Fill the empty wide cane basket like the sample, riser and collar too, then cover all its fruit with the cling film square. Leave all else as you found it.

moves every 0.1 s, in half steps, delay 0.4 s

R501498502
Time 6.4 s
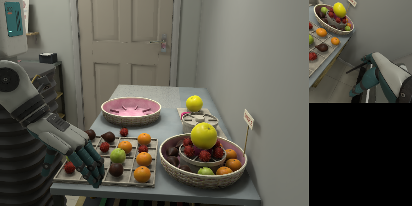C519 R460584374500600500600500490096t515488623i521606624m504606625r487607622l472604602e356522366

hold
R504496495499502498500
R508494489496504497500
R513494482495504498500
R517494477495504498500
R521496480497504499500
R526498489
R530502500
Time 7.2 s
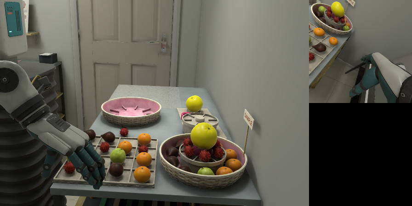C519 R461584372501600499599499489096t515488623i521606624m504606625r487607622l472604602e356524366

R532502510501498502500
R533502519504496503500
R530500523504494503500
R521498518503496501500
R511496512
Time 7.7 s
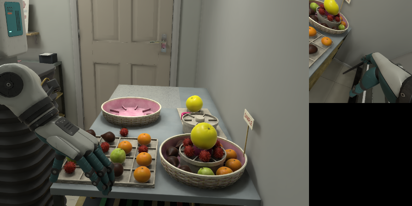C519 R468584369501600498599499487096t515488623i521606624m504606625r487607622l472604602e363547377

hold
R500496504500500500500
R499496503
hold
hold
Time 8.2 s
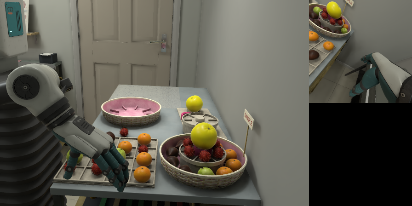C519 R472584372500600500599500490096t515488623i521606624m504606625r487607622l472604602e370554382

hold
hold
R500494504
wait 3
R499496503
hold
Re497500486
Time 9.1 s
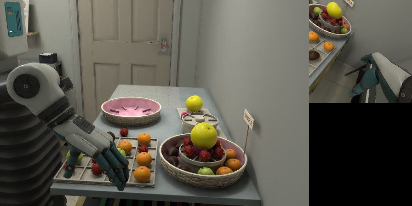C519 R472584373500600500599500490096t515488623i521606624m504606625r487607622l472604602e371555383

R499496503e498502479
R499496503e497506472
Re498500470
Re498500470
Re498498470
R499496503e496496471
Re497492472
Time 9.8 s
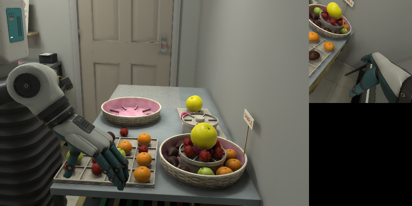C519 R472584372500600500599500490096t515488623i521606624m504606625r487607622l472604602e370556380

R501496502e497492477
Re496492484
R499498503
R499496503
hold
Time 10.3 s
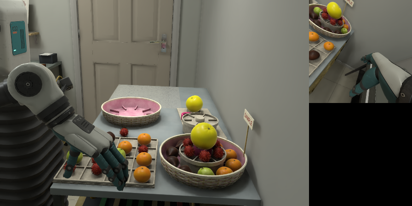C519 R472584373500600500599500490096t515488623i521606624m504606625r487607622l472604602e370556372

hold
hold
B500504503
B500513509
B500526519
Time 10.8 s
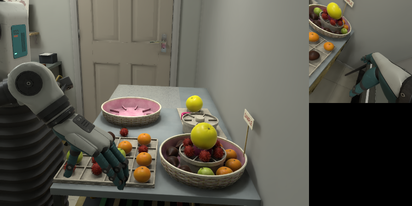C519 R472584373500600500599500490096t515488623i521606624m504606625r487607622l472604602e370556371

B500538529
B500550537
B500557542
B500563546
B500566549
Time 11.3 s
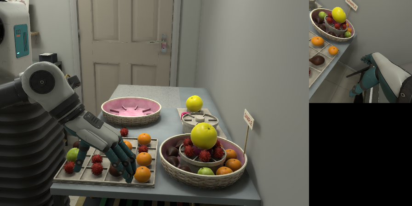C519 R477584383500600501600500494096t515488623i521606624m504606625r487607622l472604602e374556377

B499566549
B499562546
B499557543
B500549537
B500538529
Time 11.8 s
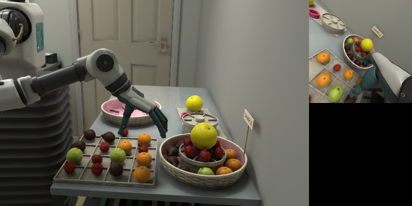C519 R495584435500600500600500510096t515488623i521606624m504606625r487607622l472604602e393556410

B500527519
B500513509
hold
hold
hold
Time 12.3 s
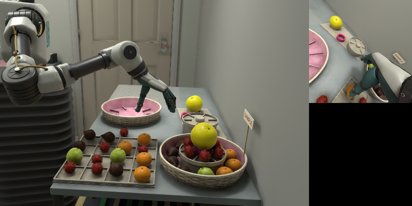C519 R503584481500600500597500524096t515488623i521606624m504606625r487607622l472604602e407555445

hold
hold
hold
hold
hold
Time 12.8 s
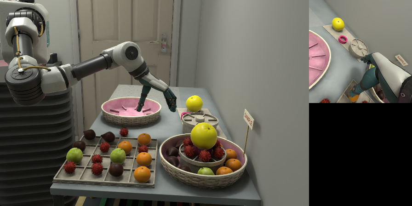C519 R503584481500600501597500524096t515488623i521606624m504606625r487607622l472604602e407556446

hold
R499496503
Ri501500500r500487501l500497502
Ri502500500m501500500r500460494l502476507
Ri502500500m502500500r502439468l506444494
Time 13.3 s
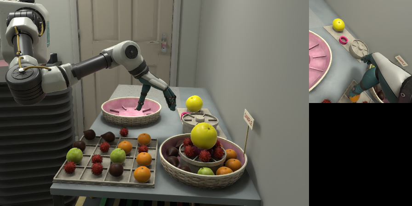C519 R503584481500600500597500524096t515488623i521606624m504606625r487607622l472604602e407556446

Rm502500500r503450451l507440465
Rr502476457l504463454
Rr501495479l501491465
hold
Rt500502501i501497501m500498500r500501494l501501495
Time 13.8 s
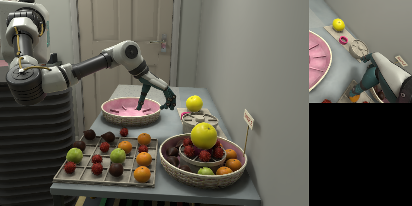C519 R503584482500600500597500524096t515488623i523605624m505606625r488551603l476560605e407556446

R514496506500506500500t500512501i500485501m500488500r500501495
R533498512500514500500t500511501
R557498522500524500500t500513501i500489500m500488500
R573498527499530498500t500512500i500490500m500488500
R583498533497534499500t500512500i500489500m500488500
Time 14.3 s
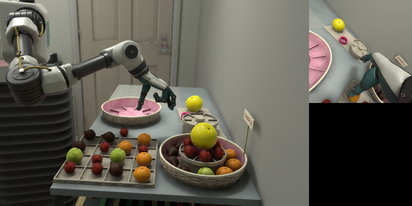C519 R504584481500600500597500523094t515492624i524600626m506602625r490540567l479539560e408559448

R586498534498536501500t500507500i500496500m500493500
R587496533498536501500t500508500i500497500m500496500r500500499l500500499
R588496530497536499500t500502500i500498500m500497500l500500499
R588498530497536499500t500499500i501500500m500499500l500500501
R584500530497536499500t500510499i500494499m500493499r500500499l500500499
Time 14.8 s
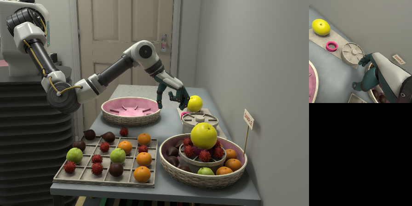C519 R520584487500600501600500501058t515510625i523582626m506584625r490540566l479539560e424575475

R576506528496532497500t500502500i500499500m500498500r500500501l500500501
R557514522498524496500t500508499i500495499m500496499r500500499l500500499
R534516514499516498500t500496500i500502500m500502500r500500501l500500501
R514510504499508498500
hold
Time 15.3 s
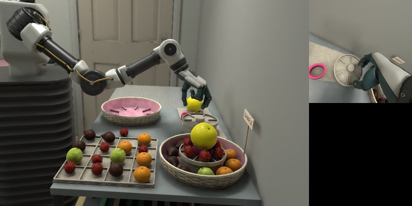C519 R542584495499600501596501471046t515517624i524578625m506578625r490540565l479539559e444569504

hold
hold
hold
hold
R496512497
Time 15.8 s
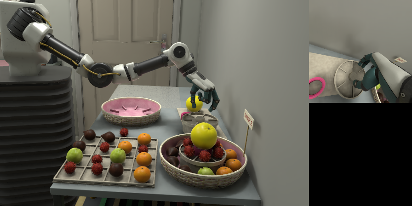C519 R548588497500600500593500462049t515515624i524579625m506579625r490540566l478539560e449562512

R495526496500502500500
R494540497
R496540500
R497534504
R496522502
R496510502
hold
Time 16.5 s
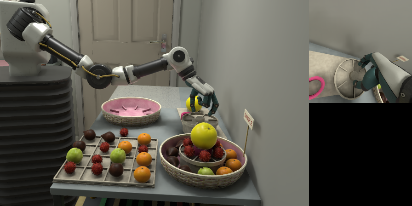C519 R548594496500600500592500461050t515514624i524579625m506580625r490540566l478539560e447565511

hold
hold
hold
hold
hold
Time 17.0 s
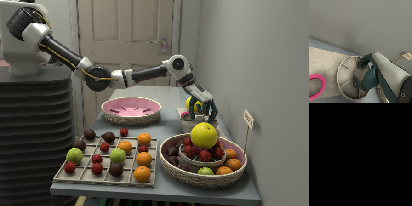C519 R548599497500600500592500461050t515514624i524579625m506580625r490540566l478539560e447566512

hold
R496494502t500512500i500488500m500489500
hold
Rt500512500i500488500m500488500
Rt500501500i500499500m500499500
Rt500504498i500498499m500500499r500500499l501500499
Rt501510497i499496498m500498498r500500497l501500497
Rt501513496i499494498m500495498
Rt501511498r500500497l501500497
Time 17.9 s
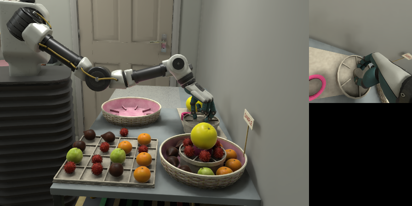C519 R548598497500600500592500461030t515523625i524569626m506569625r490540566l478539560e447566512

R498478501t501511498i499493499m500494499r500500497l501500497
R498448501r500500497
R485422506499494498500t501512498i499492499r500500497l500500498
R460416519500484500500t501513497m500494498r500500497l500500498
R435432532500472500500
R421456539500464500500i499492498r500501498l500501498
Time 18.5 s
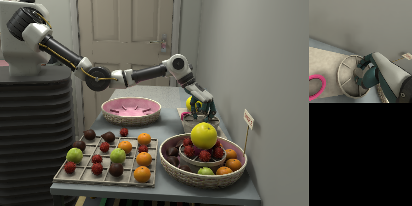C519 R548596497500600500592500461028t515526624i524569625m506568625r490540562l479539555e447565511

R412482544501460502500
R412494544501460502500
R411498545501458502500r499501499l500501499
R411498545500458500500
R412498547501458502500
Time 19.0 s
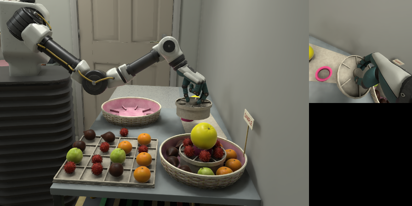C519 R538582502501600500597499477027t515526624i524568625m506568625r490540558l479540553e443571509

R413498546501460502500r500501499l500501499
R412498547501458502500
R411498545501460502500
R411498545501458502500
R411498545501458502500
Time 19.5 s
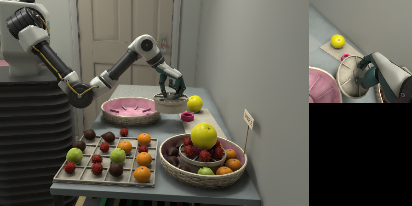C519 R514581513501600500599499515027t515526624i524568625m506568625r490541557l478541551e428584503

R413500546501458502500
R413500546501460502500
R424506540501466502500
R440514532501472502500
R462516522501482502500
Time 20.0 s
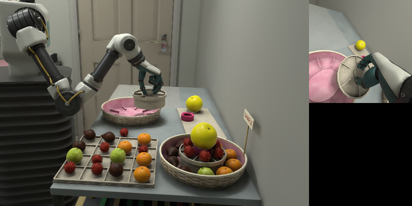C519 R495581523501600500589499545027t515526624i524568625m506568625r490542556l478542551e419589499

R481510512
R494502505
hold
hold
hold
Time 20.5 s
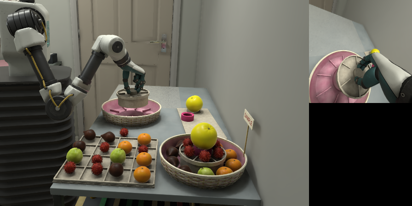C519 R478583531501600500574499567027t515526624i524568625m506568625r490542556l478542551e410593499

hold
R499498503
hold
hold
Rt502514497r500501499
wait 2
R496516502498500501500
R496538502497500504500
R496554502
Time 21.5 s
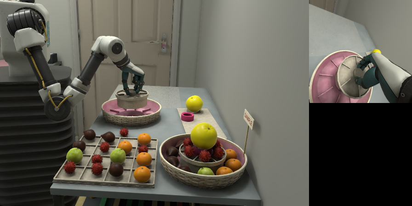C519 R478584531500600501574500567027t515526624i524568625m506568625r490542556l478542551e410594499

R498554501
R498546501
R498534501
R498516501500500500500
hold
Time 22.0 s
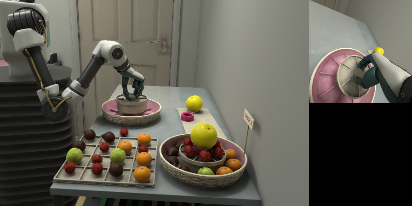C519 R478592531498600500574502567027t515526624i524568625m506568625r490543556l478542550e404596501

hold
Rt501510498i499494499m500496499
R499498503t500503500i500498500m500499500
R499496503t500499500i500501500m500501500
R499494503t500497500i500503500m500503500
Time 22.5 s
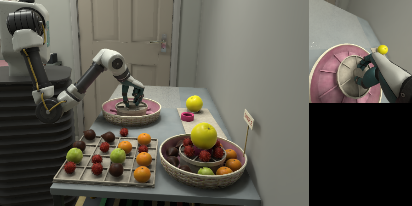C519 R478598531498600500574502567027t515526624i524568625m506568625r490543556l478542550e401597501

R498490501t500495500i500505500m500505500
R498484501t500488499i500511499m500512500r500499504l500498504
R498474501t500491500i500509500m500509501l500499503
R504466503m500506500r500498507l501498506
R532472501r500499503l501499503
R564486498r500500502
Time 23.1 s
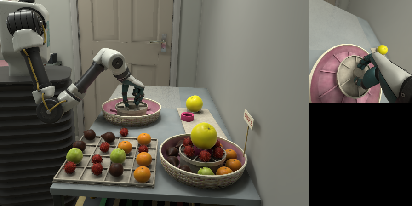C519 R478597531498600500574502567040t515519625i524574625m506574625r490542556l478541551e402597500

R594496494r500500502l500500502
R611498491499500498500
R617496490r500500502
R620496491501500497500r500500502l500500502
R617496490
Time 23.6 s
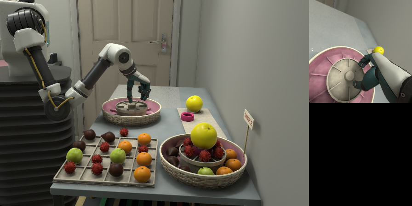C519 R489593530498600500574502567052t515513625i524580626m506580625r490541563l479539557e413593501

R619496489500500496500
R617498490
R612502493l501500500
R588512495
R560520498
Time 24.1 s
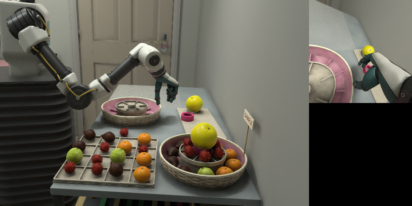C519 R519593527498600500574501568052t515513625i524580626m506580625r490541565l478539559e433580506

R530516498
R509504500
R498498501
hold
hold
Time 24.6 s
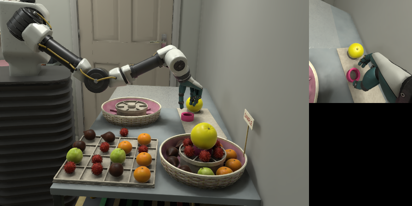C519 R539597526499600500574501568052t515513625i524580626m506580625r490541565l479539559e446566511

R500512504t500491500i500509500m500509500
R500528504501500497500
R498540505
R497540504
R497534504
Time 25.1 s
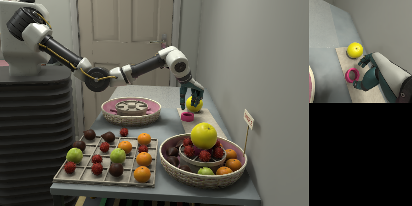C519 R539597526500600500574500568056t515511625i524582626m506582625r490541565l479539559e446567511

R498524501
hold
R496502502
R496496502
hold
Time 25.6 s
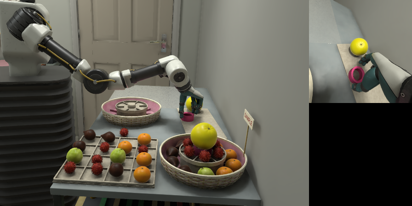C519 R540607527500600500574500568070t515504625i524589626m506589625r490541565l479539559e445569512

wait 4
R497494499
hold
hold
R496496502
hold
Rt500511500i500489500m500488501
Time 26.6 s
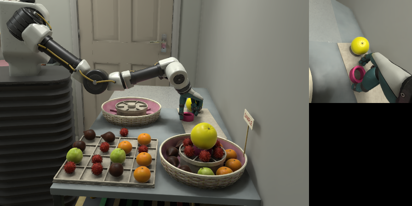C519 R539608526501600500574499568070t515504625i524589626m506589625r490541565l479539559e444569512

hold
Rt500511500i500490500m500488500
Rt500510500i500495500
Rt500498500i500499500m500499500
Rt500504499i500497499m500496498
Rt501510498i499495499m500494498r500500497l500500497
Rt501515498i499494499m500493498
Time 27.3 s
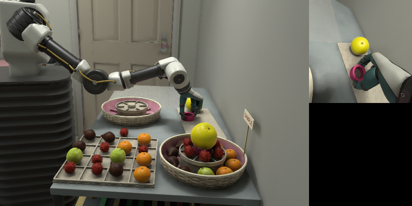C519 R539608526501600500574499568050t515513625i524579626m506578626r490541565l479539559e444569512

R498482501r500500497
R496454502t501515498i500492499m500492499r500500497l501501498
R488426502l501501498
R471410504500498500500r500500497l501501498
R446418506500494500500m500492498r500500497l500500498
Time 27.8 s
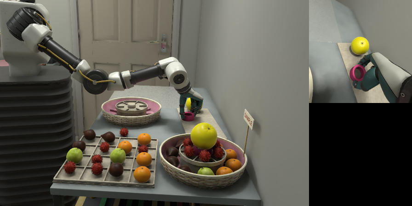C519 R539608526500600500574499568048t515514624i523577625m506577625r490541563l479539557e444569512

R421438508500490500500
R399466510498488501500t500515498r500501497l500500498
R393484511499486503500
R390494510501486502500
R388498511501486502500i499493499r499501499l500501499
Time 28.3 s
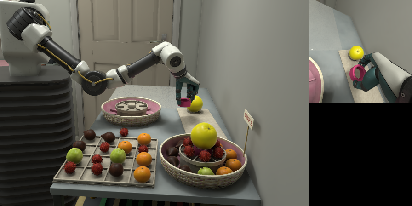C519 R530589527501600500571499570047t515514624i524577625m506576625r490541559l479540553e441573509

R387498512501486502500
R389498513499486503500
R391500512499486503500
R396502512501486502500
R408506510501488502500
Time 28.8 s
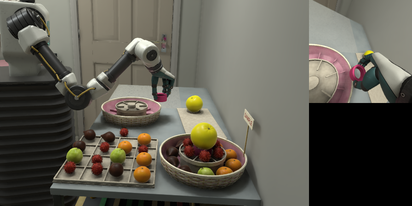C519 R506588529502600500564499577047t515514624i524577625m506576625r490542556l479541552e429583502

R428514509501492502500
R455516508
R480510506501498502500
hold
hold
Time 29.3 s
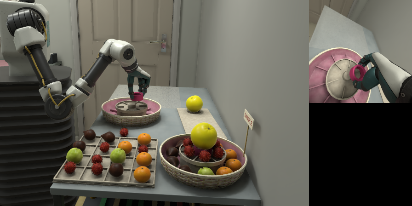C519 R480589531501600500555500584047t515514624i524577625m506576625r490542556l478541551e411591491

hold
hold
hold
hold
R499498503
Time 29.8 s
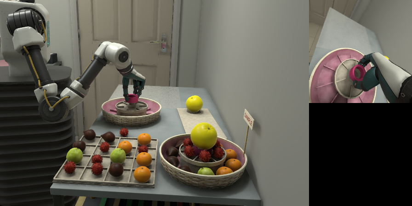C519 R478591532500600500554500584047t515514624i524577625m506576625r490542556l478541551e408592490

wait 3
R496514500
R496528497
R496534497
R498526501
R497514504
hold
hold
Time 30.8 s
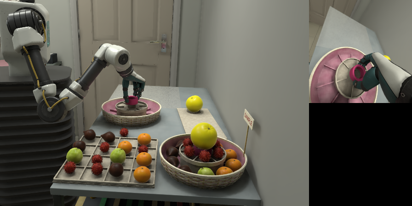C519 R478595531500600500554500584047t515514624i524577625m506576625r490542556l478541551e405593490

R498496501t501512499i499495500m500494499r500501500
R498494501t500504500i500498500m500498500
Rt500499500i500501500m500501500r500499500
R499492503t500497500i500503500m500503500r500499500
R499492503t500495500i500505500m500505500
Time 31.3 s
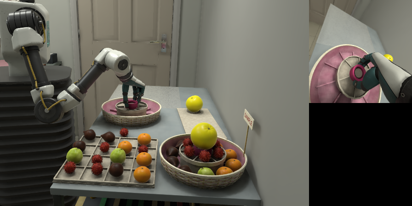C519 R478598531500600500554500584047t515514624i524577625m506576625r490542556l478541551e404594491

R499486503t500491500i500510500m500511500r500500503l500499501
R498468501t500495500i500508500m500509500r500499504l500498505
R498448501m500505500r500499507l500499504
R498442501
R498448501r500500504l501500502
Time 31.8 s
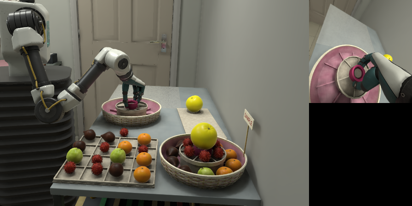C519 R478596531500600500554500584060t515508624i524583626m506583626r490542557l478541552e405593491

R497468504r500500502l500500502
R497484504r500500502l500500502
Rl500500502
hold
hold
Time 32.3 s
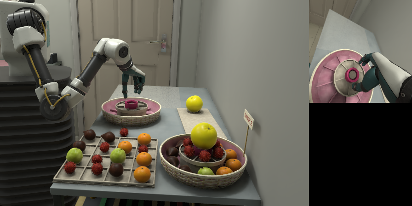C519 R478585531501600500554500584067t515505624i524588626m507588626r490540564l478540557e412590488

B496502497
Rl501499501 B484506489
R495496503 B470511479
B461514472
B462514473
B474509482
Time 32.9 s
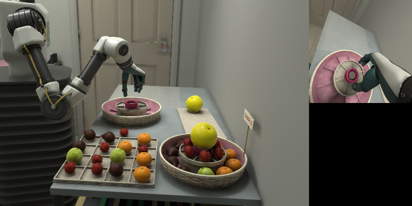C519 R477585531500600500554500584067t515505624i524588626m507588626r490540566l478540559e411589488

hold
hold
hold
hold
hold
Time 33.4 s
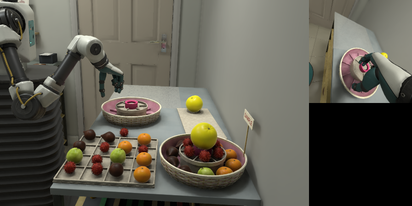C519 R455584524502600500561499579067t515505624i524588626m507588626r490540566l479539560e388590486

hold
hold
hold
hold
hold
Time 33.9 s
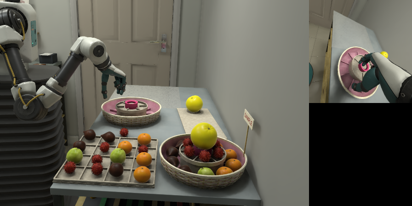C519 R458585524500600500561500579067t515505624i524588626m507588626r490540566l479539560e388590486

hold
Ri499500500
Rt500497500i498504500m499492498
Rt500491500i495511500m498472485
Rt500486499i494515499m499459463
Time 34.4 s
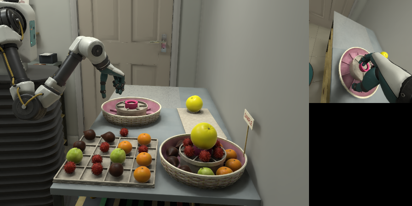C519 R457585524500600500561500579067t515505624i524588626m507588626r490540566l479539560e388590486

Rt500486499i494510499m501468456
Ri496506498m501485470
hold
Ri499502499m500499494
Rt500499500m500500495
hold
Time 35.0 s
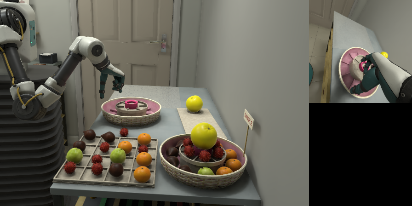C519 R457585524500600500561500579069t515490623i517604625m506545584r490540566l479539560e388590486

hold
R515496476t500509502i500490501
R533496447500498500500t500513502i500488501
R550498419500496500500t500514501i500489500
R559498406500496500500i500491499
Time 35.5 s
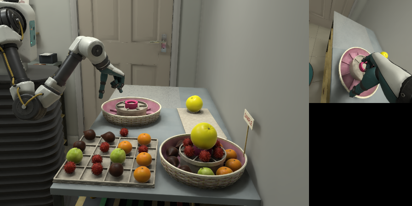C519 R457585524500600500561500579070t515487623i515602625m506544574r490540566l479539560e388590486

R561496402500496500500i499492500
R561496402500496500500t500504498i500495500
R561496405499496498500t500499500
R561496402499496498500t500505500i500493499m500500499r500500499l500500499
R561498402499496498500t500505500i500499500m501500500r500500501l500501500
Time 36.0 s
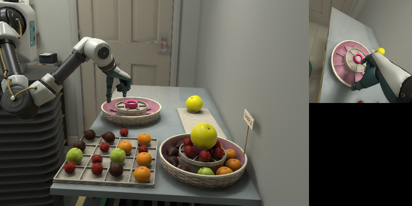C519 R466585510500600500559500581048t515503626i515588625m506544574r490540566l479539560e389577467

R561500402500496500500t500504500l500501500
R561508402500496500500t500503500r500500501l500500501
R556518409499496498500t500502500
R540532434m499500500
R524536460497498499500
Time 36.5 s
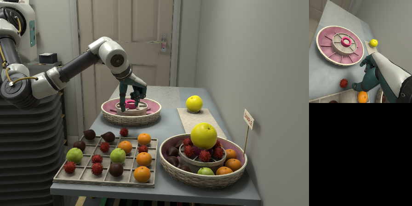C519 R482585485500600500556500583039t515508625i515580625m506544574r490540566l479539559e397566460

R508526485
R501508497
hold
hold
hold
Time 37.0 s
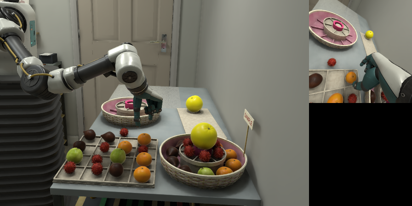C519 R495592465500600501554499584037t515511624i515582625m506543574r490540567l479539560e411559467

hold
R497514504
R497530504
R497546504
R496544502
R496538502
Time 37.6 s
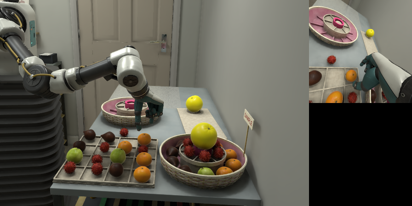C519 R495593464500600500554500584037t515511624i515582625m506543574r490540567l479539560e411560467

R496526502
R496514502
hold
hold
hold
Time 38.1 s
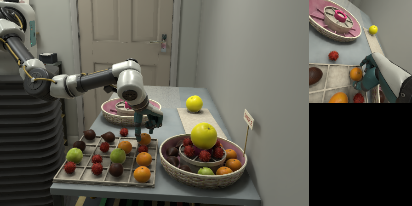C519 R495604465500600500554500584037t515511624i515582625m506543574r490540567l479539560e410563469

hold
hold
R496494502
hold
R496494502
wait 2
Rt500511500i500488500
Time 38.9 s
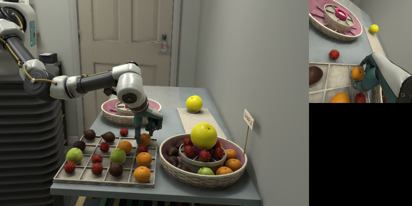C519 R495605465500600500554500584037t515511624i515582625m506543574r490540567l479539560e410563469

hold
Rt500511500i500488500
Rt500499500i500498500
Rt501504499i501493498m500500499r500500498l500500499
Rt501509498i501489497m500500497r500500497l501500497
R498480501t501512498i501489498r500500497
R496454502t501513498i501489498m500500497r500500497l501501497
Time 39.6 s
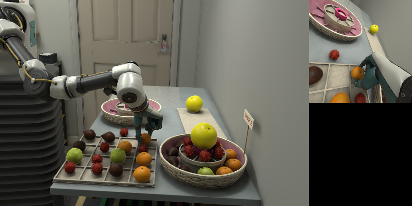C519 R495605465500600500554500584026t515518625i515574626m506543574r490540567l479539560e410563469

R498428513500498500500m500500497r500500497l501500497
R499418537500496500500m500500497r500500497
R504426563500494500500m501500497r500500497l500500498
R506448589500494500500
R508472605501492502500m500500497r500501497l500500498
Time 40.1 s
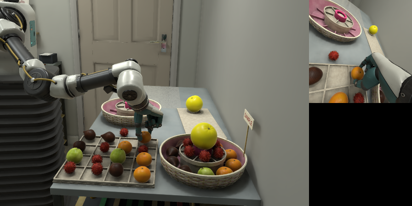C519 R495602464500600500554500584025t515518624i515572625m506543571r490540563l479539557e410562469

R508488609501492502500
R508494609500492500500m500500497r500501498l500501498
R508496609500492500500
R508496609500490500500m500501498r499501499
R508496609502490499500
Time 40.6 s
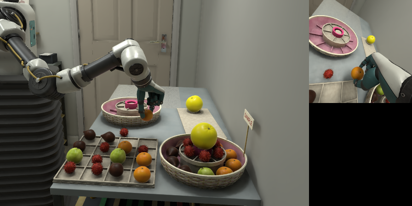C519 R497588483500600500549500587025t515518624i515572625m506543566r490541559l479540553e414565477

R508498606500492500500t500512498m500501499r499501499l500501499
R508498605500492500500
R506504594500492500500
R503512571
R501514540499498498500
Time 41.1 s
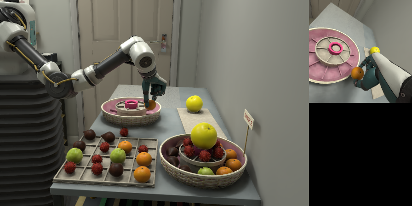C519 R499588508500600500543500590025t515518624i515572625m506544563r490542557l479541552e419569492

hold
R498500505
hold
hold
R499516503
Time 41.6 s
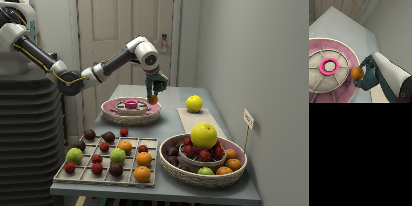C519 R501590528500600500538500592025t515518624i515572625m507545563r490542556l478542551e421571508

R502536504
R499554503
R498558501500498500500
R495550503
R495534503
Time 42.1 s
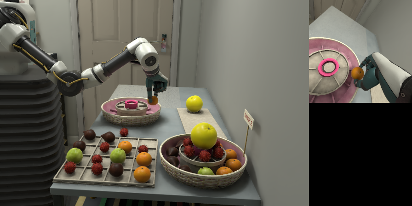C519 R501591528500600500538500592025t514518624i515572625m507545563r490542556l478542551e421571509

R495516503
hold
hold
Rt501509499i501491499r500501500
Rt500503500i500497500
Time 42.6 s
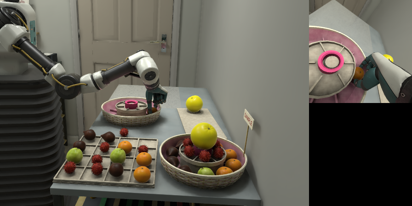C519 R501605528500600500537500593025t514518624i515572625m507545563r490542556l478542551e418575510

R496494502t500499500i500501500r500499500
R496486502t500497500i500503500r500499500
R498460501t500496500i500504500
R497432495500502500500
R489420467500504500500t500499500i500503500m500499504r500500503l500499503
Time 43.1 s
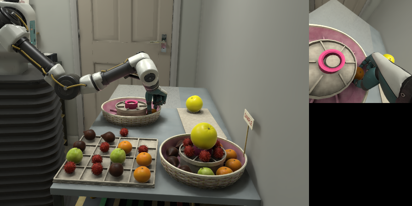C519 R501605528500600500537500593026t514518624i515573626m507545563r490543556l478542551e418575510

R481428433500508500500m500499506r500499504
R473452401500510500500i500502500m500500506r500497504l501498506
R468474388500512500500t501500500m500500506r500499506
R466490384500512500500m500500506l500500503
R467494386500512500500l500500502
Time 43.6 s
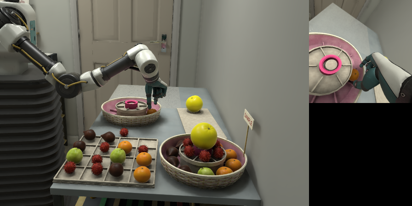C519 R500595526500600500538500592032t514514624i515577626m507544563r490542557l478541551e419573507

R468496388500512500500r500500502l500500502
R469496385500514500500
R469496385500514500500
R468498383500512500500
R466498384500512500500
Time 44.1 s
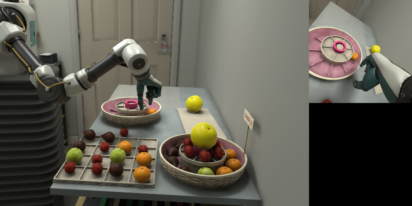C519 R493589496500600500548500588032t515514624i515579626m507544574r490540565l478539558e409570477

R467496386500512500500
R468496383500512500500
R467496386500512500500
R467498386500514500500
R468500392500512500500
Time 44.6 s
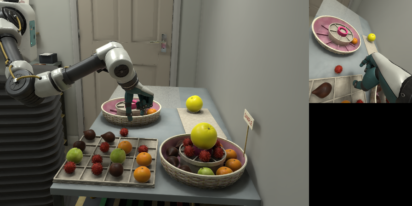C519 R485589467500600500558500582032t515514624i515579626m507544574r490540566l478539559e396559454

R475508414500510500500
R482516440498506501500
R490512472498504501500
hold
R496496502
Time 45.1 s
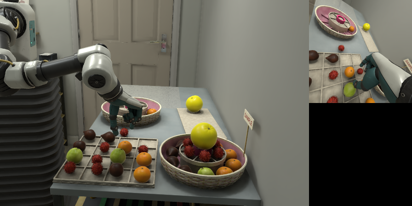C519 R478589439500600501566499575032t515514624i515579626m507544574r490540566l478539559e389548445

hold
hold
R496514502t500497500i500503500
R498530501499498498500
R499544503
R499544503
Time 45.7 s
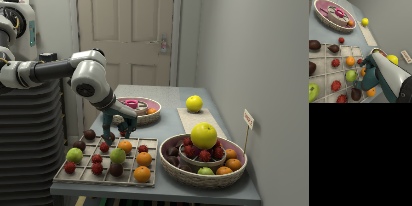C519 R476592433500600500568500573032t515514624i515579626m507544574r490540566l478539559e389547445

R497538504
R496528502
R496514502
hold
hold
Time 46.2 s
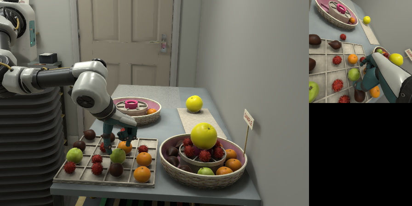C519 R477600433500600500567500574036t515511624i515582626m507544574r490540566l478539559e390551447

hold
Rt500513500i500488500
hold
Rt500512500i500488500
Rt500501499i501497499
Rt501505499i502492498m500500498r500501498l501500499
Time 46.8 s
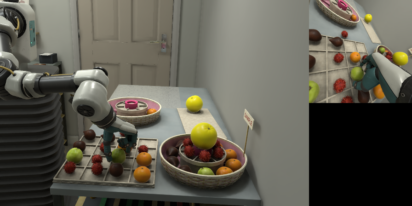C519 R477604433500600500567500574036t515511624i515582626m507544574r490540566l478539559e391553448

Rt501510498i502489497m500500497r500500497l501500497
R496480502i501490498m500500497r500500497
R496452502t501513498i501490498m500500497r500500497l501500497
R499426514501506502500m500500497r500500497
R504418538502514504500m500500497l500501498
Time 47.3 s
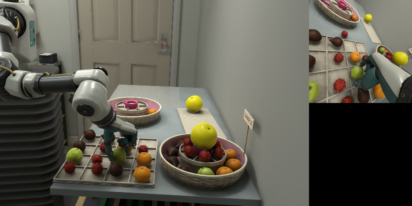C519 R477604433500600500567500574026t515518624i515574625m507544574r490540565l478539559e391553448

R509430565503524505500m500500497r500500497l500500498
R511454585504532507500
R508478597506536508500m500500497r500501497l500501498
R504492602507538505500
R499496602507538505500m500500497l500501498
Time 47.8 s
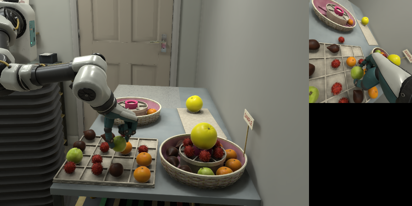C519 R477593435499600500570500571024t515519624i515573625m507544568r490540561l479540555e388548445

R493496603506538503500
R490496605508538503500m500501498r500501499l500501499
R485498605508538503500
R482498604510538502500
R481498601509538500500t502512498r499502499
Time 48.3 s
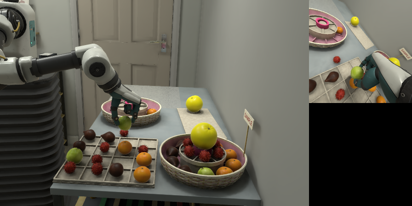C519 R479587458494600505588502548024t515519624i515573625m507544564r490541557l478541552e382547442

R476498596507538501500
R472496594506538499500
R472498589506538499500
R471500583506534499500
R474506575506530499500
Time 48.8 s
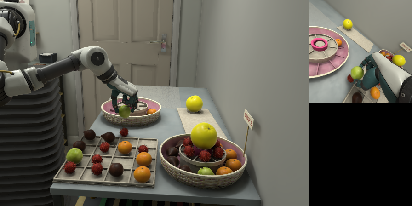C519 R475587484496599514599502517025t515519624i515573625m507545562r490542556l478542551e380562449

R479512559504524498500
R484516542502518499500
R492510520
R497504506
hold
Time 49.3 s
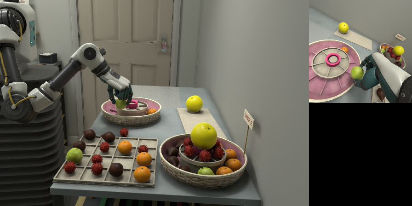C519 R469588505503598521599500486025t516519624i515573625m507545562r489543556l478542551e383590483

hold
hold
hold
hold
R500498504
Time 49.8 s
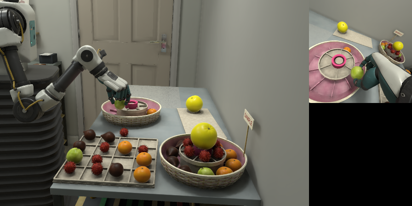C519 R467590511505598521598500478025t516519624i515573625m507545562r489543556l478542551e381596498

hold
hold
hold
R496508493500508500500
R493524486500514500500
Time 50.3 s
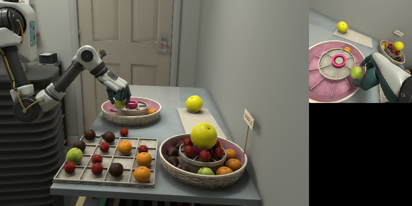C519 R467591511505598521598500478025t516519624i515573625m507545562r489543556l478542551e381596499

R493546486500514500500
R496560493500508500500
R498556501500504500500
R500542504
R500522504
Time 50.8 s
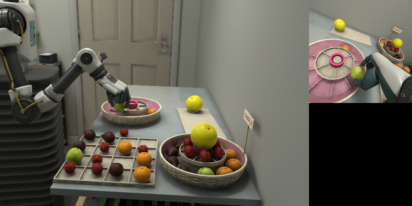C519 R467594509506598521596500473025t516519624i515573625m507545562r489543556l478542551e379597499

hold
hold
Rt500509499i500492499
R498496501t500503500i500497500
R498494501t500499500i500501500
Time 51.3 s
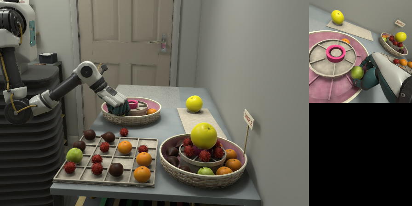C519 R467605509506598521595500470025t516519624i515573625m507545562r489543556l478542551e372599500

R498488501t500497500i500503500
R497462495t500496500i500504500
R498434483
R506426452497502499500i500503500m500499504r500499502l500499501
R515436422494502501500m500498507r500498506l501498505
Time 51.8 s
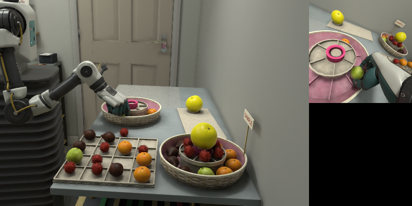C519 R467605509506598521595500470027t516517624i515575625m507545562r489543556l478542551e372599500

R525458401492502502500m500499509r500499504l500499503
R530476394495502503500t499500500r501497504l501499505
R534492392495504503500m500500504r501498504l501499504
R534492389492504502500m500500503
R534494389491504500500r500500502l500500502
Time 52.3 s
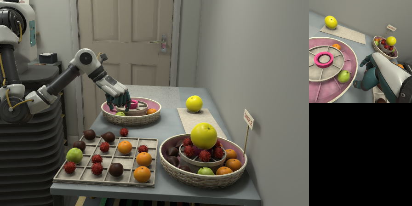C519 R470591494506598518595500469032t516514625i515579625m507543569r490541560l478540555e378587474

R536496388492504502500r500500502
R536496388492504502500l500500501
R538496387492502502500r499501501
R535496387491502500500
R534498389492504502500
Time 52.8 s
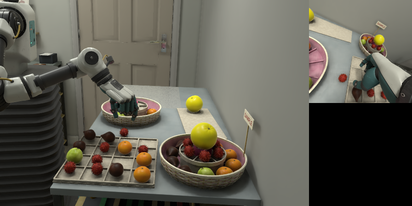C519 R477590469504599513594500467032t515514625i515579625m507543574r491539564l479539559e377565450

R535496387492504502500
R536496388492504502500
R534498389489504501500
R533502395490504503500
R527510414492502502500
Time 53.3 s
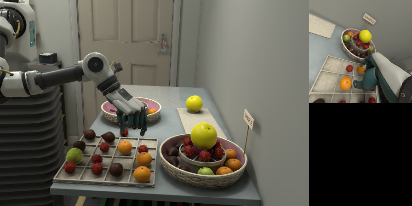C519 R487590440502600507593500464032t515514625i515579625m507543574r490540566l479539559e382557446

R520516440
R508514469496500500500
hold
hold
hold
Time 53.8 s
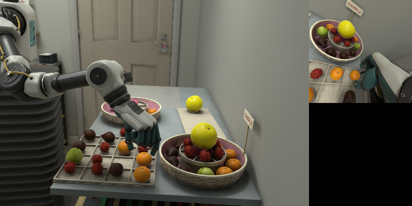C519 R496592412500600501592500462032t515514625i515579625m507543574r490540566l479539559e401557457

hold
R496514500t500497500i500503500
R495530498
R495544498
R496544500
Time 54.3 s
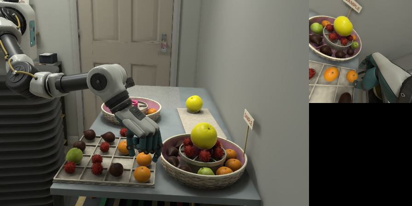C519 R496593411500600500592500462032t515514625i515579625m507543574r490540566l479539559e403556458

R496540502
R497526504
R497510504
hold
hold
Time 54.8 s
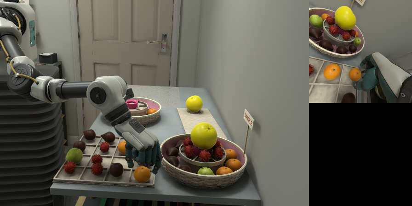C519 R496603410500600500592500462036t515511624i515582625m507543574r490540566l479539559e403559460

R496496502
hold
Rt500512500i500488500
hold
Rt500512500i500489500
Rt501502499i501497499
Rt501506498i501493498m500500497r500500498l500500498
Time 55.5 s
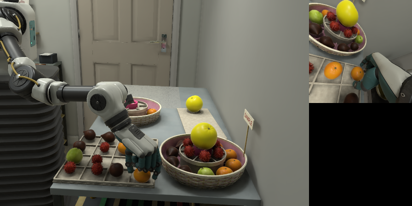C519 R496606410500600500592500462036t515511624i515582625m507543574r490540566l479539559e403559460

Rt501510498i502489498r500500497l501500497
R497478504i501490498m500500497
R497446504t500512498i501489498m500500497r500500497l501501497
R494418519500498500500m500500497r500500497
R488410547500490500500t501512498m500500497l500500498
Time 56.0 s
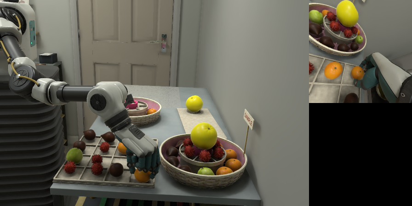C519 R496606410500600500592500462025t515518624i515574625m507543573r490540565l478539558e403559460

R484428581500482500500m500500497r500501497l500500498
R481456605500476500500
R479480619501472502500m500500497r500501497l500501498
R479492624501472502500
R481496623503472501500
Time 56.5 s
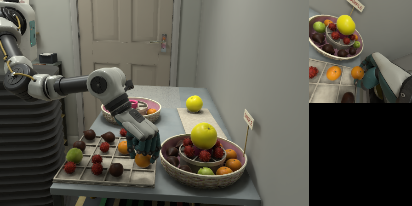C519 R495591416500600499594499466024t515519624i515574625m507543568r490540560l479540555e397558454

R480498626503472501500m500501498r500501499l500501498
R480498626503470501500
R480498621500470500500
R482496620500472500500m500501499r500501499
R481498623500472500500
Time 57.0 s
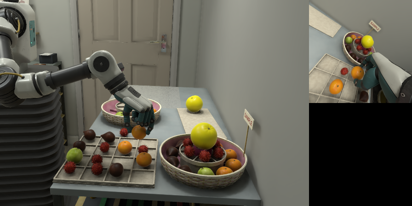C519 R491588442500600499599500485024t515519624i515574625m507543565r490541557l478541552e389560451

R481496623503472501500
R481498623503472501500
R482496620500472500500
R482498620500472500500
R483502606500476500500
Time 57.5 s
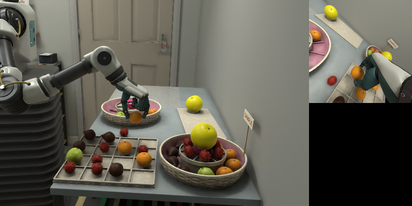C519 R486588472500600499599500510025t515519624i515574625m507545563r490542556l478542551e389571459

R486514582501482502500
R491516552500488500500
R496508522500494500500
R497500506
hold
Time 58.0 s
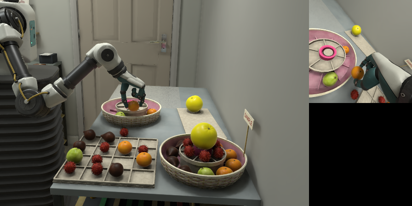C519 R482589503500600500594500534025t515519624i515574625m507545563r490542556l478542551e395586487

hold
R502516499
R503538496
R502556499
R499558503502500499500
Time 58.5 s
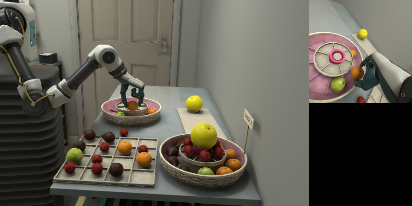C519 R481591507500600500592500538025t515519624i515574625m507545563r490542556l478542551e395588490

R498550505
R497536504
R497516504
R497504504
hold
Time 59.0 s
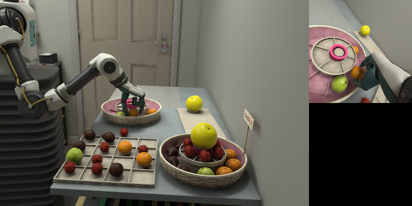C519 R482602507500600501592500538025t515519624i515574625m507545563r490542556l478542551e390591491

hold
hold
hold
R498496501
hold
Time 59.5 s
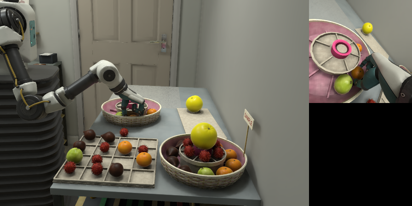C519 R482606508500600501592500538025t515519624i515574625m507545563r490542556l478542551e388592492

hold
R498496501t500506499i500494499
R498494501t499500500i500499500
Rt500498500i500502500
R498488501t500496500i500504500
R498466501t500496500i500504500
R498440496m500500501r500500501l500500501
R502428474497498499500i500502500m500499505r500500503l500498504
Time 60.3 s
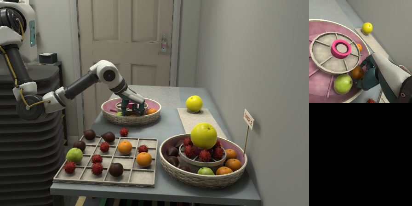C519 R482606507500600501593500538026t515518624i514574625m507545563r490542556l478542551e388591492

R506432447495496498500m500498507r500499503l501497504
R512450419492494497500t501500500m500498508r500498506l501499503
R513472405492492497500m500500506r500499504l501500502
R513488396492492497500m500500504r500500504l500500502
R514494398493492495500r500500503
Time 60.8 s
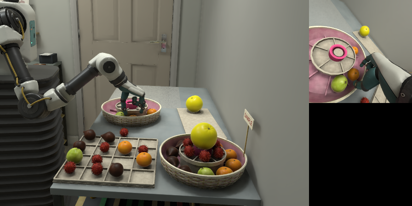C519 R482595504501600499592500539033t514514624i514579625m507544566r490542558l478541553e393586484

R514496398493492495500m500500501l500500502
R514496398491494496500r500500502
R514496398491494496500r500500502l500500502
R516496397491494496500
R516496397492492493500
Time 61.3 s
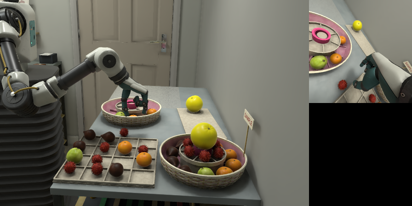C519 R486590482503600493590500544033t515514624i514579625m507543573r490541564l478540556e391574464

R515496395492492493500l501500501
R512498399491492496500
R511500406491494496500
R511508426494496497500
R508514451495496496500
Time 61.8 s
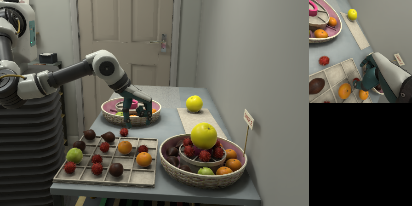C519 R491590452508599486586500550033t515514624i514579625m507543574r490541566l478539559e390559451

R503512476
hold
hold
R497496504
hold
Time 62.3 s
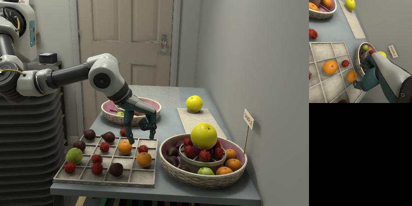C519 R494593433512598482584500554033t515514624i514579625m507543574r490541566l479539559e395556452

R501506502t500498500i501503500
R503520501498502501500
R506536499t500498500
R505544497
R504540495
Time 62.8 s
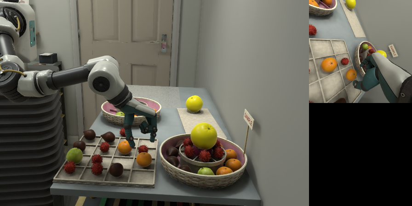C519 R494593432512598481584500554033t515514624i514579625m507543574r490541566l479539559e395557452

R502532495500500500500
R499518498
R498506501
hold
hold
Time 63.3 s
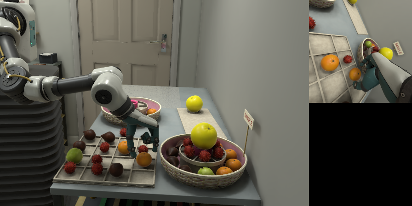C519 R496603431511598481584501554036t515512624i515582625m507543574r490541566l479539559e398560457

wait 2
Rt500507500i500494500
Rt500513500i500488500
Ri500488500
Rt500501500i500499500
Rt501503499i501496499m500500499r500500498l500500499
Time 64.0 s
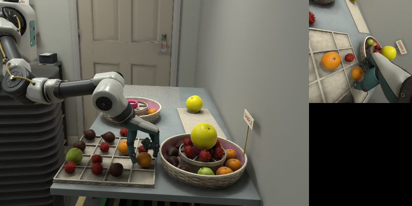C519 R496605431511598481584501554036t515512624i515582625m507543574r490541566l479539559e399561458

Rt501508498i501492498m500500497r500500497l500500497
R496492502t501510498i501490498
R493466508t501512498i501489498m500500497r500500497l501500498
R490436516m500500497r500500497l501501498
R488416538502496499500t500511499m500500497l501501498
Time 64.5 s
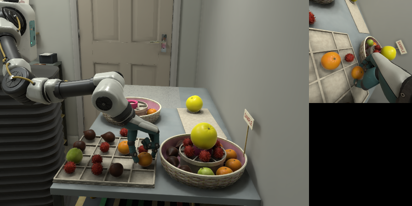C519 R496605431511598481584501554026t515518624i515575625m507543573r490541565l479540559e399561458

R486420564506492499500i501489499m500500497r499500497l500500498
R488440590511488499500m500500497l500500498
R492462606512484498500m500500497r500500497l500500498
R495482616512482498500
R497492615512482498500m500501498r500501498l500501498
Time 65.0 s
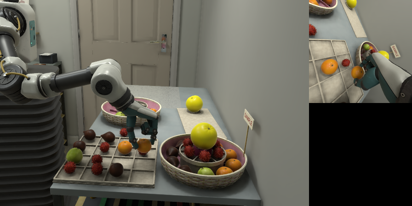C519 R495592438512598483583499556024t515520624i515574625m507544568r490541561l479540554e395558453

R497498615515482499500
R496498613515480499500
R497496615513480500500t501511498m500501499r500501499l500501499
R498494616513480500500
R500494615514480501500
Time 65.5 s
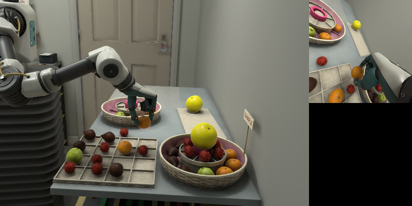C519 R494588465515599495574492567024t515520625i515574625m507544564r490541557l479541551e393562455

R497496615514480501500r499501499
R498500612514480501500
R498502607512482501500
R501508588510484502500
R500514564507490501500
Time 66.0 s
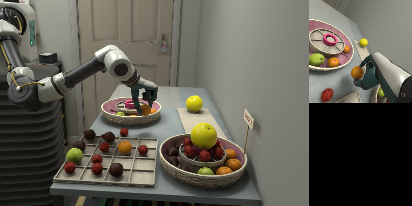C519 R494588491515599508563484576025t515520624i515574625m507545563r490542556l478542551e398570465

R499512532504494500500
hold
R498496501500500500500
hold
hold
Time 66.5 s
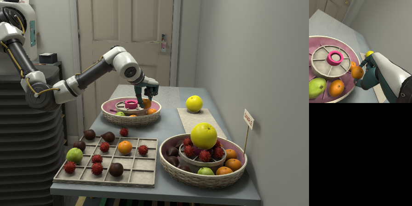C519 R494590513512598518553478582025t515520624i515574625m507545563r490543556l478542551e404578481

R502516504
R504536503
R500554504
R497556504
R496548505
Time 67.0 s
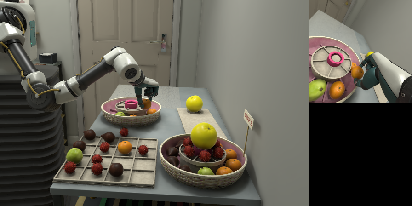C519 R494591514512598519553478582025t515520624i515574625m507545563r490543556l478542551e404579483

R495536503497500499500
R495518503
R496504502
R498498501500500500500
hold
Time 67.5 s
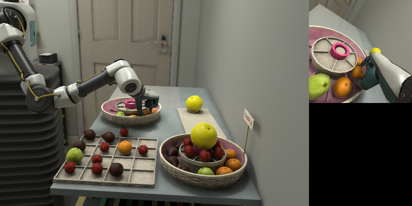C519 R494605514512598518553478582025t515520624i515574625m507545563r490543556l478542551e401582486

hold
R498496501t500505499i500494499
Rt500499500i500499500
R498494501t500498500i500502500
R497488499t500496500i500504500
R493462495t500496500i500504500
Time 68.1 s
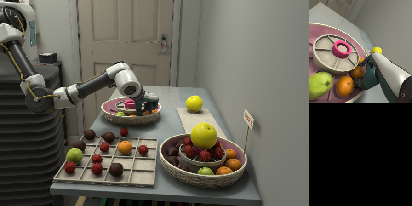C519 R494605514512598518553478582025t515520624i515574625m507545563r490543556l478542551e401582486

R488434486m500500501r500500501l500500501
R484424457498506501500m500499505r500500503l500498504
R480434423496512502500m500498507r500499503l501497504
R478458398496518505500m500498508r500498507l500499503
R478478390496520505500m500500506l501498503
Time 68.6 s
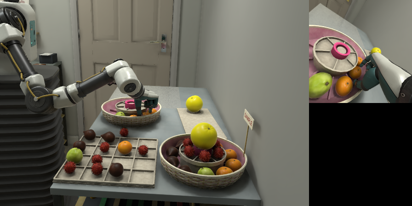C519 R493599513512598518553479582032t515515624i515579626m507545563r490542556l478542551e401581483

R478492385494520505500r500500504l501498503
R480494384494520505500r500500502l501499503
R480496384494522505500m500500501r500500502
R481496386496522505500
R478496385494522505500l500500501
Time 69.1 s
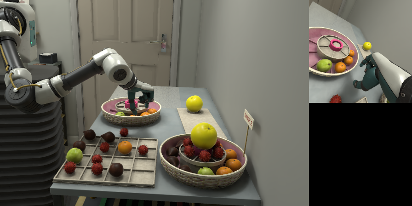C519 R489590491511598513563483576032t515515624i515579626m507544573r490540563l478539556e396572465

R479496382494522505500
R480496384494520505500l500501501
R480496384497520506500
R479496387497522506500
R481496386495522507500
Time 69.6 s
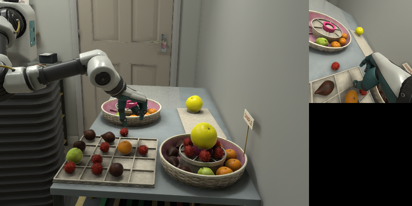C519 R484590462508599507577490563032t515514624i515579626m507544574r490540566l478538559e385554446

R481496386495522507500l501500500
R481500390495520507500
R482510410496516505500
R486518439497512504500
R491512471
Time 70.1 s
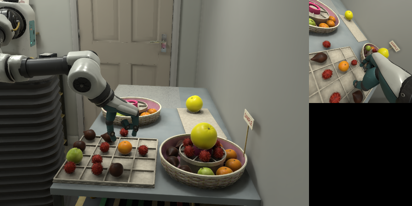C519 R479590429503600502588497547032t515514624i515579626m507544574r490540566l478539559e382541440

hold
R497496504
hold
hold
hold
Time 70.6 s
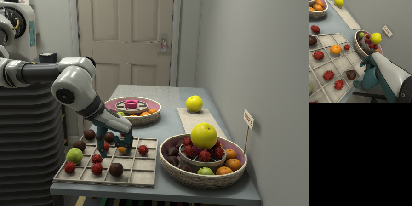C519 R477593415500600501592500539032t515514624i515579626m507544574r490540566l479539559e386544442

hold
hold
R496494505
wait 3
R497514504
R498532505
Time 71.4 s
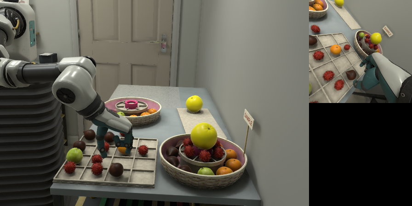C519 R477593415500600500592500539032t515514624i515579626m507544574r490540566l479539559e385544442

R498546505
R500546504
R499538503
R497528504
R495512503
R496502505
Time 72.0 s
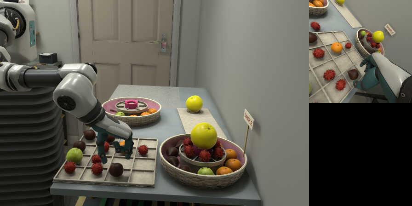C519 R477600415500600500592500539032t515514624i515579626m507544574r490540566l479539559e387548444

hold
hold
R496496502
hold
hold
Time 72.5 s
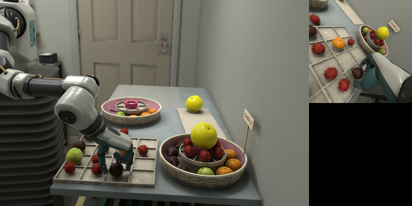C519 R477606415500600500592500539032t515514624i515579626m507544574r490540566l479539559e388550445

Rt500512500i500488500
hold
Rt500512500i500488500
Rt500501499i500496499
Rt501505499i501492498m500500499r500500499l500500499
Rt501510498i502488497m500500497r500500497l500500497
R497478504t501512497
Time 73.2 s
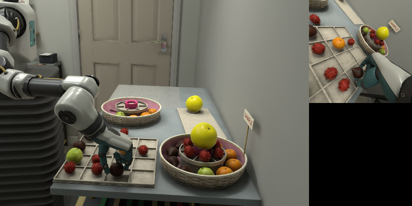C519 R477606415500600500592500539022t515521625i515573626m507544574r490540566l479539559e388550446

R497446504t501514497i502488497m500500497r500500497l501500497
R499420519500494500500m500500497r500500497l501501498
R499416550500484500500m500500497l501501498
R501434583502474499500m500500497r500500497l500500498
R500458606502468499500
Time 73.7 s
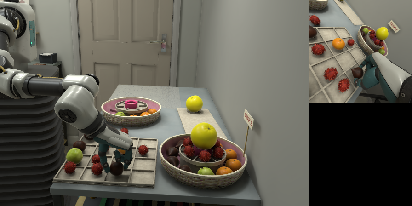C519 R478604415500600500592500539021t515521624i515571625m507544571r490540563l479539557e388550445

R496482617504464500500i501488498m500500497r500501497l500500498
R492492622504462500500
R486496623505462497500m500500497r500501498l500501498
R480496621505462497500
R475496620505462497500
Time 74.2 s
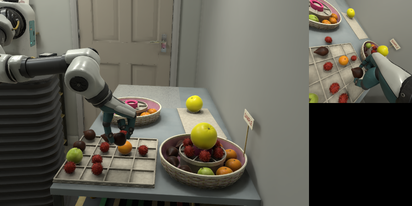C519 R478589435500600501582499558021t515521624i516571625m507544566r490540559l479540553e383542440

R473496620505464497500m500501499r500501499l500501499
R471496617505466497500
R469496618507466496500
R468498616507466496500
R467498617507466496500
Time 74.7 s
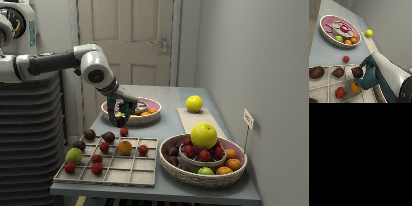C519 R473589465501600505559496581021t515521624i515571626m507544563r490541557l478541551e381545441

R467496617507466496500
R466496615507468496500
R467496617510468497500
R467498617510468497500
R467498614510468497500
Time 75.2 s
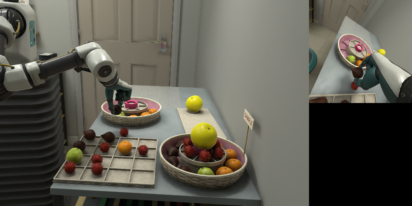C519 R466589494502599511533489594021t515521624i515571626m507545563r490542556l478542551e384558448

R467500614508470498500
R474504602508474498500
R483514579506482499500
R488516549504488500500
R493508522
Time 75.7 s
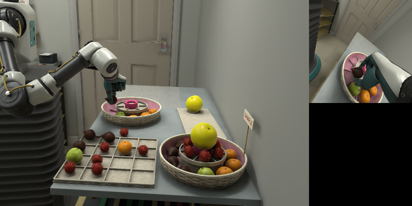C519 R458589520501598518508482598021t515521624i515571626m507545563r490542556l478542551e389575463

hold
hold
hold
hold
hold
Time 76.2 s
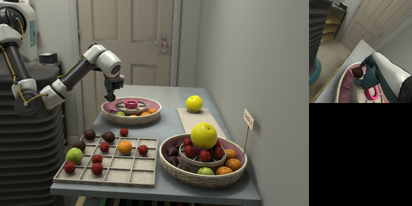C519 R455592534499598522496478598021t515521624i515571626m507545563r490542556l478542551e392586483

R499498503
hold
R498498501
hold
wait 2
R500516504
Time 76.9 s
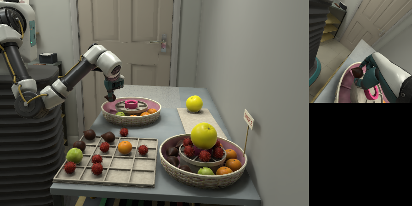C519 R455592534499598522496478598021t515521624i515571626m507545563r490542556l478542551e392586483

R501538506500498500500
R501554506
R502556504
R501546502
R500534500
R500518500
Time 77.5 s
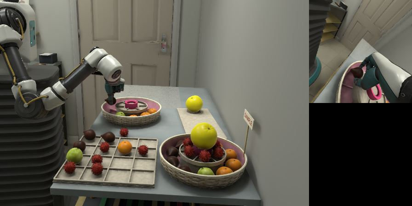C519 R456598535499598522495478597021t515521624i515571626m507545563r490542556l478542551e390589486

hold
Rt500510499r499501500
hold
hold
R498498501t500505499i501493499
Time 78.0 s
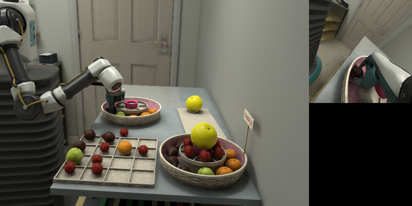C519 R456606535499598522495478597021t516523624i515572626m507545563r490542556l478542551e388591489

Rt500500499i500499500r501500500
R500496500t500498500i500502500
R499490498t500495500i500503500
R498464492i500503499
R498438488i500502500
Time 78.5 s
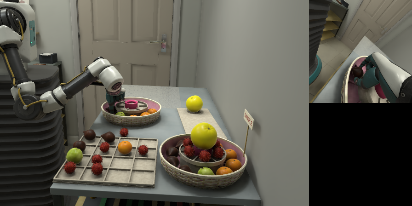C519 R456606535499598522495478597021t516522624i515572626m507545563r489543556l478542551e388591489

R500426487i500502500m500499503r499499502l500499501
R499434489m500499506l501498505
R499458494i500499499r500498506l500499504
Rm500500506r500499504l501498504
Ri500499500m499500505l501499504
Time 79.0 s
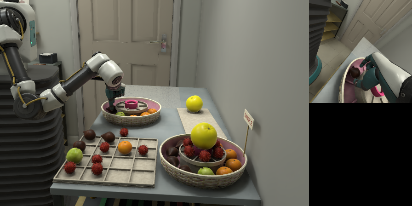C519 R456599533499598522495478597028t515518624i515577626m507545563r491543556l478542551e390588485

Rm499500504r500500502l501499504
Rm500500503r500500502
Rr500500502
Rm500500501r500500502l500500501
R496496502r500500502
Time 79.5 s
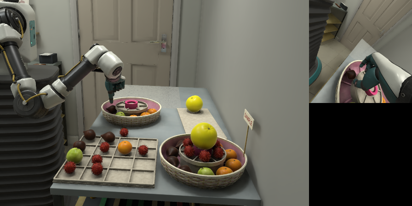C519 R457592531499598522495478597027t516518624i515577625m506544572r490541562l479539557e393585480

hold
B500503499
B500512497
B501526494
B502540491
B503550489
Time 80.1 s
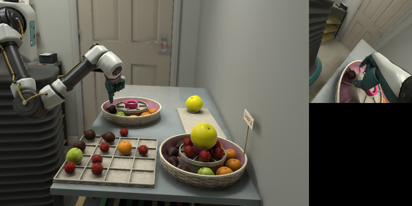C519 R456592532499598522495478597027t516518624i515576626m506544574r490541566l479539560e392585481

B503558487
B503563485
B503564484
B503562485
B503558487
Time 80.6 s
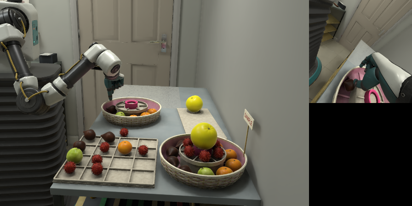C519 R454592544500598522498478598027t516518624i515576626m506544574r490541566l479539560e389585495

B503550489
B502540491
B501527493
B501513496
hold
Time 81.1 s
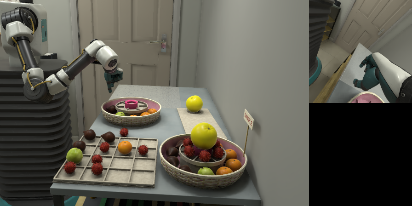C519 R449592573501598522503478598027t516518624i515576626m506544574r490541566l479539560e381585529

hold
hold
hold
hold
hold
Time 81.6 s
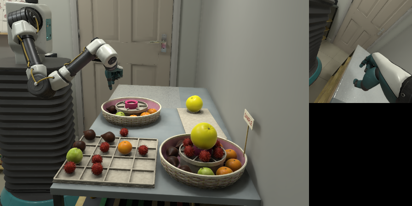C519 R449592581501598522505478597027t516518624i515576626m506544574r490541566l479539560e380584536

hold
hold
hold
hold
R506490481500508500500t499498501i500502500
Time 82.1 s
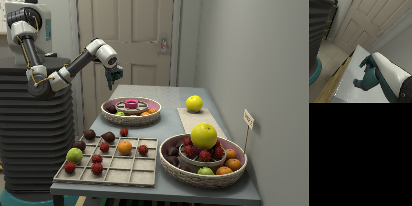C519 R449592581501598522505478597027t516518624i515576626m506544574r490541566l479539560e380585536

R514484459498518501500t499494501i500506500
R524486431498530501500t500494500
R530492419498538501500
R532496411498542501500
R532498411497542499500
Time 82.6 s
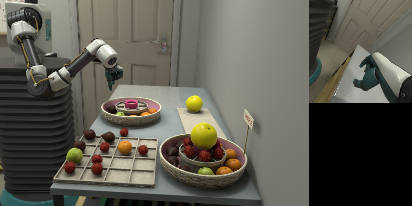C519 R450591578502598522508478597029t515516625i515577626m506544574r490541566l479539560e379582531

R530498412497542499500
R530496412498542501500
R530496412498540501500
R529498410498542501500
R528498411499542498500
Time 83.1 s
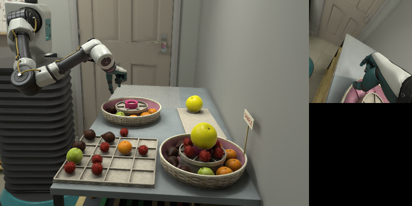C519 R457590559507598519537480591037t515511624i515582626m506544574r490541566l479539560e373571515

R526496412499542498500
R524496413498542501500
R524496413498542501500
R522498414498540501500
R521496415500540500500
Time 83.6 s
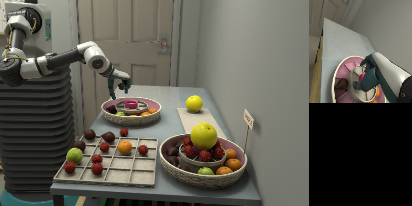C519 R466590533513598515569481570037t515511624i515582626m506544574r490541566l479539560e365556502

R517496416499542498500
R514496416497542499500
R514498418497542499500
R514496418500542500500
R512496419499542498500
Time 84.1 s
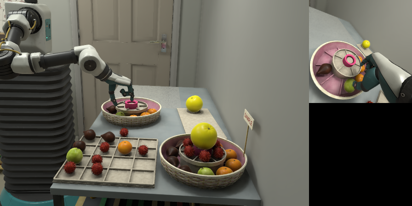C519 R471590513516598510588482544037t515511624i515582626m506544574r490541566l479539560e364551500

R510496420499542498500
R508498421499542498500
R506498425497542499500
R504496426497542499500
R502496427497542499500
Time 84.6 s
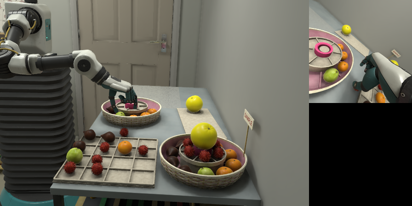C519 R476590489519598502598481507037t515511624i515582626m506544574r490541566l479539560e364551500

R500496428499542498500
R499498428497542499500
R498498431496540497500
R496500437496540497500
R497508447497534499500
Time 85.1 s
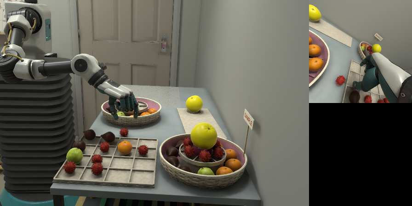C519 R477590469519598495594481471037t515511624i515582626m506544574r490541566l479539560e370557504

R500514462497524499500
R500512479497512499500
hold
hold
R495494503500500500500
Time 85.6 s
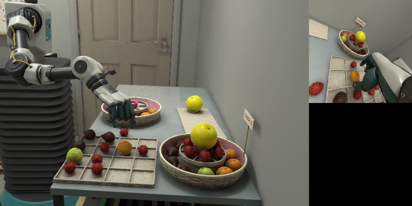C519 R477592453517598488580479443037t515511624i515582626m506544574r490541566l479539560e379561510

hold
R497496504
hold
R498498501
R497510495
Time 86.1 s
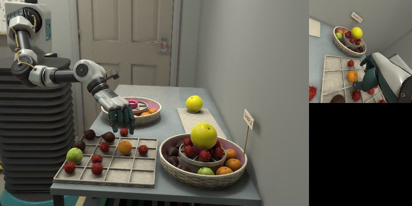C519 R477593451517598487578478441037t515511624i515582626m506544574r490541566l479539560e379561510

R499528489
R502542490
R505546493
R504536495
R504528498
R500512500
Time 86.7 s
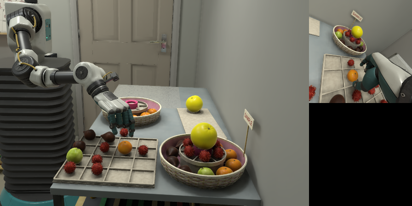C519 R477596450517598487578479441037t515511624i515582626m506544574r490541566l479539560e381562511

hold
hold
hold
hold
hold
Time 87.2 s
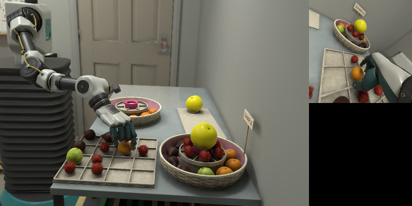C519 R479606448517598487578479441037t515511624i515582626m506544574r490541566l479539560e386563515

R496492502
hold
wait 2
Rt500507500i500495500
Rt500513500i500489500
Rt500513500i500488500
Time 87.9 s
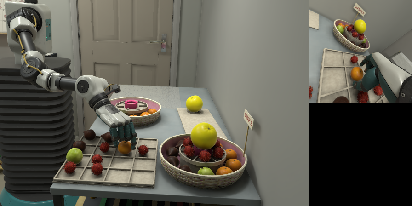C519 R479605448517598487578478441037t515511624i515582626m506544574r490541566l479539560e386563515

Rt500501500i500498500
Rt500504499i501494499m500500499r500500499l500500499
Rt500508498i501490498m500500497r500500497l501500497
R496490505t501511498i501489498
R490464507t501512498i501488498m500500497r500500497l501501497
R487434514i501488498m500500497r500500497l501501497
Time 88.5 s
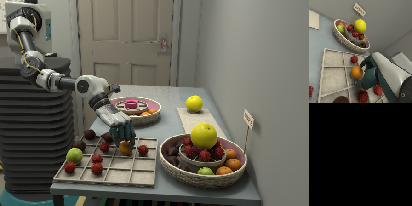C519 R479605448517598487578478441026t515519624i515575626m506544574r490541565l479539559e386563515

R489416540500502500500m500500497
R498420569502504504500t501512498m500500497r500500497l500500498
R509442595505508504500
R519464610505508506500m500500497r500501497l500500498
R526486618505510506500
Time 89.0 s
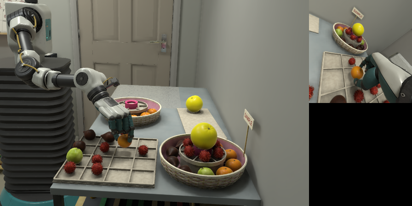C519 R478597449517598487577478441024t515520624i515574625m506544569r490541561l479540555e382562512

R529492616505508506500m500500497l500501498
R528496618505510506500r499501498
R527494617505510506500
R528496618505510506500m500501499r500501499l500501499
R528496618505508506500
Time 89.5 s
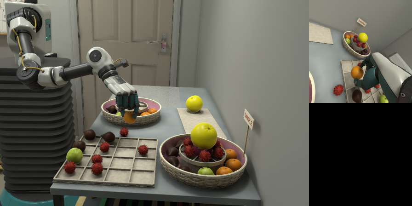C519 R481588474512599489574483435023t515520624i515574625m506544565r490541557l479540552e381567515

R527496615505508506500
R527496615507508505500
R527496615507510505500
R527496617505510506500
R527498615505510504500
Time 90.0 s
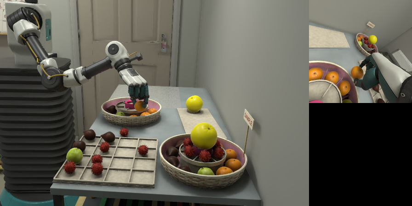C519 R488588503507600493569490428024t515520624i515574625m506545563r490542556l478541551e396576537

R525500611505508504500
R520508589505506504500
R513514563504504503500
R505512531
hold
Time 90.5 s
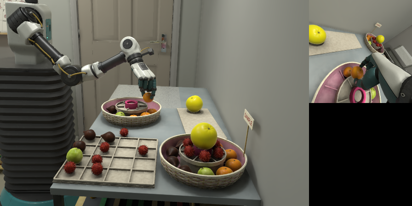C519 R496588534501600498563498422024t515520624i515574625m506545563r490542556l478541551e408575566

R498498501
hold
hold
hold
hold
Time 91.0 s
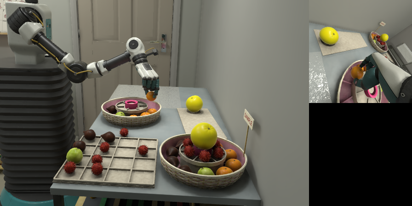C519 R498590542500600500561500421024t515520624i515574625m506545563r490542556l478541551e410574573

hold
R498498501
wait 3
R499508498500494500500
R498522496500486500500
R495546496500486500500
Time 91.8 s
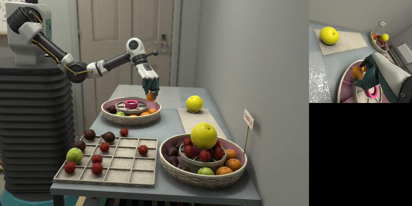C519 R498591542500600500561500421024t515520624i515574625m506545563r490542556l478541551e410575573

R496558497
R495556498
R496538500
R496520502
hold
hold
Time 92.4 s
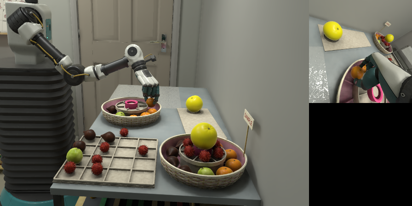C519 R498601541500600500567500426024t515520624i515574625m506545563r490542556l478541551e405579571

hold
Rt500506499i501494499
R496496502t500499500i501500500
R496494502t500498500i500502500
R498488501t500496500i500504500
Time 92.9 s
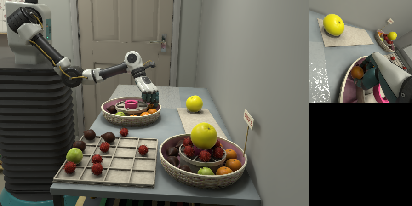C519 R498605541500600500567500426024t515520624i515574625m506545563r490542556l478541551e404580571

R498462501t500496500i499504500
R495432496500500500500t500497500i500503500m500500501r500500501l500500501
R482420471500504500500m500499505r500500503l500499503
R467428438500508500500m500500506r500499504l501497504
R453454412500512500500m500500506r500498507l501498505
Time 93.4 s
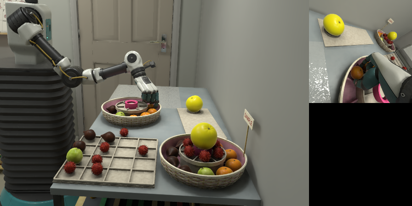C519 R498605541500600500567500426028t515518624i515576625m506545563r490542556l478541551e404580570

R447474399500514500500m500500506r500500504l500499503
R445490396501514502500r499500503l500500502
R447492395500514500500r500500502l500500502
R448496396500514500500m500500501r500499503
R445496396500516500500m500500501r500500502l501500502
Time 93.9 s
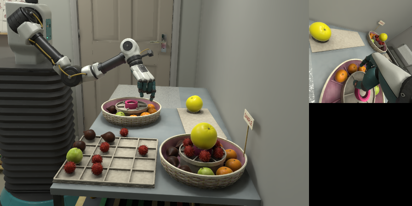C519 R491590528500600500562500422032t515515624i515579626m506544570r490541562l479539556e404578558

R444496394500516500500r500500502
R445494396500514500500
R445496396498514501500l500500501
R445494396498514501500
R447496395500514500500
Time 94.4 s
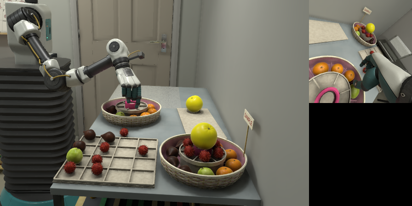C519 R479589504500600501553500415032t515515624i515579626m506544574r490541565l479539558e395577539

R447494395500514500500
R445496396500516500500
R445496396500516500500
R446496397499514498500
R446494397499514498500
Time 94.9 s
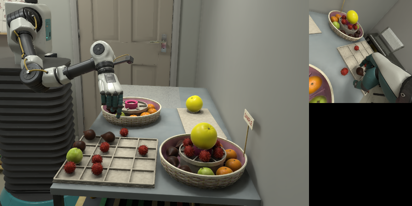C519 R465589474500600501541501409032t515515624i515579626m506544574r490541566l479539560e379566513

R445496396498514501500
R448498401498514501500
R458508420500512500500
R468514444499508498500
R482514475
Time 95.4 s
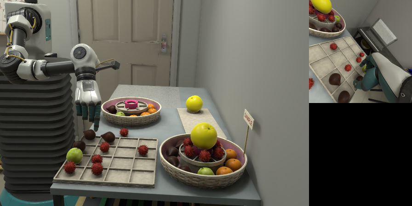C519 R452589447500600501529501404032t515515624i515579626m506544574r490541566l479539560e369553502

R492504493498502501500
hold
R498496505
hold
R494500501497496499500t500497500i500503500
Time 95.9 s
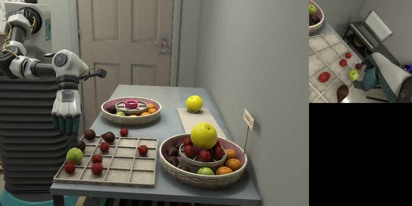C519 R444592432500600501523501403032t515515624i515579626m506544574r490541566l479539560e370551501

R491504496497488499500
R491520496497486499500t500497500
R492542497499488498500
R494554501
R496546502500498500500
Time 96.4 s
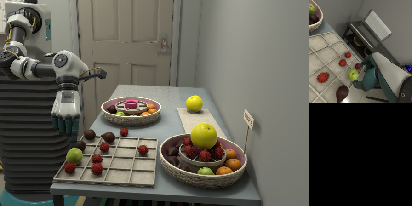C519 R444592432500600500523500403032t515514624i515580626m506544574r490541566l479539560e370551501

R500528504
hold
R497498504
hold
hold
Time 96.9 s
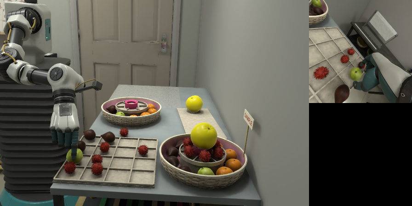C519 R443603430500600500530500405036t515511624i515582625m506544574r490541566l479539560e369555503

hold
Rt500507500i500494500
Rt500513500i500488500
Ri500488500
Rt500501500i500498500
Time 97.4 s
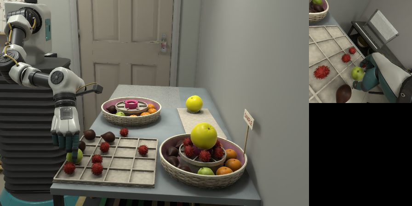C519 R443604431500600499530499405036t515511624i515582625m506544574r490541566l479539560e369555503

Rt501504499i501495499m500500499r500500498l500500499
Rt501509498i501490498m500500497r500500497l501500497
R496492502t501511498
R497474504t501512498i501488498m500500497r500500497l501501497
R497452504t501512498m500500497r500500497l501500497
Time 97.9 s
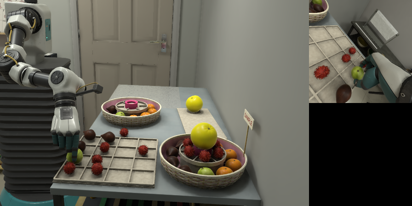C519 R443604431500600499530499405027t514518625i515575626m506544574r490541566l479539560e369555503

R496432505i502488498m500500497
R495424503m500500497r500500497l500500498
R495430503
R497448504i501488498m500500497r500500497l500501498
R497470504
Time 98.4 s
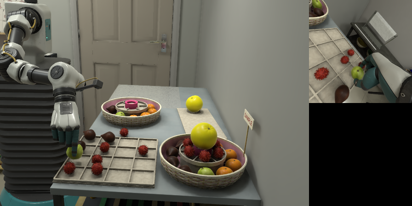C519 R443597431500600499530499405024t515519624i515574625m506544569r490541561l480539555e367551500

Rm500500497r499501498l500501498
hold
hold
Rm500501499r500501499l500501499
R496496505
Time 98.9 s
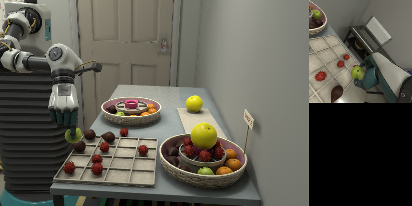C519 R443587431500600499530499405024t515519624i515573625m506544565r490541558l479540552e365544497

R494496505
Rr500501499
hold
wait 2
B498500500
B497501499
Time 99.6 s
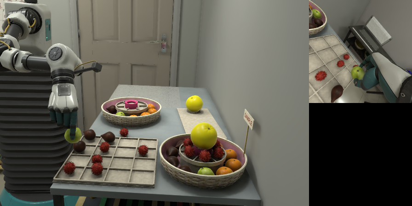C519 R443587431500600499530499405025t515519624i515573625m506545563r490542556l478542551e364543497

hold
hold
hold
hold
hold
hold
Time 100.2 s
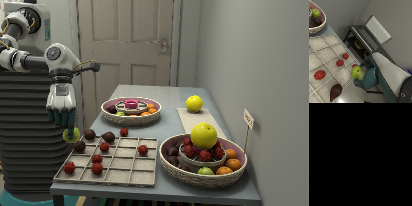C519 R442586431500600499530499405025t515519624i515573625m506545563r490543556l478542551e363543497

hold
R519494524500496500500
R547492546500492500500
R569492572500486500500
R576490584500484500500
R574492594500480500500
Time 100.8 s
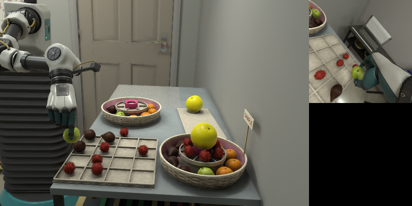C519 R442587431500600499530499405025t515519624i515573625m506545563r490543556l478542551e364545498

R567492598500478500500
R559492604500476500500
R553492605500476500500
R546494609500474500500
R539496613500472500500
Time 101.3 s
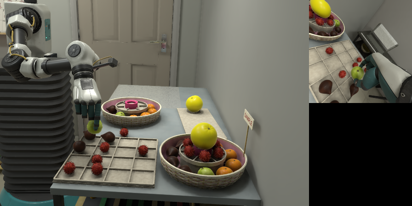C519 R458586447500600500541500409025t515519624i515573625m506545563r490543556l478542551e376555506

R532496617500470500500
R527498617502470499500
R523498617502470499500
R521498618500468500500
R519496617500468500500
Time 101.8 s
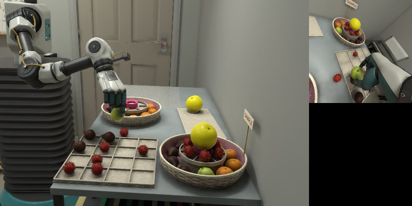C519 R471585474500600499560499420025t515519624i515573625m506545563r490543556l478542551e383565516

R519496619500468500500
R520498620503470501500
R520498620503470501500
R519498619500468500500
R518498620500468500500
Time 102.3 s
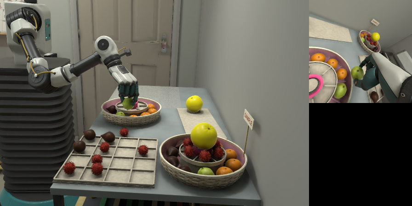C519 R478585505500600499581499441025t515519624i515573625m506545563r490543556l478542551e388576531

R518502615500470500500
R518508611501470502500
R514518587500476500500
R508526562502484499500
R502520530
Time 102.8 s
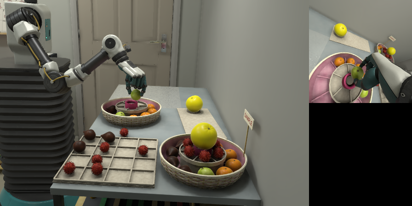C519 R483586535500600500593500464025t515519624i515573625m506545563r490543556l478542551e396583553

R499506512
R499496503500500500500
hold
hold
hold
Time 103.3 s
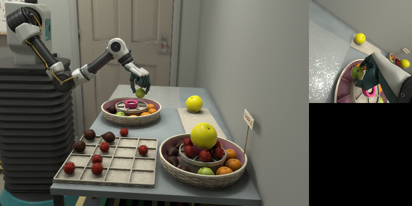C519 R486590551500600500598500479025t515519624i515573625m506545563r490543556l478542551e396585564

hold
R500496500
hold
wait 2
R503508501500492500500
R507522501500484500500
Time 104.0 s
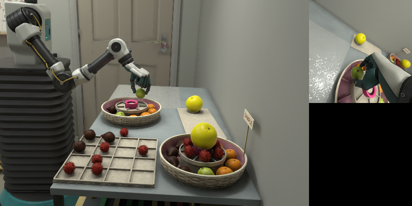C519 R486590551500600500598500479025t515519624i515573625m506545563r490543556l478542551e396585564

R508546498500484500500
R504558498499492498500
R499558498
R495542498
R496522500
hold
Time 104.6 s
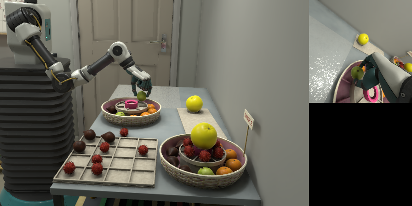C519 R488597551500600500599500487024t515520624i515573625m506545563r490543556l478542551e394586562

hold
hold
Rt500506499i501494499
R498496501t501500500i501500500
Rt500498500i500502500
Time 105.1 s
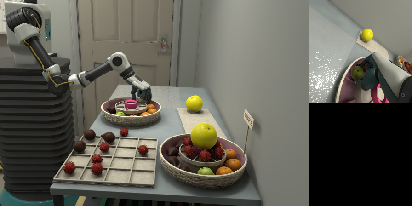C519 R488605550500600500599500487024t515520624i515573625m506545563r490543556l478542551e391588562

R498488501t500496500i500504500
R499462503t500496500i500504500
R497432495i500503500
R488426464500510500500t500499500m500499505r500500503l500499504
R475440427500520500500m500498507r500499504l500499503
R467462398500528500500m500498508r500498507l500498506
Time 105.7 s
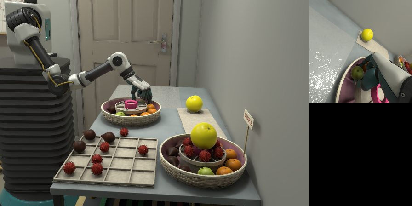C519 R488604550500600500599500487028t515517624i516576626m506545563r490543556l478542551e391588562

R465480387500530500500m500500506r500499504l500499503
R465492385501530502500r500501503l500500503
R465494387500530500500m500501502r500500502l501500502
R464496388498530501500
R465496390498532501500m500500501
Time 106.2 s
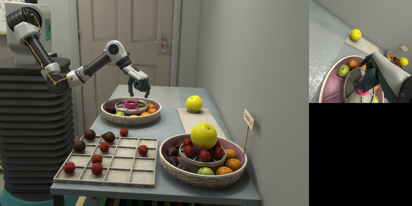C519 R484591538501600500597499476031t515514624i516579626m506543570r490541560l478540554e393584551

R465496387500532500500r500499501l500500501
R465496387499532498500r500499501l500500501
R465496385500530500500r500499501
R463496386500530500500r500500501
R466496389500530500500
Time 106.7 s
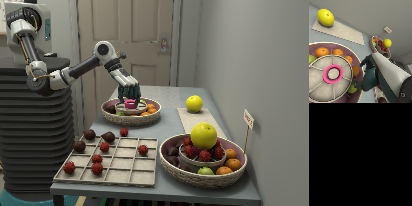C519 R475590506499600500586501449032t515514624i516579626m506544574r490541564l479539558e380575523

R467500395497530499500
R474508416498524501500
R479514439498516501500
R489510470500508500500
hold
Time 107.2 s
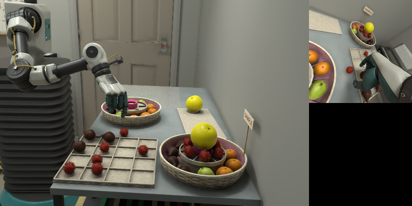C519 R467591477500600501570501428032t515514624i516579626m506544574r490540566l479539559e373563509

hold
hold
hold
R497514499497500499500
R497530495497502499500
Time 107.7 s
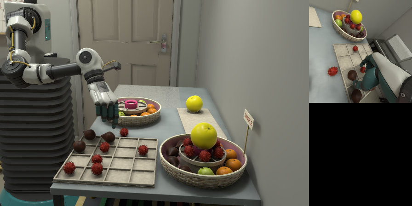C519 R464593466499600501562501421032t515514624i516579626m506544574r490540566l479539559e372561508

R498546496499502498500
R499546498
R496540502
R496526502
R499512503
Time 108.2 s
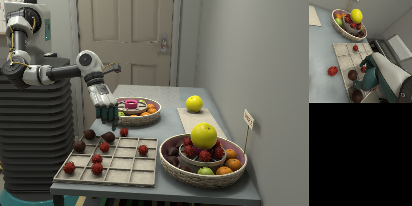C519 R464596466500600500562500421032t515514624i516579626m506544574r490540566l479539559e372563509

hold
hold
hold
Rt500506500i500494500
Rt500512500i500488500
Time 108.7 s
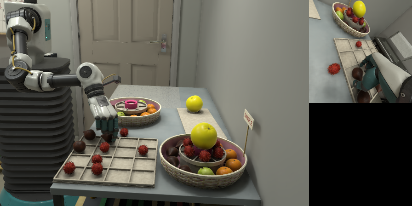C519 R464606465500600500561500421032t515514624i516579626m506544574r490540566l479539559e372567512

R496496502t500512500i500488500
Rt500506501i500498500
Rt500501499i500496498
Rt500506498i501491497m500500497r500500498l500500498
R498492501t500509497i501487497r500500497l501500497
R499466503t501511498i501490498m500500497
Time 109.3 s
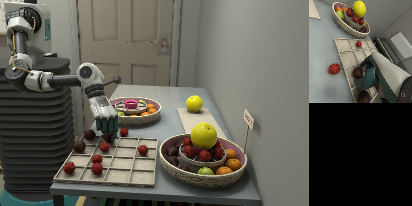C519 R464606465500600500561500421021t515521625i515572626m506544574r490540566l479539559e372567512

R499438507t501512498i501490498m500500497r500500497l501501498
R494420528498502496500m500500497r500500497l500500498
R489422556498504492500m500500497l500500498
R483442584498508488500m500500497r500500497l500500498
R480466603498508483500
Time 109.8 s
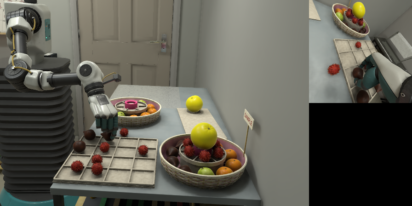C519 R464601465500600500561499421021t515521624i515570625m506544570r490540563l479540556e371565510

R480486612498508483500m500500497r500501497l500501498
R481494614498508483500
R482498616498510483500
R482500616498510483500m500501498r499501499l500501499
R483502613498508483500
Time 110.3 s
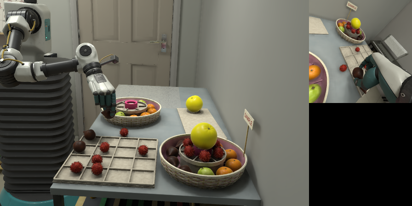C519 R461589482510599497557492418020t515521624i515570625m506544566r491540559l479540553e363560504

R484504608496506484500
R491510586496506488500r500501499l500500499
R496516561498504492500
R500512530
R499506512499500498500
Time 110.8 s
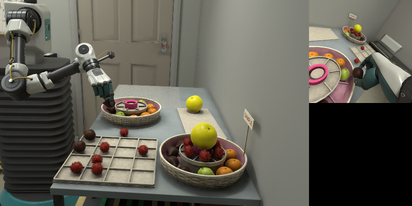C519 R457589512526596493548481414021t515521624i515570625m506545563r490542557l478542552e361585527

hold
hold
hold
hold
hold
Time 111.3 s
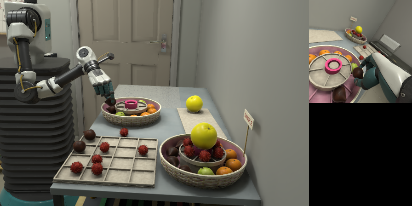C519 R457592520529595491545478414021t515521624i515570625m506545563r490542556l478542551e362593541

R501498502
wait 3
R493508504500492500500
R488524504500486500500
R490546503500486500500
R496560502502492499500
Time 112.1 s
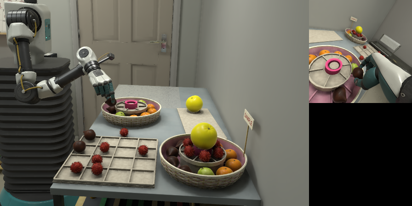C519 R457592520529595491546478414021t515521624i515570625m506545563r490542556l478542551e362593541

R500556504
R503542505500498500500
R502522504
hold
hold
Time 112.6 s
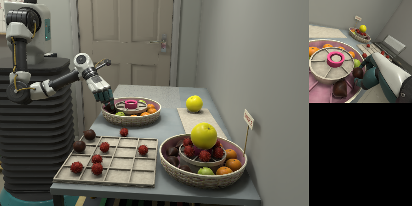C519 R456602520530595494552479418021t515521624i515570625m506545563r490542556l478542551e353593539

hold
Rt501508499i501492499r500501500
R499500503t500503500i500497500r500501500
R499498503t500499500i500501500r500499500
R496492502t500496500i500502500r500499500
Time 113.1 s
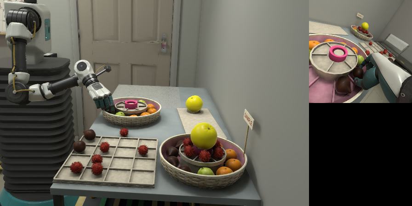C519 R456606521530595494553478418020t515522624i515570625m506545563r490542556l478542551e353594540

R490470503t499494500i500503500
R483444502500502500500
R477428483500508504500t499497500
R474430455502516508500i500501500m500500502r500500501l500499501
R479448425504524512500t500499500i500502500m500499506r500498503
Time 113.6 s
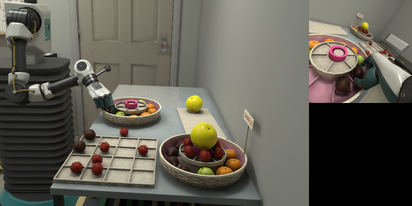C519 R456605521530595494553479418023t516520624i515574625m506545563r490542556l478541551e353594540

R483470407504530516500m500500506r500499506l500499504
R489486397505532518500m500500506l501499503
R491492396507532517500i500501500m500500505r500500503l501499506
R492492394508532516500m500499504r500500502
R490494395508532516500m500499503r500500502l500500504
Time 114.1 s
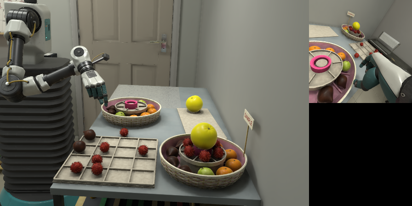C519 R450591507522597493541484410029t515516624i515577625m506544568r490540559l478540552e355579518

R492496398508532516500r500500502
R491502405509528513500m500500501r500500502
R494510424507522510500r500500502
R494514446504516507500
R497512477502508504500
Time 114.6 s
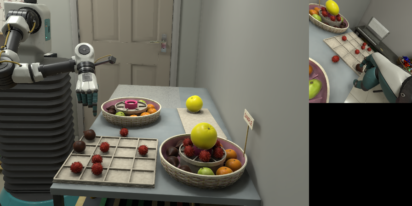C519 R447591481506600496516495401029t515516624i515578625m506543574r490541564l478539559e360561504

hold
R496498502
hold
hold
R497512504
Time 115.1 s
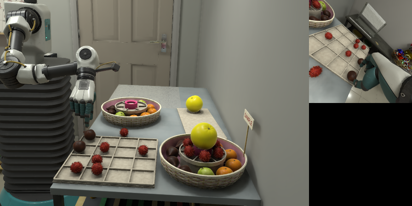C519 R446594469500600500505500400029t515516624i515578625m506543574r490541566l478540559e365562506

R496530505
R496544505
R497544504
R499538503
R498526501
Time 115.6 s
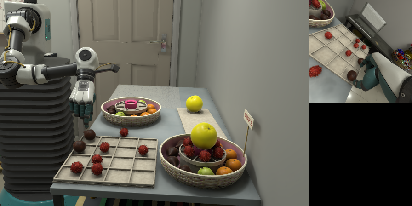C519 R445597469500600500505500400029t515516624i515578625m506543574r490541566l478540559e364563507

R498512501
hold
hold
R499496503
hold
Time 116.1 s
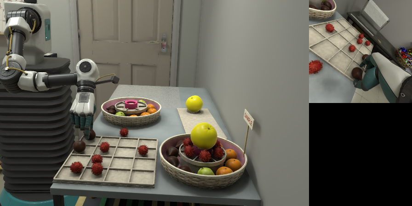C519 R445605469500600500505500400029t515516624i515578625m506543574r490541566l478540559e364568510

Rt500512500i500488500
hold
Rt500511500i500492500
Rt500501499i501496498m500500499
Rt501505498i502492497m500500497r500500498l501500498
Rt501509498i502489497r500500497
R499480503t501511498i501491498m500500497l501500497
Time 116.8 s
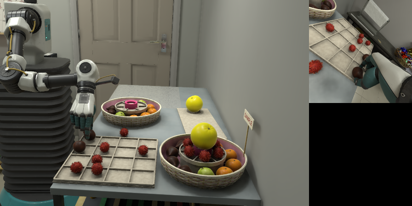C519 R445605469500600500505500400020t515522625i514572626m506543574r490541566l478540559e364568510

R499448503t501512498i501490499m500500497r500500497
R503422510498494501500m500500497r500500497l500500498
R512414523500482500500i501490498m500500497r500500497l500500498
R520432537501470502500m500500497r500500497l500501498
R524458546501462502500
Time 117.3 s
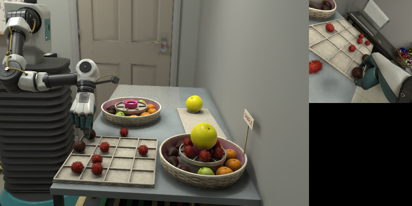C519 R445602469500600500505500400019t515522624i515570625m506543570r490540563l479540556e364566509

R524482550501460502500i501490498m500500497r500501497l500501498
R524494550501460502500
R523496551501460502500
R521498552501460502500m500501498r499501499l500501498
R519496553500458500500
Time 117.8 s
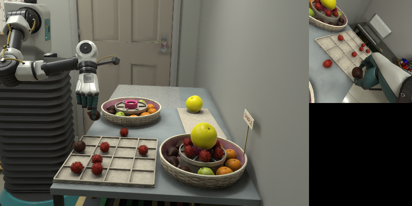C519 R450589478499600500529500404019t515522624i515570625m506543566r490541559l479541553e364559504

R520496555502458499500
R517496554502460499500r500501499
R517498554503460501500
R515496553501460502500
R515496555500460500500
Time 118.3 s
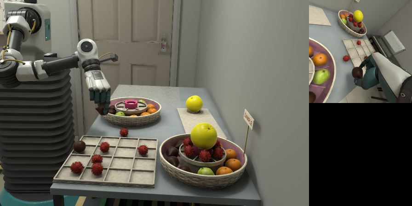C519 R455589490498600499561501420020t515522624i515570625m506544563r490542557l478542551e362561505

R512496557500460500500
R510498558502458499500
R509496556502458499500
R508496554502460499500
R507496557500460500500
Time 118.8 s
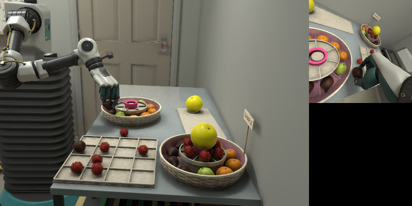C519 R459589504497600499584502446020t515522624i515570625m506544563r490543556l478542551e362563506

R506496558500460500500
R504496559502460499500
R504496559502460499500
R502498560502460499500
R500498561502460499500
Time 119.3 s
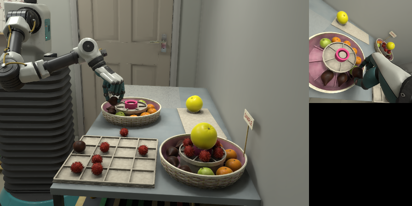C519 R461589517498600499598502479020t515522624i515570625m506544563r490543556l478542551e363566508

R498498560502460499500
R498496560502460499500
R498496560501460497500
R496498561501460497500
R495504555502464499500
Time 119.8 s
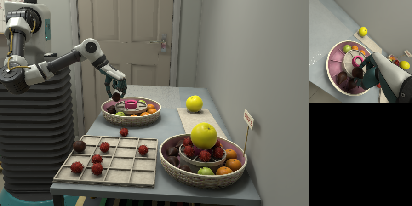C519 R462589532499600499599501514020t515522624i515570625m506544563r490543556l478542551e365570512

R496514543502472499500
R497516529500482500500
hold
hold
R498496501
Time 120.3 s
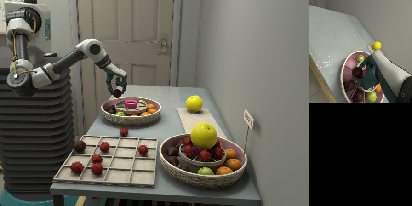C519 R461590545500600500590500544020t515522624i515570625m506544563r490543556l478542551e369576519

hold
R499500503
R499516507
R500536509502500499500
R499550507
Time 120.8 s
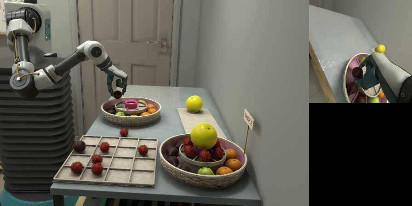C519 R461592546500600500588500547020t515522624i515570625m506544563r490543556l478542551e369578521

R501554502
R502546499
R500534500
R500518500
hold
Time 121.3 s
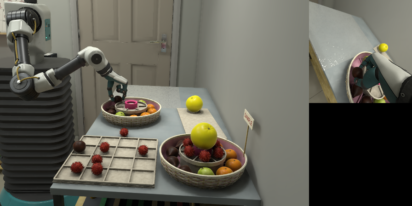C519 R461600547500600501588499547020t515522624i515570625m506544563r490543556l478542551e368581524

hold
R499498503t502508499i501493499
R499496503t500503500i500497500
Rt500499500i500501500
R499490503t500497500i500503500
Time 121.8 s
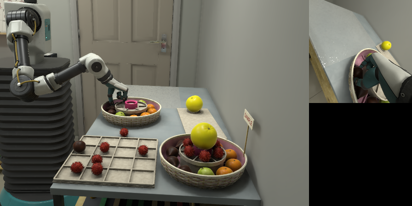C519 R461606547501600500588499547020t515522624i515570625m506544563r490543556l478542551e366584527

R499462503t500496500i500504500
R499432498500504500500
R499422480498514501500i500503500m500499504r500500503l500499503
R500432462498526501500m500499506r500499504
R500454448498536501500m500500506r500498507l501498506
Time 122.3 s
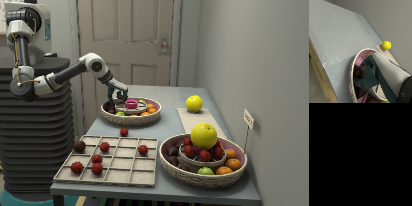C519 R461605547500600501588499547024t515520624i515573626m506544563r490543556l478542551e366584527

R501476445498540501500m500500506l500499503
R500492444498542501500m500500505r500500503l500500503
R500496444498542501500m500500504r500500502l500500502
R497498443498542501500r500500502
R495496444498540501500
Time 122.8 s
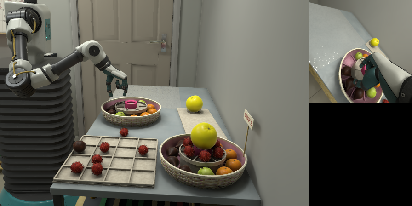C519 R461590537500600499597501526027t515517624i515576626m506544570r490541563l478540556e367574516

R495498444498540501500r500500502l501500501
R495496444498542501500
R493498445498542501500
R492496446498540501500l500499501
R491496444498540501500
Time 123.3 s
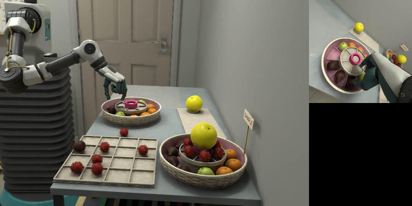C519 R461590524498600499600501494027t515517624i515576626m506544574r490541565l478540558e363569511

R491496444498540501500
R489498445498542501500
R489498445498542501500
R490496447500542500500
R487496446500542500500
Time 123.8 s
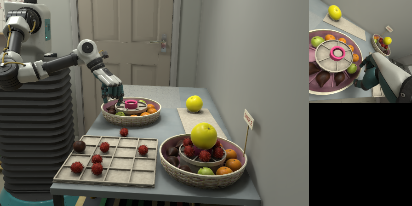C519 R459590508497600499590502456027t515517624i515576626m506544574r490541566l479539560e361563506

R485496447500540500500
R485496447498540501500
R486496448498540501500
R485498449500540500500
R484496448499542498500
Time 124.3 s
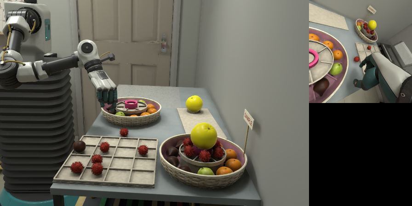C519 R457590494497600501568503427027t515517624i515576626m506544574r490541566l479539560e362562505

R482496448497542499500
R483496450499542498500
R483496450500540500500
R481496451500540500500
R481498451498540501500
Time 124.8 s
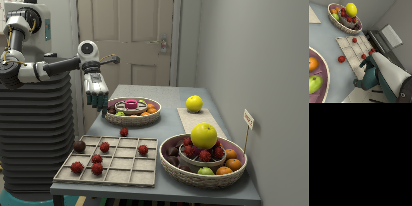C519 R453590480498600501538502408027t515517624i515576626m506544574r490541566l479539560e366563507

R481496451497542499500
R481496451497542499500
R480496454497540499500
R479496452497540499500
R478496453497540499500
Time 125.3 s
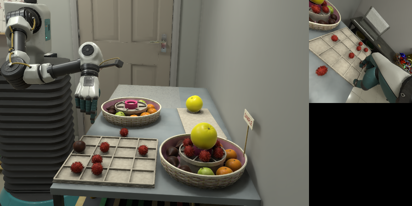C519 R449590467499600502504502400027t515517624i515576626m506544574r490541566l479539560e372563509

R478496455499542498500
R481498456497542499500
R482498457498538501500
R483508468498530501500
R485514476498524501500
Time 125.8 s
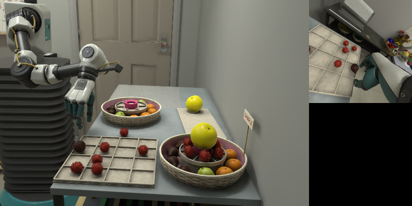C519 R444590455500600501469501405027t515517624i515576626m506544574r490541566l479539560e380562512

R490512489
R496502497
R496496502499500498500
hold
hold
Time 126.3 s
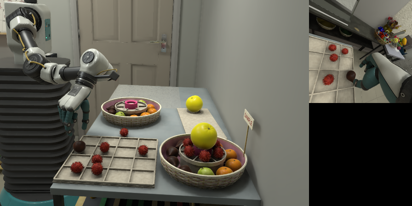C519 R442593447500600501447501415027t515517624i515576626m506544574r490541566l479539560e390559516

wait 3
R496496502
hold
hold
R496512505498500501500t500497500i500503500
R497528506
R497544506i500502500
R497544504
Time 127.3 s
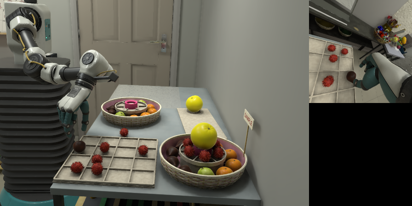C519 R441593447500600500447501415027t515517624i515576626m506544574r490541566l479539560e389559515

R497538504
R497526504
R496512502
hold
hold
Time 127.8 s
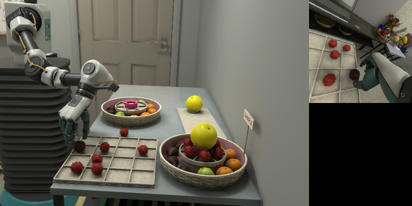C519 R441602447500600500447500415031t515515624i515579626m506544574r490541566l479539560e389562517

hold
Rt500513500i500488500
hold
Rt500512500i500488500
Rt500502499i500496499r500500499
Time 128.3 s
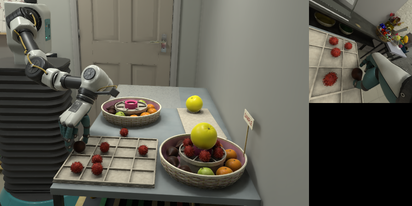C519 R441606447500600500447500415031t515515624i515579626m506544574r490541566l479539560e389563518

Rt501506498i502492498m500500498r500500497l500501498
Rt501510497i502489497m500500497l501500497
R497478504m500500497r500500497l501501497
R497446504t501514497i501488497m500500497r500500497l501501497
R500418513500494500500m500500497r500500497
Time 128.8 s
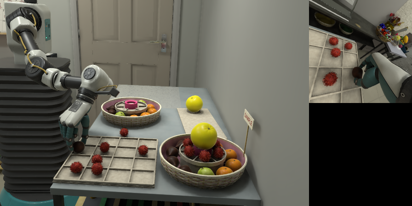C519 R441605447500600500447500415021t515521625i515571626m507544574r490541566l479539560e389563518

R505406531498484501500m500500497r500500497l500500498
R511422551496472502500m500500497r500500497l500500498
R516450564496464502500
R518478572498460501500m500500497r500501497l500501498
R519492574498458501500
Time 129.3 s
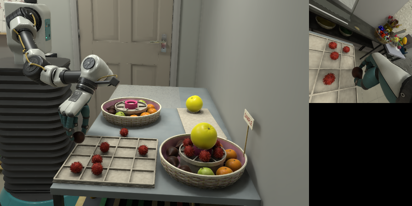C519 R442593450500600499451499413020t515522624i515570625m507544568r490541561l479540555e387561515

R519496574496458502500
R520498573496458500500m500501498r499501499l500501499
R520496573497458499500
R518496572497458499500
R518496572497458499500
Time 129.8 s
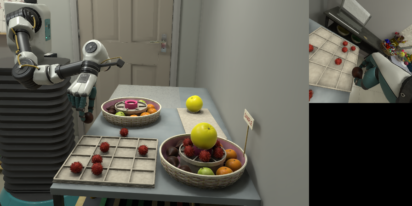C519 R446587464499600496479496402020t515522624i515570625m507544565r490541557l478541552e379565513

R519498571497458499500
R520496573497460499500
R520496573496460500500
R520496573496458497500
R519498571496458497500
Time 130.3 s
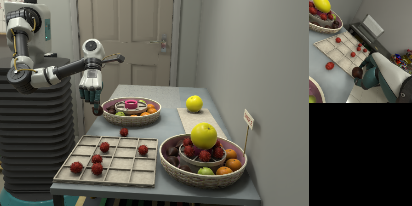C519 R451587482501600493515492401020t515522624i515570625m507545563r490542557l478542551e372570514

R518498572496458497500t502513498r500501499
R518498572496460497500
R519496571498460496500
R519496571498458496500
R519496571498458496500
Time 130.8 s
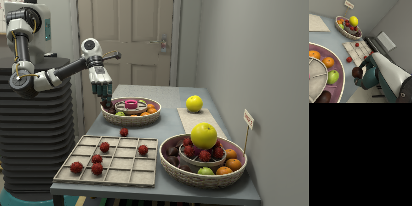C519 R457587501506599490552488415020t515522624i515570625m507545563r490542556l478542551e370579522

R518496572496458497500
R519496571498460496500
R520496573498458496500
R519498571498458496500
R518498572498458496500
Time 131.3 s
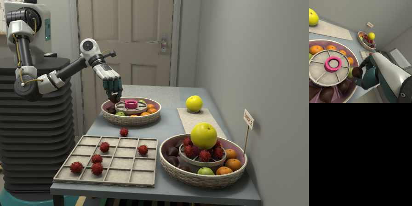C519 R462587519512599491578485439020t515522624i515570625m507545563r490543556l478542551e370585531

R518496569500460496500
R519496571500458496500
R519498571500458496500
R519504571500458496500
R519512562500464496500
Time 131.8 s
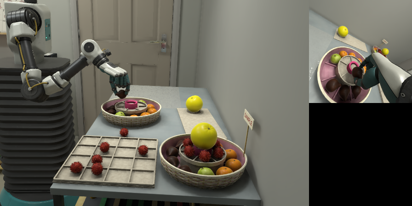C519 R467587536517598494594482471020t515522624i515570625m507545563r490543556l478542551e372590541

R518524547501474497500
R511524530502484499500
R505514513
hold
hold
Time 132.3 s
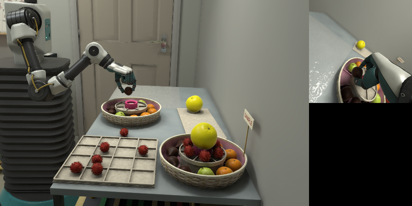C519 R473589552522598500598478502020t515522624i515570625m507545563r490543556l478542551e374593550

hold
R495508503499508498500
R493522504499514498500
R493546504499514498500
R496558502500510500500
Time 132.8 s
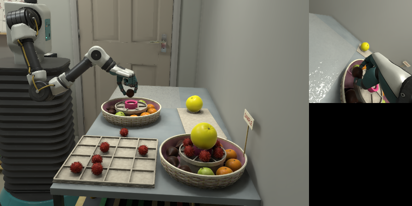C519 R474592554521598501598478505020t515522624i515570625m507545563r490543556l478542551e374594551

R497556499500504500500
R498542496
R499522498
hold
hold
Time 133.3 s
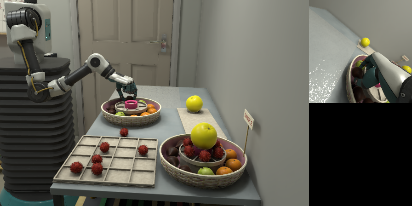C519 R473602554522598499597478496020t515522624i515570625m507545563r490543556l478542551e369597557

Rt501509498i501491498
R499498503t500503500i500497500
R499496503t500499500i500501500
R496490502t500496500i500503500
R490464503t500495500i500504500
R485436497
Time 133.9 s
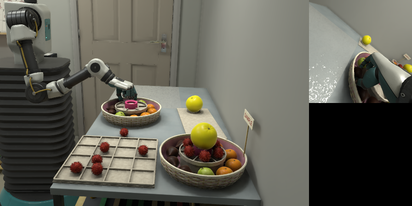C519 R473606553522597499597478496020t515523624i515571625m507545563r490543556l478542551e366597557

R487426466499500503500m500499504r500499502l500499501
R490436430499500507500m500500506r500498506l501498505
R498458402500500509500m500500506r500499505l500499503
R502476388501500511500m500500506r500499503l501499505
R505492384501500511500m500499505r500500502l501499504
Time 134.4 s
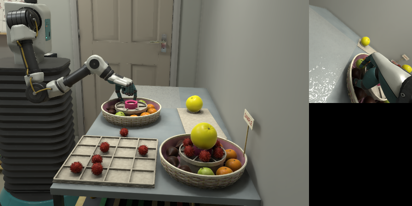C519 R472600553522597499597478496027t515518625i515576626m507545563r490543556l478542551e368597556

R507492385500500509500r500500502
R508494387500500509500m500500502r500500502l500500502
R510494386498500510500r500500502l500500501
R508496383499500512500r500500502
R508498383501500511500r500500502
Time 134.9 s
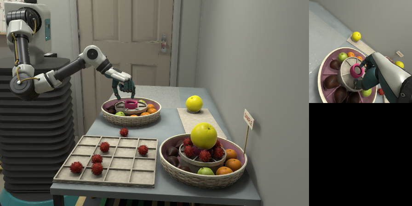C519 R471591526514599500599486496027t515518625i515576626m507544573r490541562l479539558e366574516

R508502387500500509500
R508508392498502510500r500499501
R505518416
R502524444498500505500
R499518473
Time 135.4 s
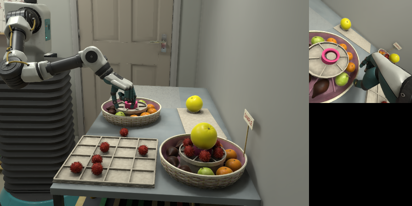C519 R474591497505600500600495497027t515517625i515576626m507544574r490541565l479539559e370560506

hold
hold
hold
hold
R498514505
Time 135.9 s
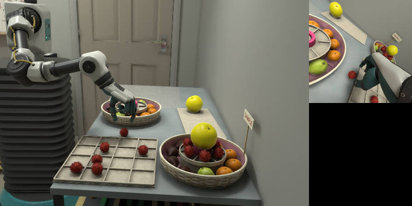C519 R475596481499600500600501496027t515517625i515576626m507544574r490540566l479539559e377560509

R500530504501500497500
R500544504
R499542503
R497538504
R497526504
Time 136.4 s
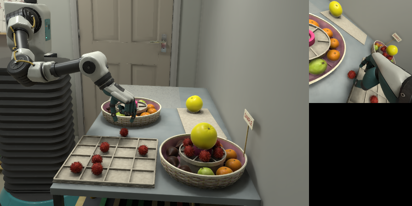C519 R475597481500600499600500496027t515517625i515576626m507544574r490540566l479539559e377561509

R496512502
hold
hold
hold
Rt500506500i500493500
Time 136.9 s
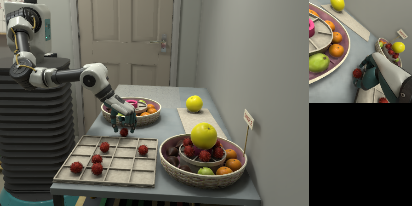C519 R475608481500600500600500496027t515517625i515576626m507544574r490540566l479539559e377565512

Rt500512500i500487500
Rt500512500i501486500
Rt500505500i500497499
Rt500504499i501493498r500500499
Rt501508497i502489496m500500497r500500497l500500498
R499492503t501511496i502486496l501500497
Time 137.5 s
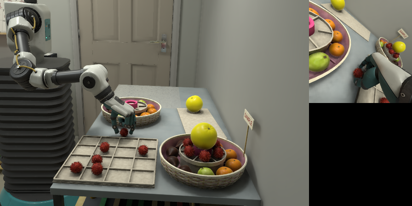C519 R475608481501600500600499496018t515523625i515570626m507544574r490540566l479539559e377565512

R499466503t501512497i502488497m500500497r500500497
R498432505t501514497m500500497r500500497l501501498
R494404514500502500500m500500497r500500497l501500498
R492396531500506500500i501488497m500500497r500500497l500500498
R487408561500512500500
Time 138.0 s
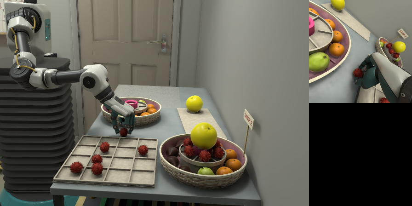C519 R475608481500600500600500496017t515523624i516567625m507544572r490540564l479539557e377565512

R486432589500516500500t501512498m500500497r500501497l500500498
R484462608501518502500
R484482615501520502500m500500497r500501498l500501498
R483494618501522502500
R484500612500520500500m500501498r500501499l500501499
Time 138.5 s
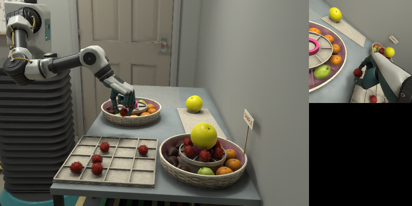C519 R474587490501600500600499491017t515524624i515567625m507544567r490540560l479540554e372558506

R487508591500516500500
R491516564501512502500
R494512535r499501499l500501499
hold
hold
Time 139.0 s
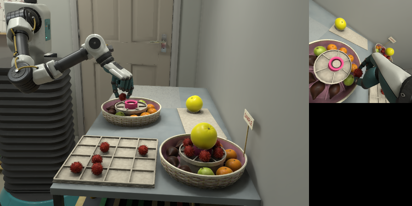C519 R470584517500600500596499474017t515524624i515567625m507545563r490541557l478541552e375574520

hold
hold
hold
R501498502
R501498502
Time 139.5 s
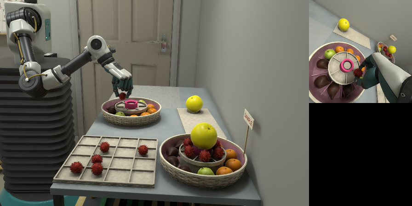C519 R469586523499600500595501470017t515524624i515567625m507545563r490542556l478542551e377578525

hold
hold
R496512502499500498500
R494526501
R494538501499498498500
R497538499
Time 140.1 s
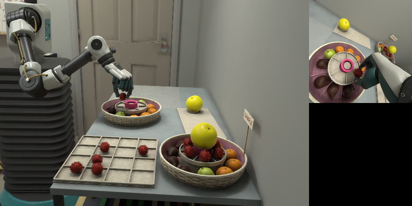C519 R469586523499600500595501470017t515524624i515567625m507545563r490542556l478542551e377579526

R498534501
R498524501
R499510503
hold
hold
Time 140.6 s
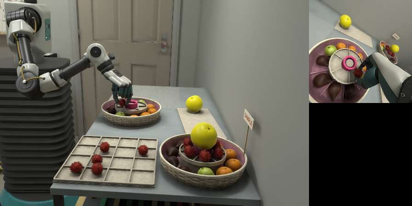C519 R469595522500600500596500471017t515524624i515567625m507545563r490542556l478542551e372581527

hold
Rt501506499i501494499
Rt499500500i500499500
R499494503t500498500i500502500
R498488501t500496500i500504500
R496472493500502500500t500495500i500506500m500499503r500499502l500499501
R495458478500504500500i500505500m500499506r501497503l501497503
R493466445500508500500t500499500r500499506l500499504
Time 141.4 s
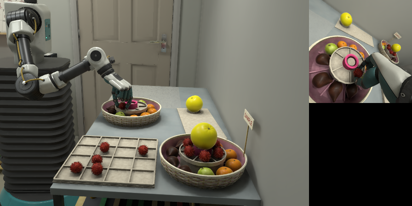C519 R469597522501600500596499471019t515522625i515568626m507545563r490542556l478542551e372582527

R490484413500512500500m499500506r500500504l501499503
R487496394500516500500m499500505r500500503l500501504
R487496389500516500500m500500504r500500502l501499504
R487494389500516500500m500500502r500500502l501499504
R487494389500516500500m500500502r500500502
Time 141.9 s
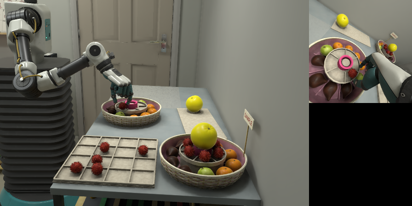C519 R468591515500600500594500467026t515518625i515575626m507544569r490540561l478540554e370573516

R488496391500516500500m500500501r500500502
R488496391500516500500r500500502
R488496391499514498500
R487496389499516498500
R487498394498516501500
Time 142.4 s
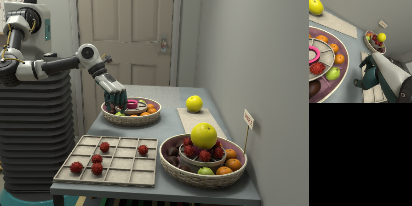C519 R465591487500600500589500455026t515518625i515575626m506544574r490540564l479539559e363555502

R490500399498514501500
R492510421498510501500
R493516445499508498500
R494512476
R496502493498502501500
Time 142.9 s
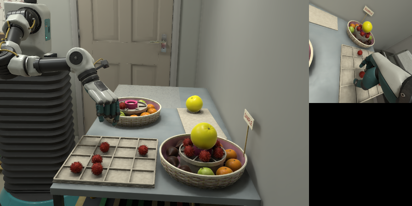C519 R463591459500600501582501443026t515518625i515575626m506544574r490540566l479539560e368552502

hold
hold
hold
hold
hold
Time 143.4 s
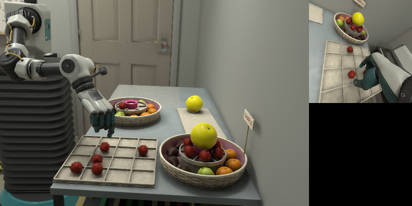C519 R462594448500600501580500439026t515518625i515575626m506544574r490540566l479539560e372554504

R496494505
hold
hold
hold
R501514502499500498500
R504532500
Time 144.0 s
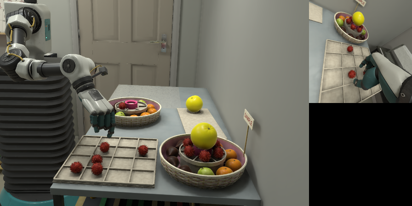C519 R462594449499600500579501439026t515518625i515575626m506544574r490540566l479539560e372554504

R503546501
R501544502
R497538504
R497528504
R496512502
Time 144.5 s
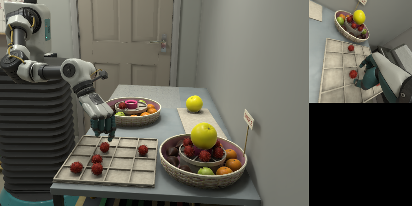C519 R463599448500600500579500439026t515518625i515575626m506544574r490540566l479539560e373556505

hold
hold
Rt500506500i500493500
Rt500513500i500487500
Rt500512500i500487500
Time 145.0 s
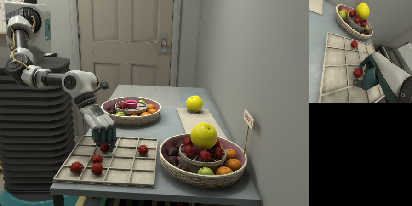C519 R463607448500600500579500439026t515518625i515575626m506544574r490540566l479539560e375559508

Rt500502499i500497499
Rt500505498i501494498m500500498r500500499l500501499
Rt501510497i502490497m500500497r500500497l500500497
R497492504t501512497i502489497m500500497l501500497
R497464504t501513497i502488497m500500497r500500497l501500497
R498430505i501488497m500500497r500500497l501501497
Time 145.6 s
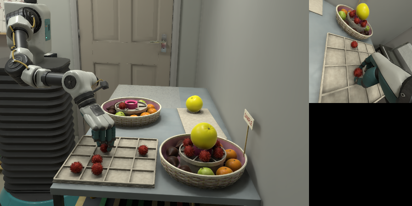C519 R463607448500600500579500439017t515524625i515569626m506544574r490540566l479539560e375559508

R502402517m500500497
R507398539m500500497r500500497l500500498
R514416569m500500497r500501497l500500498
R521440595
R526468610m500500497r500501498l500501498
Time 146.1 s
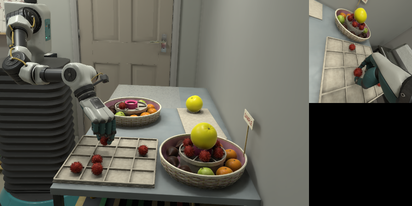C519 R463599449500600500579500439015t515525624i515568625m506544569r490540561l479540555e374557506

R529486616
R530496617
R530498617m500501498r499501499l500501499
R529496616
R530496617
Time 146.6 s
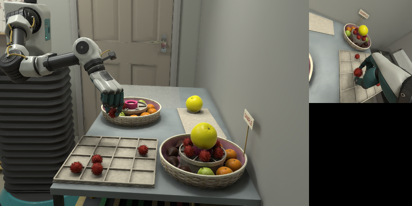C519 R469583472500600500579499439015t515525624i515568625m507544564r490541557l479541552e373558506

R528496618r500502499
R530496617
R529498616
R529496616
R527498615
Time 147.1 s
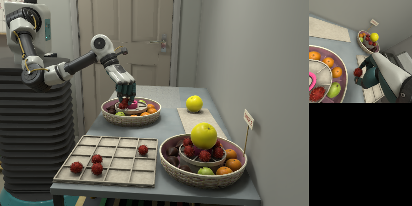C519 R477583501501600500579499439016t515525624i515567625m507545562r490542556l478542551e386573526

R526500610
R522510590
R516516564
R506512533
hold
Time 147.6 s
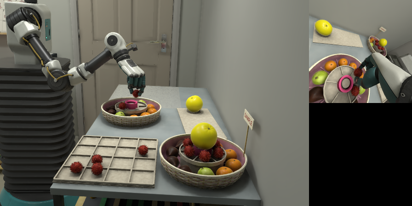C519 R484584530500600500579500439016t515525624i515567625m507545562r490543556l478542551e399580554

hold
hold
hold
R497512504502498499500
R496528502
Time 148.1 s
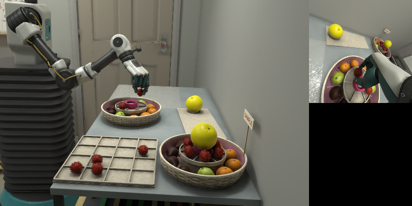C519 R486586538500600500579500439016t515525624i515567625m507545562r490543556l478542551e400581563

R496540502
R498540501
R499532503
R496524502
hold
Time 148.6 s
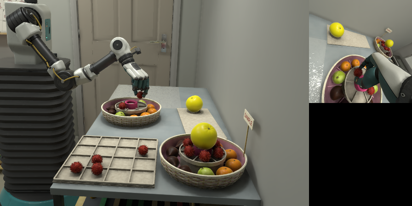C519 R486590538500600501580500440016t515525624i515567625m507545562r490543556l478542551e399583562

R498502501
hold
hold
R498498501t500509498i502491498
R498496501t500503499i501497499
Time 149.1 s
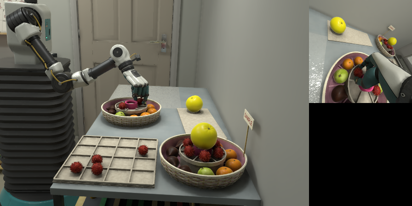C519 R486597538501600501580500440016t515525624i515567625m507545562r490543556l478542551e396585562

R499494503t500499500i500501500
R499490503t500497500i499503500
R496468502t500495500i499505500
R496446502t500495500i500506500m500499505r500498504l500500503
R496438502t500497500i500504500m500499506l500499503
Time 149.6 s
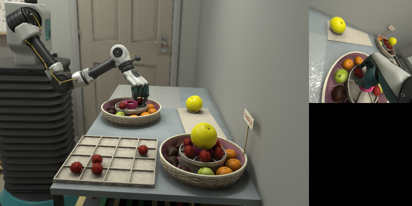C519 R486597538500600501580500440018t515524624i515569625m507545562r490543556l478542551e396585562

R496446502m500501507r500498507l501498506
R498466501m500500506r500500504l500499503
R498484501m500500505r500500504l500500503
Rm500499504l500500502
Rr500500502
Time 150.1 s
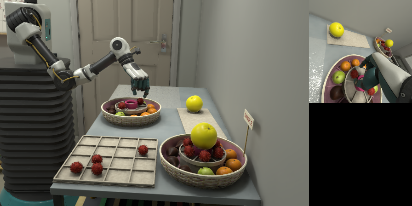C519 R486587538501600501580500440025t515519624i514575625m507544568r490541560l478540555e400582562

Rr500500502
Rl501500501
Rr500499501
B502496498
Rl500499501 B506485491
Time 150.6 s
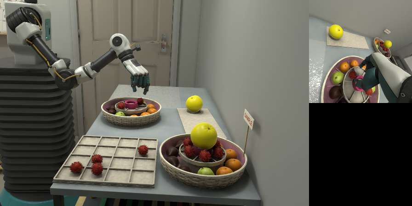C519 R486585538500600501580500440025t515519624i514575625m507543574r490541565l478540558e400581562

B512469482
B516457475
B518452473
B517456475
B513467481
B506484490
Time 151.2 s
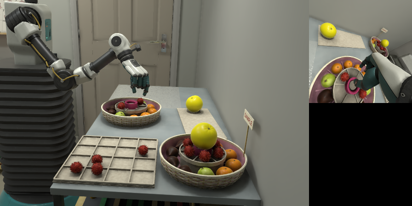C519 R487585522501600500577499436025t515519624i514575625m507543574r490540566l478539560e402581548

R494486519497500499500
hold
hold
hold
hold
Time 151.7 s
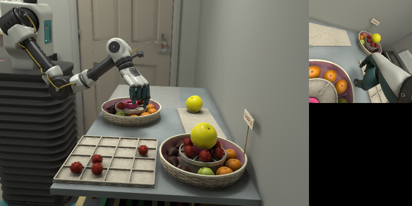C519 R488586497500600501573501432025t515519624i514575625m507543574r490540566l478539560e405581531

R500500496
hold
hold
hold
hold
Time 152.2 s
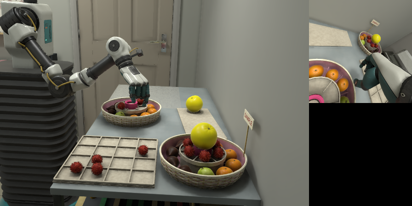C519 R487586499500600501574500432025t515519624i514575625m507543574r490540566l478539560e404581532

R488496473500494500500
R475496443500486500500
R464496415500478500500
R460496406500476500500
R457494401500474500500
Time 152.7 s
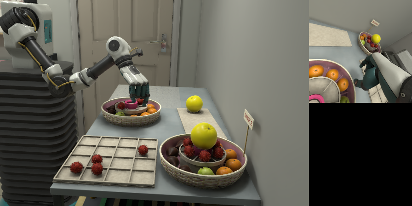C519 R487585499501600501574500432025t515519624i514575625m507543574r490540566l478539560e405581532

R457494401500474500500
R457496401500474500500
R459496400500474500500
R458496398500474500500
R458496398501474497500
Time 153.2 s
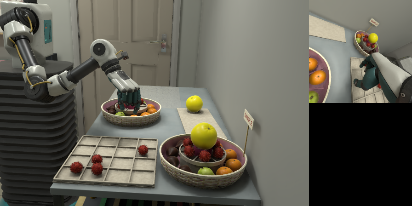C519 R478585476500600500585500448025t515519624i514575625m507543574r490540566l478539560e392578506

R456498399501474497500
R456502399500474500500
R459512404500476500500
R462524411500478500500
R474534437499484498500
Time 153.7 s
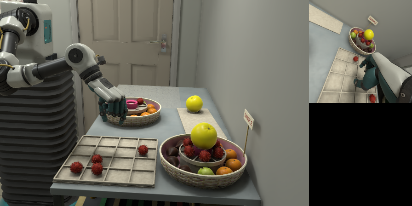C519 R467586448500600500596500471025t515519624i514575625m507543574r490540566l478539560e368555477

R484538465499490498500
R492526489500494500500
hold
hold
R497496504
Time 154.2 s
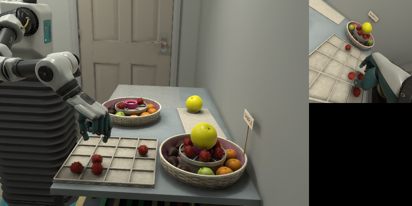C519 R460593428500600500599500487025t515519624i514575625m507543574r490540566l478539560e368550474

hold
R500506504
R505520504497502499500
R507536505
R505546504
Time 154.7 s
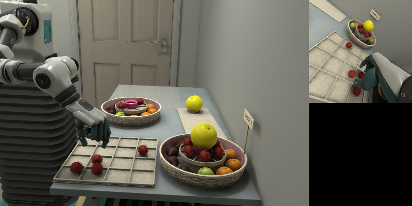C519 R459594428500600501599500488025t515519624i514575625m507543574r490540566l478539560e369550475

R502544504
R499536503
R497520504
R495506503
hold
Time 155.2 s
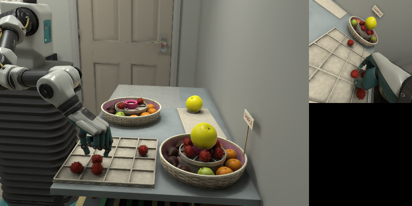C519 R461604428500600500599500487025t515519624i514575625m507543574r490540566l478539560e372556478

hold
hold
hold
Rt500506500i500494500
Rt500512500i501488500
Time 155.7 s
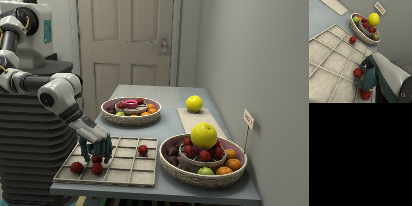C519 R461607428500600500599500487025t515519624i514575625m507543574r490540566l478539560e372557479

Rt500511500i501487500
Rt500502500i500498500
Rt501503499i501495498m500500499r500500499l500500499
Rt501508498i502491497m500500497r500500497l501500497
R499492503t501510497i502489497
R499464503t501511497m500500497r500500497l501501497
R498432505t501512497i501488497m500500497r500500497l501501497
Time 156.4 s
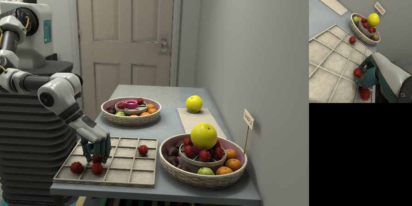C519 R461607428500600499599500487017t515524625i515569626m507543574r490540566l478539560e372557479

R500406518500496500500m500500497
R506400537500492500500m500500497r500500497l500500498
R515414567500484500500
R523440592500480500500m500500497r500501497l500500498
R527468608501476502500
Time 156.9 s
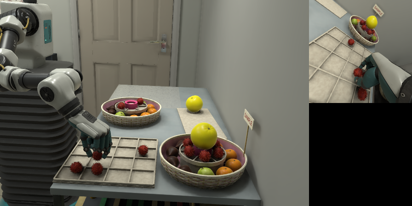C519 R461599429500600499599500487015t515525624i515568625m507544569r490540561l479540555e370553476

R529484611500474500500m500500497r500501498l500501498
R531492615502472499500
R531496615502474499500
R531496615501474502500m500501499r499501499l500501499
R531496615500474500500
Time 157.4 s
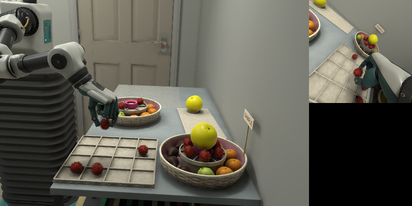C519 R466584448500600499600500503015t515525624i515568625m507544565r490541558l479540553e369552475

R531496615500474500500
R530498613502474499500r500502499
R529496616500472500500
R530496613500474500500
R530496613500474500500
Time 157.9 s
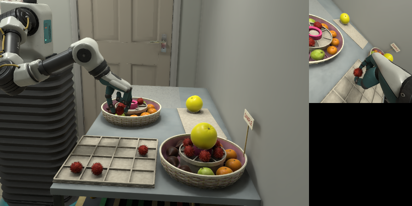C519 R474583473500600499597500523016t515525624i515568625m507544563r490542556l478541551e377562483

R530498613501474502500
R529498616501474502500
R527500608500476500500
R523508587500480500500
R515516562500486500500
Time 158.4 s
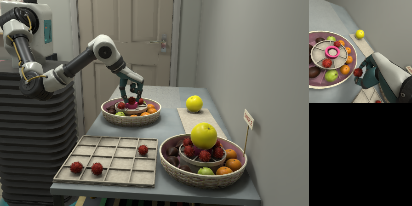C519 R482583504500600500588500547016t515525624i515568625m507545563r490543556l478542551e396575507

R506512533500492500500
hold
hold
hold
hold
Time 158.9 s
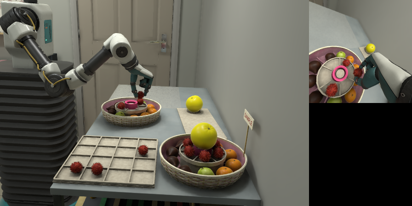C519 R488586525499600500580501561016t515525624i515568625m507545563r490543556l478542551e405578523

hold
R500498500
hold
hold
hold
R500510504
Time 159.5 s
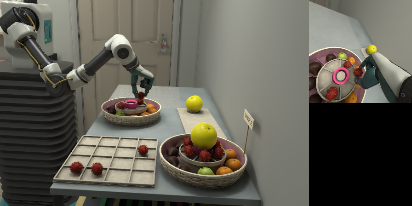C519 R488586526500600500579500562016t515525624i515568625m507545563r490543556l478542551e405578524

R503526505
R502538504
R501540502499502498500
R498534501
R498524501
R498510501
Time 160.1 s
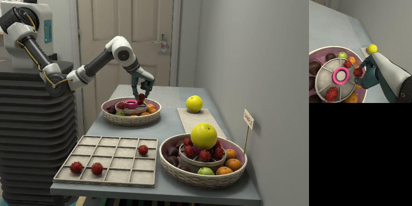C519 R489589526500600500579500562016t515525624i515568625m507545563r490543556l478542551e405579525

hold
hold
hold
hold
hold
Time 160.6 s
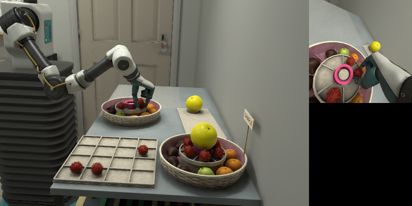C519 R489597526500600500579500561016t515525624i515568625m507545563r490543556l478542551e402581526

hold
Rt500509498i501491498
R499496503t500503500i500497500
R499494503t500499500i500501500
R498490501t500497500i500503500
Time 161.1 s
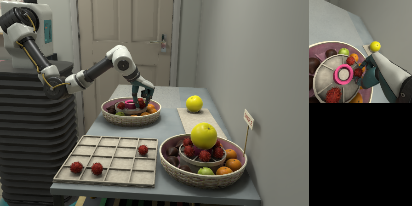C519 R489597526500600500579500561016t515525624i515568625m507545563r490543556l478542551e402582526

R497474490500504500500t500495500i500505500
R499458471500510500500t500494500i500506500m500499505r500498504l500499504
R502464436500522500500t500496500m500500506l500499503
R503482403500534500500m500500506r500498507l501498505
R504496383500540500500m499500506r500499504l500500503
R503498381499540498500m499499505r500500504l500500503
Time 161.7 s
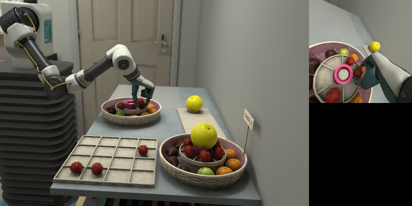C519 R489595526500600500580500560021t515522624i515571625m507545563r490543556l478542551e402581525

R505496380499542498500r500500502l500500503
R504494383499542498500r500500502l500500502
R505494380500542500500r500500502l501500501
R504496383500540500500l501500501
R503496381499540498500r500499501
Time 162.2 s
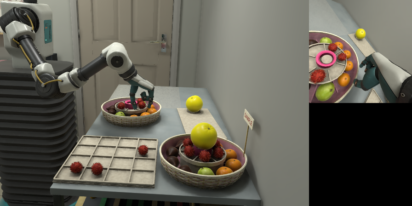C519 R490592502500600500593500537027t515518624i515576625m506544572r490541563l478540556e399576511

R503496381497540499500l500499501
R503496385497540499500
R503500390498540501500
R503508410499532498500
R501514438499522498500
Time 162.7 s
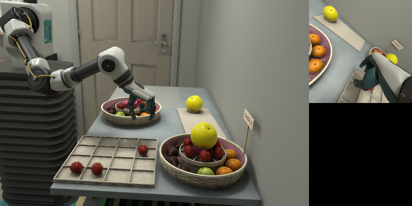C519 R492591469500600501600500499027t515518624i515576625m506543574r490540566l479540559e400566499

R499512469497512499500
hold
hold
hold
hold
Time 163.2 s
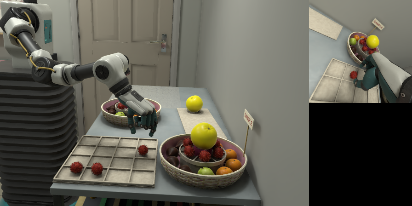C519 R493594446500600501596500472027t515518624i515576625m506543574r490540566l478539560e406557498

hold
hold
hold
R496494505
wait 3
R501514502
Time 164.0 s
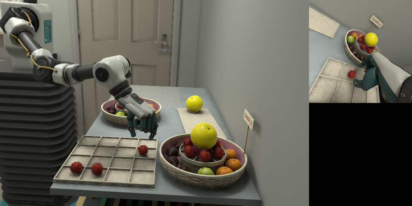C519 R493594445500600500596500471027t515518624i515576625m506543574r490540566l478539560e406557498

R505530502501502502500
R505544504
R502544504
R496542502
R496528502
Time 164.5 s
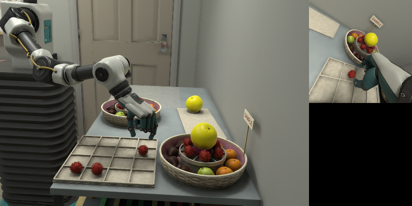C519 R494596445500600500596500471027t515518624i515576625m506543574r490540566l478539560e407557499

R497512504
hold
hold
hold
Rt500512500i501488500
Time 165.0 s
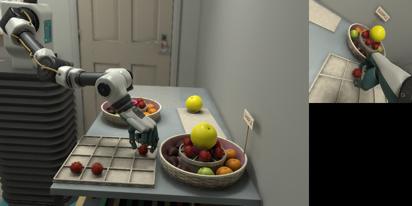C519 R494607445500600501595501470027t515518624i515576625m506543574r490540566l478539560e408557501

hold
Rt500511500i501487500
Rt500500499i500497499
Rt501505498i501493497m500500499r500501499l501500499
Rt501510497i501489496m500500497r500500497l501500497
R497480504t501512497
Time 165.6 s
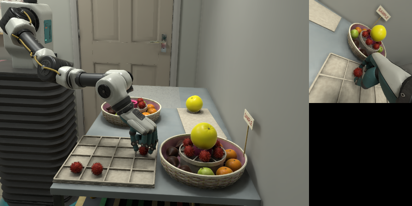C519 R495607445500600501595501470016t515524625i515569626m506543574r490540566l478539560e408557501

R496450502m500500497r500500497l501500497
R494418510m500500497r500500497l501501497
R492400523499496498500m500500497r500500497
R488406547500492500500m500500497r500500497l500500498
R483424575500486500500m500500497r500500497l500500498
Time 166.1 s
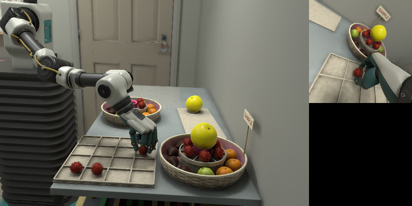C519 R495606445500600501595501470016t515524624i515567625m506543571r490540564l479539557e408557501

R480452599500484500500
R476476610500482500500m500500497r500501498l500501498
R476488614501480502500
R476496614501480502500
R477498616502480499500m500501499r499501499l500501499
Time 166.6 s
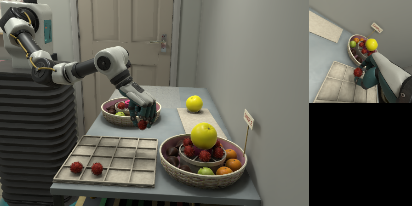C519 R492585456500600500597500476015t515525624i515567625m506543566r490540559l479540553e401563498

R477498616502480499500
R476498614503480501500
R478498613501480502500m500501499r500502499
R479498615500480500500
R479498610500482500500
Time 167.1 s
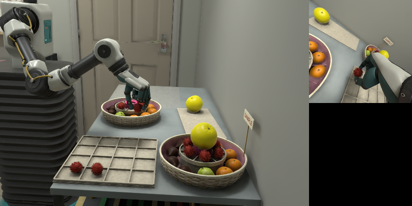C519 R487583484501600499600499492016t515525624i515567625m506544563r490541557l478541551e394574504

R481506596500484500500
R484514576501488502500
R490514546501492502500
R495508521
hold
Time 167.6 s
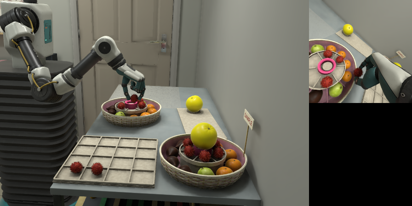C519 R481583511501600499600499509016t515525624i515567625m506545562r490543556l478541551e395584520

hold
hold
hold
hold
R498510501
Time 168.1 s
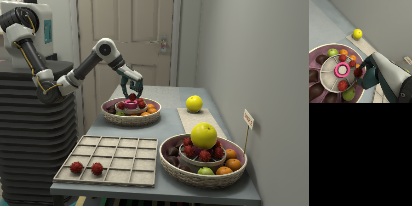C519 R480586519500600500599500513016t515525624i515567625m506545562r490543556l478541551e394586525

R498526496
R498540496
R499542498
R499536503
R497524504t500511498i502490498
R497510504499500498500
R498502501
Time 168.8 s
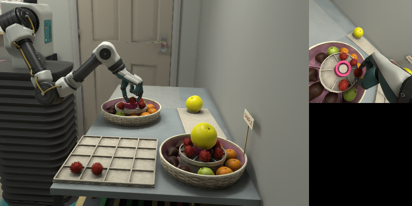C519 R480591518500600500599500514016t515525624i515567625m506545562r490543556l478541551e392587525

hold
hold
hold
hold
R498498501
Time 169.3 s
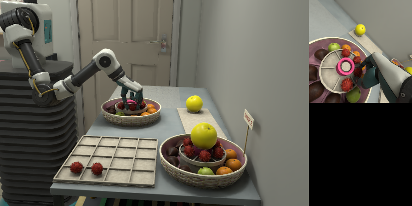C519 R480597518501600500599500513016t515525624i516568625m506545562r490543556l478541551e389589525

hold
hold
R499500503
hold
hold
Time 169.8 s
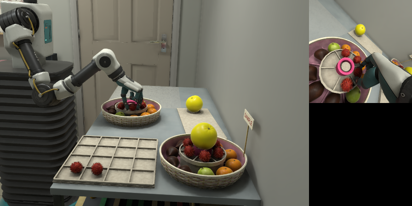C519 R480597518500600500599500513016t515525624i516568625m506545562r490543556l478541551e389589525

R498498501
hold
Rt500505499i500495499
Rt499500500i500499500
R499496503t500498500i500502500
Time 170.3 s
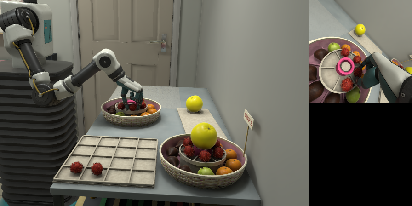C519 R480597518501600500599500513016t515525624i516568625m506545562r490543556l478541551e389589525

R499494503t500496500i500504500
R498482496t500494500i500506500m500499503r500499502l500499501
R494464485500502500500m500499506r500497503l501497503
R491458457500508500500r500498506l500498505
R486472422500514500500m500500506r500499504
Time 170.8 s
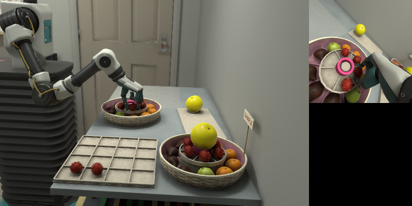C519 R480597518500600500599500513019t515523624i515570625m506545562r490543556l478541551e389589525

R481488395500518500500t501500500m500500506l500500502
R477496383500520500500m500500505r500500502l501500502
R477496383502520499500m500500503
R480496384499520498500r500500502
R481496386499520498500r500500502l500500502
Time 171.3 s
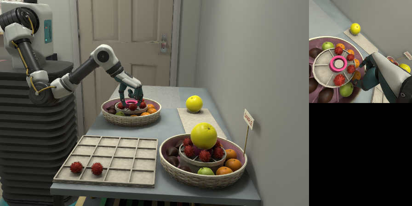C519 R478592507500600500600500507026t514518624i515575625m506544570r490540562l478539556e386584510

R480496389500520500500r500500502
R479496387500520500500r500500502l500500502
R480496384500520500500
R480496384499520498500
R480494384499520498500
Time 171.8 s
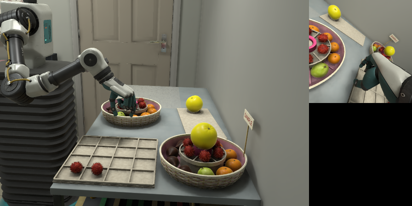C519 R474592477500600500599500490026t515518624i515575625m506544574r490540564l479539558e374570488

R479496387498520501500
R479496387498520501500
R480498389498520501500
R479498387499520498500
R482504401499518498500
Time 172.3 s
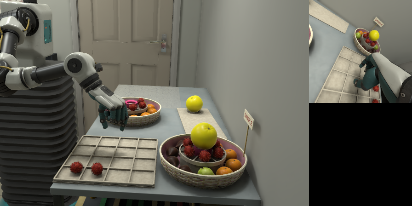C519 R469592448500600501596500473026t515518624i515575625m506544574r490540566l478539560e371559479

R486514426498514501500
R492516459498508501500
R496508484
hold
hold
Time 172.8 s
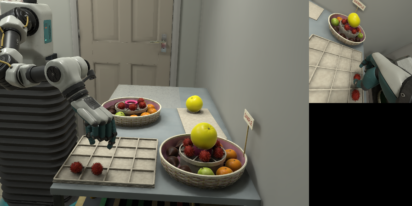C519 R464592420501600501590500457026t515518624i515575625m506544574r490540566l478539560e381554480

hold
hold
hold
R497494506
hold
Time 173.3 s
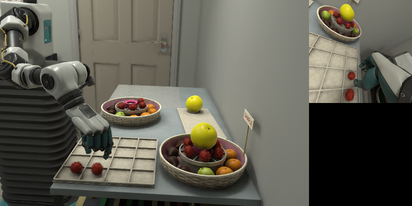C519 R464595416500600500589500455026t515518624i515575625m506544574r490540566l478539560e383554481

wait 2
R495512503500502500500
R493530504
R493544504500502500500
R495544503
R497538504
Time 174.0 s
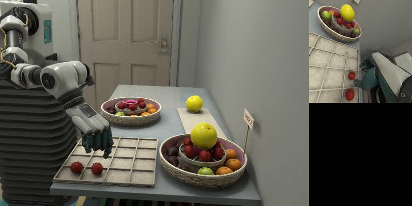C519 R464595416500600500589500455026t515518624i515575625m506544574r490540566l478539560e382554481

R497528504
R497510504
hold
hold
hold
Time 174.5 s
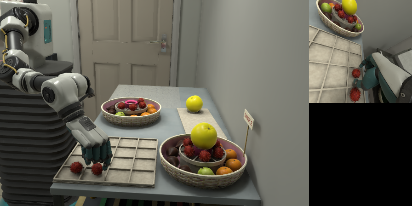C519 R463605416500600500589500454026t515518624i515575625m506544574r490540566l478539560e384557483

hold
Rt500505500i500494500
Rt500512500i500488500
Ri500488500
Ri500497500
R497496504t500502499i500496498
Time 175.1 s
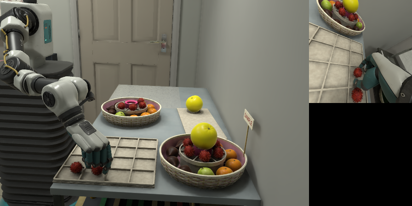C519 R463607416500600500589500454026t515518624i515575625m506544574r490540566l478539560e383558483

Rt500506498i501491497m500500498r500500498l501501498
R497492504t501509497i502487496m500500497r500500497
R497462504t501511497i502489497m500500497l501500497
R497428506t501512498m500500497r500500497l500500497
R497402520500496500500t501512498i501490498m500500497r500500497
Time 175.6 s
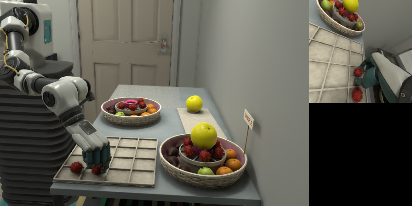C519 R463607416500600500589500454017t515524624i515568625m506544573r490540565l479539559e384558483

R497398542500490500500m500500497r500500497l500500498
R500414572500482500500m500500497r500500497l501501498
R500442599500474500500
R501472617500470500500i501489497m500500497r500501497l500501498
R503486625500468500500
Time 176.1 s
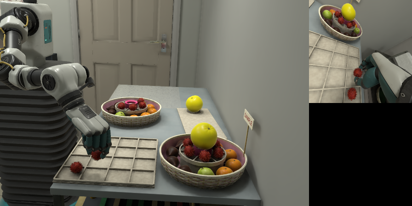C519 R463591420500600500590500457016t515525624i515567625m506544568r490540561l479540555e378554479

R502496628503468501500m500500497l500500498
R503498625503468501500
R503498625502468499500m500501498r499501499l500501499
R503498625502468499500
R503496625502470499500
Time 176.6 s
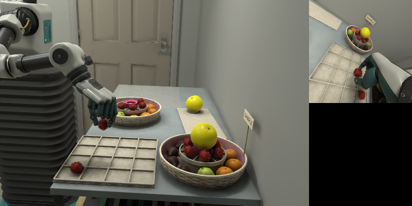C519 R464583447500600499598500480016t515525624i515567625m506544564r490541557l479541552e363547472

R503496622503470501500
R503496622500468500500
R503498622500468500500
R503498622500470500500
R505496622501470502500
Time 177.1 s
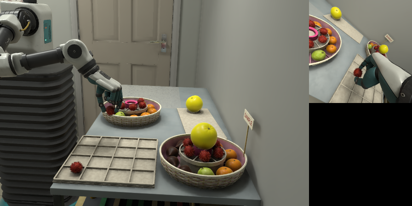C519 R465583475500600499600500503016t515525624i515567625m506545562r490542556l478542551e361549473

R503496622501468502500
R504498624500468500500
R503498622500470500500
R502500616500472500500
R501508597500476500500
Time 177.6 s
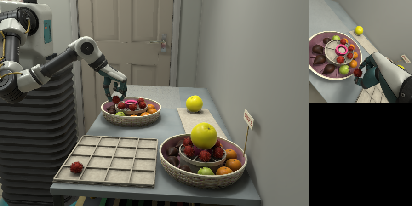C519 R466583505500600500595500530016t515525624i515567625m506545562r490542556l478542551e371571488

R500516568500482500500
R498514535
hold
R499498503
hold
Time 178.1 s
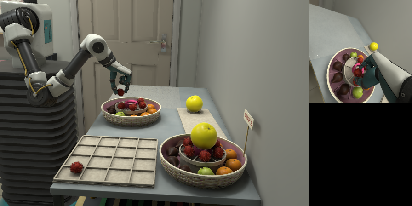C519 R466585533500600499585500553016t515525624i515567625m506545562r490542556l478542551e388589523

hold
R499500503500492500500
R501504502500486500500
R503508501500480500500
R503512501502476499500
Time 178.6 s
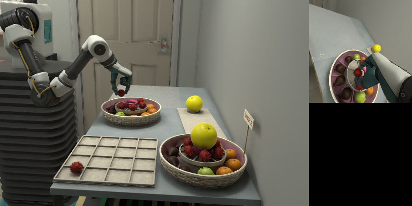C519 R467586534500600500584500554016t515525624i515567625m506545562r490542556l478542551e388590525

R503526501502480499500
R501538502500488500500
R499540503
R497532504500498500500
R496518502
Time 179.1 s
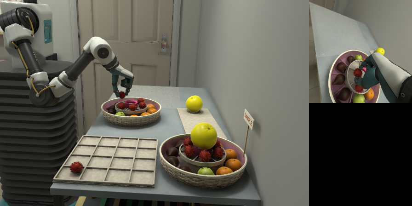C519 R467590534500600500575500567016t515525624i515567625m506545562r490542556l478542551e388588521

hold
hold
R499498503t500506499i501495499
R499496503t500499500i500499500
Rt500498500i500502500
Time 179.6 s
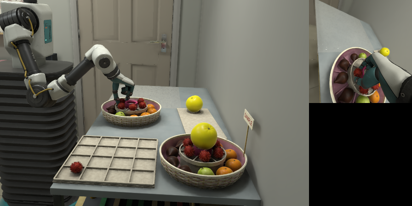C519 R467597534500600500573500568016t515525624i515567625m506545562r490542556l478542551e385590522

R498490501t500496500i500504500
R498464501t500495500i500506500m500499503r500499502l500499501
R496440493t500496500i500505500m500499506l500500503
R491444457500508500500t500498500m500500507r500499506l500499503
R484470418499514503500m500500506r500499504l501498506
R481488390500518504500m500500505
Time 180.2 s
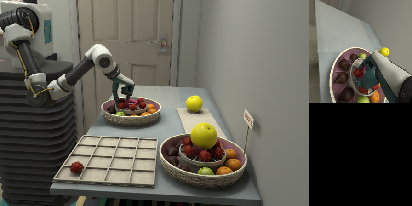C519 R467595534500600500573500568023t515520624i515571625m506545563r490542557l478542551e386590522

R482494385500520504500m500499504r500500502l500500503
R484496389500520504500r500500502l500500502
R487496389499520503500m500500502r500500502
R487496389499520503500r500500502
R488496387498522501500r500500502
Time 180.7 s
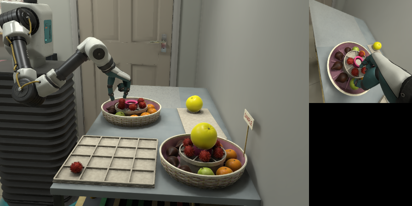C519 R464588514498600500580502560026t515518624i515575625m506544573r490540562l478539558e378577496

R488496387498522501500
R487496389498522501500
R487496389499522503500
R485496390498522501500
R483496387498524501500
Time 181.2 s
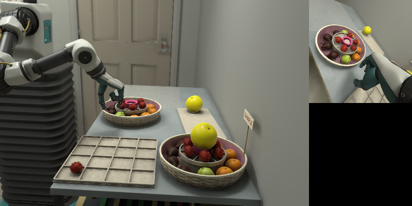C519 R461588486495600500590504544026t515518624i515575625m506544574r490540565l478539559e365556476

R482496388497524499500
R480496389497524499500
R478496390497524499500
R476498390499524498500
R473502392498524496500
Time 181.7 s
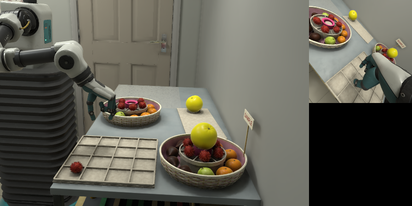C519 R458587457494600501597505526026t515518624i515575625m506544574r490540566l478539559e361542470

R468508397497524495500
R467516402497522495500
R473526428497516495500
R481532456498510496500
R491522482
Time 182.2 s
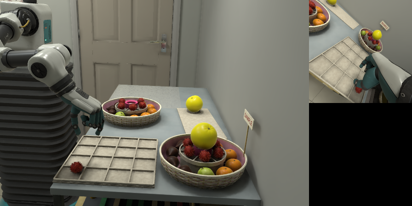C519 R453588432496600501600504507026t515518624i515575625m506544574r490540566l478539559e362541470

hold
R497496504
hold
hold
R496512505499502498500
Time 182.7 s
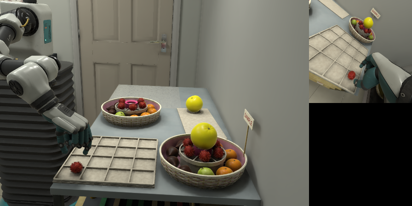C519 R449595418499600501600501497026t515518624i515575625m506544574r490540566l478539559e367544472

R495530507
R495544507
R498544505
R498538505
R498526505
R496512502
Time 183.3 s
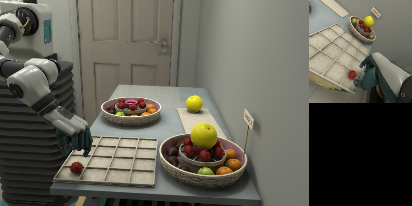C519 R448599418500600500600500496026t515518624i515575625m506544574r490540566l478539559e366546472

hold
R497496504
hold
hold
Rt500512500i500489500
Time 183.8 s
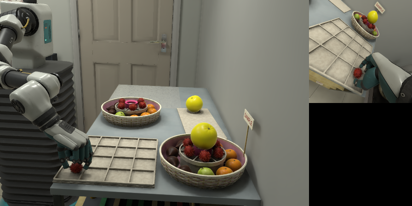C519 R448607418500600500600500496026t515518624i515575625m506544574r490540566l478539559e368550474

hold
Rt500512500i501488500
Rt500503499i501497499
Rt501507498i502493498m500500498r500500498l501500498
Rt501511496i502489496m500500497r500500497
R497478504m500500497l501500497
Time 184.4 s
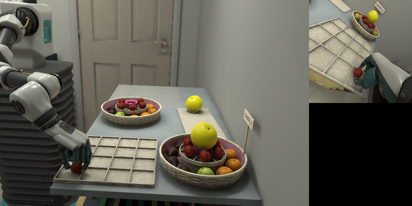C519 R448607418500600500600500496018t515523625i514570626m506544574r490540566l478539559e368550474

R497448504t501513497i501487497m500500497r500500497
R499416512i501488498m500500497r500500497l501500498
R508398528501498502500m500500497l500500498
R519402553504494503500m500500497r500500497l500500498
R530426579507490505500
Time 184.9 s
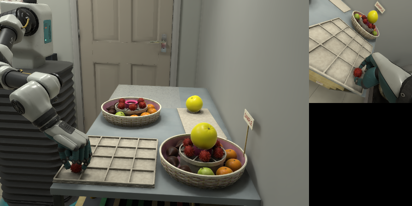C519 R448605418500600500600500496017t515524624i516569625m506544571r490540563l479539557e367548473

R534458599506488508500m500500497r500501497l500501498
R538478611507488505500
R534492616507490505500m500500497l500501498
R529496616507492505500
R526496618505492504500m500501498r500501499l500501499
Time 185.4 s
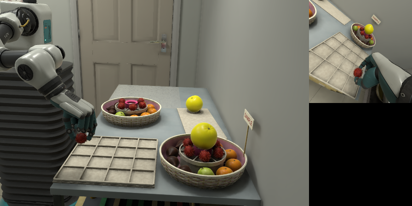C519 R452586427498600502600502500017t515524624i515569626m507544567r490540559l479539554e363539470

R525496616504492503500
R523498617505492502500
R521496618505492502500r500502499
R518496620505494502500
R518496620504494500500
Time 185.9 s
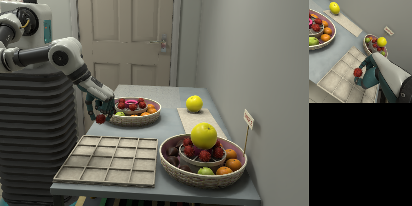C519 R461583458492599507599507509017t515524624i515569626m507544563r490541557l478541552e365547473

R516498620506496499500
R516496620506496499500
R515498619506496499500
R517496618505494497500
R519498617505494497500
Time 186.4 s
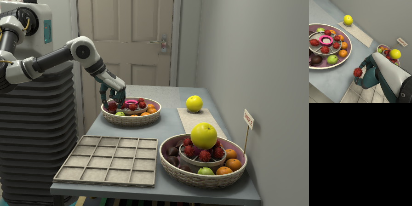C519 R466583487491599510599507515017t515524624i515569626m507545563r490543556l478541551e373564483

R519498619507496496500
R521498618507496496500
R520498616507496496500
R519504601507496496500
R514514578507498496500
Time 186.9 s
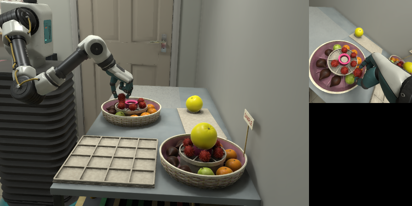C519 R471583516492599515598505519017t515524624i515569626m507545563r490543556l478541551e387582508

R507516548504498498500
R500508522
hold
hold
hold
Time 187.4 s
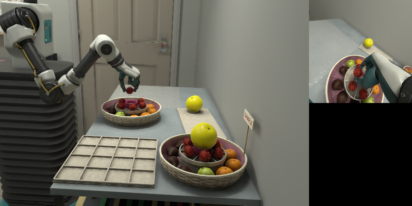C519 R476586541495598521598500521017t515524624i515569626m507545563r490543556l478541551e394589535

R499498503
R503506501
R506518499
R508532498501500497500
R504540500
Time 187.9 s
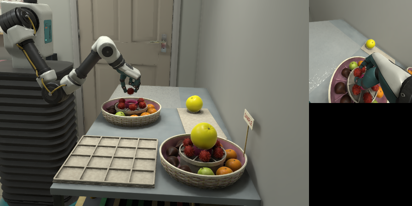C519 R476586542495598521598500522017t515524624i515569626m507545563r490543556l478541551e395589536

R501540502t502512498r499500500
R499530503
R497518504
hold
hold
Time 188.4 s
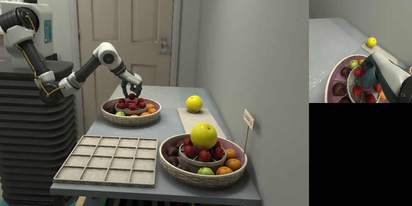C519 R477594541496598521598499522017t515524624i515569626m507545563r490543556l478541551e392591536

R498500501
hold
hold
hold
hold
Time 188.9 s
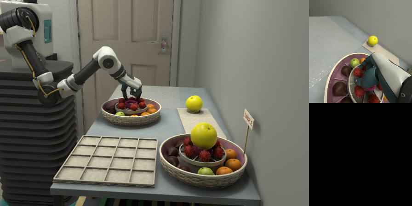C519 R477597542496598521598499522017t516524625i515569626m507545563r490543556l478541551e390592537

Rt500510498i501491498
R498498501t500503499i500497499
Rt500499500i500501500
R498492501t500497500i500503500
R500470496t500495500i500505500
R500448491t499495500i500505500m500499505r500498504l500499501
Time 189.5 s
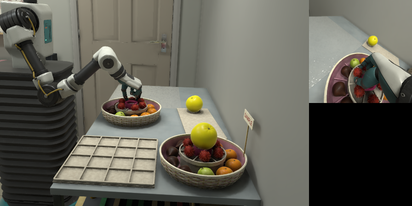C519 R477597542496598522598499522018t516524625i515569626m507545563r490543556l478541551e390592537

R501438488t499498500i500503500m500498507r500499503l501498505
R500446491m500498508r500498507l500499504
R500466496m500500506r500500504
R498484501i500499500m500501504r500500504l500500502
Rr500500502
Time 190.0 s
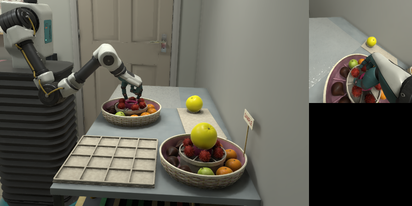C519 R478592540496598521598499522025t516519625i515574626m507544564r490542557l478541552e392590535

Rr500500502l501500502
Rm500500501r500500502l501500502
hold
Rr500499501
R498498501l500499501
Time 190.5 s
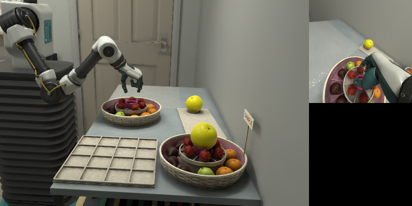C519 R478585539496598521598499522025t515519625i515574626m507544573r490541564l478540557e395588532

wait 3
B501499505
B504495519
B509491537
B512488551
B514487556
B512488552
B509491538
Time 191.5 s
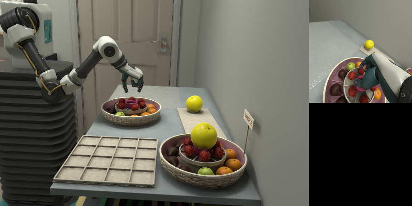C519 R480585543496598521597499525025t515519625i515574626m507543574r490540566l478539559e400588533

R496494505 B504496518
hold
hold
hold
hold
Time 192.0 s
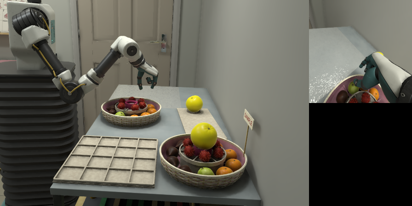C519 R494586559492598520591499541025t515519625i515574626m507543574r490540566l478539559e414588536

hold
hold
hold
hold
R512482496499500498500t500490500i500510500
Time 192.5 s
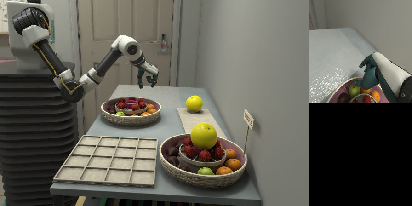C519 R493586559492598520591499541025t515519625i515574626m507543574r490540566l478539559e414588536

R531472490497500495500t500478500i500522500
R563474487496502488500t500476500i500525500
R587488486494502485500
R601496485493502483500
R603496484492502481500
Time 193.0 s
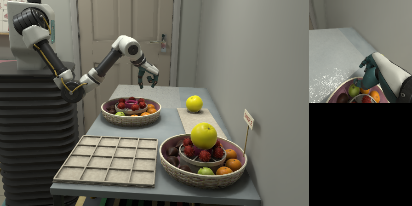C519 R495584559493598520591499541033t515514625i515580626m507543574r490540566l478539559e417586536

R603496484492504480500
R603496484492504480500
R601498485492504481500
R595500486492504481500
R576508489494504485500
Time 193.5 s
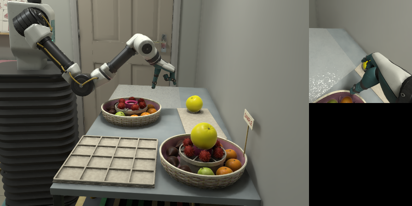C519 R516582555503599516591491541064t515493625i515601625m507543574r490540566l478539559e426579538

R552516495494504489500
R526512498
hold
hold
hold
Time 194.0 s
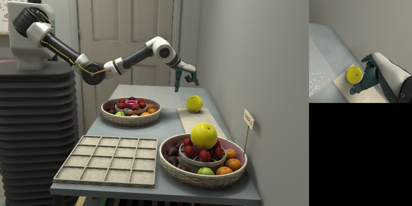C519 R541583551517598510590480539064t515493625i515601625m507543574r490540566l478539559e437567542

hold
R506516499501500497500
R513534495
R516552496
R514554501
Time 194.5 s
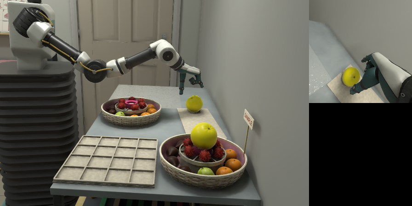C519 R544585550520598508590479538064t515493625i515601625m507543574r490540566l478539559e438565542

R508550507
R504534507
R500516504
hold
hold
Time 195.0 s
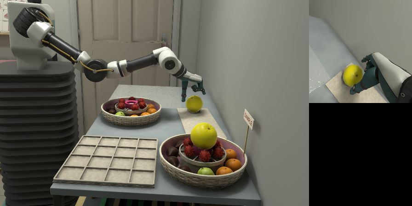C519 R548596550520598509590478538064t515493625i515601625m507543574r490540566l478539559e439565543

Rt500505500i500493500
Rt500511500i500487500
Ri500488500
Rt500509499i500495500
Rt500499500
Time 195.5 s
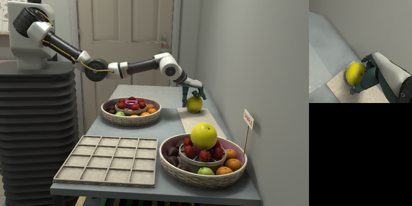C519 R549600550521597509590477538062t515494625i515599625m507543574r490540566l478539559e439564543

Rt500505501i500491501m500500499r500500499l501501499
Rt500512501i501484500m500500497r500500497l501501497
Rt500518500i501481499
R496492502m500500497r500500497l501500497
R492470497t501518500m500500497r500500497
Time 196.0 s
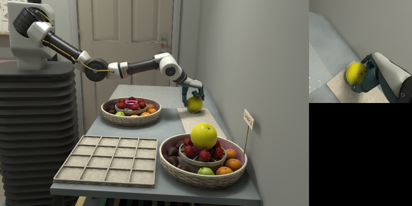C519 R549600550521597509590477538050t515501624i515590625m507543574r490540566l478539559e439565543

R484440495m500500497l500500498
R475408491500496500500m500500497r500500497l500500498
R460400489498494501500m500500497l500501498
R443406482497488504500m500500497r500501497l500501498
R424424481498482505500
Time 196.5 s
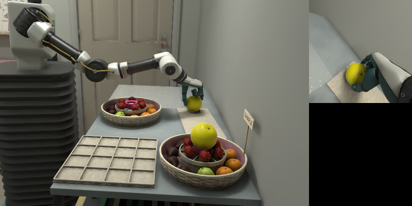C519 R548597550520598509590478538047t515503625i515586625m507544569r490540561l479540555e438565543

R410446475497476508500m500500497r500501498l500501498
R400466473496470509500
R396482474494468510500
R392492475494466510500m500501499r500501499
R392496475494466510500
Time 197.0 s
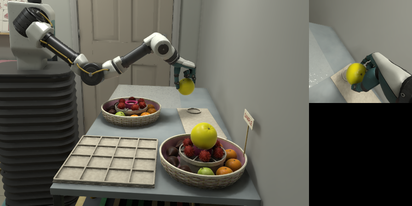C519 R535577546518598509586480547046t515503625i515586625m507544565r490541558l478541552e436568537

R394496474494466510500
R394494474493466508500r499502499
R393496473493466508500
R394498474493466508500
R400500478493468508500
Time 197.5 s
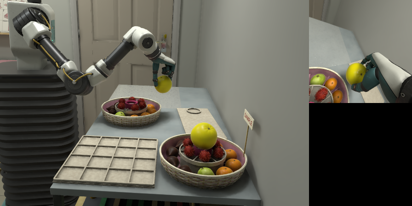C519 R506574538507600507570490571047t515503625i515586625m507545562r490542556l478541551e423574514

R419508484494474505500
R444514489496482505500
R470512495
R488502499
hold
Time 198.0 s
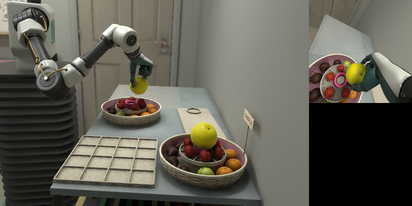C519 R482575532501600501549499587047t515503625i515586625m507545562r489543556l478541551e406566488

hold
R502514504
R503530505
R503538505
R502530504
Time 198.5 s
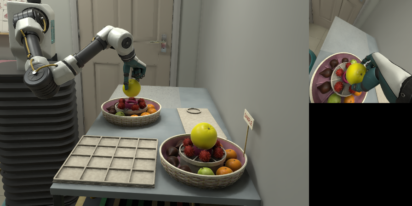C519 R478577531500600500545500589047t515503625i515586625m507545562r489543556l478541551e403564484

R499516503
hold
R498498501
hold
hold
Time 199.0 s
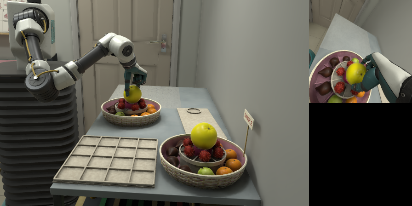C519 R479585531500600500545500589047t515503625i515586625m507545562r489543556l478541551e401569487

Rt500509500i501492500
Rt499500500i500500501
R499494503t500498500i500502500
R499488503t500496500i500504500
R499468503t500492500i500511499m500499503r500499502l500499501
R498446501t500491500m500499506r501496504l501497503
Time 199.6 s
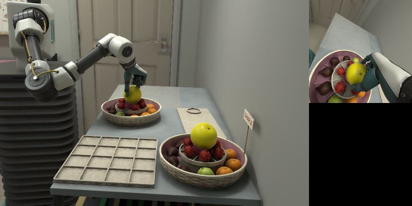C519 R479585531500600500545500589047t515503625i515586625m507545562r489543556l478541551e401569487

R498438501t500496500i500506500r500499505l501498505
R497444504t500501500m500500506r500499503
R497464504m500500506r500501504
Rr500501503l500500502
Rr500501503
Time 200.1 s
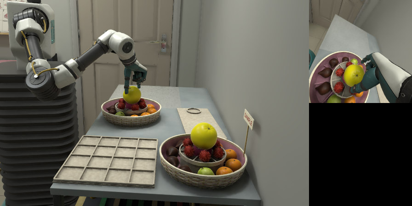C519 R479578531500600500545500589062t515493624i515598625m507543567r490541559l478539553e404565485

Rm500500501r500500502l500500502
hold
Rr500499501l501500502 B496500499
Rr500499501 B486500497
B471499495
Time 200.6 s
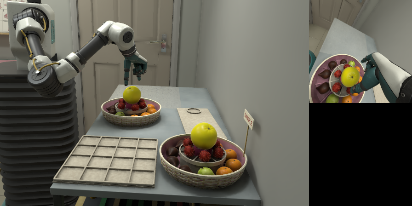C519 R479573531500600500545500589061t515495625i515599626m507543573r490542564l478539557e406563485

Rr500499501 B456498493
B446498491
B440498489
B440498489
B443498490
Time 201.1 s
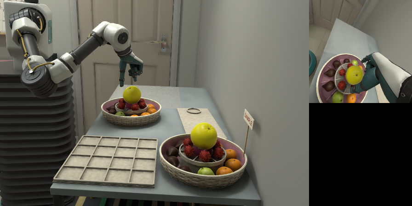C519 R469573528499600500546500589060t515495625i515599626m507543574r490540566l479539560e393562481

B453498492
B466499493
B482500496
hold
hold
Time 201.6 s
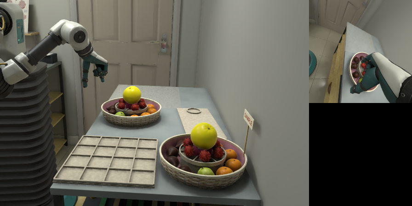C519 R438572519500600500550500587060t515495625i515599626m507543574r490540566l479539560e366563476

hold
hold
hold
hold
hold
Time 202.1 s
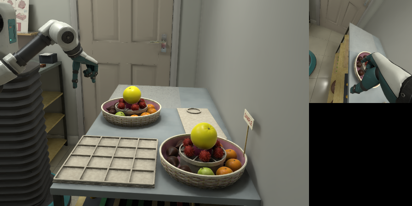C519 R432573517500600500550500586060t515495625i515599626m507543574r490540566l479539560e356563475

hold
hold
hold
hold
R500510521507500492500t500511500i500489500
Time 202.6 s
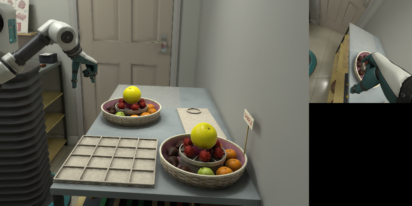C519 R431573517500600500550500586060t515495625i515599626m507543574r490540566l479539560e355563474

R501526540513498482500
R500540556518498475500t500509499i500490499
R500546564523496470500t500509499i500490499
R497550567525496466500t500501500i500499500
R496550565525496466500t500507500i501493500r500500499l500500499
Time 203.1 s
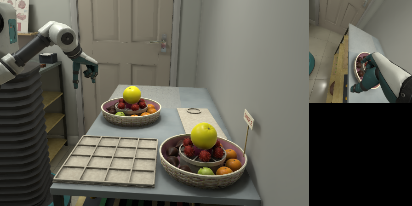C519 R432574519503600503550496586051t515501625i515592626m507543574r490540566l479539560e354563474

R493548565523498467500t500504500i500496500r500501500l500500501
R492548563523498467500l500500501
R491548561523496467500t500499500l500500501
R492550558523496467500t500507499i500492499m500500499r500500499l500500499
R492550558523496467500t500502500i500499500m500500501r500499500l500500499
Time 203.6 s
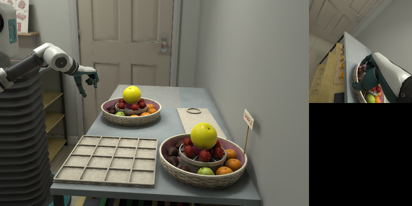C519 R432588537531592524542464583034t515512624i515580625m507543574r490540566l479539559e338575478

R491548559523496467500t500506500i501495500m499500500r500500499
R492546558523496467500t500498501i500504501m500500501r500500501
R494546557523496467500
R494548557523496466500t500498500
R495546555523496466500
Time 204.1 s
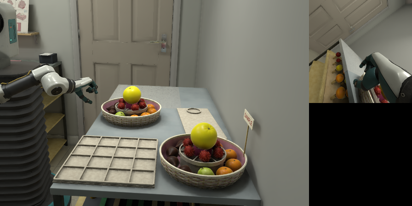C519 R432599550552575541527440575027t515517624i515575625m507543574r490540566l478539559e327587490

R498544556523496467500
R498538553522496468500
R499532546517498473500
R502522533514498479500
R501512520507498487500
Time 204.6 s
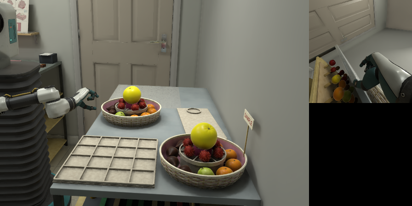C519 R431610565568548555506421562030t515516624i515578626m507543574r490540566l478539559e322595504

hold
hold
hold
R509498500
R518500500501500502500
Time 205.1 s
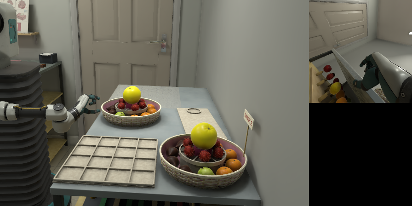C519 R431616573574528561490415551030t515516624i515578626m507543574r490540566l478539559e326598515

R525500500
R527500499
R527500499
R525498500
R523498501
R521496500
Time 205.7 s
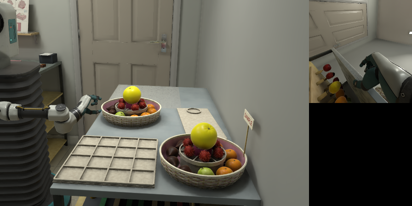C519 R435616573574528561490415551030t515516624i515578626m507543574r490540566l478539559e331598516

R518492500
R510488502
R501486502
R495486503
R492490502
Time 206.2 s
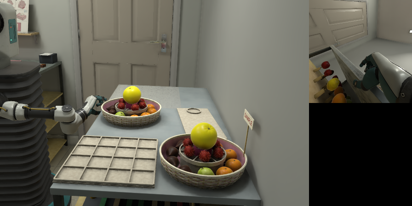C519 R441617573574528562490415551030t515516624i515578626m507543574r490540566l478539559e336598517

R492492502
R494494501
hold
hold
Rt499501500
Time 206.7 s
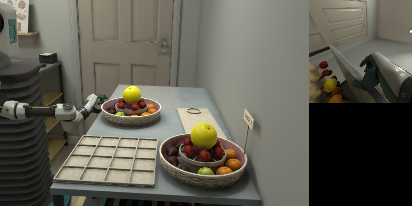C519 R441614573574529561490415551030t515515624i515578626m507543574r490540566l478539559e336598517

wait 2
R495498503
R492498502499498498500t499502500
R488498502
R488496502t500502500
R486492503
R488488502t500501500
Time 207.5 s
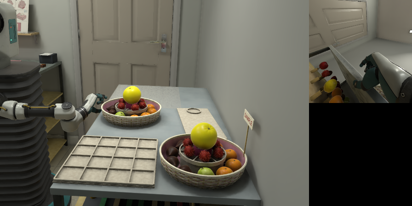C519 R440614573574528561490415551031t515514624i515578626m507543574r490540566l478539559e335598517

R488484502t500499500
R492482502
R494478501
R494478501
R496480502
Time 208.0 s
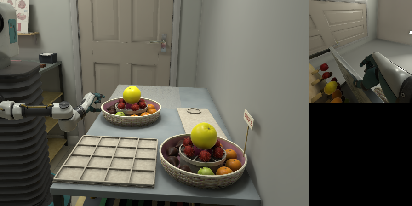C519 R437613573573528562489415551029t515516625i515578626m507543574r490540566l478539559e332598515

R499482503
R499488503
hold
hold
hold
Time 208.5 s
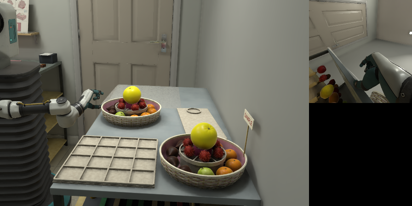C519 R436608573573528562489415551030t515515625i515578626m507543574r490540566l478539559e330598514

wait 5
R500498500t501505500i500494500
R502500499
R504502498t500505500i500494500
R504504498t500505500i500494500
Rt500504500i500494500
R502502499500502500500t500504500i500494500
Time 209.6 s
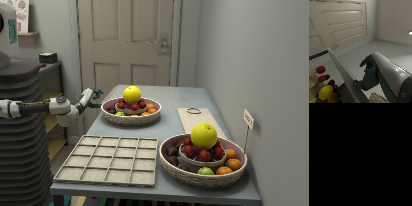C519 R436608573573528562489415551029t515516625i515577626m507543574r490540566l478539559e330598514

R501502497t500505500i500494500
R503504496t500505500i500494500
R501502497t500505500i501493500
R502502499t500505500i501493500
R500502500t500505500i501493500
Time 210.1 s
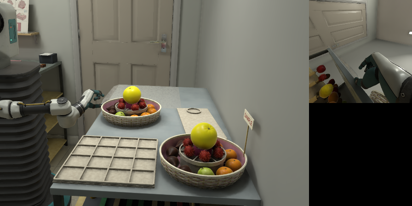C519 R437609572574528562490415551016t515524625i515566626m507543574r490540566l478539559e331598514

R499502498t500505500i501493500
R499502498t500506500i501493499
R499502498t500506500i501493499
R500502500t500506499i501494498
R499502498t499506500i500496499
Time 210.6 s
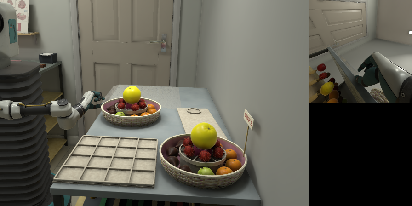C519 R438611571574528561490415551003t515532625i516556626m507543574r490540566l478539559e332598514

R500500500t499506499
Rt500506498i501494498m500500499r500500499
Rt501508497i502488496m500500497r500500497l501501498
Rt501509496i502487495
Rm500500497r500500497l501501497
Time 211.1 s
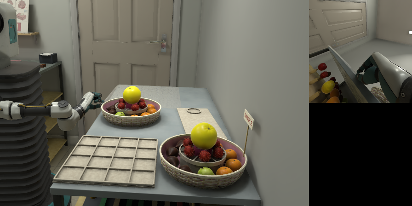C519 R438612570574528561490415551000t515537625i517550625m507543574r490540566l478539559e332598513

Rm500500497r500500497
Rm500500497r500500497l500500498
Rm500500497r500500497l500500498
Rm500500497r500500497l500500498
Rm500500497l500501498
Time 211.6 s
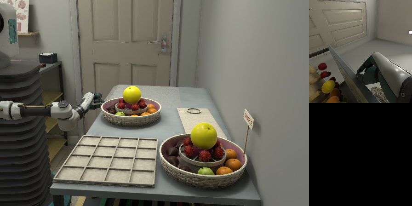C519 R438612570574528561490415551000t515537624i517550625m507543571r490540563l479540557e332598513

Rm500500497r500501497l500501498
Rm500500497l500501498
Rm500501498l500501498
Rm500501498r499501499
Rt501510497m500501499
Rr500501499
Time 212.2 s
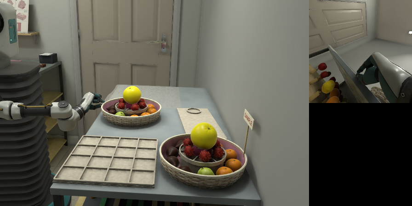C519 R438612570574528561490415551000t515537624i517550625m507544565r490541559l479541553e332598513

Rr500501499
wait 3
R500492500499500503500
R501486502499500507500
R502480504498500513500
R505476504498500517500
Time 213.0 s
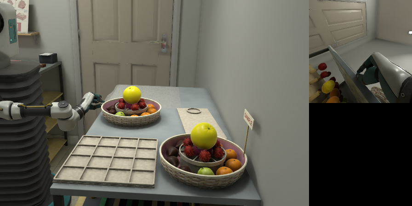C519 R438612570574528561490415551000t515537624i517550625m507545563r490543556l478542551e332598513

R507468505498498522500
R511462508498498526500
R516458510497498529500
R520454512498500530500
R524454515499500532500
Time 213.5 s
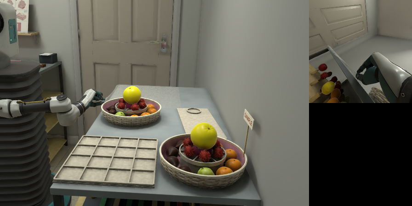C519 R439608571570536561498415552000t515537624i517550625m507545563r490543556l478542551e331597513

R524452516497500533500
R526450516497500533500
R531444515496500531500
R533432516496500531500
R535420515496502527500
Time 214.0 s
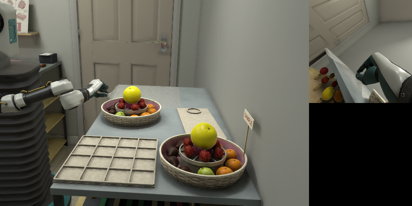C519 R443599573558553562519418554000t515537624i517550625m507545563r490543556l478542551e334598517

R533416515497504520500
R530416514496504514500
R524424512497504508500
R521430509496506502500
R513446507
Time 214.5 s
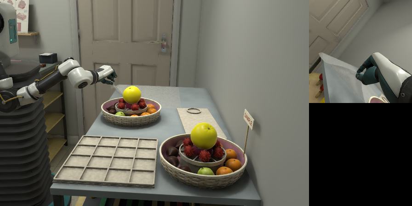C519 R452582577542569559540427556000t515537624i517550625m507545563r490543556l478542551e351596530

R510460506
R505478504
hold
hold
hold
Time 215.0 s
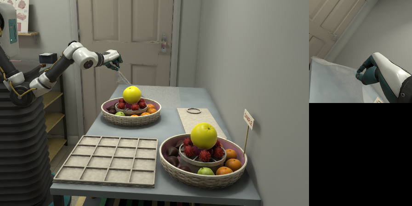C519 R457568578541571557544430556000t515537624i517550625m507545563r490543556l478542551e360593535

hold
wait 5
R502486499
R506476495
R513460486499500498500
R518452479498500496500
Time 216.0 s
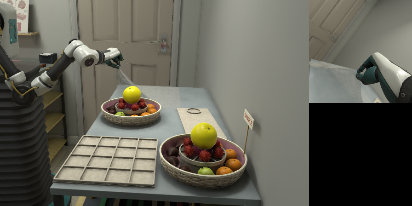C519 R457566579542571557544430556000t515537624i517550625m507545563r490543556l478542551e362592536

R524440465499500494500
R529436451
R531442434499500494500
R531456422
R527474414497500495500
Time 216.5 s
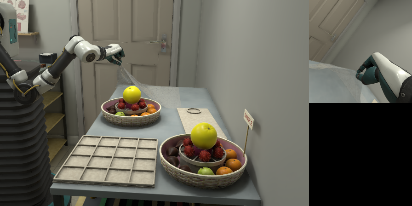C519 R460560576542571556543430556000t515537624i517550625m507545563r490543556l478542551e366589533

R521486407495500496500
R514494407495500496500
R511496404496500497500
R504498405496500497500
R499498403495502498500
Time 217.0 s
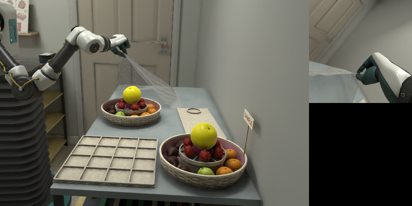C519 R468549559545570556540428557000t515537624i517550625m507545563r490543556l478542551e374579513

R491498405496502497500
R488500405498502496500
R488502405501502497500
R488502405502504499500
R490500404504504498500
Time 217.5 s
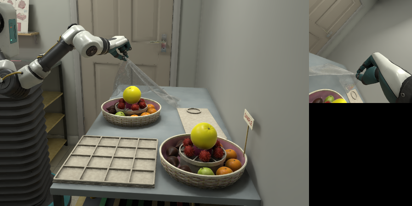C519 R471549534547571553538430560000t515537624i517550625m507545563r490543556l478542551e371569491

R493502404505504497500
R494504403507506496500
R497504404510506497500
R496506403510508497500
R498510406510510497500
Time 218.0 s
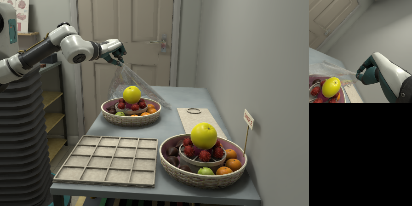C519 R469550507550569552538428558000t515537624i517550625m507545563r490543556l478542551e361555472

R500522410508512498500
R501536416507514501500
R505554427505516502500
R504568439504518503500
R505578454502520504500
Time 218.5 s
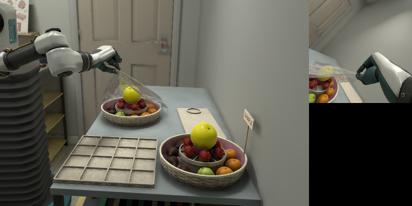C519 R469552482556563554540423549000t515537624i517550625m507545563r490543556l478542551e360549469

R504584464503524505500
R505588475501526506500
R505588479499526507500
R505580488498524505500
R503568494498522505500
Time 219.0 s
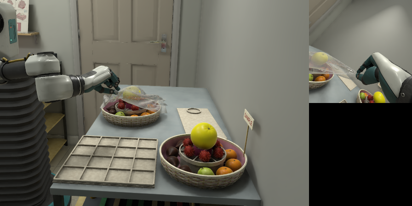C519 R471566466562562549547421540000t515537624i517550625m507545563r490543556l478542551e363550471

R501552497498518505500
R500536500497512504500
R498518501499506503500
hold
hold
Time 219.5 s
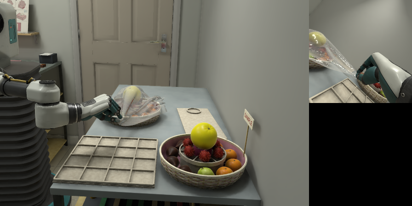C519 R473590460567565535559424528000t515537624i517550625m507545563r490543556l478542551e360558474

hold
hold
hold
R496492505
hold
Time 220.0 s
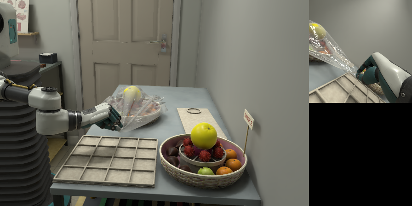C519 R473594460567567532562426525000t515537624i517550625m507545563r490543556l478542551e360559474

hold
hold
hold
hold
hold
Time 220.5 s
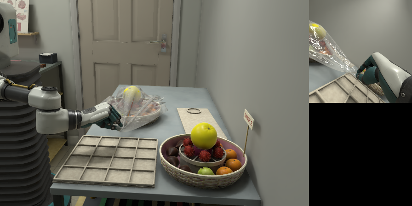C519 R473594460567567532562426526000t515537624i517550625m507545563r490543556l478542551e360559474

hold
hold
hold
hold
hold
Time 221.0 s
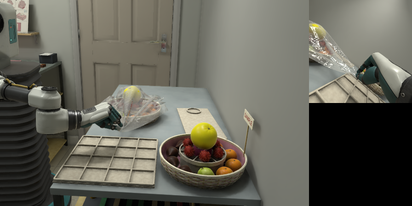C519 R473594460567567532562426526000t515537624i517550625m507545563r490543556l478542551e360559474

hold
hold
hold
hold
hold
hold
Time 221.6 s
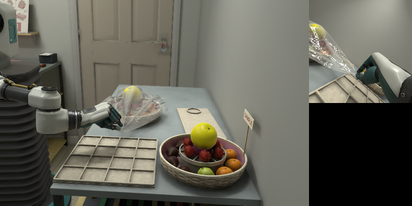C519 R473594460567567532562426526000t515537624i517550625m507545563r490543556l478542551e360559474

hold
hold
hold
hold
hold
hold
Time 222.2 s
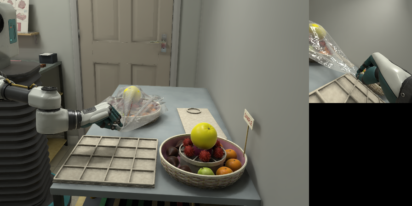C519 R473594460567567532562426526000t515537624i517550625m507545563r490543556l478542551e360559474

hold
hold
hold
hold
hold
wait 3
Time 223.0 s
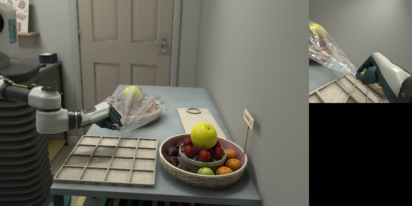C519 R473594460567567532562426526000t515537624i517550625m507545563r490543556l478542551e360559474

hold
hold
hold
hold
hold
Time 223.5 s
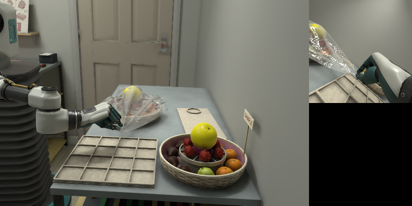C519 R473594460567567532562426526000t515537624i517550625m507545563r490543556l478542551e360559474

hold
hold
hold
hold
hold
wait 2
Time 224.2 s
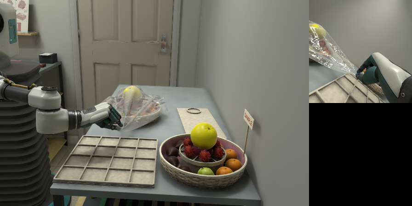C519 R473594460567567532562426526000t515537624i517550625m507545563r490543556l478542551e360559474

hold
hold
hold
hold
hold
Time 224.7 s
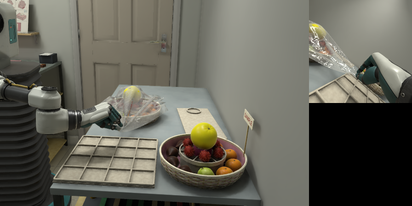C519 R473594460567567532562426526000t515537624i517550625m507545563r490543556l478542551e360559474

hold
hold
hold
hold
hold
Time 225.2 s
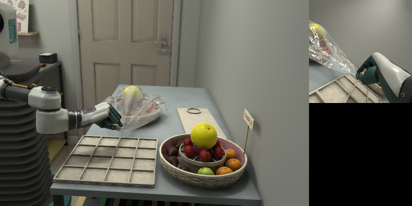C519 R473594460567567532562426526000t515537624i517550625m507545563r490543556l478542551e360559474

hold
hold
hold
hold
hold
hold
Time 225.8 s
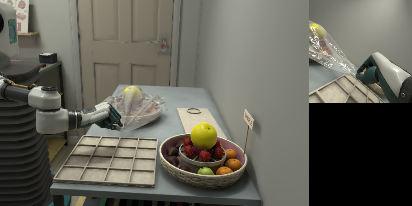C519 R473594460567567532562426526000t515537624i517550625m507545563r490543556l478542551e360559474

hold
hold
hold
hold
hold
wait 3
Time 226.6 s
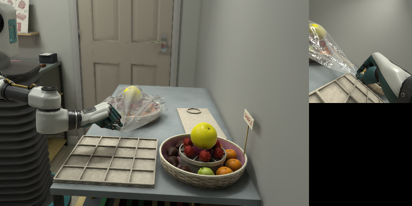C519 R473594460567567532562426526000t515537624i517550625m507545563r490543556l478542551e360559474

hold
hold
hold
hold
hold
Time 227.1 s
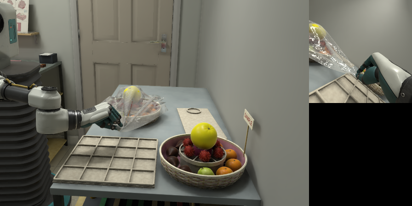C519 R473594460567567532562426526000t515537624i517550625m507545563r490543556l478542551e360559474

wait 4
R496496505
R496500509
R493506517503498501500
R493512526504496500500
R493516531505494502500
R494518532505492502500
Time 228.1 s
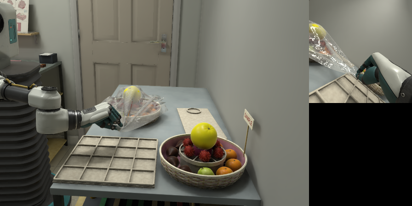C519 R473594460567567532562426526000t515537624i517550625m507545563r490543556l478542551e359559474

R492518531505492502500
R493514529504494503500
R492512524504496503500
hold
R497498506
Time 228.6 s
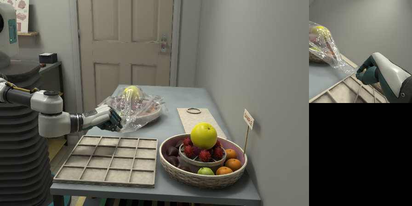C519 R472598467565566537561425525000t515538624i517550625m507545563r490543556l478542551e360562476

hold
hold
hold
hold
hold
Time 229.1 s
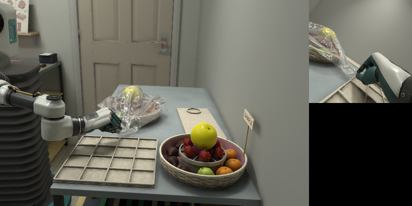C519 R471601470563566540562425525000t515538624i517550625m507545563r490543556l478542551e360563477

hold
hold
hold
hold
hold
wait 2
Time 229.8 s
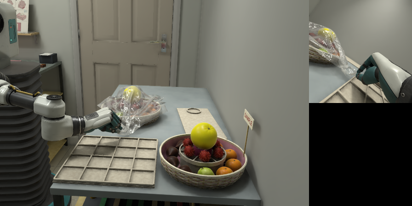C519 R472601470563566540562425525000t515538624i517550625m507545563r490543556l478542551e360563477

hold
hold
hold
hold
hold
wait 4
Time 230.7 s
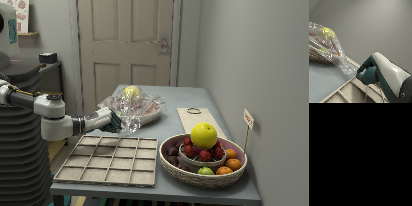C519 R472601470563566540562425525000t515538624i517550625m507545563r490543556l478542551e360563477

hold
hold
hold
hold
hold
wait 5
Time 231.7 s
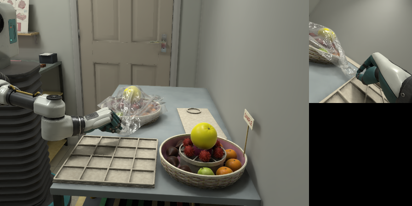C519 R472601470563566540562425525000t515538624i517550625m507545563r490543556l478542551e360563477

hold
hold
hold
hold
hold
hold
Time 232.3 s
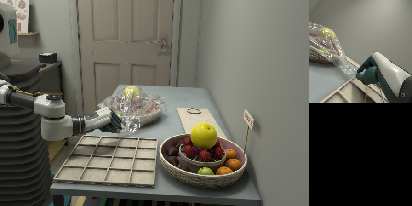C519 R472601470563566540562425525000t515538624i517550625m507545563r490543556l478542551e360563477

hold
hold
hold
hold
hold
hold
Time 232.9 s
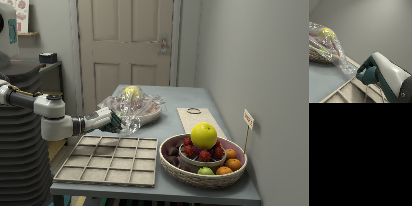C519 R472601470563566540562425525000t515538624i517550625m507545563r490543556l478542551e360563477

hold
hold
hold
hold
hold
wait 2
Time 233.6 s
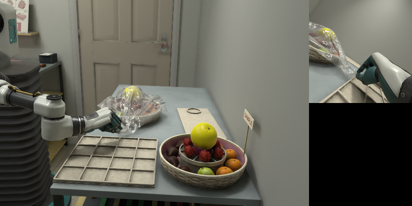C519 R472601470563566540562425525000t515538624i517550625m507545563r490543556l478542551e360563477

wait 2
Rr500501500
Rt501507498i502492497m500500501r500500501l500499501
Rt500499500i499504500m500499506r500499502l500500503
Rt500491500i498515501m500499509r500498505l501498507
Rt500489500i498516500m499501507r500498508l500498504
Rt500490500i499513500m500500503l500499502
Rt500495500m500500502r500500504l500500502
Rt500499500r500500502
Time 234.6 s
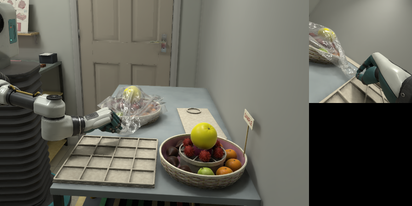C519 R472601470563566540562425525000t515537624i517552625m507544566r490542558l478541553e360563477

Rm500500502
R496496500l501500501
R491494496499500503500
R486492487498500505500
R482490478495500507500i500499500l500499501
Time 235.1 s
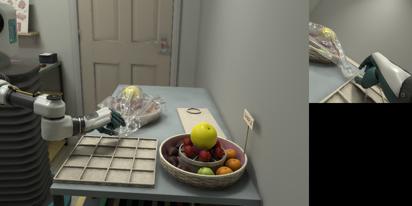C519 R472601470563566540562425525014t515527624i515567625m507544573r490540565l478540558e360563477

R475492470494500510500
R472488465493500513500
R470476459495500516500
R471462459493500517500
R473452467493500517500
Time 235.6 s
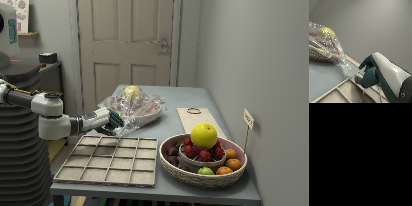C519 R469601467561569539564428527013t515527624i515567625m507544574r490540566l479539559e358561475

R482444478494500514500
R486446487495500512500
R491454491496500509500
R493468495
hold
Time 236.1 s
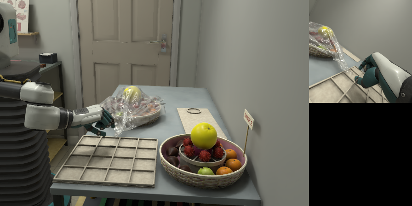C519 R463594457551579535574439530013t515527624i515567625m507544574r490540566l479539560e353555468

hold
R497496504500500500500
hold
hold
hold
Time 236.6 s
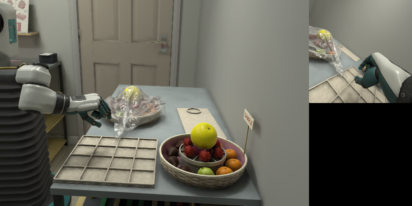C519 R461587454546582533577444532013t515527624i515567625m507544574r490540566l479539560e351551466

hold
hold
hold
hold
hold
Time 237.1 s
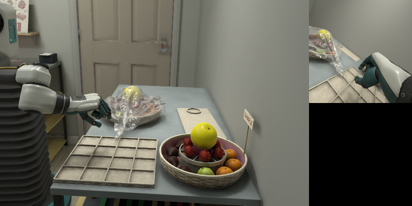C519 R461587454546582533577444532013t515527624i515567625m507544574r490540566l479539560e351551466

hold
hold
hold
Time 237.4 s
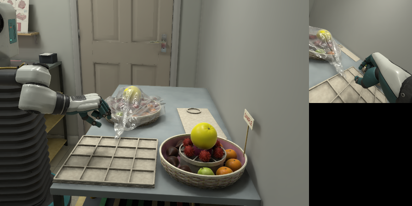C519 R461587454546582533577444532013t515527624i515567625m507544574r490540566l479539560e351551466

hold
hold
hold
hold
hold
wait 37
done
